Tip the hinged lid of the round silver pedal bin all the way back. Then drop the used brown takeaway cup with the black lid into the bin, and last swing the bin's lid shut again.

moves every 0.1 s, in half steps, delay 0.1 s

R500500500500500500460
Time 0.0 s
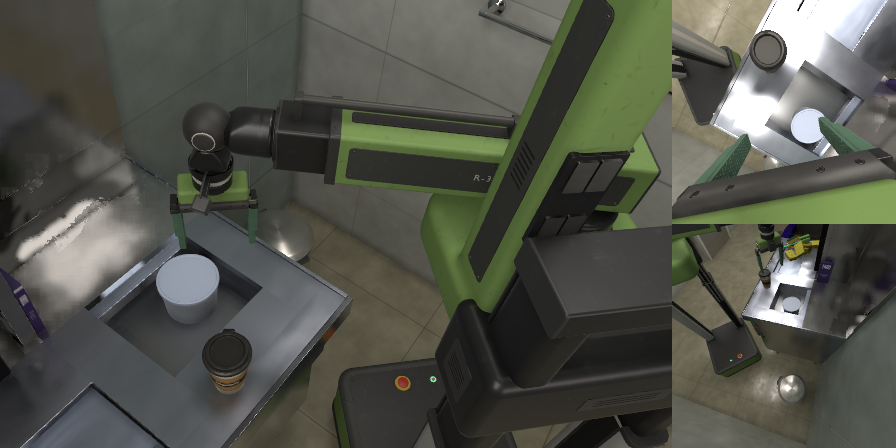C548 R468703418500600500402500481110e493636417

R501500512498496500460
R502500532496490502460
R503500566494482506460
R507498601491472509460
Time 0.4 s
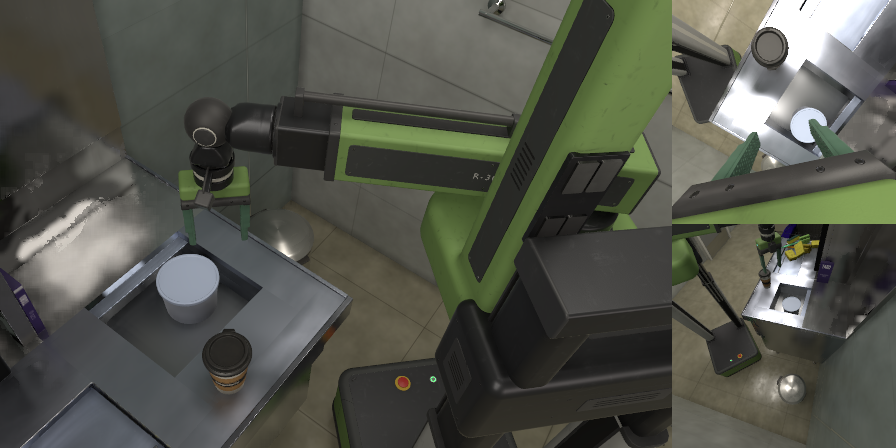C548 R468703421499600498403499478073e493636419

R513498627489464511460
R520496644489460515460
R528494650491460517463
R536494651494458522500
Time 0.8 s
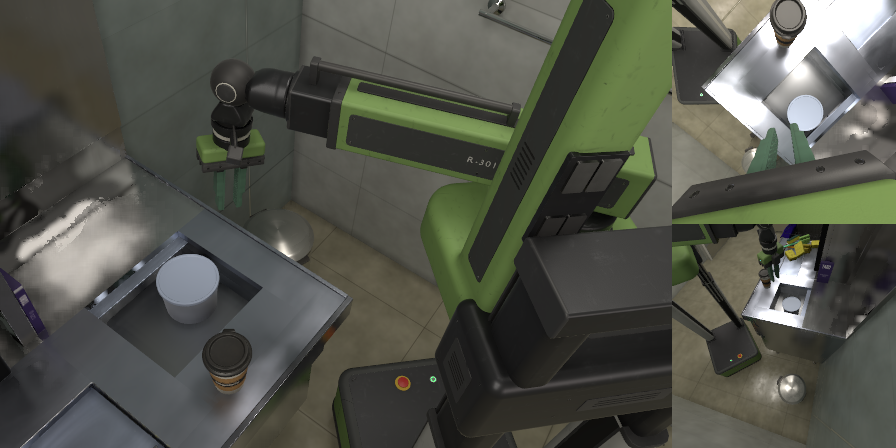C548 R470703443493599490410489458015e498636440

R542492649498458522500
R548492648502460524500
R556490646504462526500
R562490645508462527500
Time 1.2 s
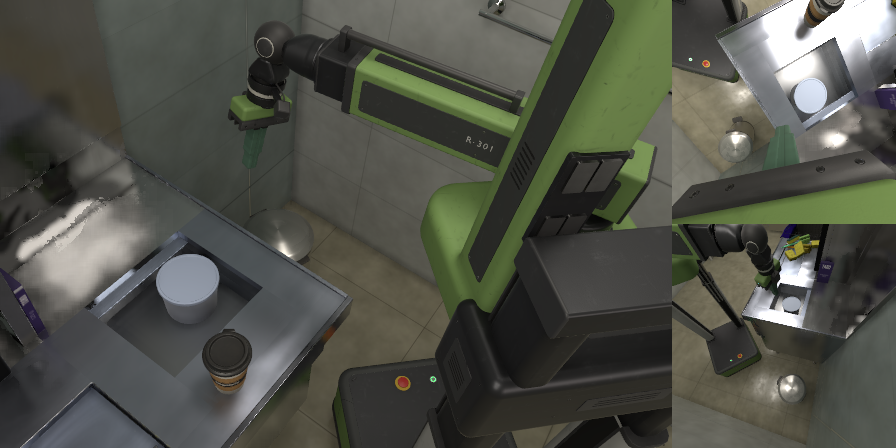C548 R478701470482597485426476437000e510636465

R568488641512462527500
R575488638516464527500
R581486634518464527500
R587486630522466526500
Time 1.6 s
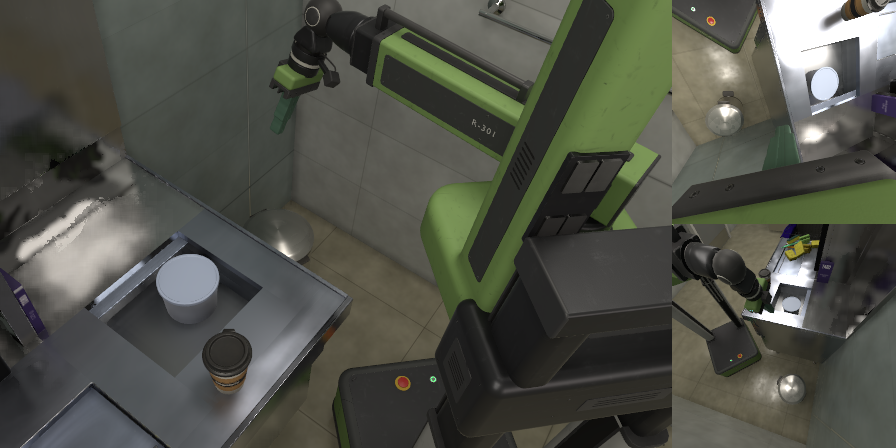C548 R490699495468594485448470420000e527636486

R591484627524468526500
R598484621528470524500
R604482618533470522500
R608482612535472520500
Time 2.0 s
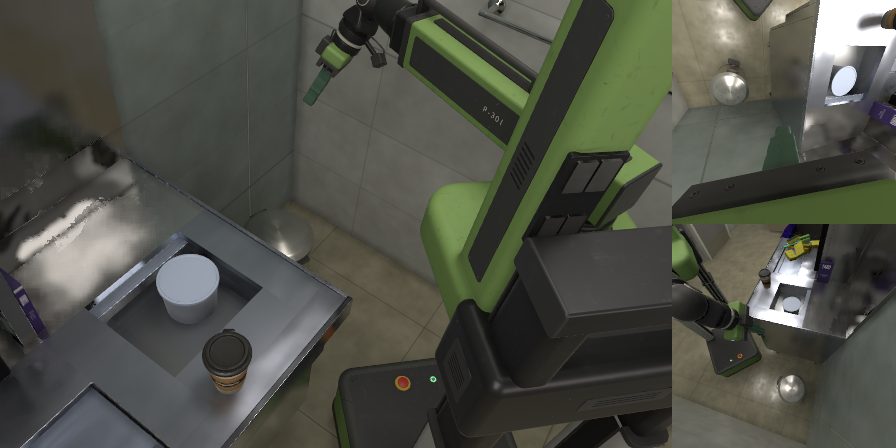C548 R507696518456589491470476408000e548636502

R605482602535474518500
R600484587533478514500
R581486568527482510500
R561490548522488506500
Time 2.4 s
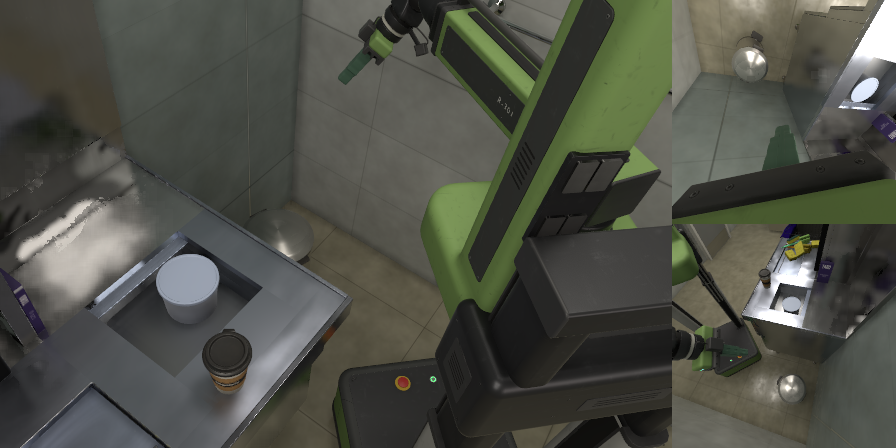C548 R525693535446584501487492401000e569636511

R536494529514494503500
hold
hold
hold
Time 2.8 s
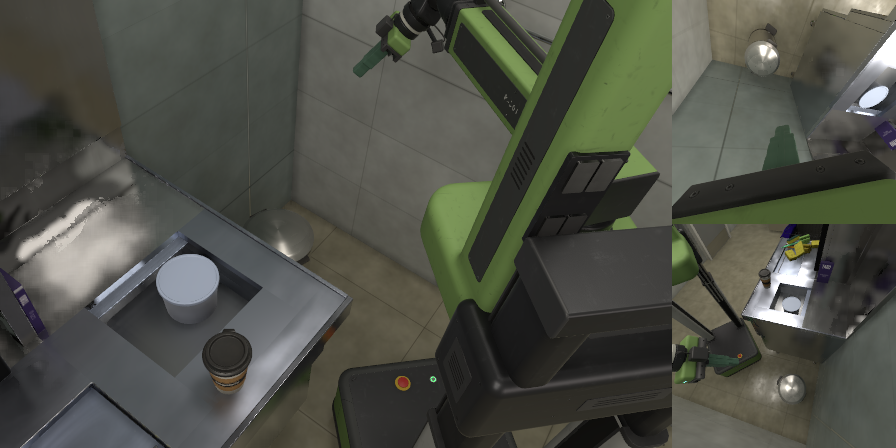C548 R532691540444583505491500400000e577636513

hold
R500504500
R500512500e500512502
R500522500e500522502
R500532500e500532502
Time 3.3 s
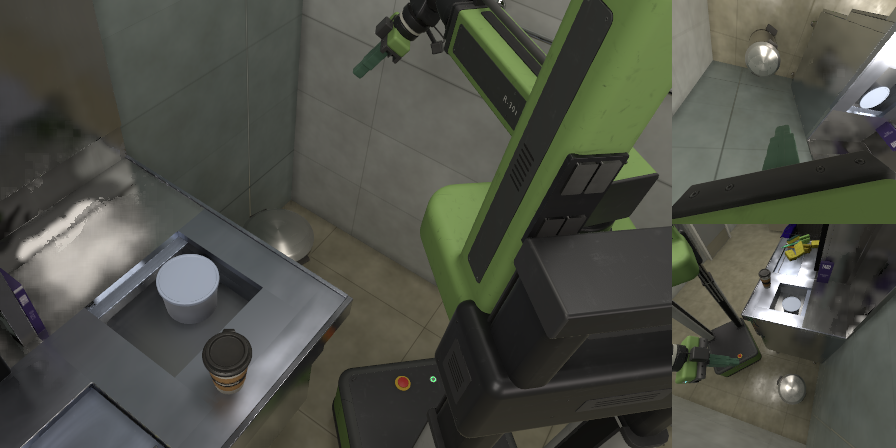C548 R532693540444583505491500400000e577637513

R500540500e500540502
R500548500e500546502
R500556500e498552502
R500562500e494554502
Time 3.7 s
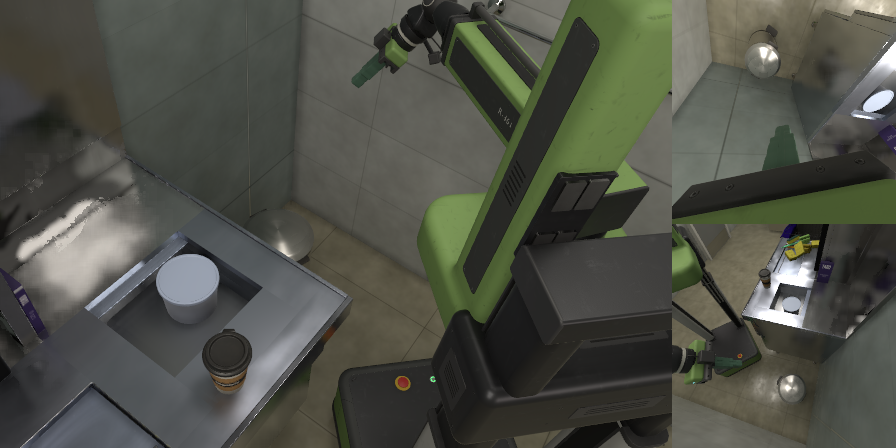C548 R532700540444583505491500400000e577643513

R500568500e492554503
R500566500e494554504
R500562500e498554502
R500562500e498554502
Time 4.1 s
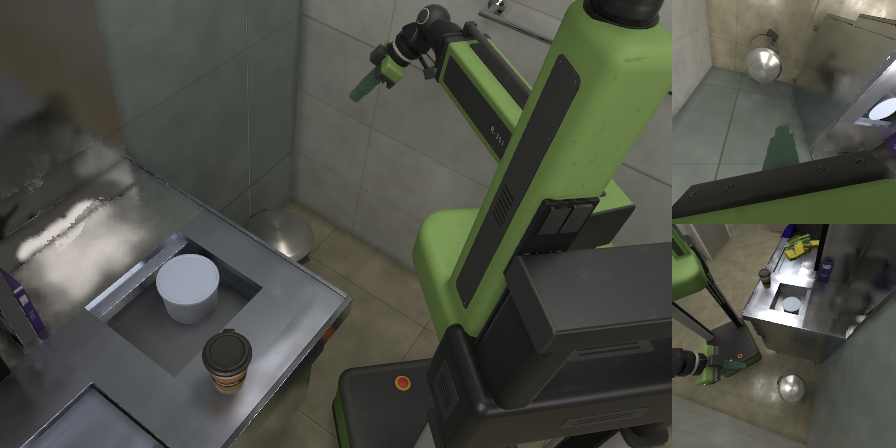C548 R532711540446584505491500400000e576653513

R500560500e500554502
R500560500e500554502
R500560500e500554502
R500560500e498554502
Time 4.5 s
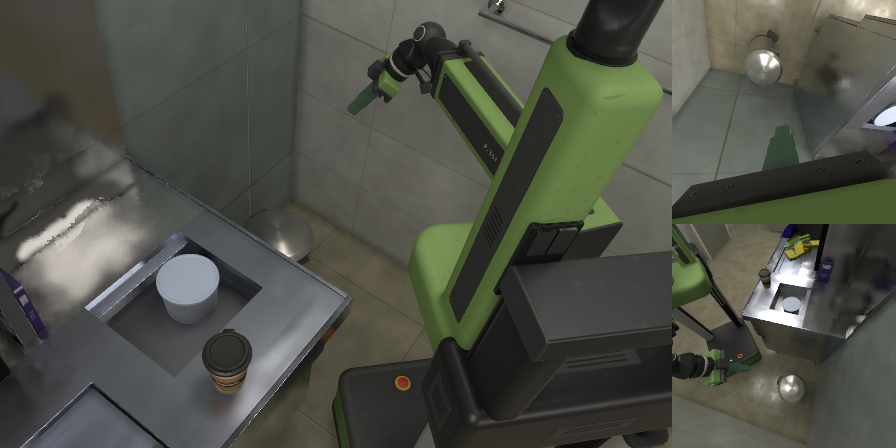C548 R532721540446584505491500400000e576663513

R500562500e498554502
R500562502e498554502
R500562502e498554502
R500562500e498554502
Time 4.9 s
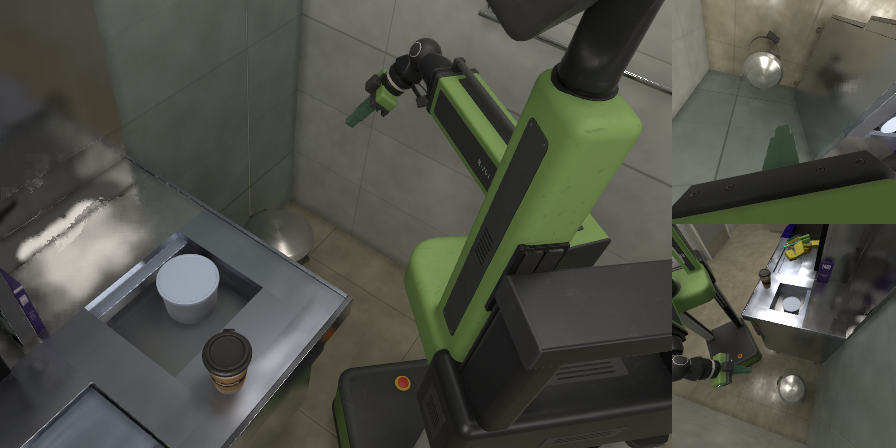C548 R532731540446584505491500400000e576673513

R500562500e498554502
R500562500e498554502
R500562500e498554502
R500560500e500554502
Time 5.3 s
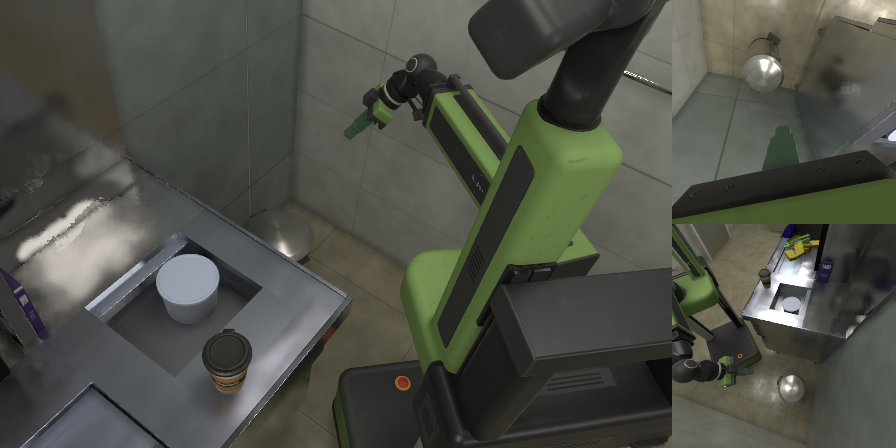C548 R532741540446584505491500400000e576683513

R500560500e500554502
R500562500e500554502
R500562500e498554502
R500562500e498554502
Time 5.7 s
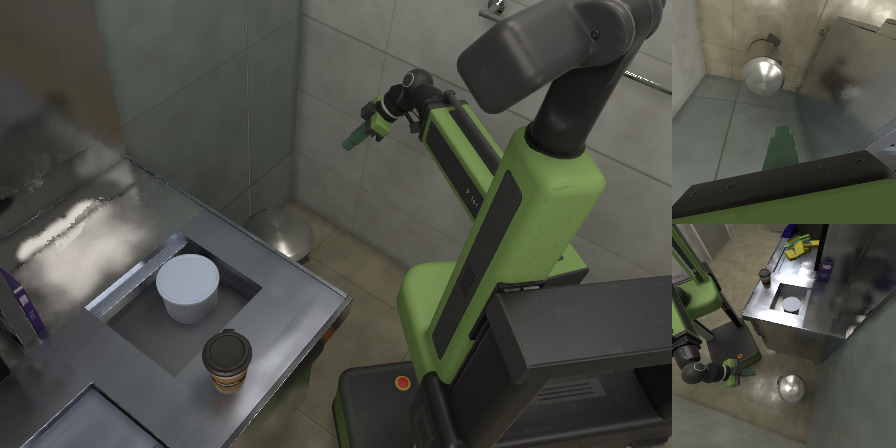C548 R532751540446584505491500400000e576693513

R500560500e500554502
R500560500e500554502
R500562500e498554502
R500560500e500554502
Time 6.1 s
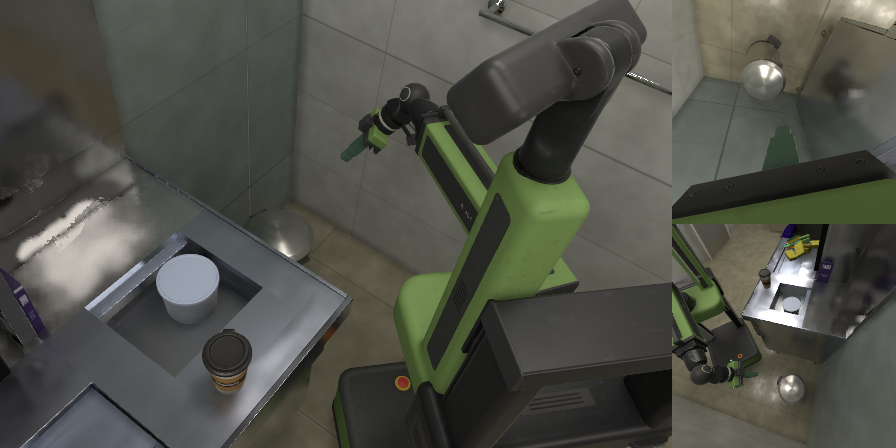C548 R532761540446584505491500400000e576703513

R500558500e500554502
R500552500e504554500
R500546500e506550500
R500536500e504538502
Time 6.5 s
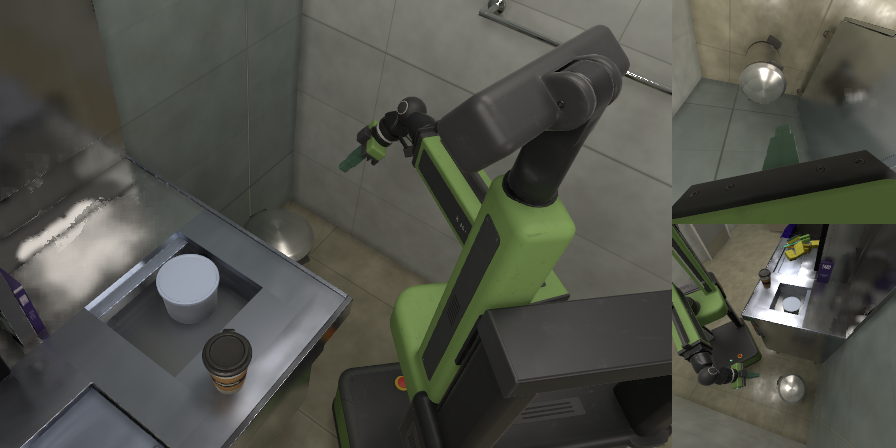C548 R532770540445583505491500400000e577713513

R500524502e502524502
hold
hold
hold
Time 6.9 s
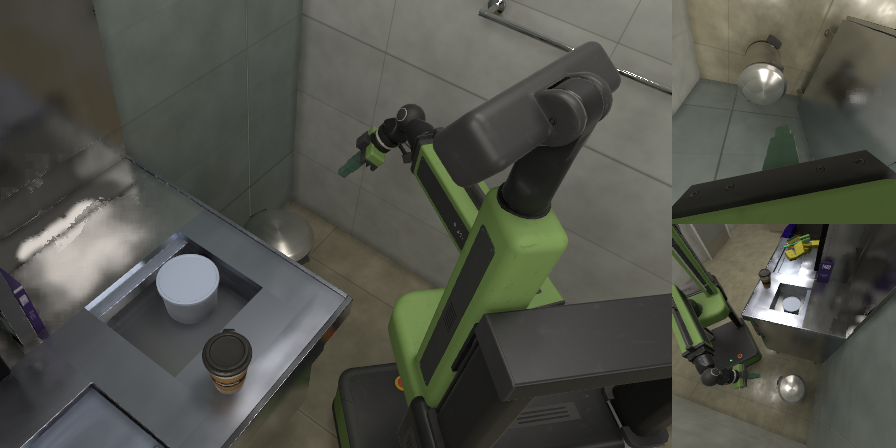C548 R532774540444583505491500400000e577719513

hold
R500506500
R500512500e500512500
R500522500e502522500
R500530500e502530500
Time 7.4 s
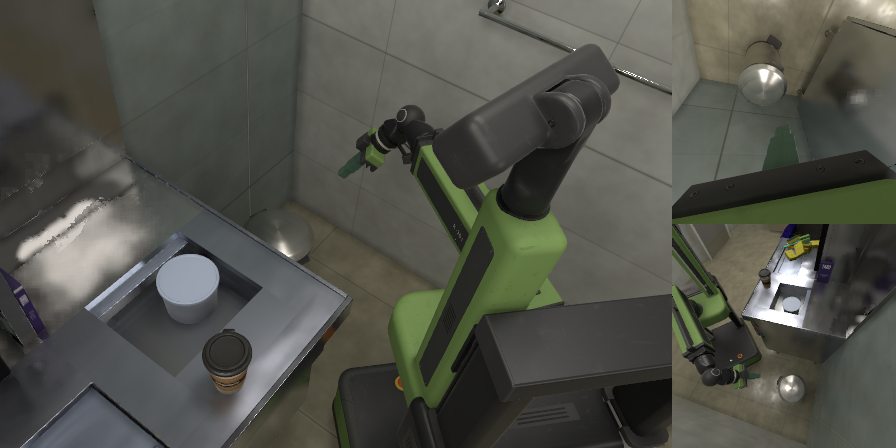C548 R532775540444583505491500400000e577720513

R500540500e502540500
R500548500e500546500
R500556500e498552502
R500564500e494554502
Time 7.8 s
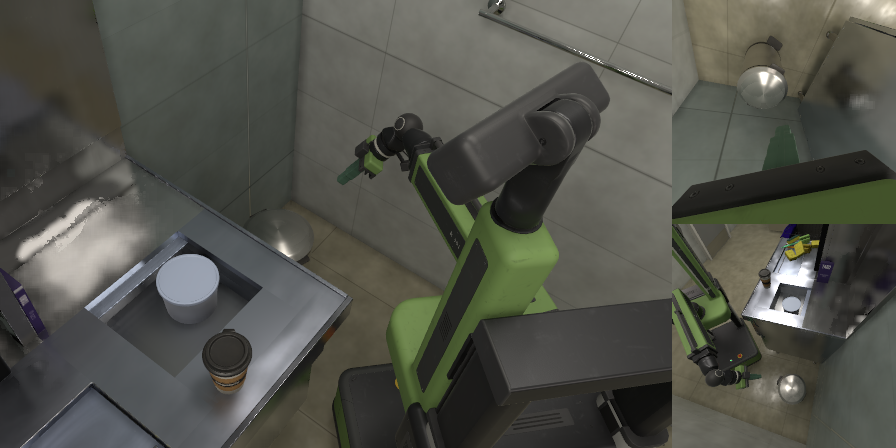C548 R532783540444583505491500400000e577726513

R500566500e494554502
R500564500e496554502
R500562500e498554502
R500564500e498554502
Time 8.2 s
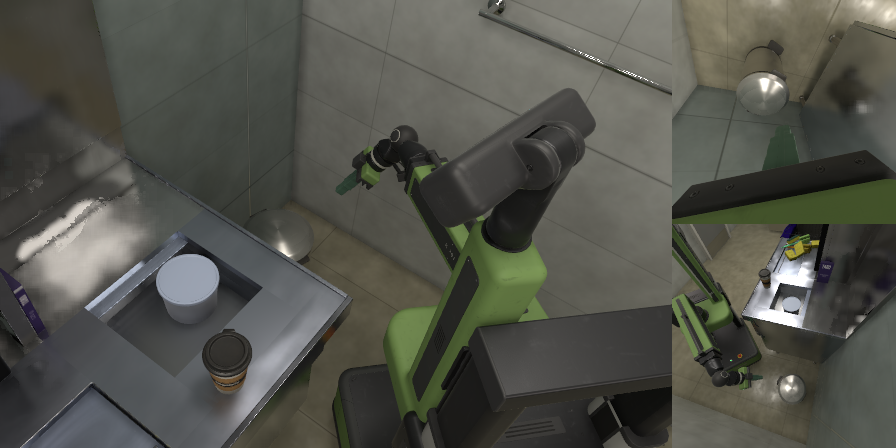C548 R532793540446584505491500400000e576736513

R500562500e498554502
R500562500e500554502
R500560500e500554500
R500560500e500554502
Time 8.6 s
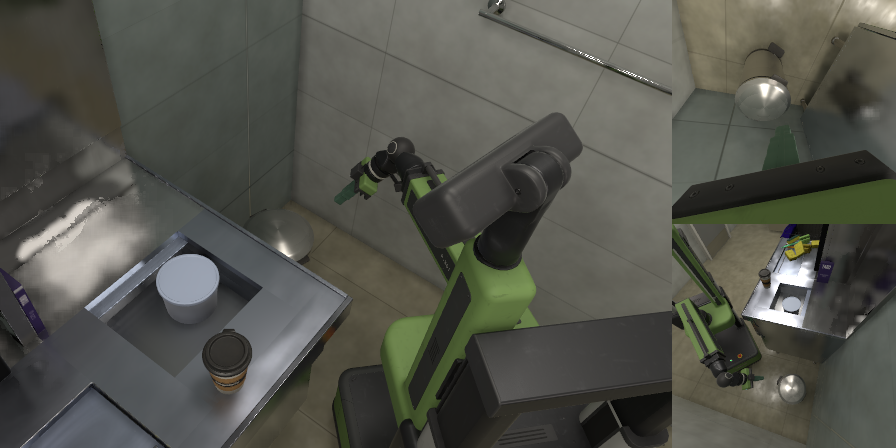C548 R532803540446584505491500400000e576746513

R500562500e500554502
R500562500e498554502
R500562500e498554502
R500562500e498554502
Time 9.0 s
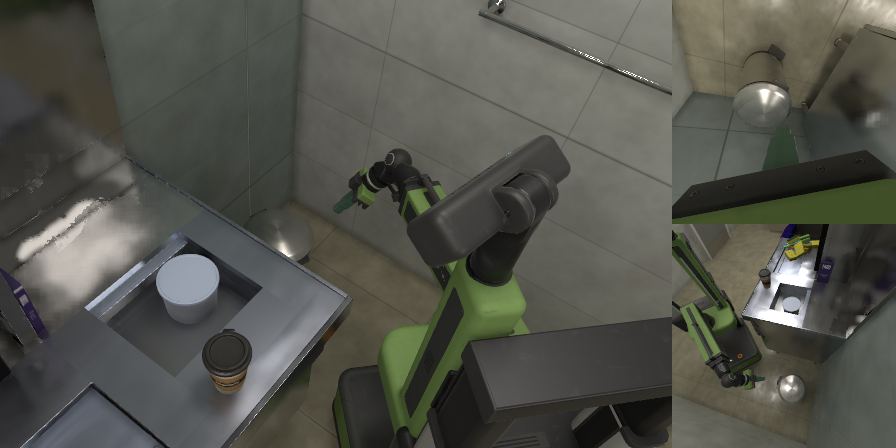C548 R532813540446584505491500400000e576756513

R500562500e498554502
R500562500e498554502
R500562500e498554502
R500562500e500554502
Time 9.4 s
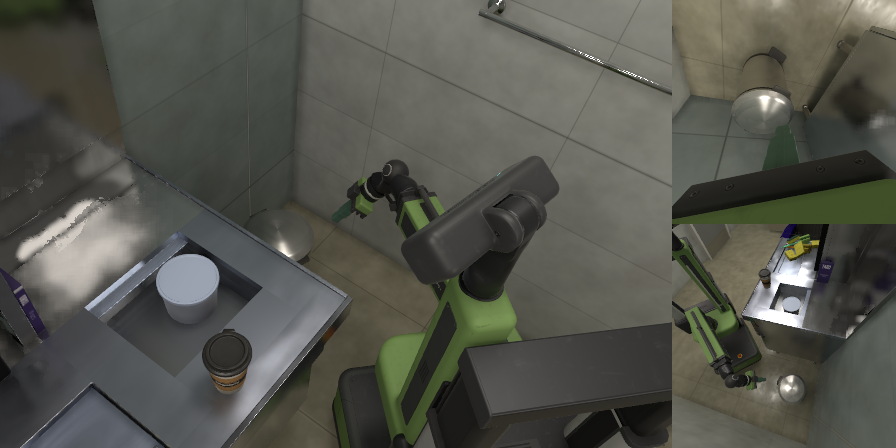C548 R532823540446584505491500400000e576766513

R500560500e500554502
R500562500e500554502
R500560500e500554502
R500560500e500554502
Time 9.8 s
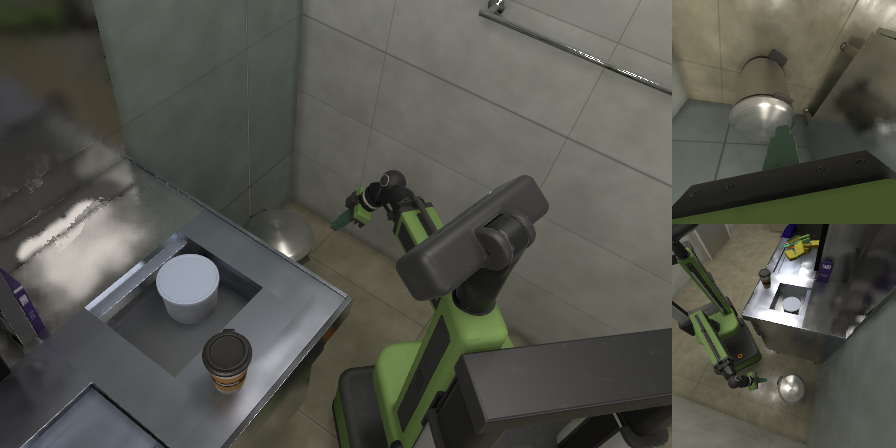C548 R532833540446584505491500400000e576776513

R500562500e500554502
R500562500e498554502
R500560500e500554502
R500560500e500554502
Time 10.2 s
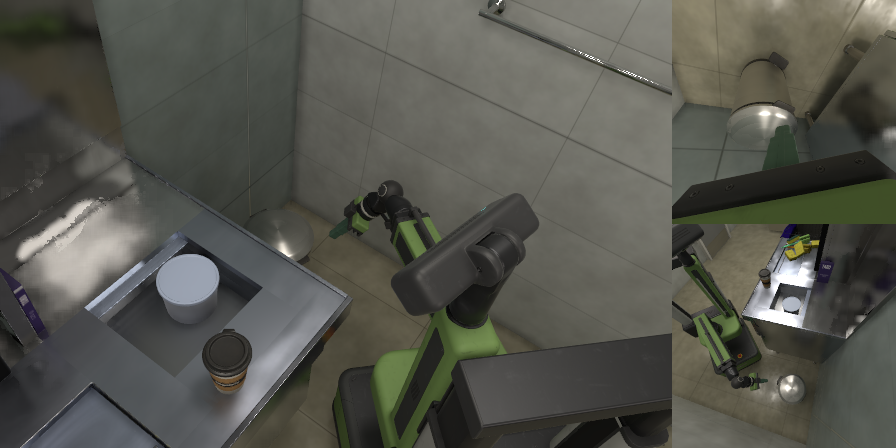C548 R532843540446584505491500400000e576786513

R500560500e500554502
R500554500e504554500
R500546500e506552500
R500536500e506540500
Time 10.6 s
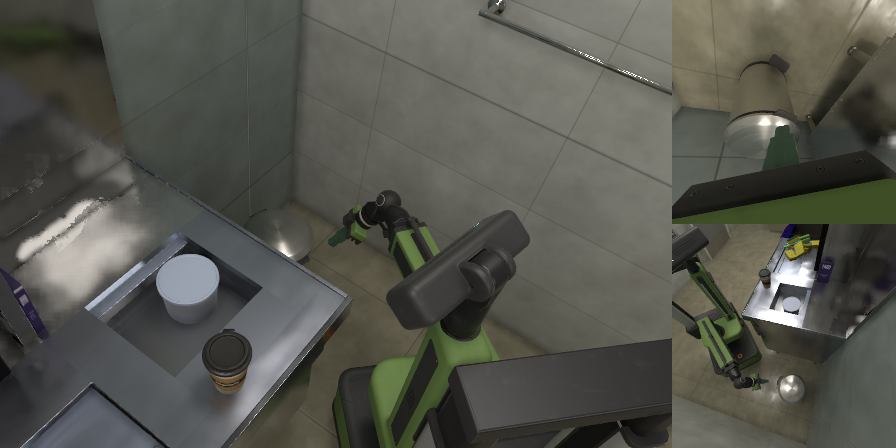C548 R532853540445583505491500400000e577796513

R500524500e502526502
Re502512502
hold
hold
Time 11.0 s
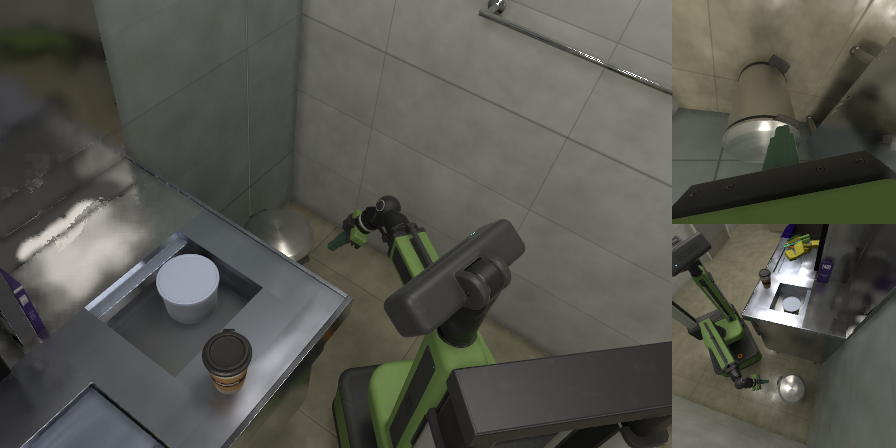C548 R532857540444583505491500400000e577801513

R500502500
R500510500e500510502
R500522500e500522502
R500538500e500536502
R500552500e498548502
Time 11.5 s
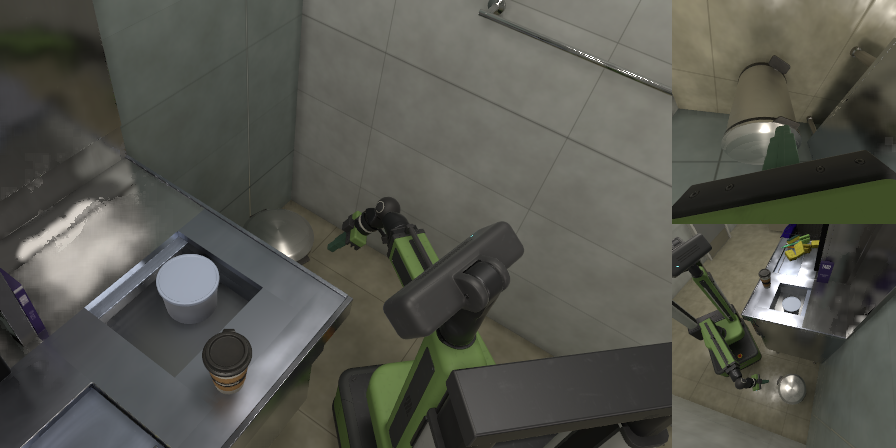C548 R532859540444583505491500400000e577803513

R500566500e494554504
R500566500e494554504
R500564500e496554504
R500562500e498554502
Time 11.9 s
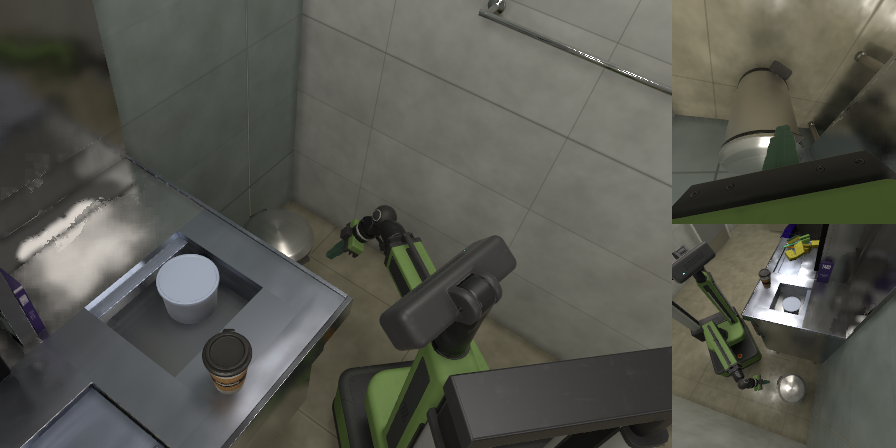C548 R532870540446584505491500400000e576812513

R500562500e498554502
R500562500e500554502
R500562500e500554502
R500562500e500554502
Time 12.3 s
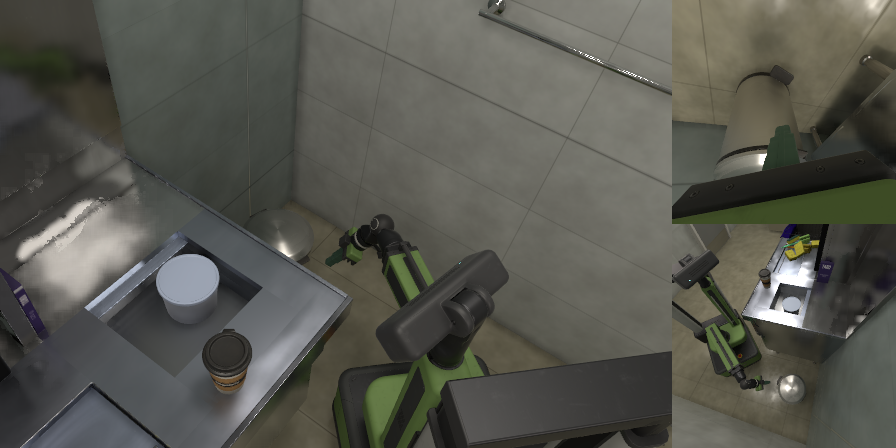C548 R532880540446584505491500400000e576822513

R500558500e502554502
R500550500e506554500
R500536500e508542501
hold
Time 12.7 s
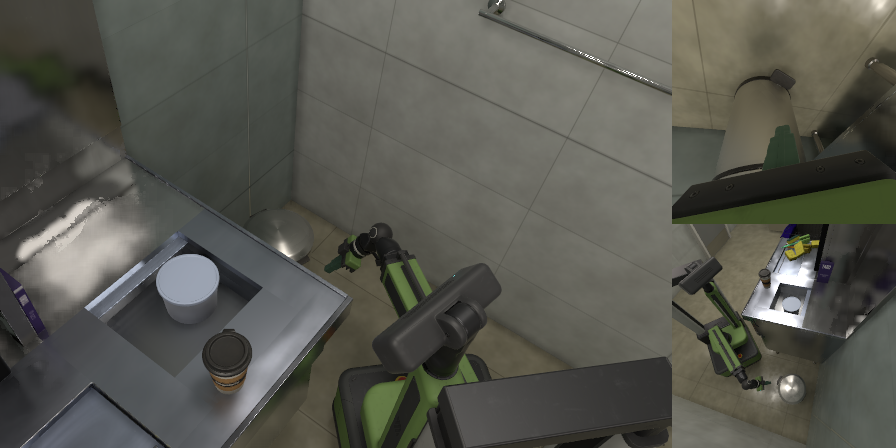C548 R532889540445583505491500400000e577832513

hold
hold
hold
R488500503500504500500
R476500504500510500500
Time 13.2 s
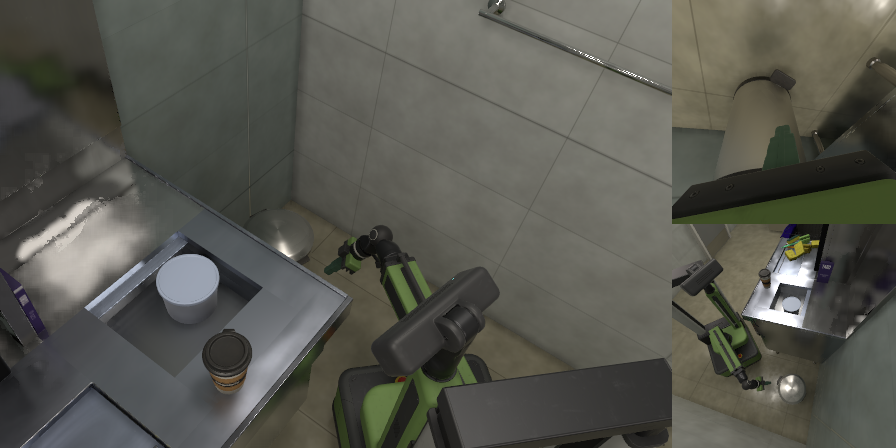C548 R532890540444583505491500400000e577835513

R455498507500514500500
R443498508500518502500
R437496510500522502500
R439494510502524504500
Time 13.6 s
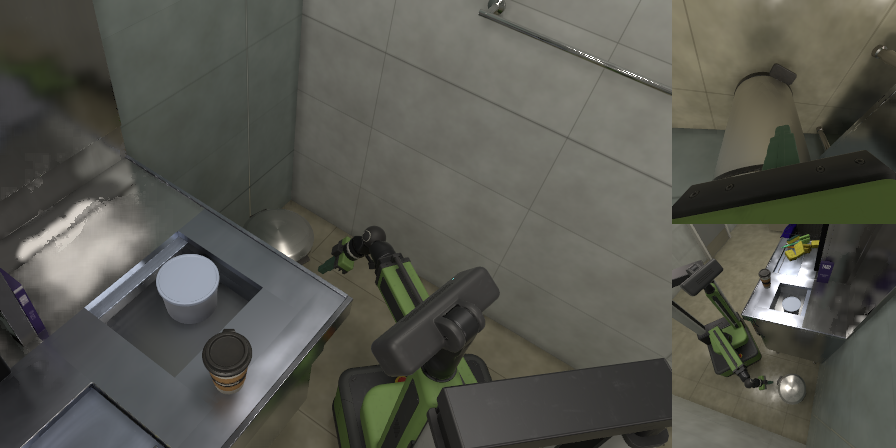C548 R525890541445583509483500401000e572835512

R449488508503516508500
R464480505503504514500
R478466504504490524500
R488450503508480533500
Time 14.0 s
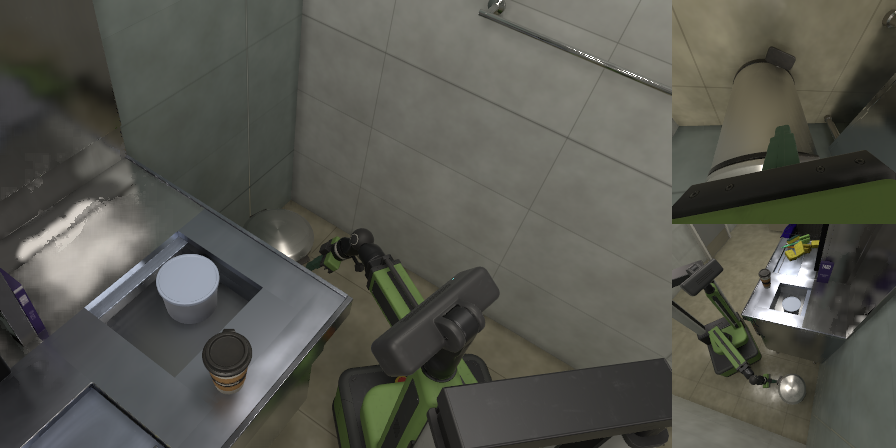C548 R516889542443580516474500404000e565835509

R492430505509480543500
R491412509511484549500
R485396515510490555500
R478384523510496559500
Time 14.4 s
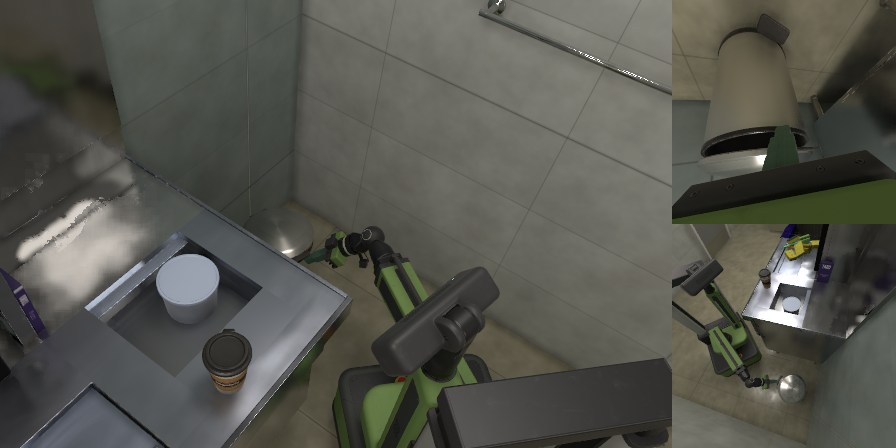C548 R514878543424564512484500401000e573835512

R470376534510504559500
R463372544510510559500
R454374555510518555500
R447378564512526553500
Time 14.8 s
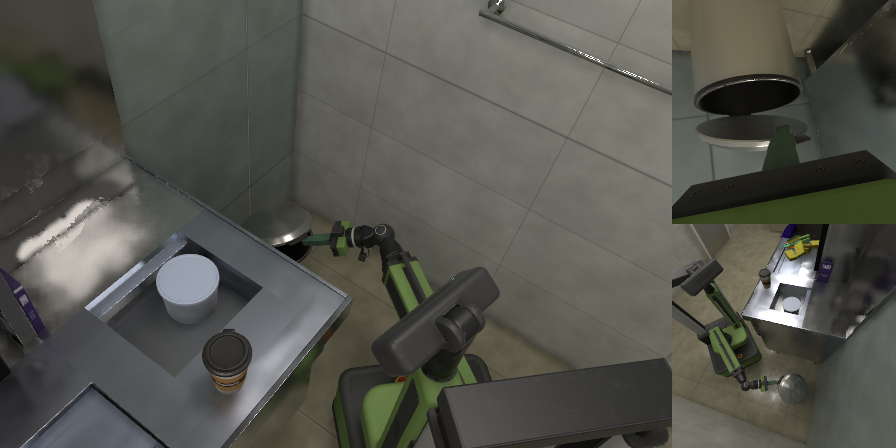C548 R509858548407534515484500401000e579835515

R443388570513534547500
R441400574513542541500
R441414574514548535500
R443426576514552529500
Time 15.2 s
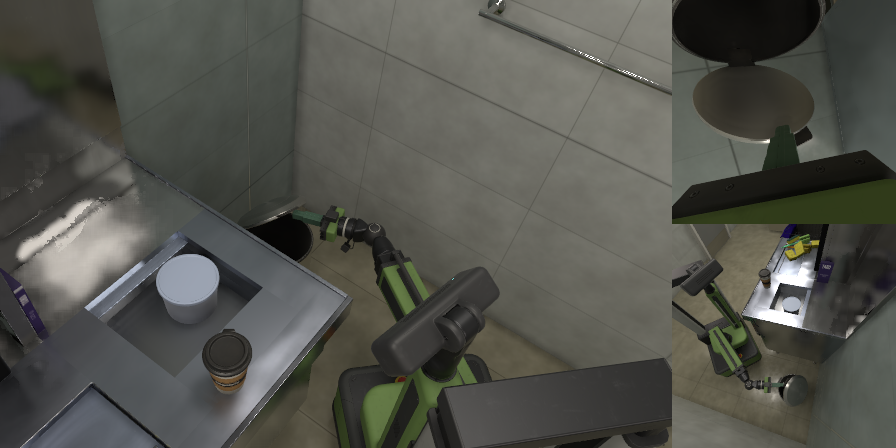C548 R499839560406506534466501406000e571835514

R440436578512548523500
R436446584513540521500
R432458587509528517500
R430466589509516513500
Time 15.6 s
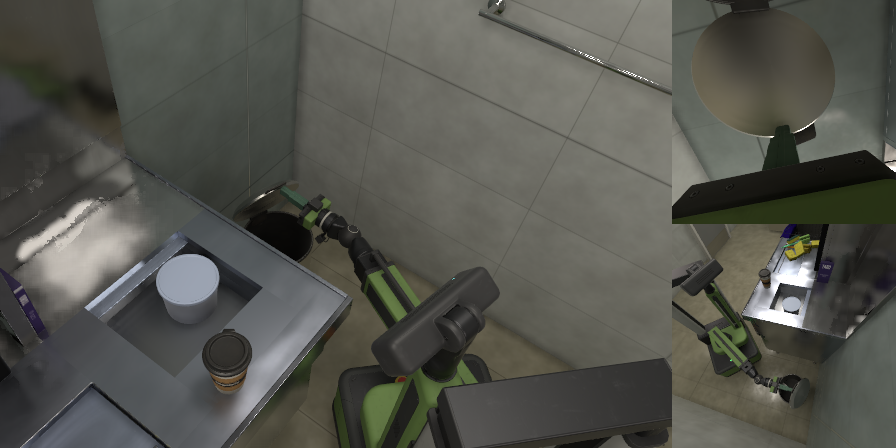C548 R488827574420488559441500419000e554835513

R434476584507508509500
R441482574
R452490559
R463494546502500502500
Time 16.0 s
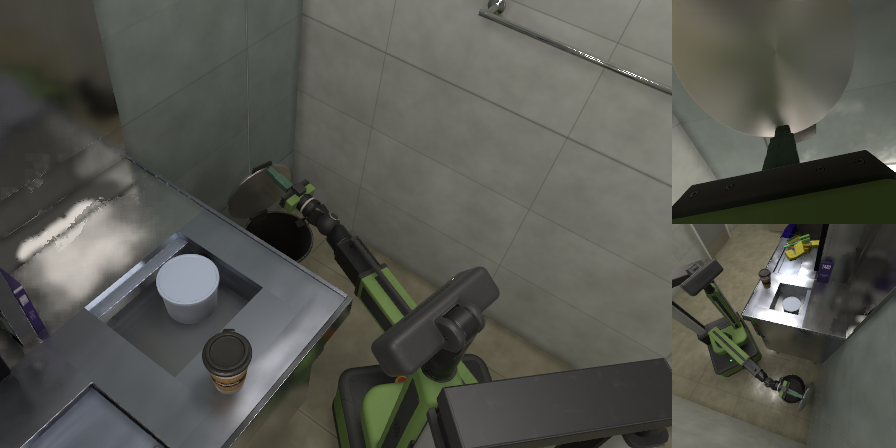C548 R477822589425481564435500424000e540835525

R476496532
R485498517
R487506491498496498500
R485514463496490496500
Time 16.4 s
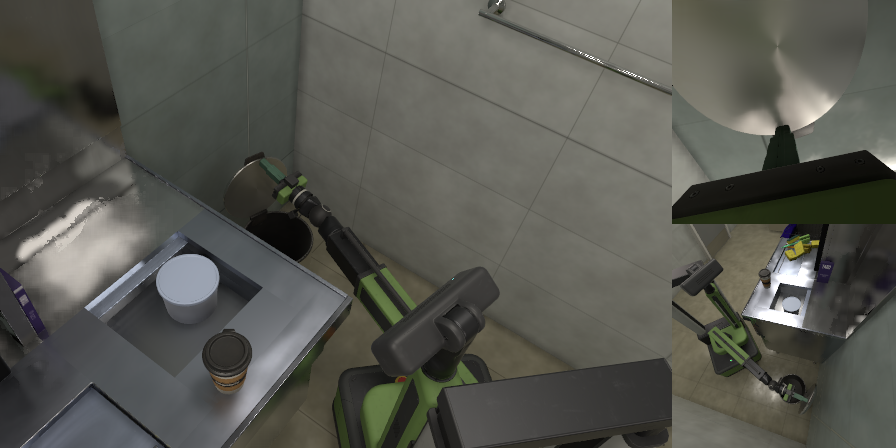C548 R471822596425480564435500424000e535835532

R477530428491480489500
R471546400487472485500
R470568386482468477500
R470588386476470470500
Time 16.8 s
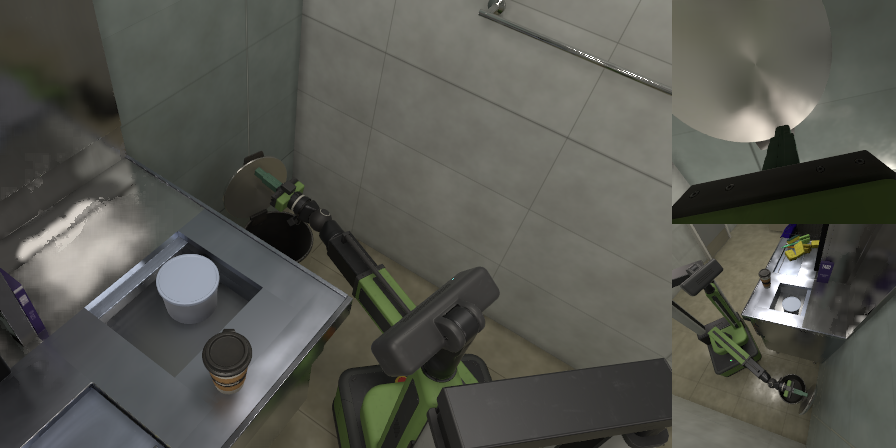C548 R468826585419486557443500418000e536835527

R477606396470474464500
R486620411465480459500
R505630430463490455500
R520636445461498451500
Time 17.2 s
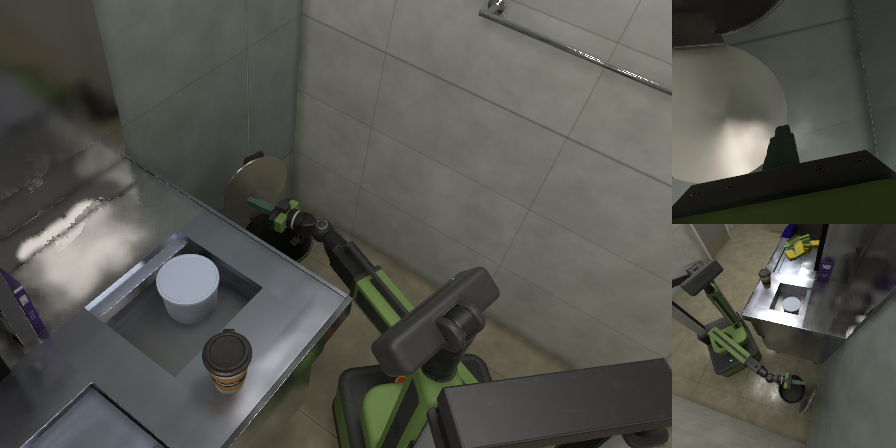C548 R463842566410511543456496410000e538835517

R539636463463508449500
R554632478465518449500
R575622493469530450500
R588610506473538450500
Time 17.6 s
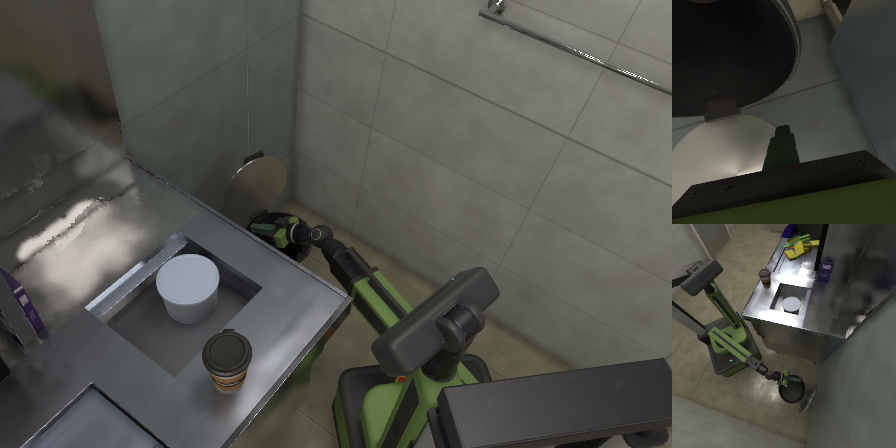C548 R469865558419544539452489413000e538835512

R595588517481542455500
R591566520489542461500
R573542519494536472500
R551526516497526480500
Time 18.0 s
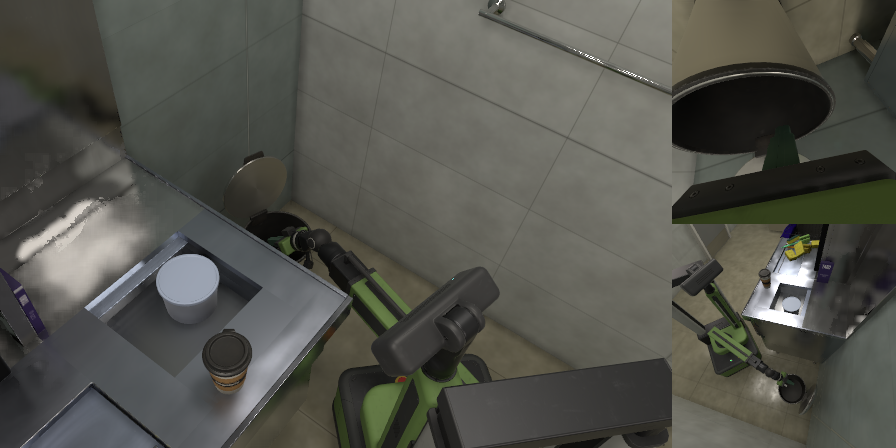C548 R484881560445568548431494428000e537835508

R529512510
hold
R504502502500502498500
hold
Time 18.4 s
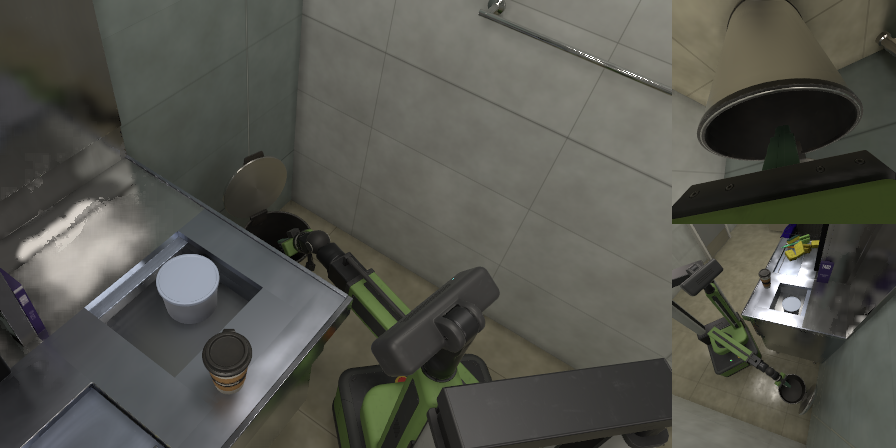C548 R491884562457573553423500437000e536835507

hold
hold
R500496500
R500486500e500488500
R500476500e500476500
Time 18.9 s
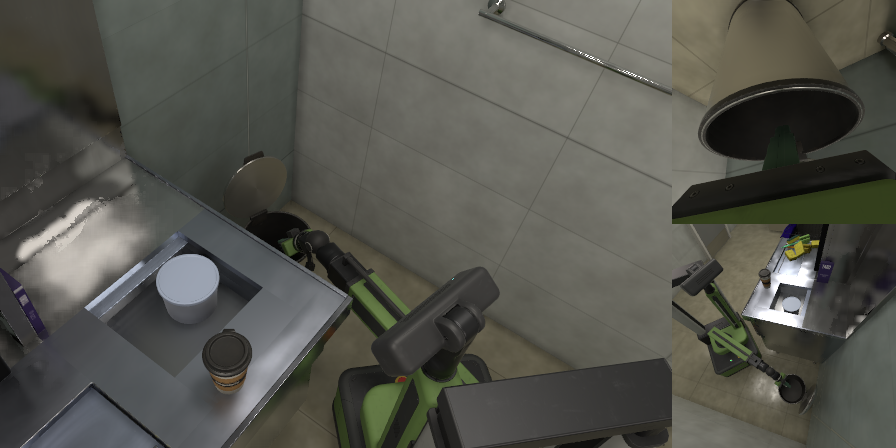C548 R491884562457573553422500437000e536835507

R500464500e498464500
R500454500e500456498
R500444500e500450496
R500436500e502446494
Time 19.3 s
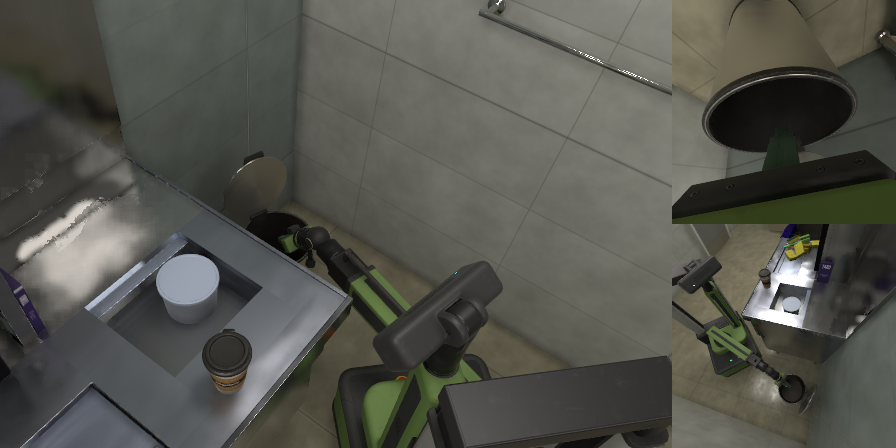C548 R491878562457573553422500437000e536829507

R500434500e504446494
R500434500e502446494
R500440500e500446498
R500438500e500446498
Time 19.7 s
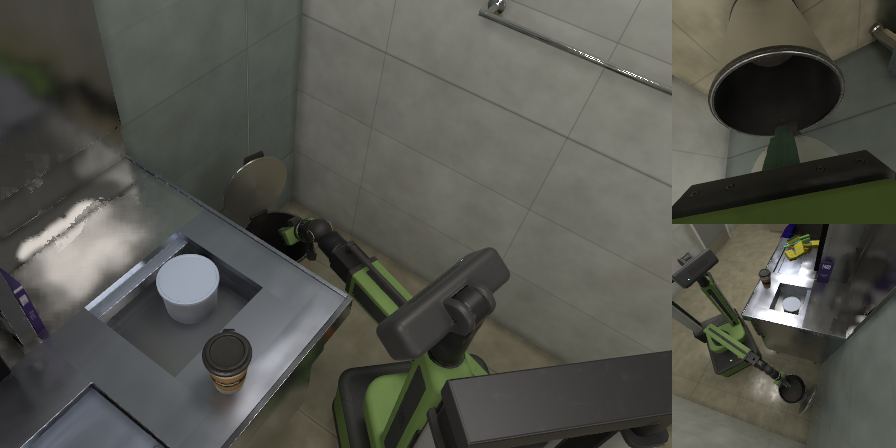C548 R491867562456572554422500437000e536819507

R500440500e500446498
R500440500e500446498
R500440500e500446498
R500440500e500446498
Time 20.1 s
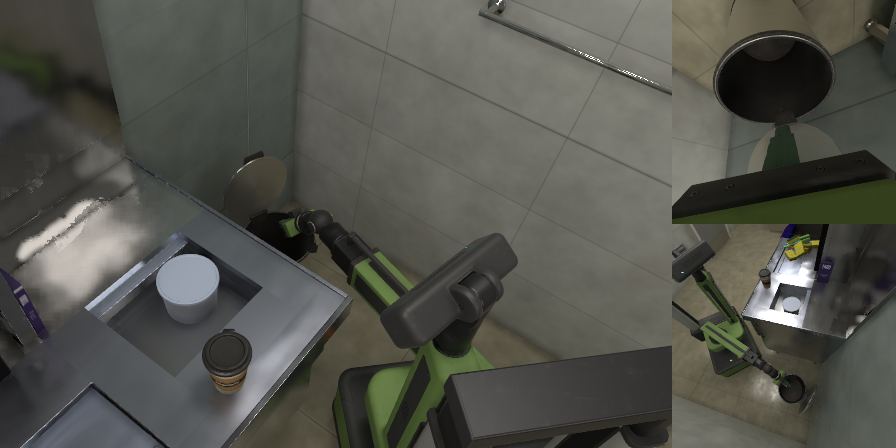C548 R491857562456572554422500437000e536809507

R500440500e500446498
R500440500e500446498
R500438500e500446498
R500438500e500446498
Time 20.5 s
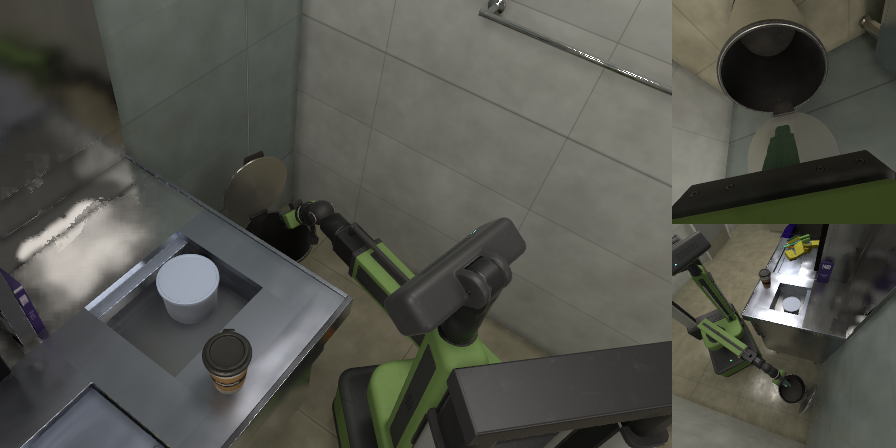C548 R491847562456572554422500437000e536799507

R500440500e500446500
R500440500e500446500
R500440500e500446500
R500440500e500446498
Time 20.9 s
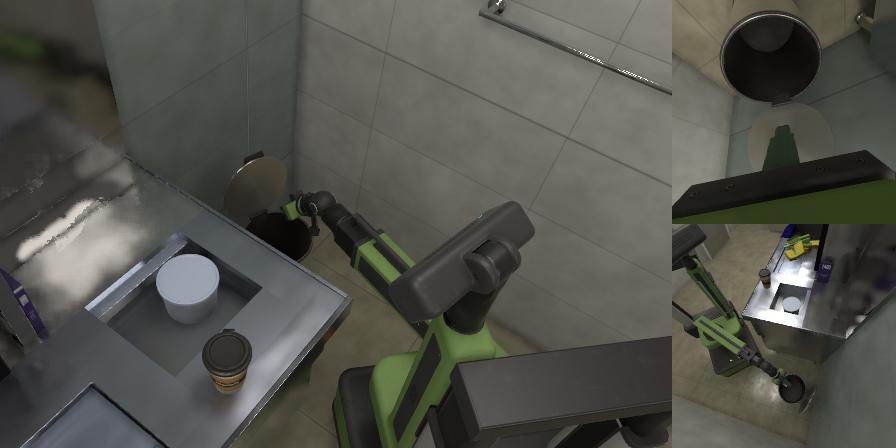C548 R491837562456572554422500437000e536789507

R500440500e500446500
R500438500e500446498
R500440500e500446500
R500446500e498446504
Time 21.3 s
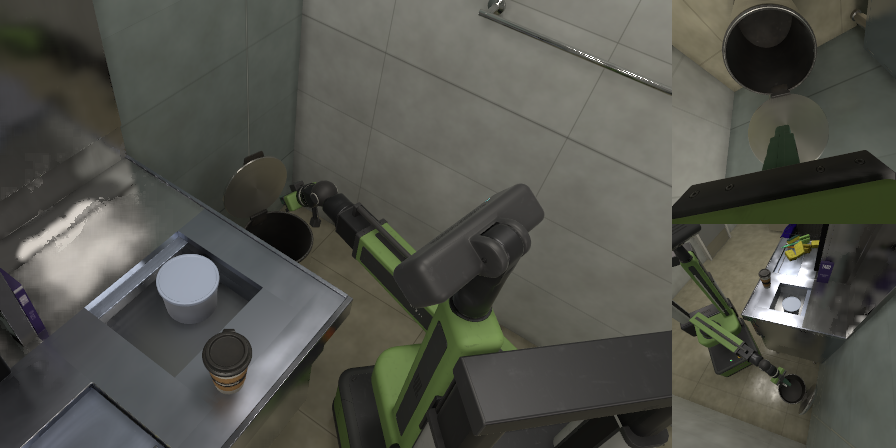C548 R491827562456572554422500437000e536779506

R500456500e496450506
R500470500e496464506
R500482500e498480502
hold
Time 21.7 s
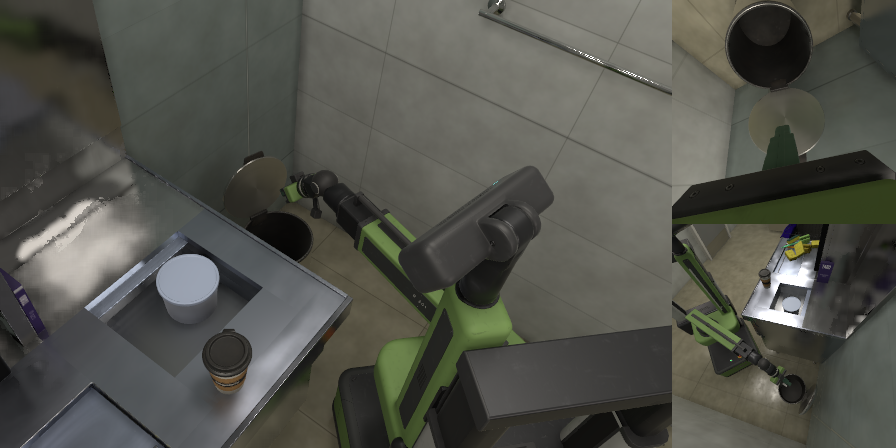C548 R491819562457573553422500437000e536770507

hold
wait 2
R500496502
R500488502e500488500
R500476500e500476500
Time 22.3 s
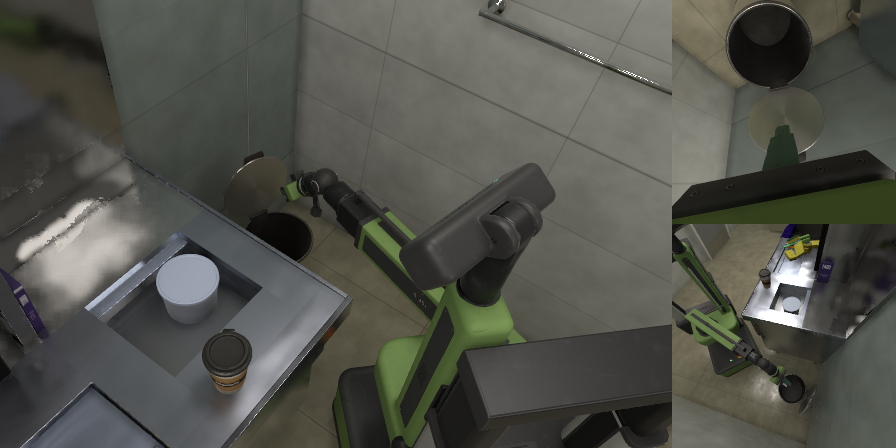C548 R491818562457573553422500437000e536769507

R500464500e500464500
R500454500e500456498
R500444500e502450498
R500436500e504446494
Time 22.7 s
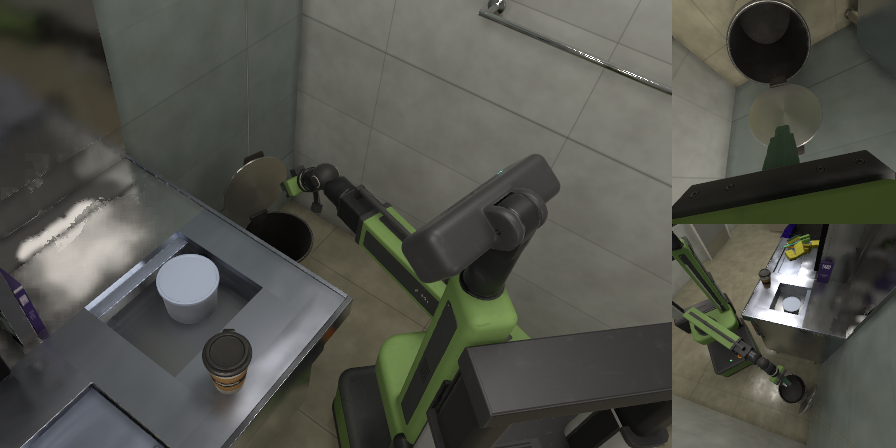C548 R491813562457573553422500437000e536764507

R500432500e504446494
R500434500e502446496
R500440500e500446498
R500438500e500446498
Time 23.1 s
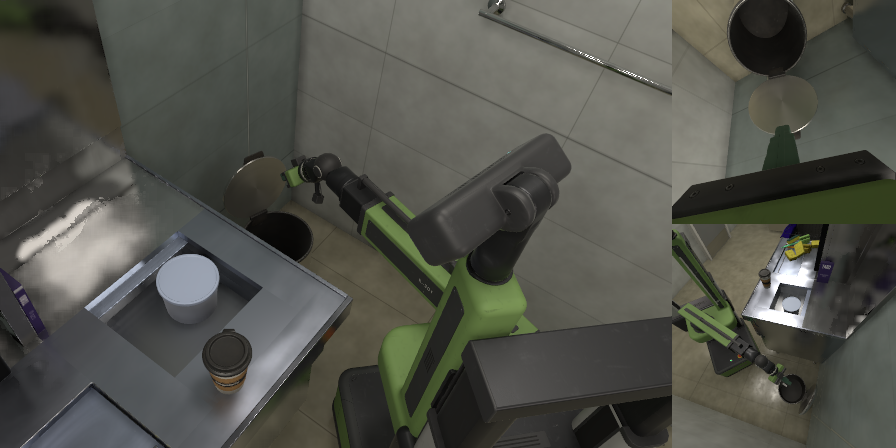C548 R491802562456572554422500437000e536754506

R500440500e500446498
R500440500e500446498
R500440500e500446500
R500440500e500446500
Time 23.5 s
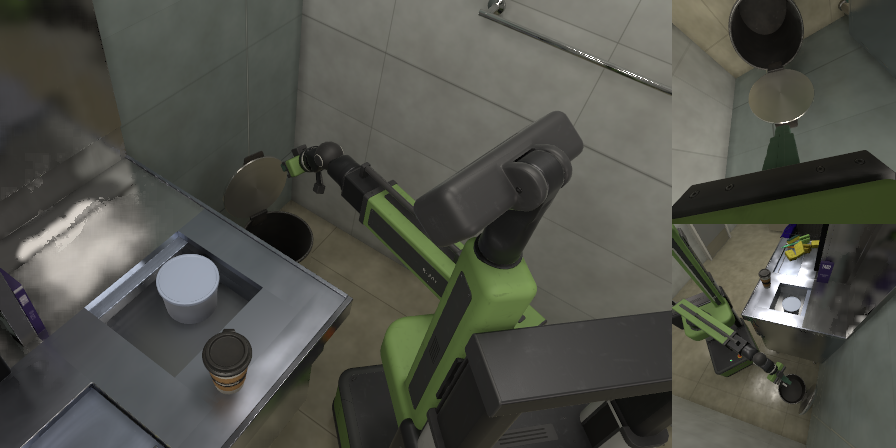C548 R491792562456572554422500437000e536744506

R500440500e500446500
R500440500e500446500
R500440500e500446500
R500438500e500446498
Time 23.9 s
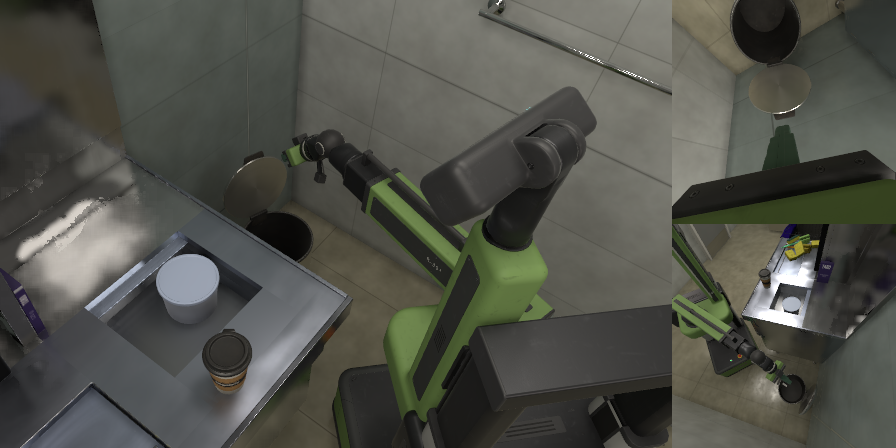C548 R491782562456572554422500437000e536734507

R500440500e500446500
R500440500e500446500
R500440500e500446500
R500438502e500446500
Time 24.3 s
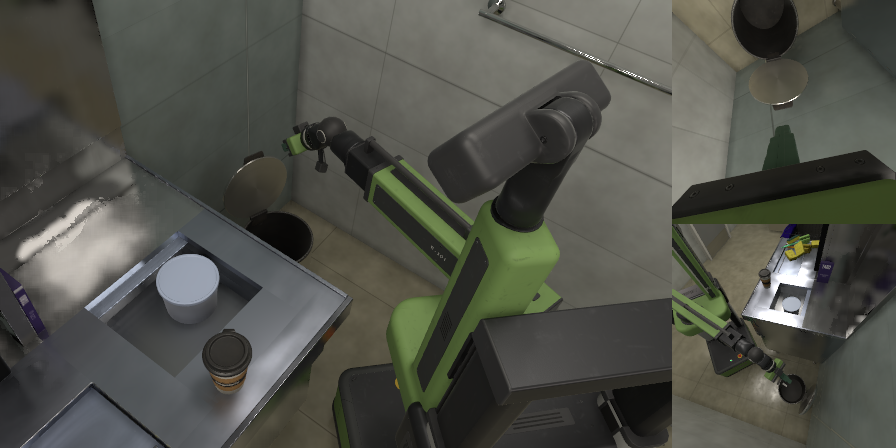C548 R491772562456572554422500437000e536724506

R500440502e500446500
R500440500e500446500
R500442500e500446500
R500448500e498446502
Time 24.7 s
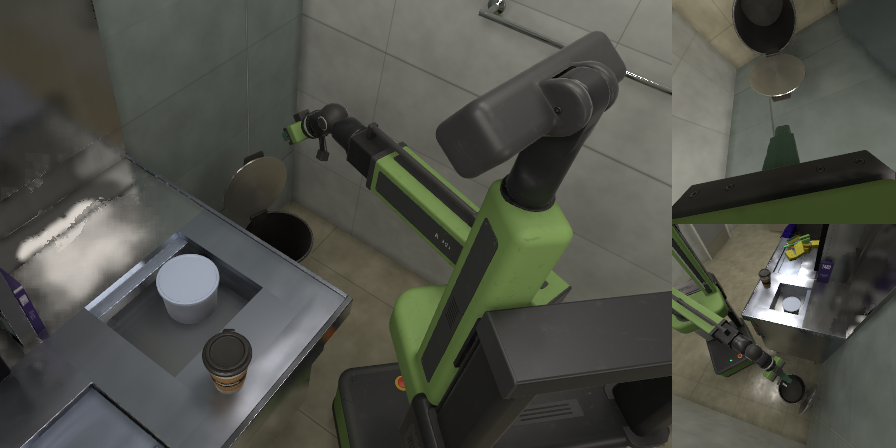C548 R491762562456572554422500437000e536714507

R500456500e496450506
R500468500e498464504
R500482500e498480502
hold
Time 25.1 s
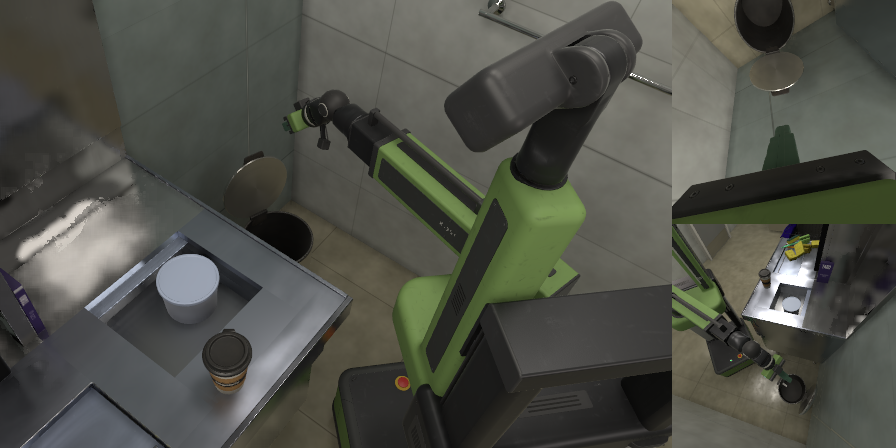C548 R491754562457573553422500437000e536705507

hold
hold
R483498483500490500540
R463498461500478500540
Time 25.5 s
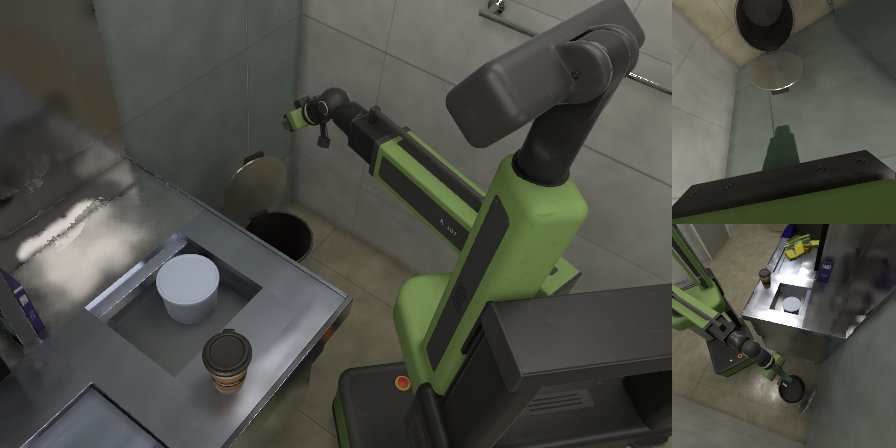C548 R491753562457573553422500437000e536704507

R437498427500460500540
R417498398500444500540
R409498369500432502540
R408496349500424502540
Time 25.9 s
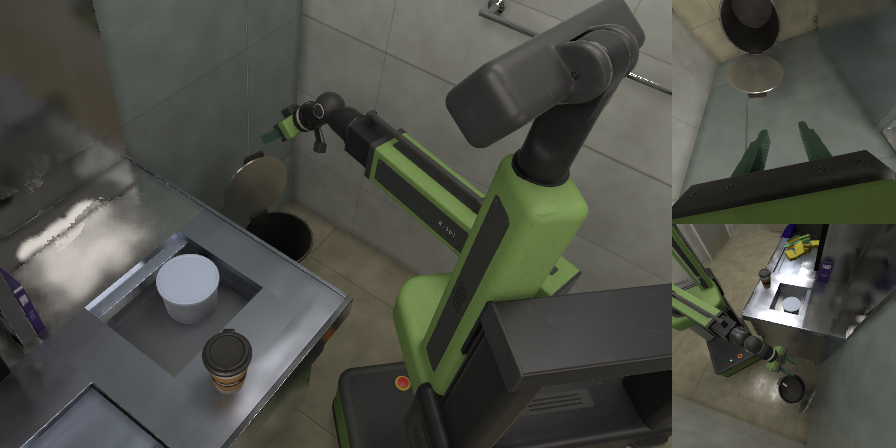C548 R480753549445573541441501419055e534704503

R419496336500422502540
R432496327500420502533
R448496322498420502500
R461496317498418502500
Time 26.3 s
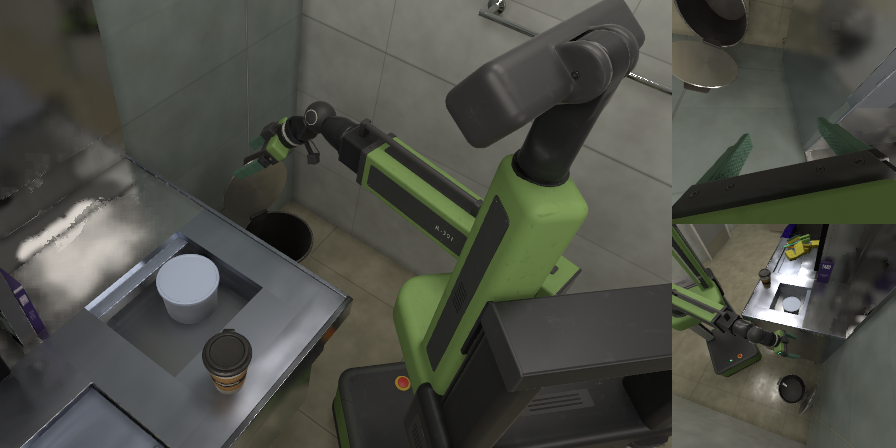C548 R466753520432572512484501401109e530704495

R477496316498418502500
R489494313498420502500
R505494314496420502500
R515494315496420502500
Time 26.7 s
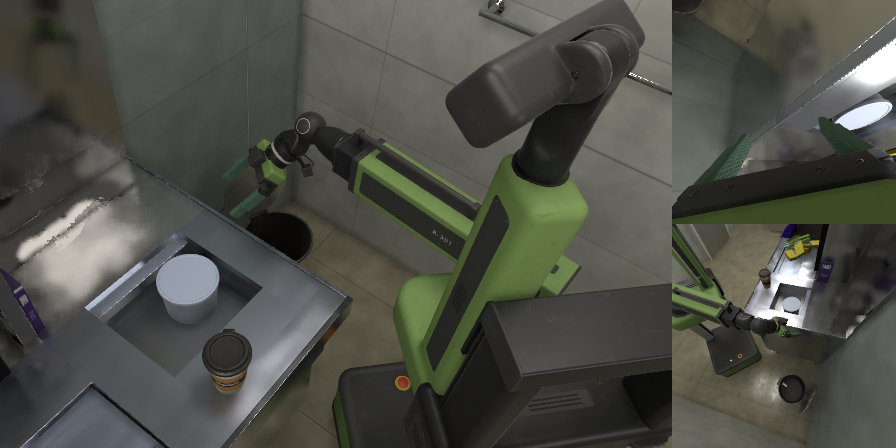C548 R462752487434572479532501405109e526704486

R527496317498422500500
R533496318498424500500
R539496320498426500500
R540496322498428500500
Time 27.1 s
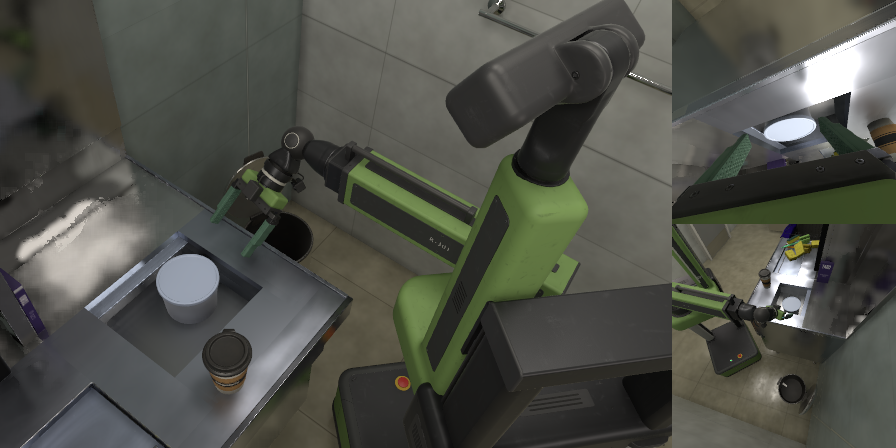C548 R466752454450571451571501430109e521704475

R540496324498432500500
R538496328498436498500
R537498344498442498500
R536498364498450498500
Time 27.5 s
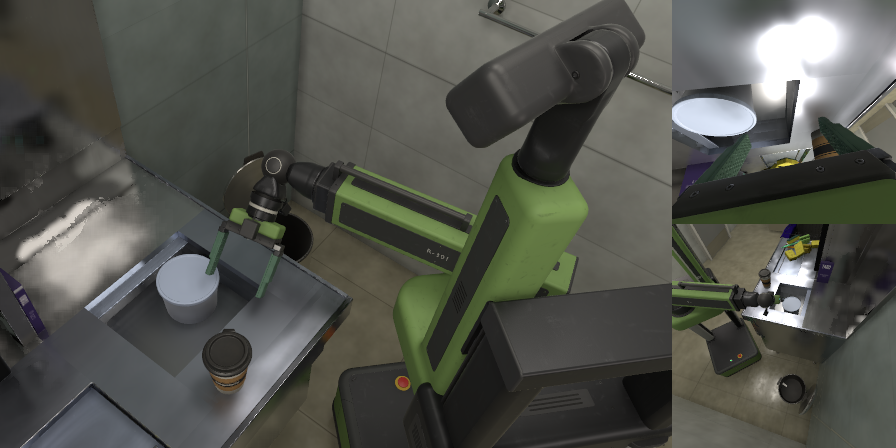C548 R473752423474571435593501464109e514704459

R531498398498462500500
R525498432498474500500
R514498465
R507498484
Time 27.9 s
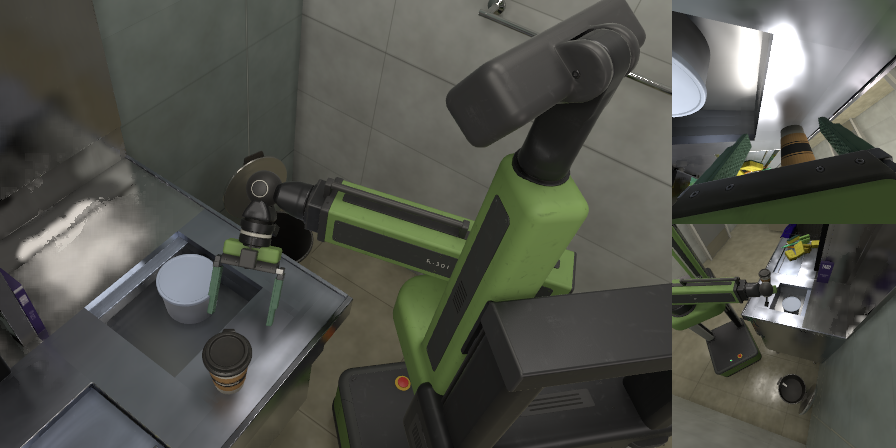C548 R478752406489571431599500485109e510704446

hold
hold
hold
R497504488502498500500
R494510472504498498500
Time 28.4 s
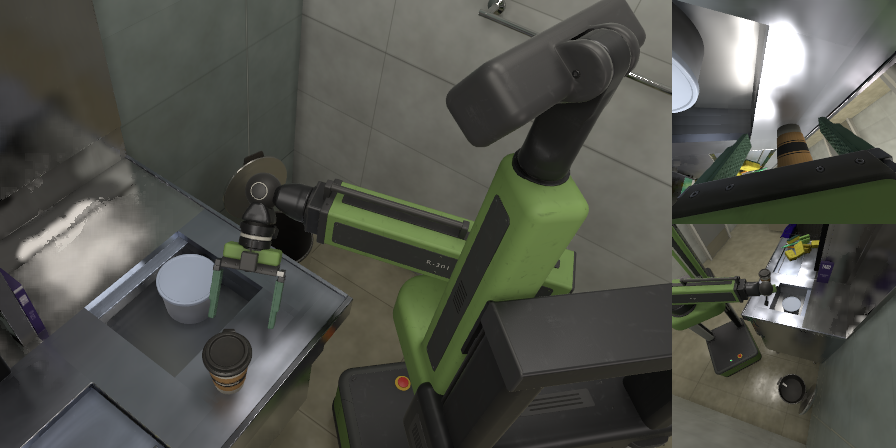C548 R479751405490571430599500486109e509704444

R492514447508498499500
R491518429510498499500
R492516417510498499500
R490514415510500499500
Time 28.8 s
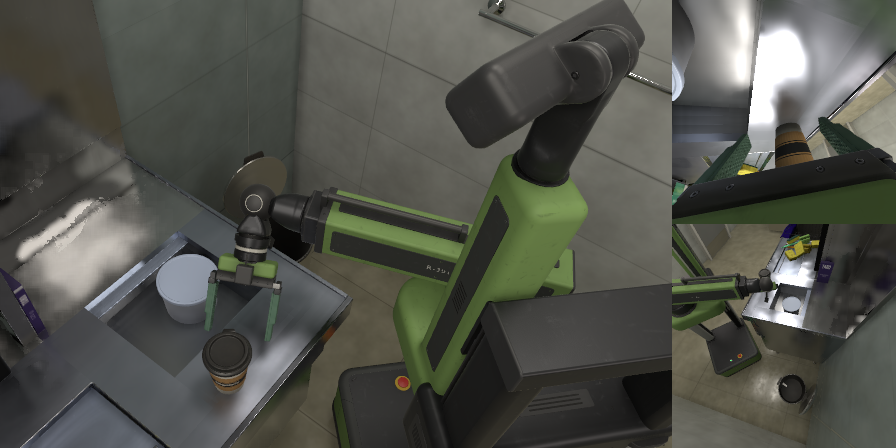C548 R478754397491574433599500487109e508704436

R491510423
R493506433506500500500
R495502452
R498502466
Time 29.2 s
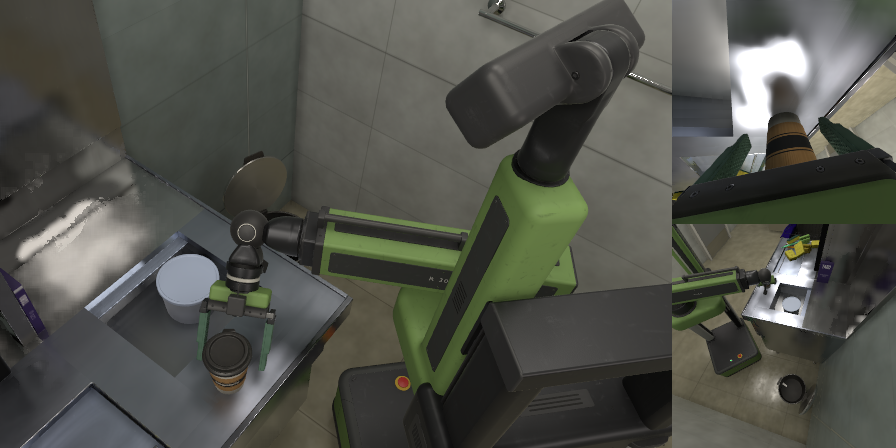C548 R476756383492577437599500487109e506704423

R499500484
hold
hold
R500498500500500500460
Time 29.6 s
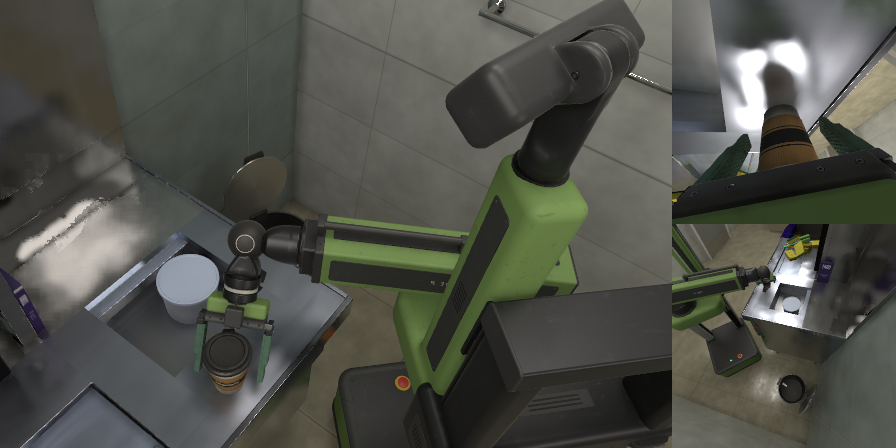C548 R476756379492578437599500488109e506704419

R500500500500500500460
R500500500500500500460
R500500500500500500471
hold
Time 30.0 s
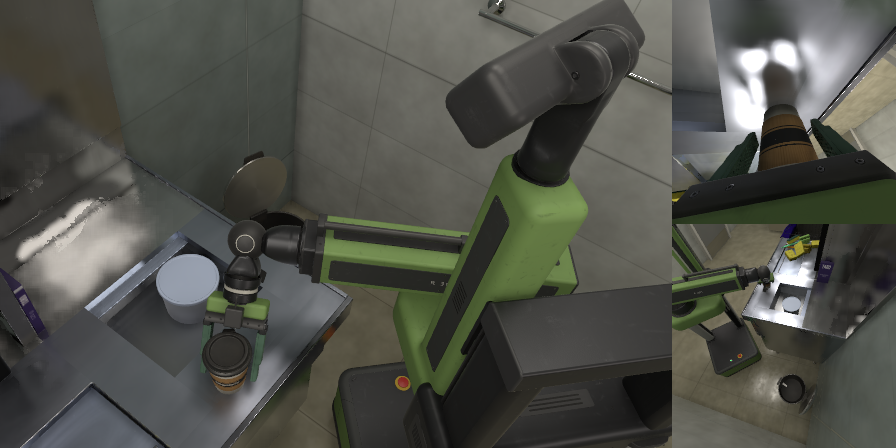C548 R476756379492578437599500488078e506704419

hold
hold
hold
hold
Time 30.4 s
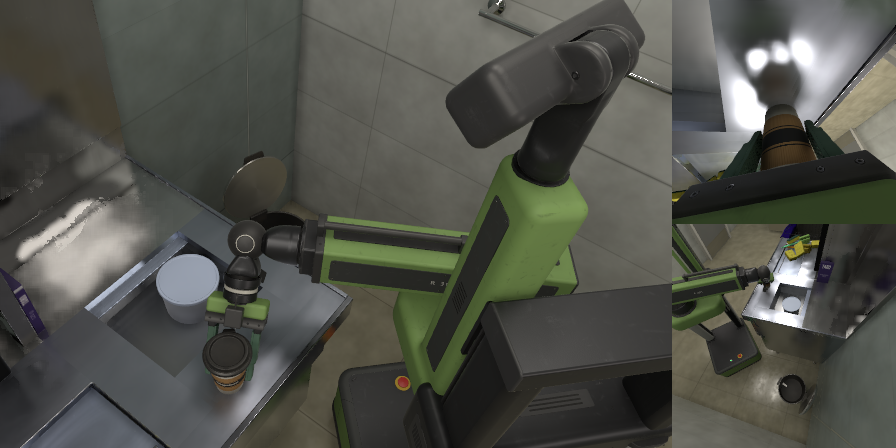C548 R476756379492577437599500488066e506704419

R500488500494500500500
R498476504486502501500
R490464521478508502500
R483462545476514504500
R475470576482520505500
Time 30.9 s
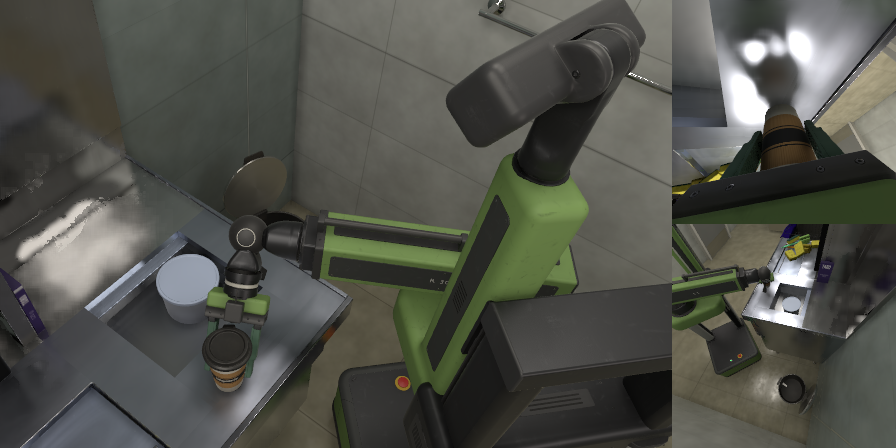C548 R475753380491573432599500486066e506704423

R471480600488526503500
R463490622494534502500
R458496639498542500500
R451498651500548500500
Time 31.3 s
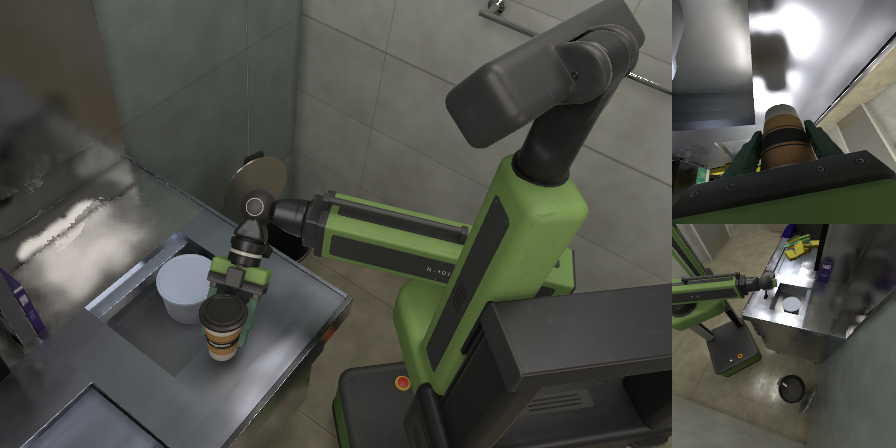C548 R470749396479566428596500471066e509704438

R445500659502554500500
R443500662502556500500
R442502666502558500500
R448502671502558500500
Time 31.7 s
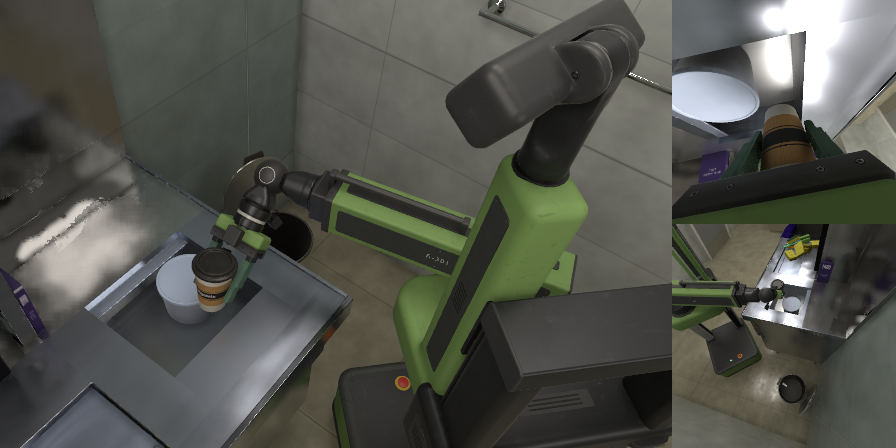C548 R461748423458566438582500443066e512704455

R454502671502560500500
R462502674502560500500
R470502674502560498500
R480502677502560498500
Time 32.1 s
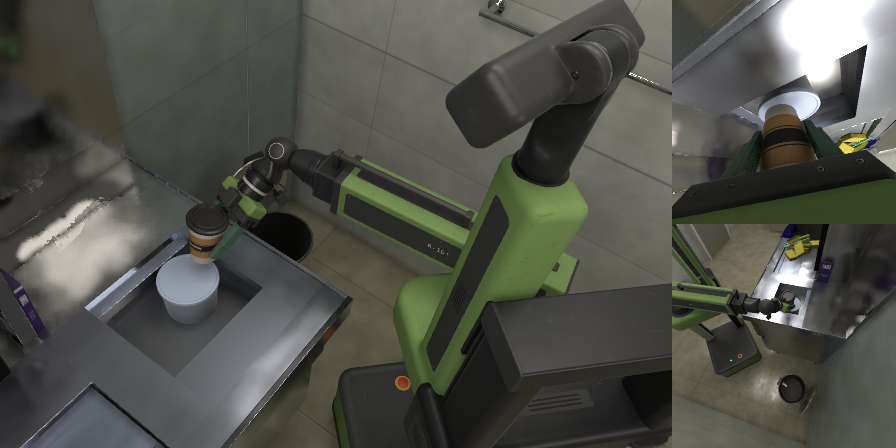C548 R452749453439566456558499418066e515704470

R488504678502560498500
R500506678502558496500
R510508677502558496500
R522508676502560494500
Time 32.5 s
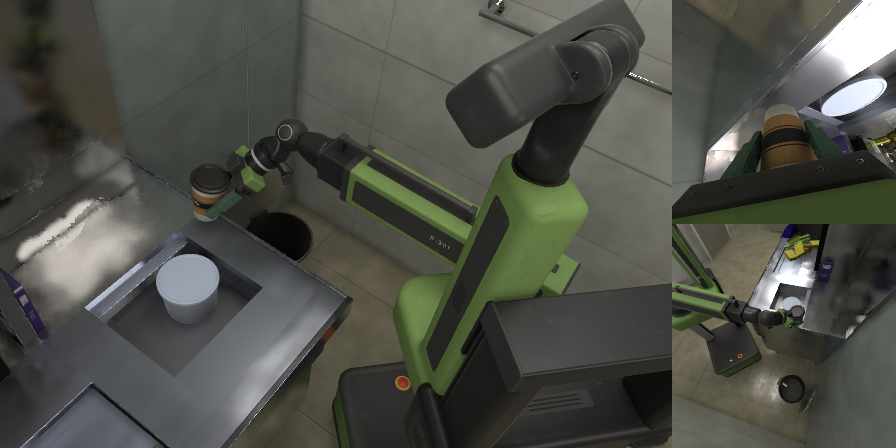C548 R450749485429567480526499403066e518704483

R534510675503560492500
R546512672503560492500
R556514668501562490500
R567518663501564490500
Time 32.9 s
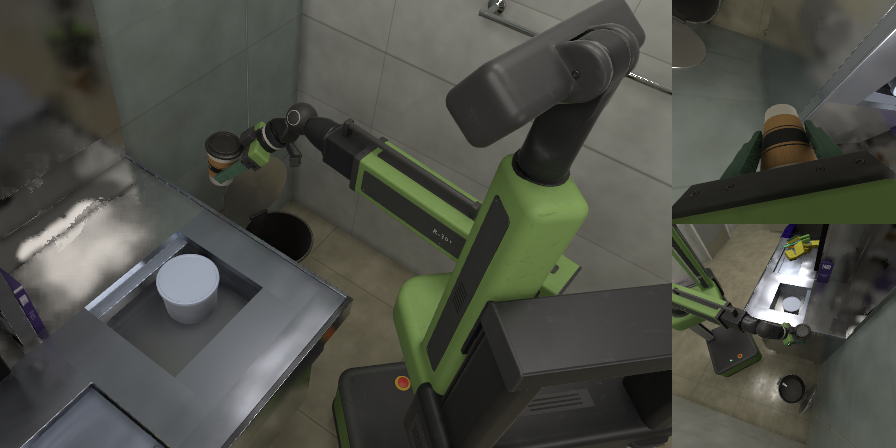C548 R455751516429570506490499400066e521704495

R577520660499564488500
R588520652497566488500
R596518643495566488500
R597516627495562488500
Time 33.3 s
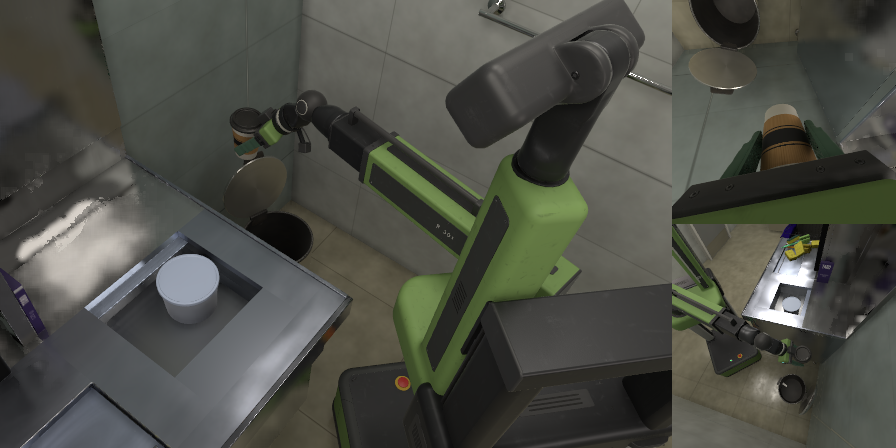C548 R468754544441575530454499411066e525704506

R591516607495554490500
R573512577497542492500
R553508552498530494500
R528504528500518496500
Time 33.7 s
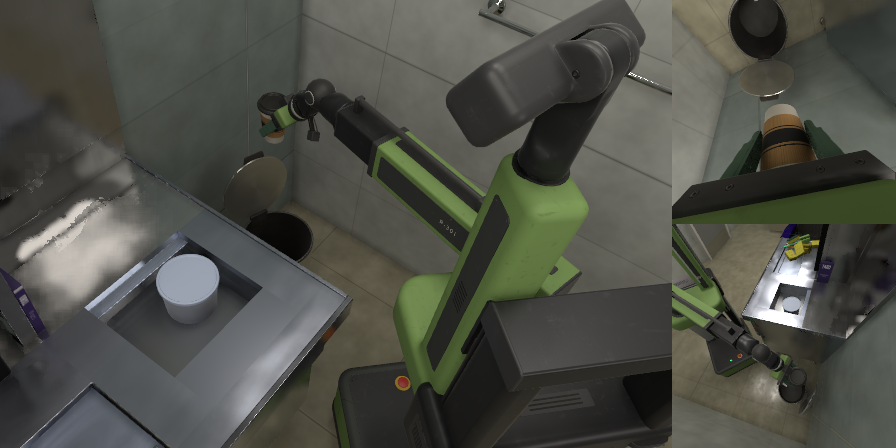C548 R484757564458579544427499431066e528704515

R511502511500508498500
hold
hold
hold
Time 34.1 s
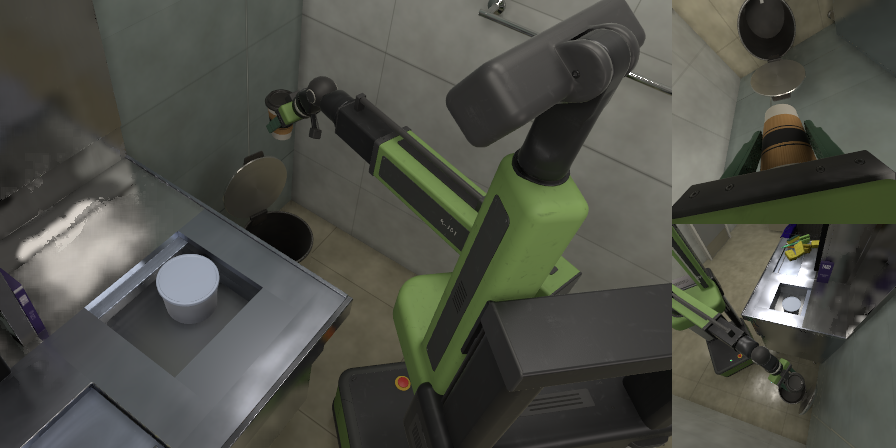C548 R487758567462580547422500437066e528704517

R500506500
R500514500e500514500
R500524500e500526500
R500534500e500534500
R500544500e500544502
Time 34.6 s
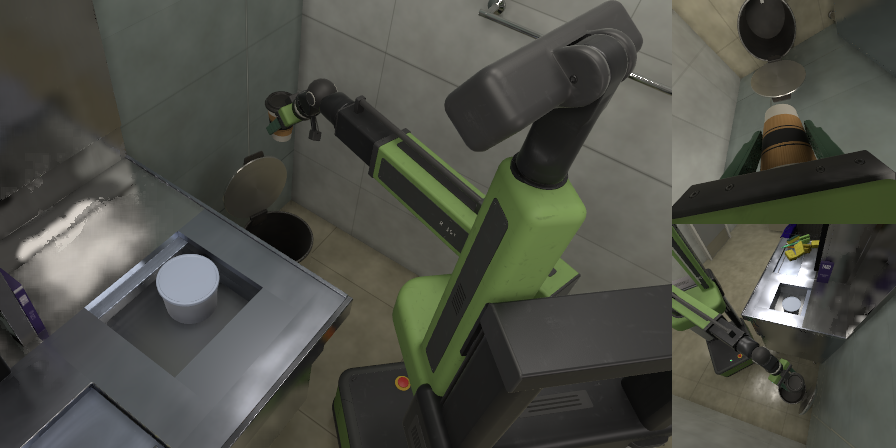C548 R487760567462580547422500437066e528706516

R500556500e498550504
R500564502e495554508
R500568502e493554508
R500566500e496554506
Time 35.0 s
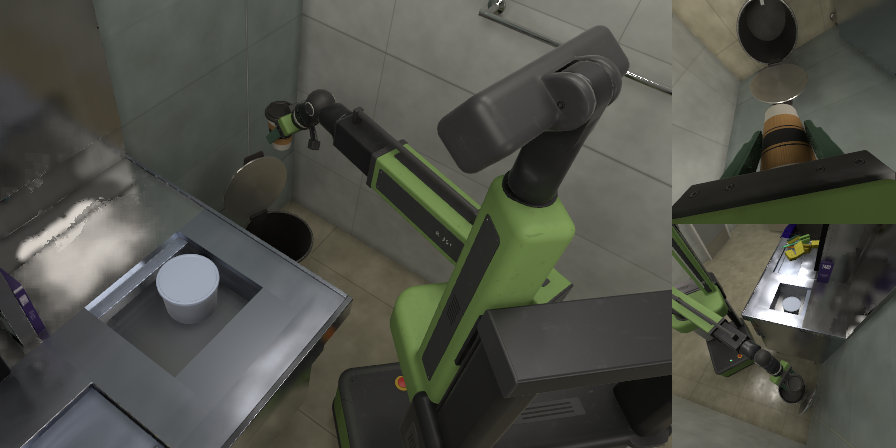C548 R487769567463580546422500437066e528715517

R500562500e498554502
R500562500e500554502
R500562500e500554502
R500562500e500554500
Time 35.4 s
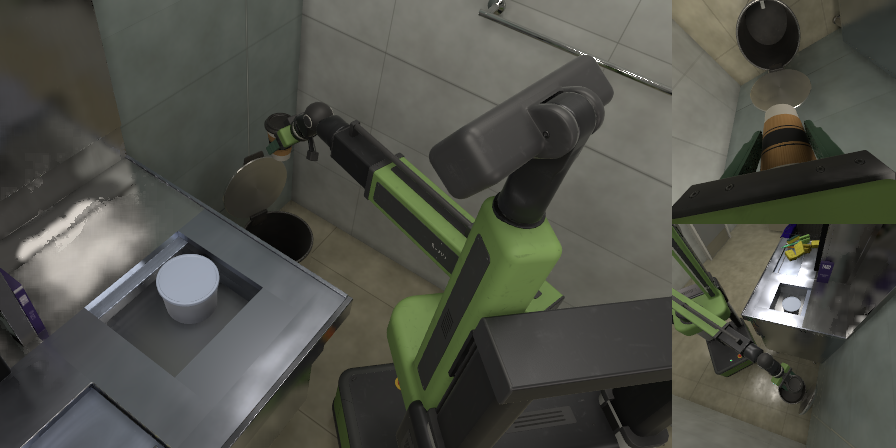C548 R487779567463581546422500437066e528725517

R500560500e500554500
R500560500e500554500
R500560500e500554500
R500560500e500554500
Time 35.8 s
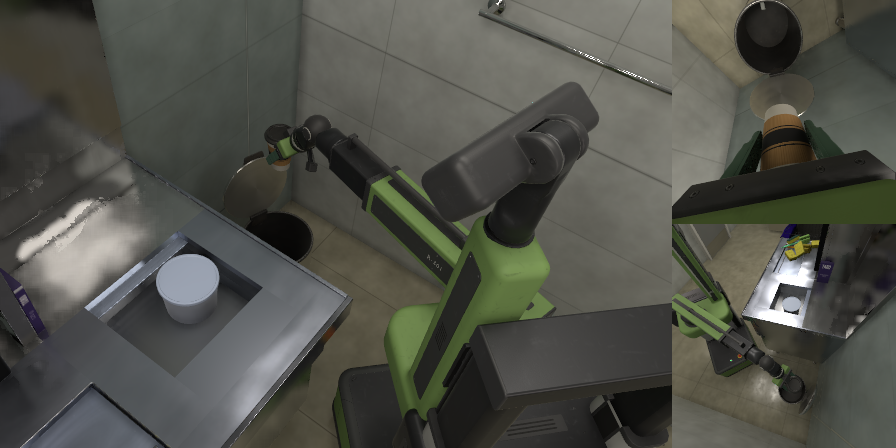C548 R487789567463581546422500437066e528735517

R500560500e500554500
R500562500e498554502
R500562500e500554502
R500562500e498554502
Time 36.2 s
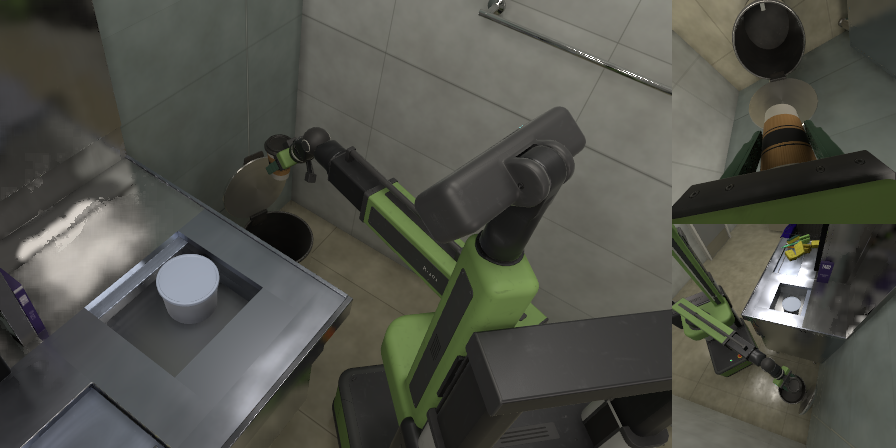C548 R487799567463581546422500437066e528745517

R500560500e500554502
R500562500e500554502
R500562500e500554502
R500560500e500554502
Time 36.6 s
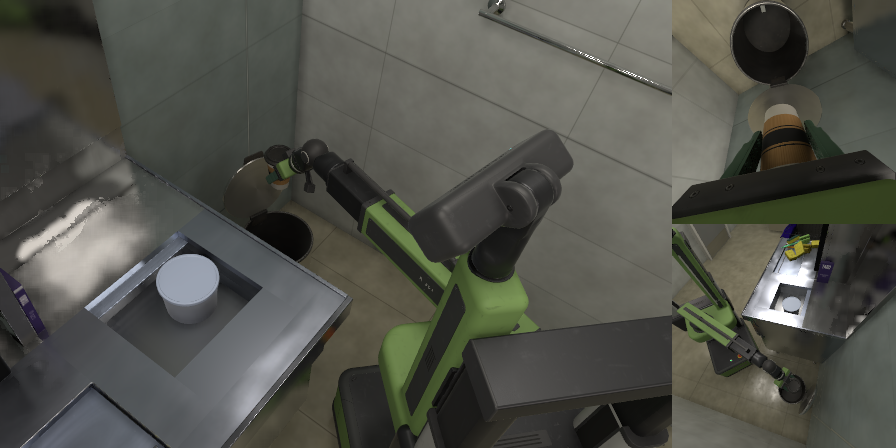C548 R487809567463581546422500437066e528755517

R500558500e500554500
R500554500e502554496
R500544500e504550494
R500532500e504536496
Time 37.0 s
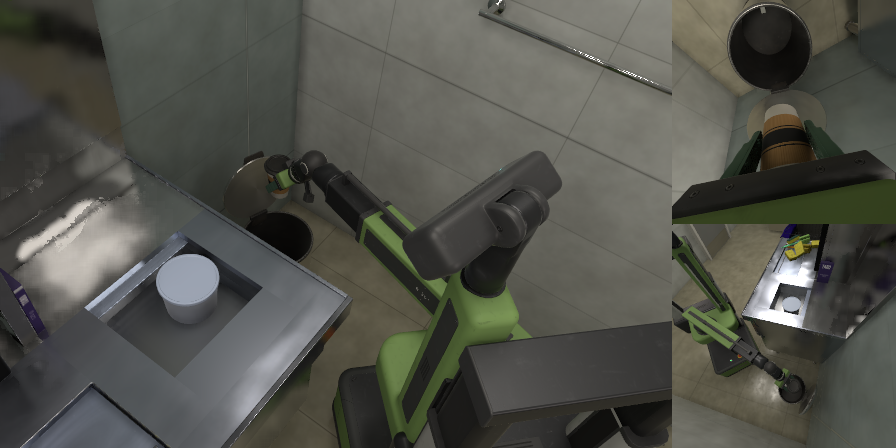C548 R487819567463581546422500437066e528765517

R500518500e502520498
hold
hold
hold
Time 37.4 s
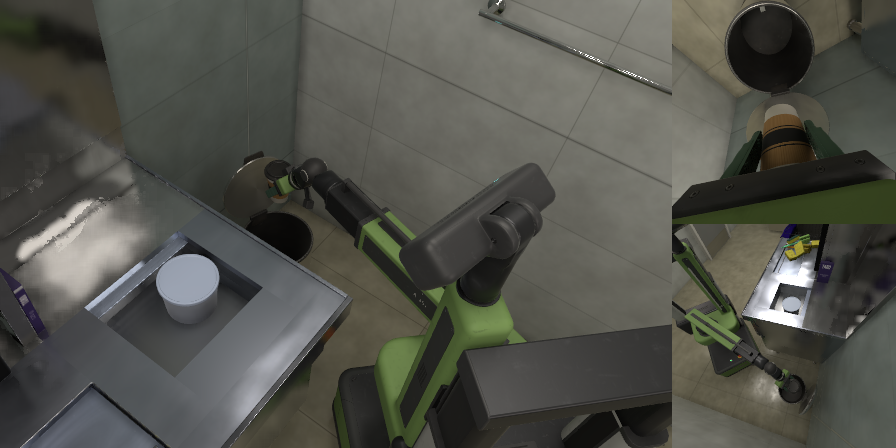C548 R487823567462580547422500437066e528770517

R500502500
R500508500e500508500
R500518500e500518500
R500528500e500528500
R500540500e500540500
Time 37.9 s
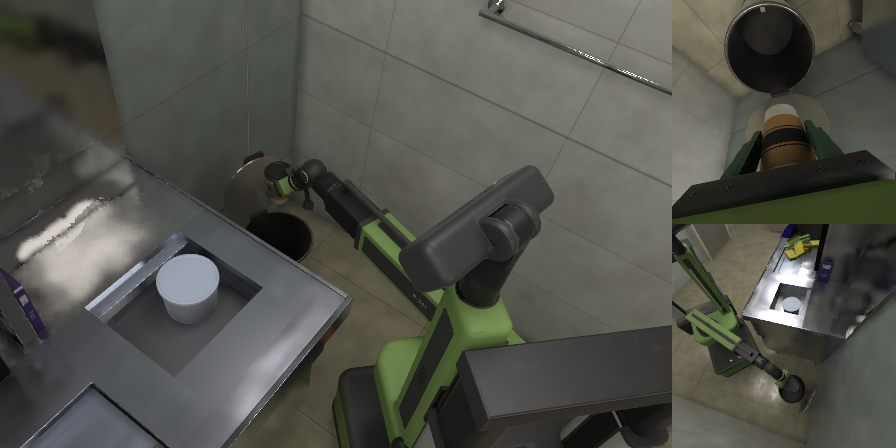C548 R487825567462580547422500437066e528771517

R500550500e500548502
R500558500e498554504
R500566500e495554508
R500566500e496554506
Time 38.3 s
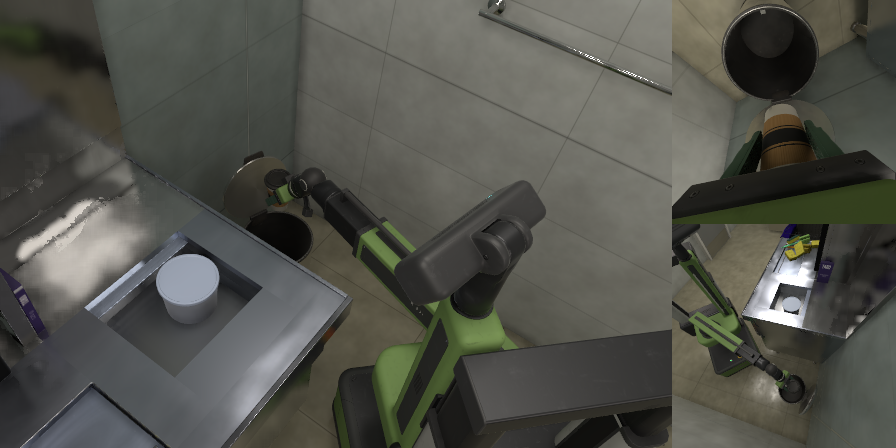C548 R487834567463580547422500437066e528779517

R500566500e496554506
R500562500e500554502
R500562500e500554502
R500562500e500554502
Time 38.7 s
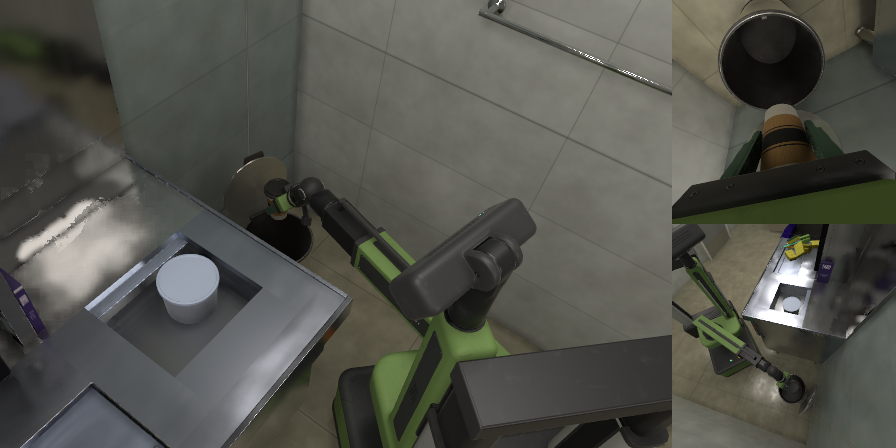C548 R487844567463581546422500437066e528789517

R500562500e500554502
R500562500e500554500
R500560500e500554500
R500560500e500554500
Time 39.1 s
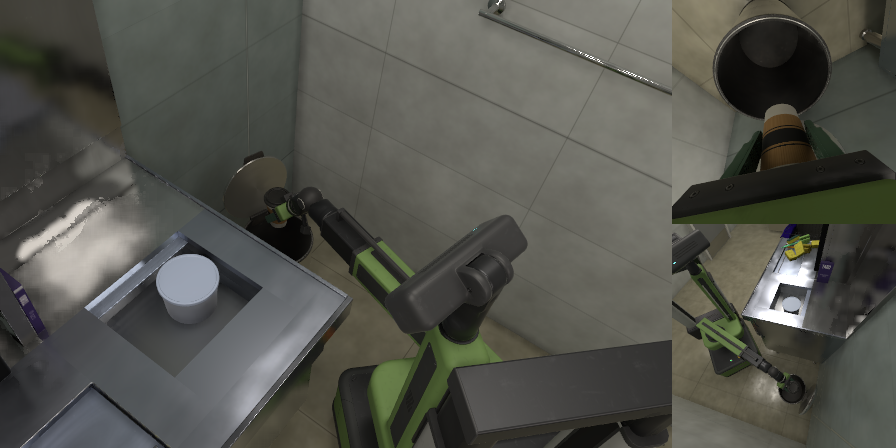C548 R487854567463581546422500437066e528799517

R500560500e500554500
R500560500e500554500
R500562500e500554502
R500560500e500554502
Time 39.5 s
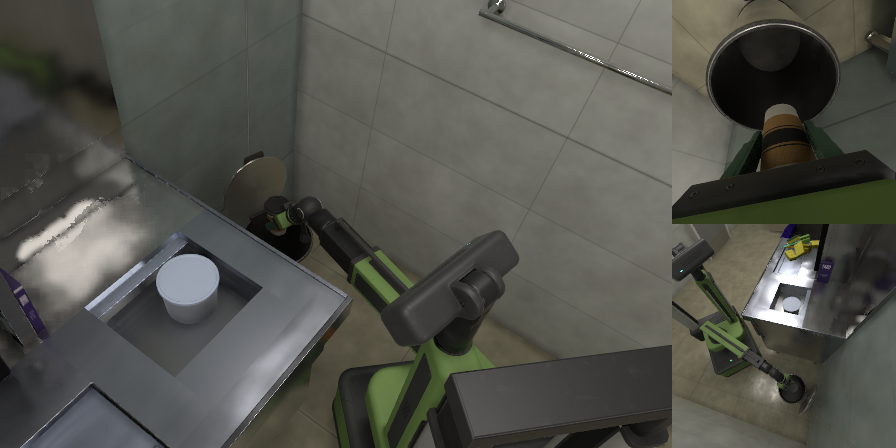C548 R487864567463581546422500437066e528809517

R500560500e500554502
R500562500e500554502
R500562500e498554502
R500560500e500554502
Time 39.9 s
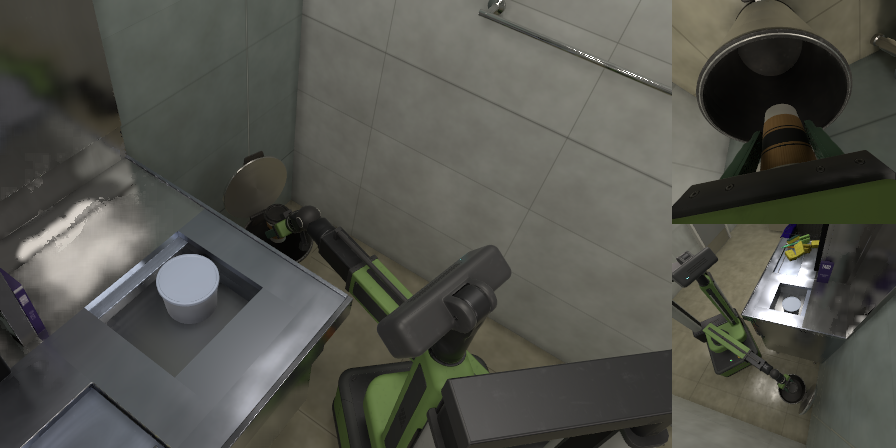C548 R487874567463581546422500437066e528819517

R500560500e500554500
R500556500e502554498
R500550500e504554494
R500538500e504544494
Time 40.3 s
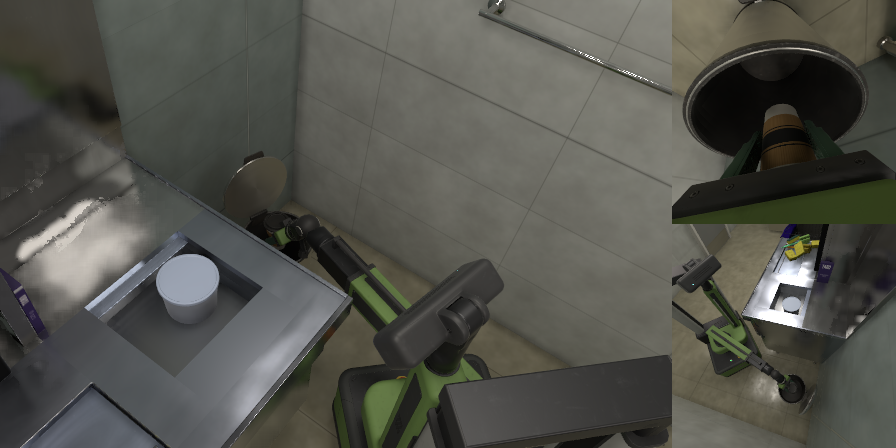C548 R487884567463581546422500437066e528829517

R500526500e502528498
hold
hold
hold
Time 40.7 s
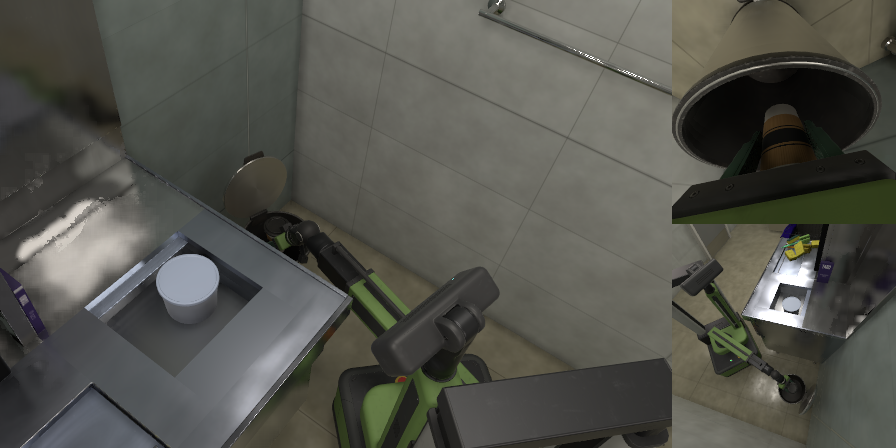C548 R487888567462580547422500437066e528835517

R500500500500500500540
R500500500500500500540
R500500500500500500536
hold
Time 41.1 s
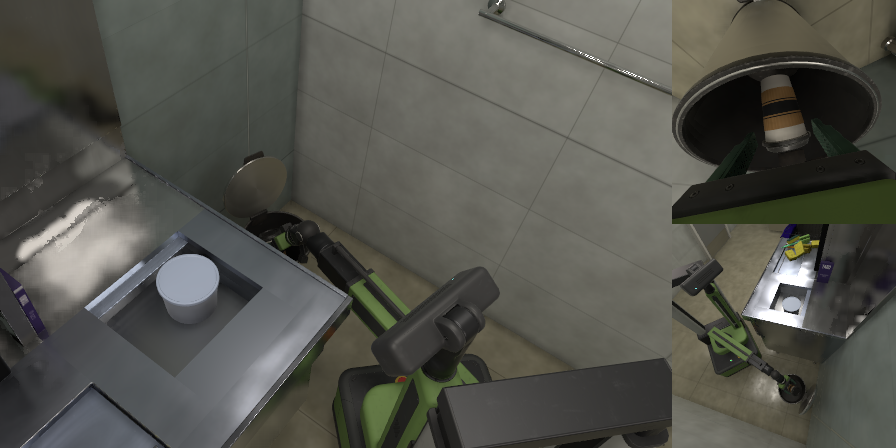C548 R487888567462580547422500437096e528835517

hold
hold
hold
R498490502506500504500
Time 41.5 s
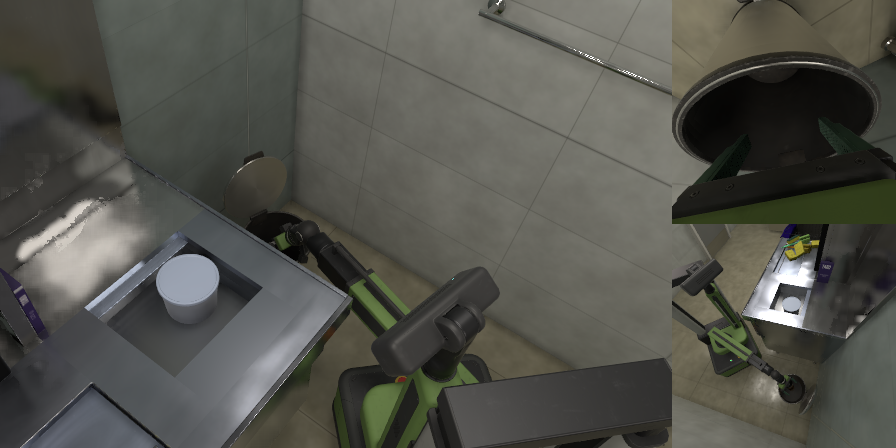C548 R487888567462580547422500437110e528835517

R496476506513500511500
R493454512523500520500
R493436518530496526500
R496432528528490530500
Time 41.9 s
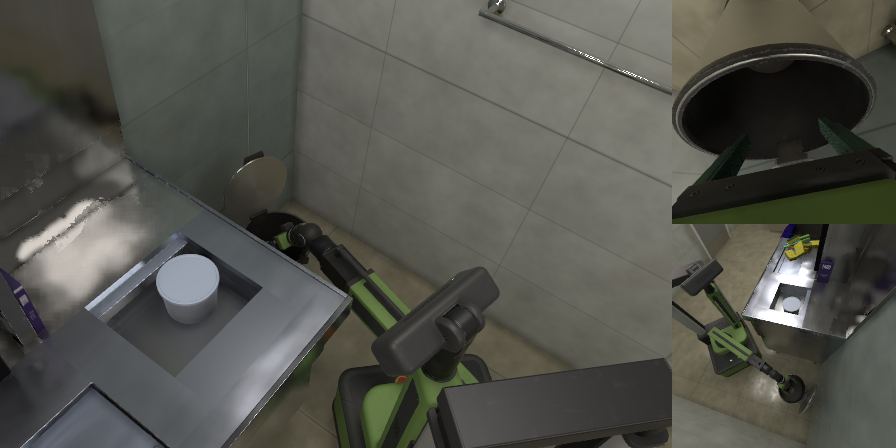C548 R486883569457572554422500437110e530835514

R503438538522482528500
R508452551512474525500
R510464557507468521500
R508462561505462520500
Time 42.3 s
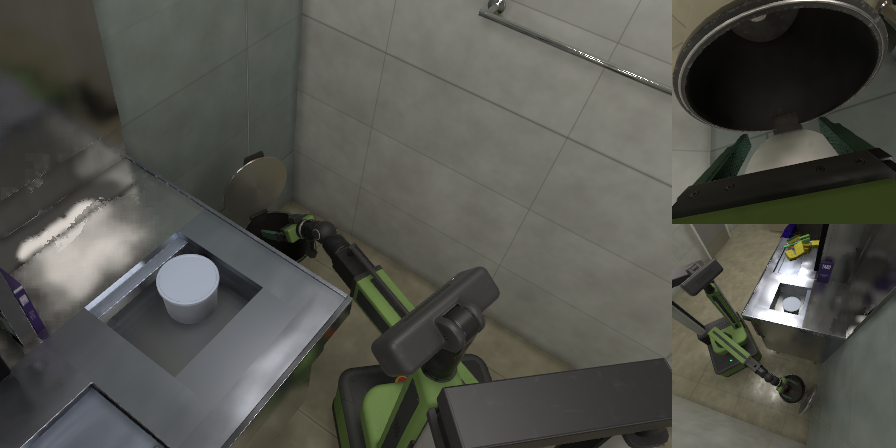C548 R487874576440558555431495428110e540835516

R508452563508458525500
R512434565516458529500
R517416565522462534500
R524408562528468534500
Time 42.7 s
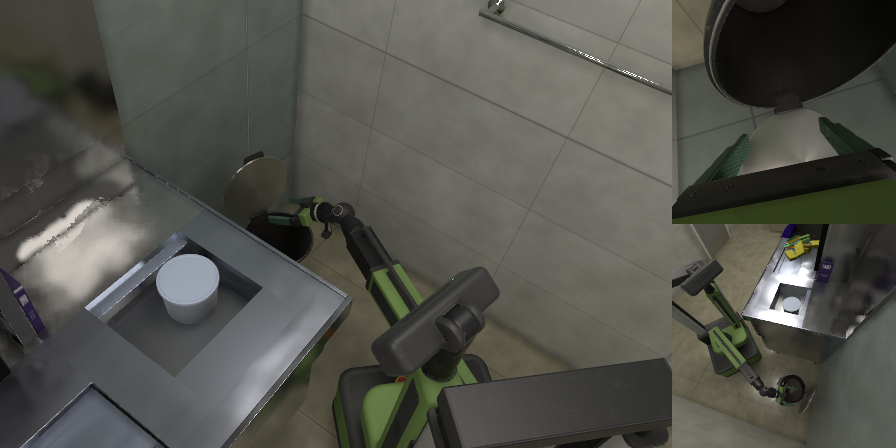C548 R488865587420545540451492413110e551835535

R528408556528476534500
R525424544524484528500
R520444531519490519500
R511466517511494511500
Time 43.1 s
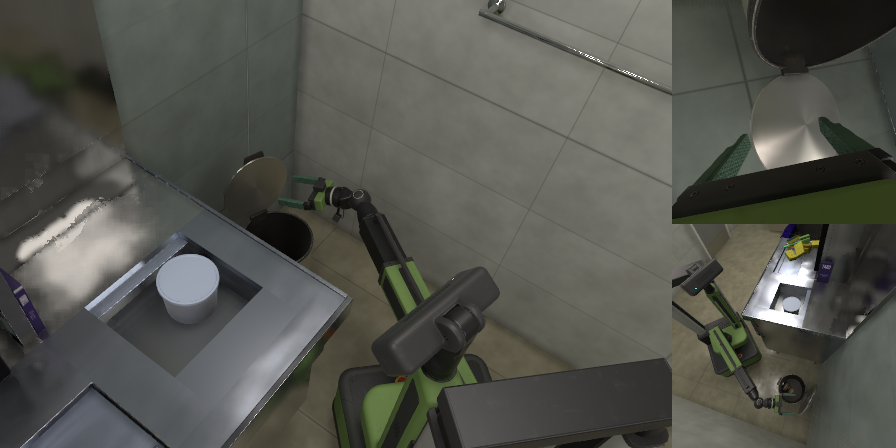C548 R493851596409524533465498406110e562835550

hold
hold
hold
hold
R491500509
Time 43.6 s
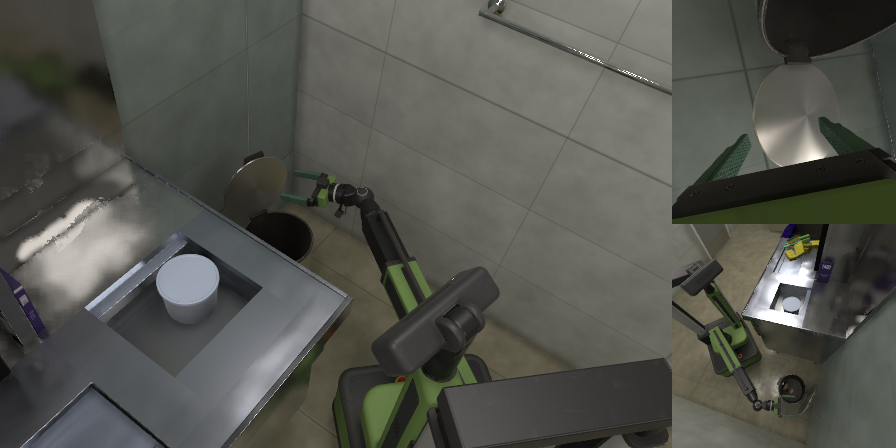C548 R494848598407520532467500406110e564835553

R480502523
R463504536
R449504541500500498500
R441504536
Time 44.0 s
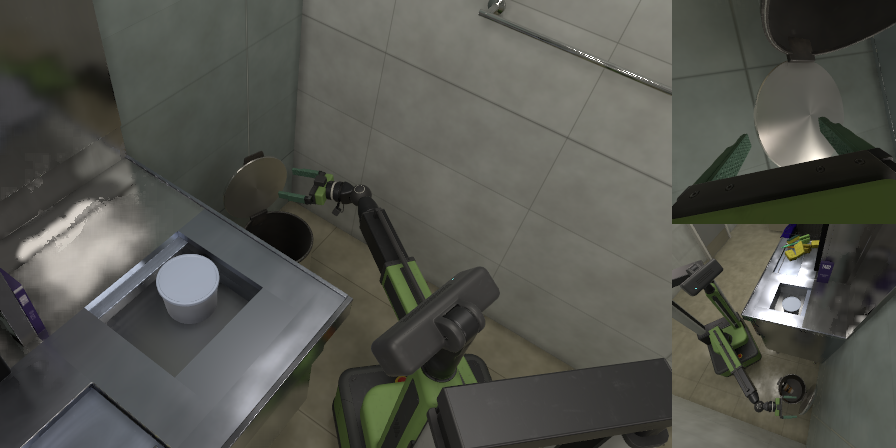C548 R491848601407520532467500406110e561835556

R442504522
R464498499500500502500
R488492475500500504500
R515488455502500506500
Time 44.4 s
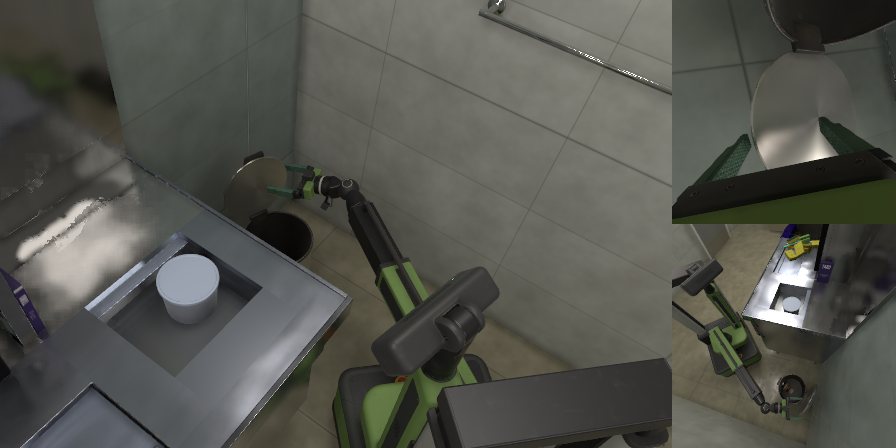C548 R481849605407521532467500405110e553835561

R534488442
R547492435500500504500
R553500434496502502500
R558508448484508501500
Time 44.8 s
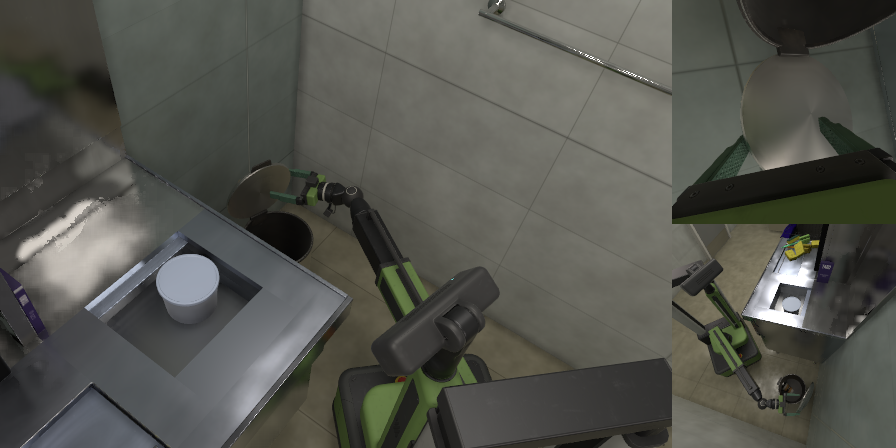C548 R486847597407518533467500406110e557835551

R561516464472516502500
R554522476462524505500
R544524475453528509500
R530524468453530511500
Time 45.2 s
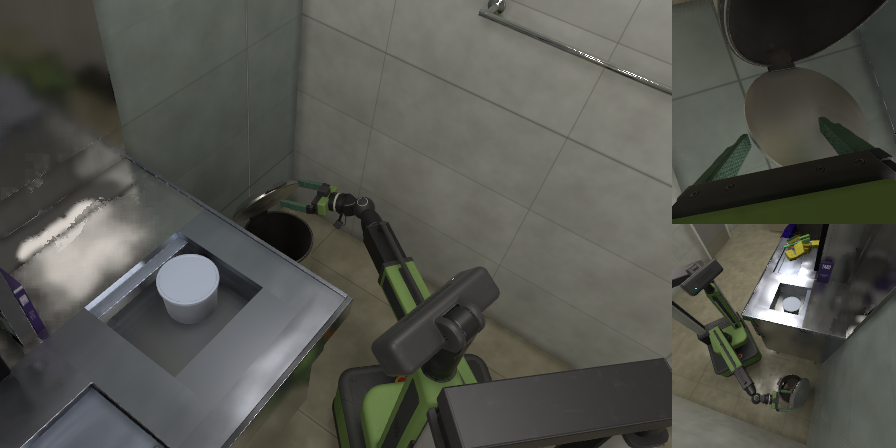C548 R496849589410521537459486410110e565835540

R521522457457528511460
R508522440470520506460
R499520426480508501460
R496524414490496493460
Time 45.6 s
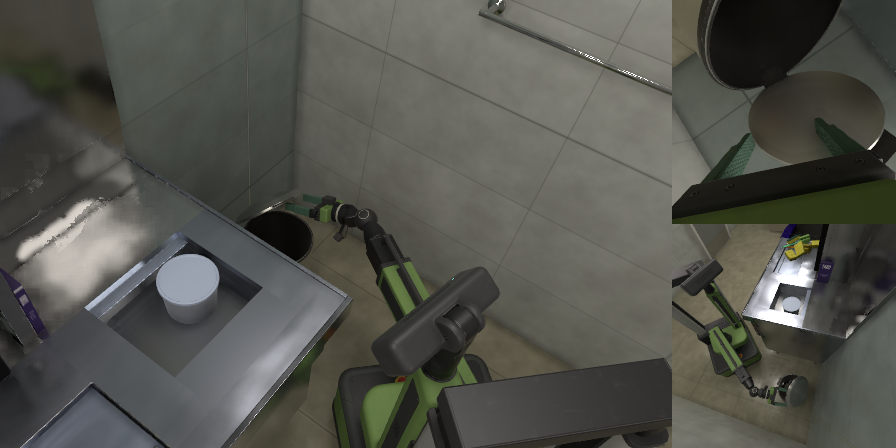C548 R501853582415527546447461425090e567835527

R502528410497488488460
R512534411507476480460
R520540417516468473460
R525546428522462467468
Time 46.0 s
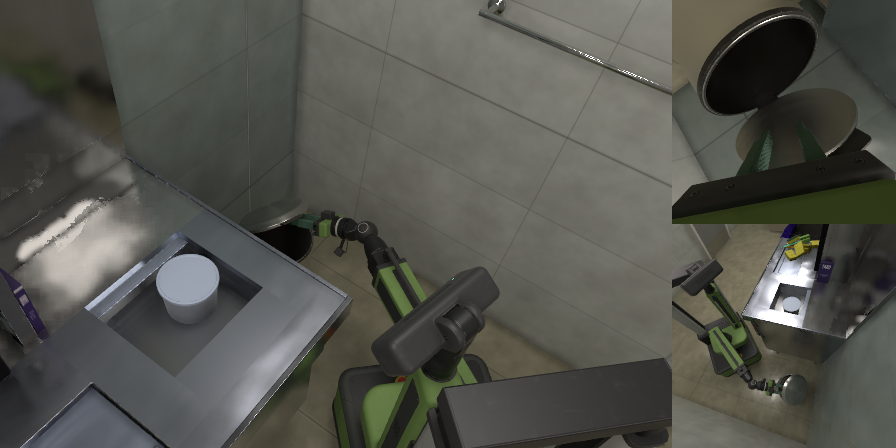C548 R501857566415534541448462423032e568835516

R528548438526460466500
R530552446529460464500
R529554454529462464500
R529562456521468463500
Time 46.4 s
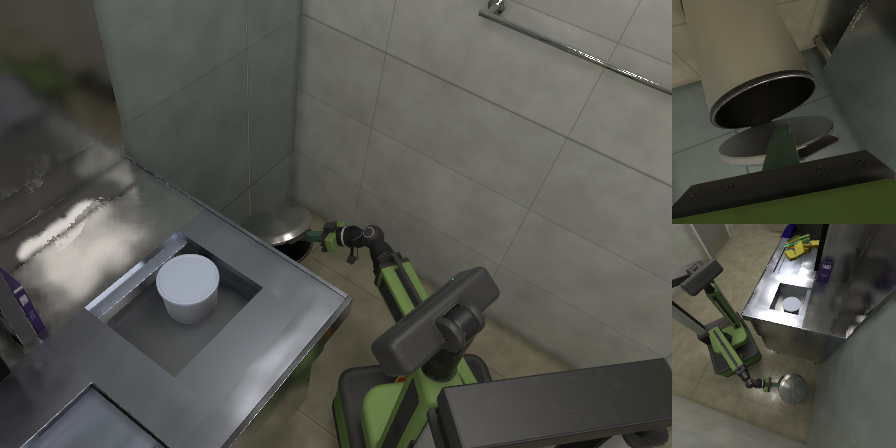C548 R506865554415546527462485409000e572835512

R531566458509476463500
R529566464501486464500
R526560472494492466500
R519548479494498472500
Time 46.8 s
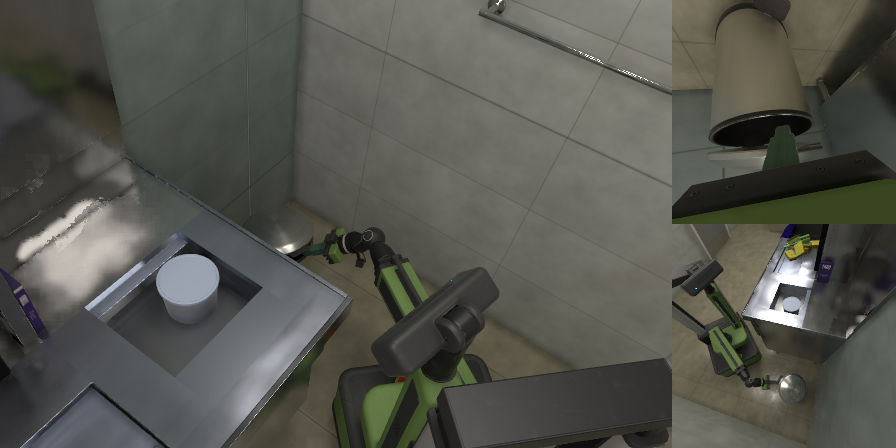C548 R511876546423561519476500403000e572835511

R513536487494500477500
R507526490495502486500
R502518496497502490500
R500514498499504492500
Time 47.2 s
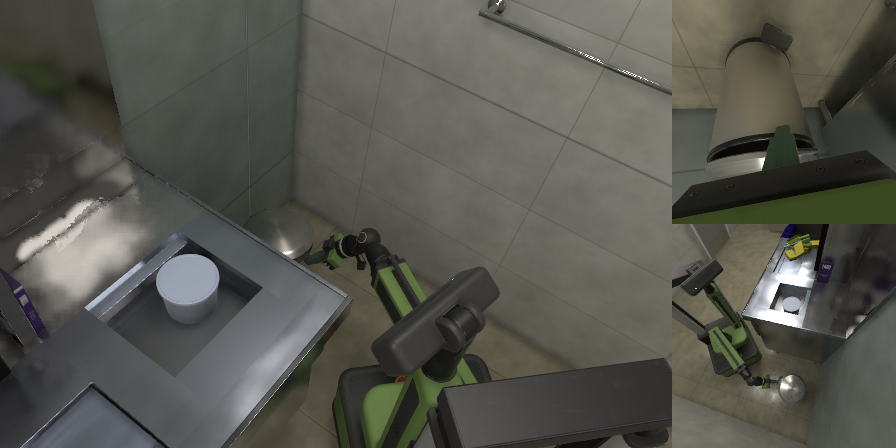C548 R514883544433572516476500403000e569835510

R500512500499504492500
R500512500498504494500
R500510500498504494500
R500510500498504494500
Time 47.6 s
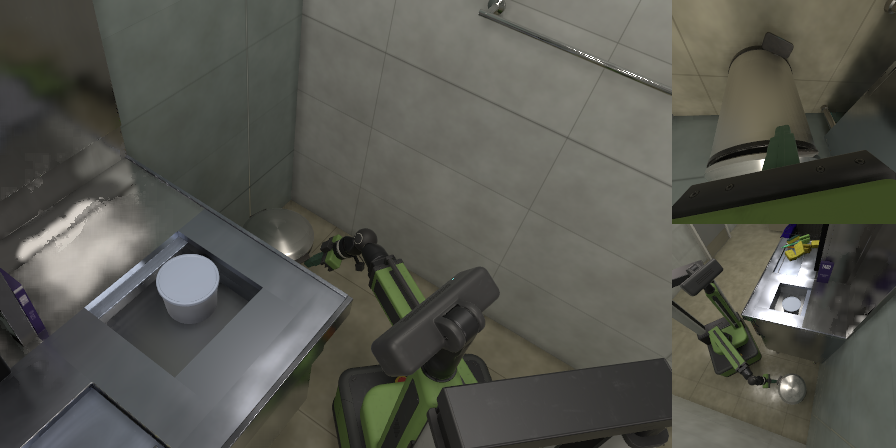C548 R514886543437576517474500403000e567835509

R500510500499504492500
R498510500499506492500
R500510500499506492500
R502510498497506492500
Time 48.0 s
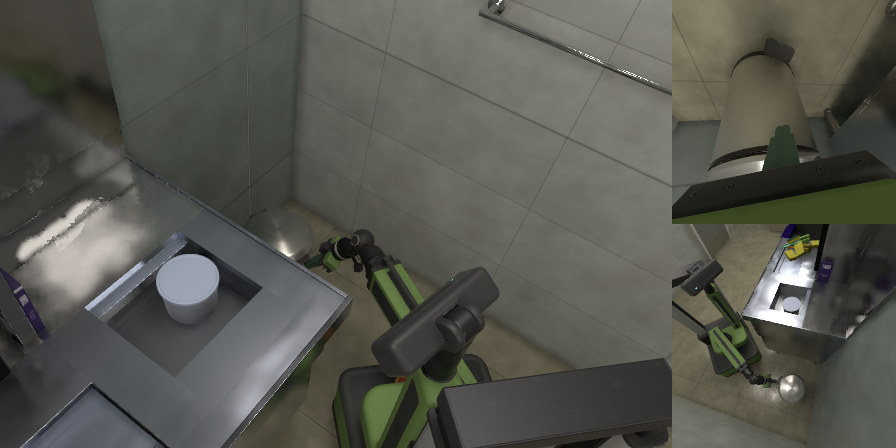C548 R514888543441578518472500404000e565835509

R510512499497504492500
R524512496497494490500
R541514493497482490500
R563510488497468492500
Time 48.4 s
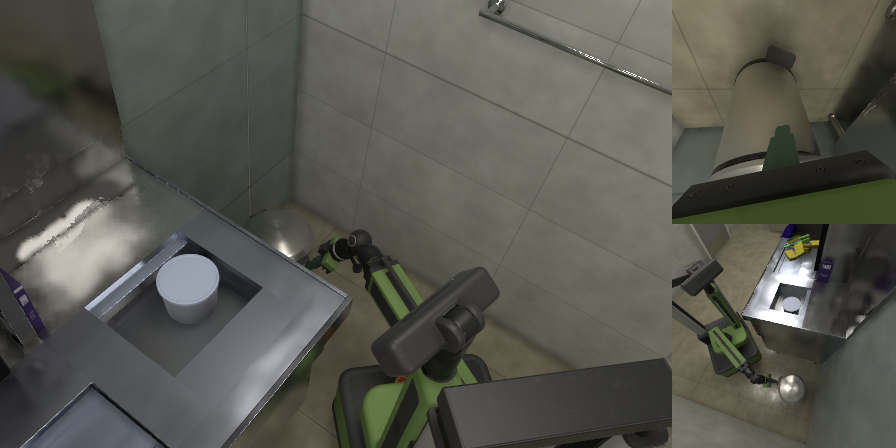C548 R516890543445582518470500405000e564835509

R581508488498462496540
R589502486500464498540
R585500484500470500540
R569498487500480502540
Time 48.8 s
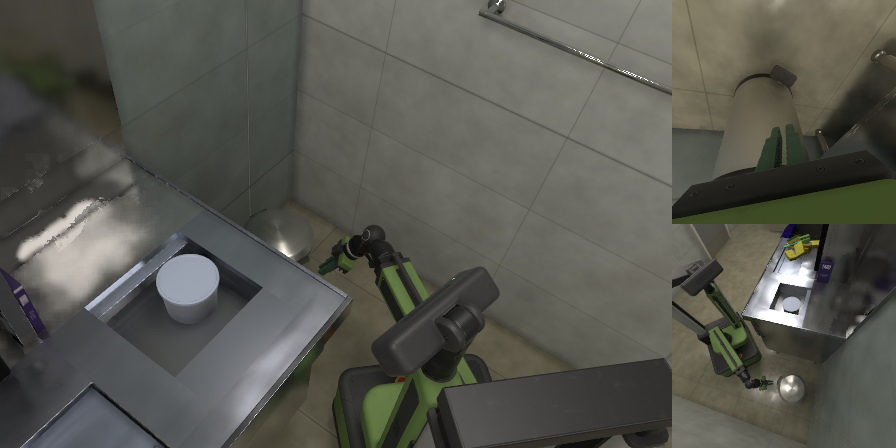C548 R529891541445584506490500401016e574835514

R551500492500488502540
R528500496500494500540
R512500497498498500540
R502500500500500500536
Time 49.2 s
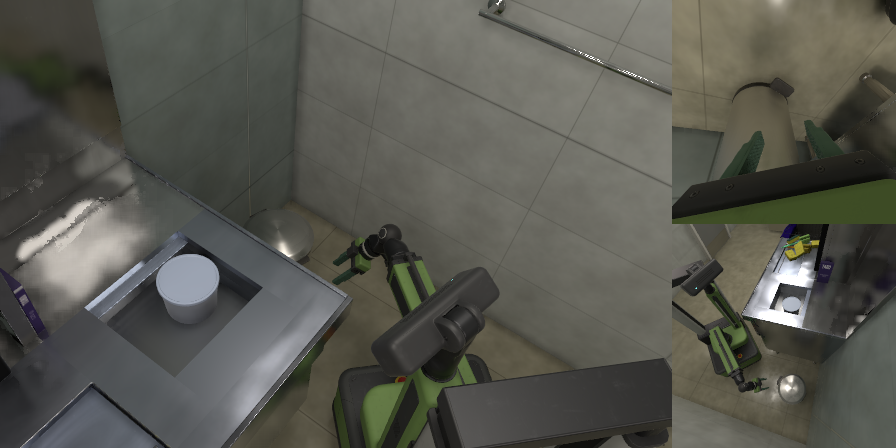C548 R539891539444583501499500400074e583835514

R500500500500500500500
hold
R500500500
hold
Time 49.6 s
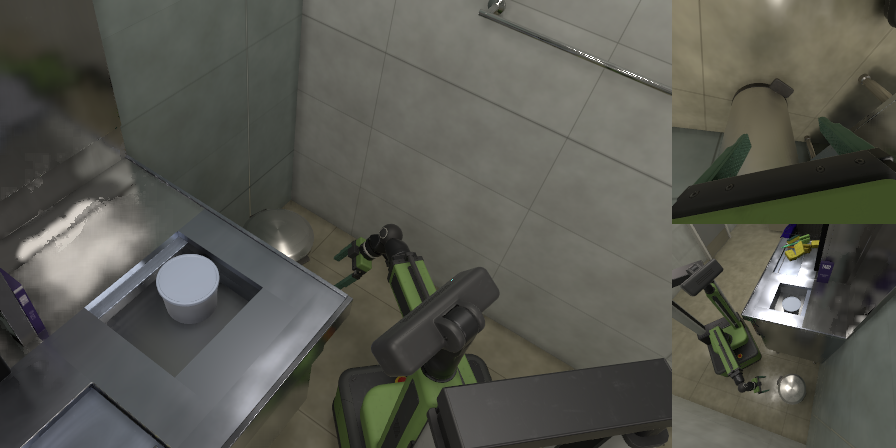C548 R539891539444583500500500400110e584835515

hold
hold
hold
hold
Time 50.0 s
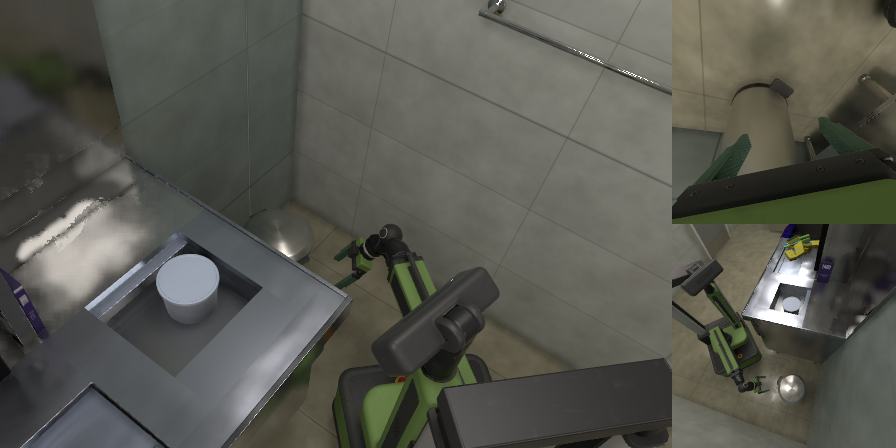C548 R539891539444583500500500400110e584835515

hold
hold
hold
hold
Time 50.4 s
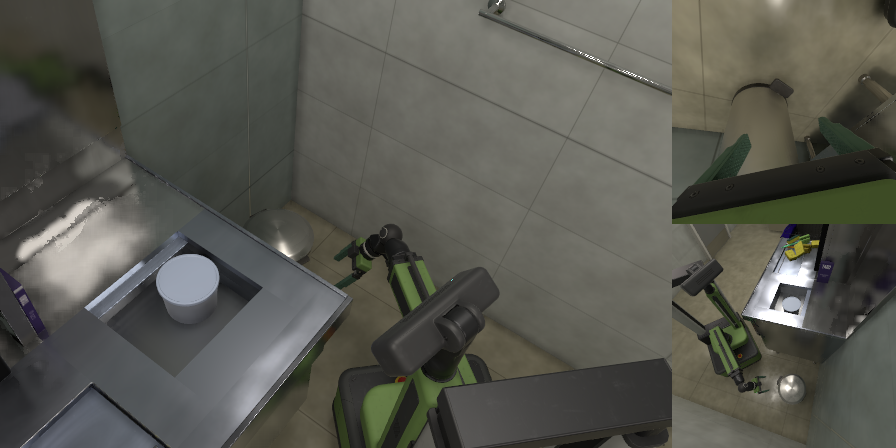C548 R539891539444583500500500400110e583835515

done
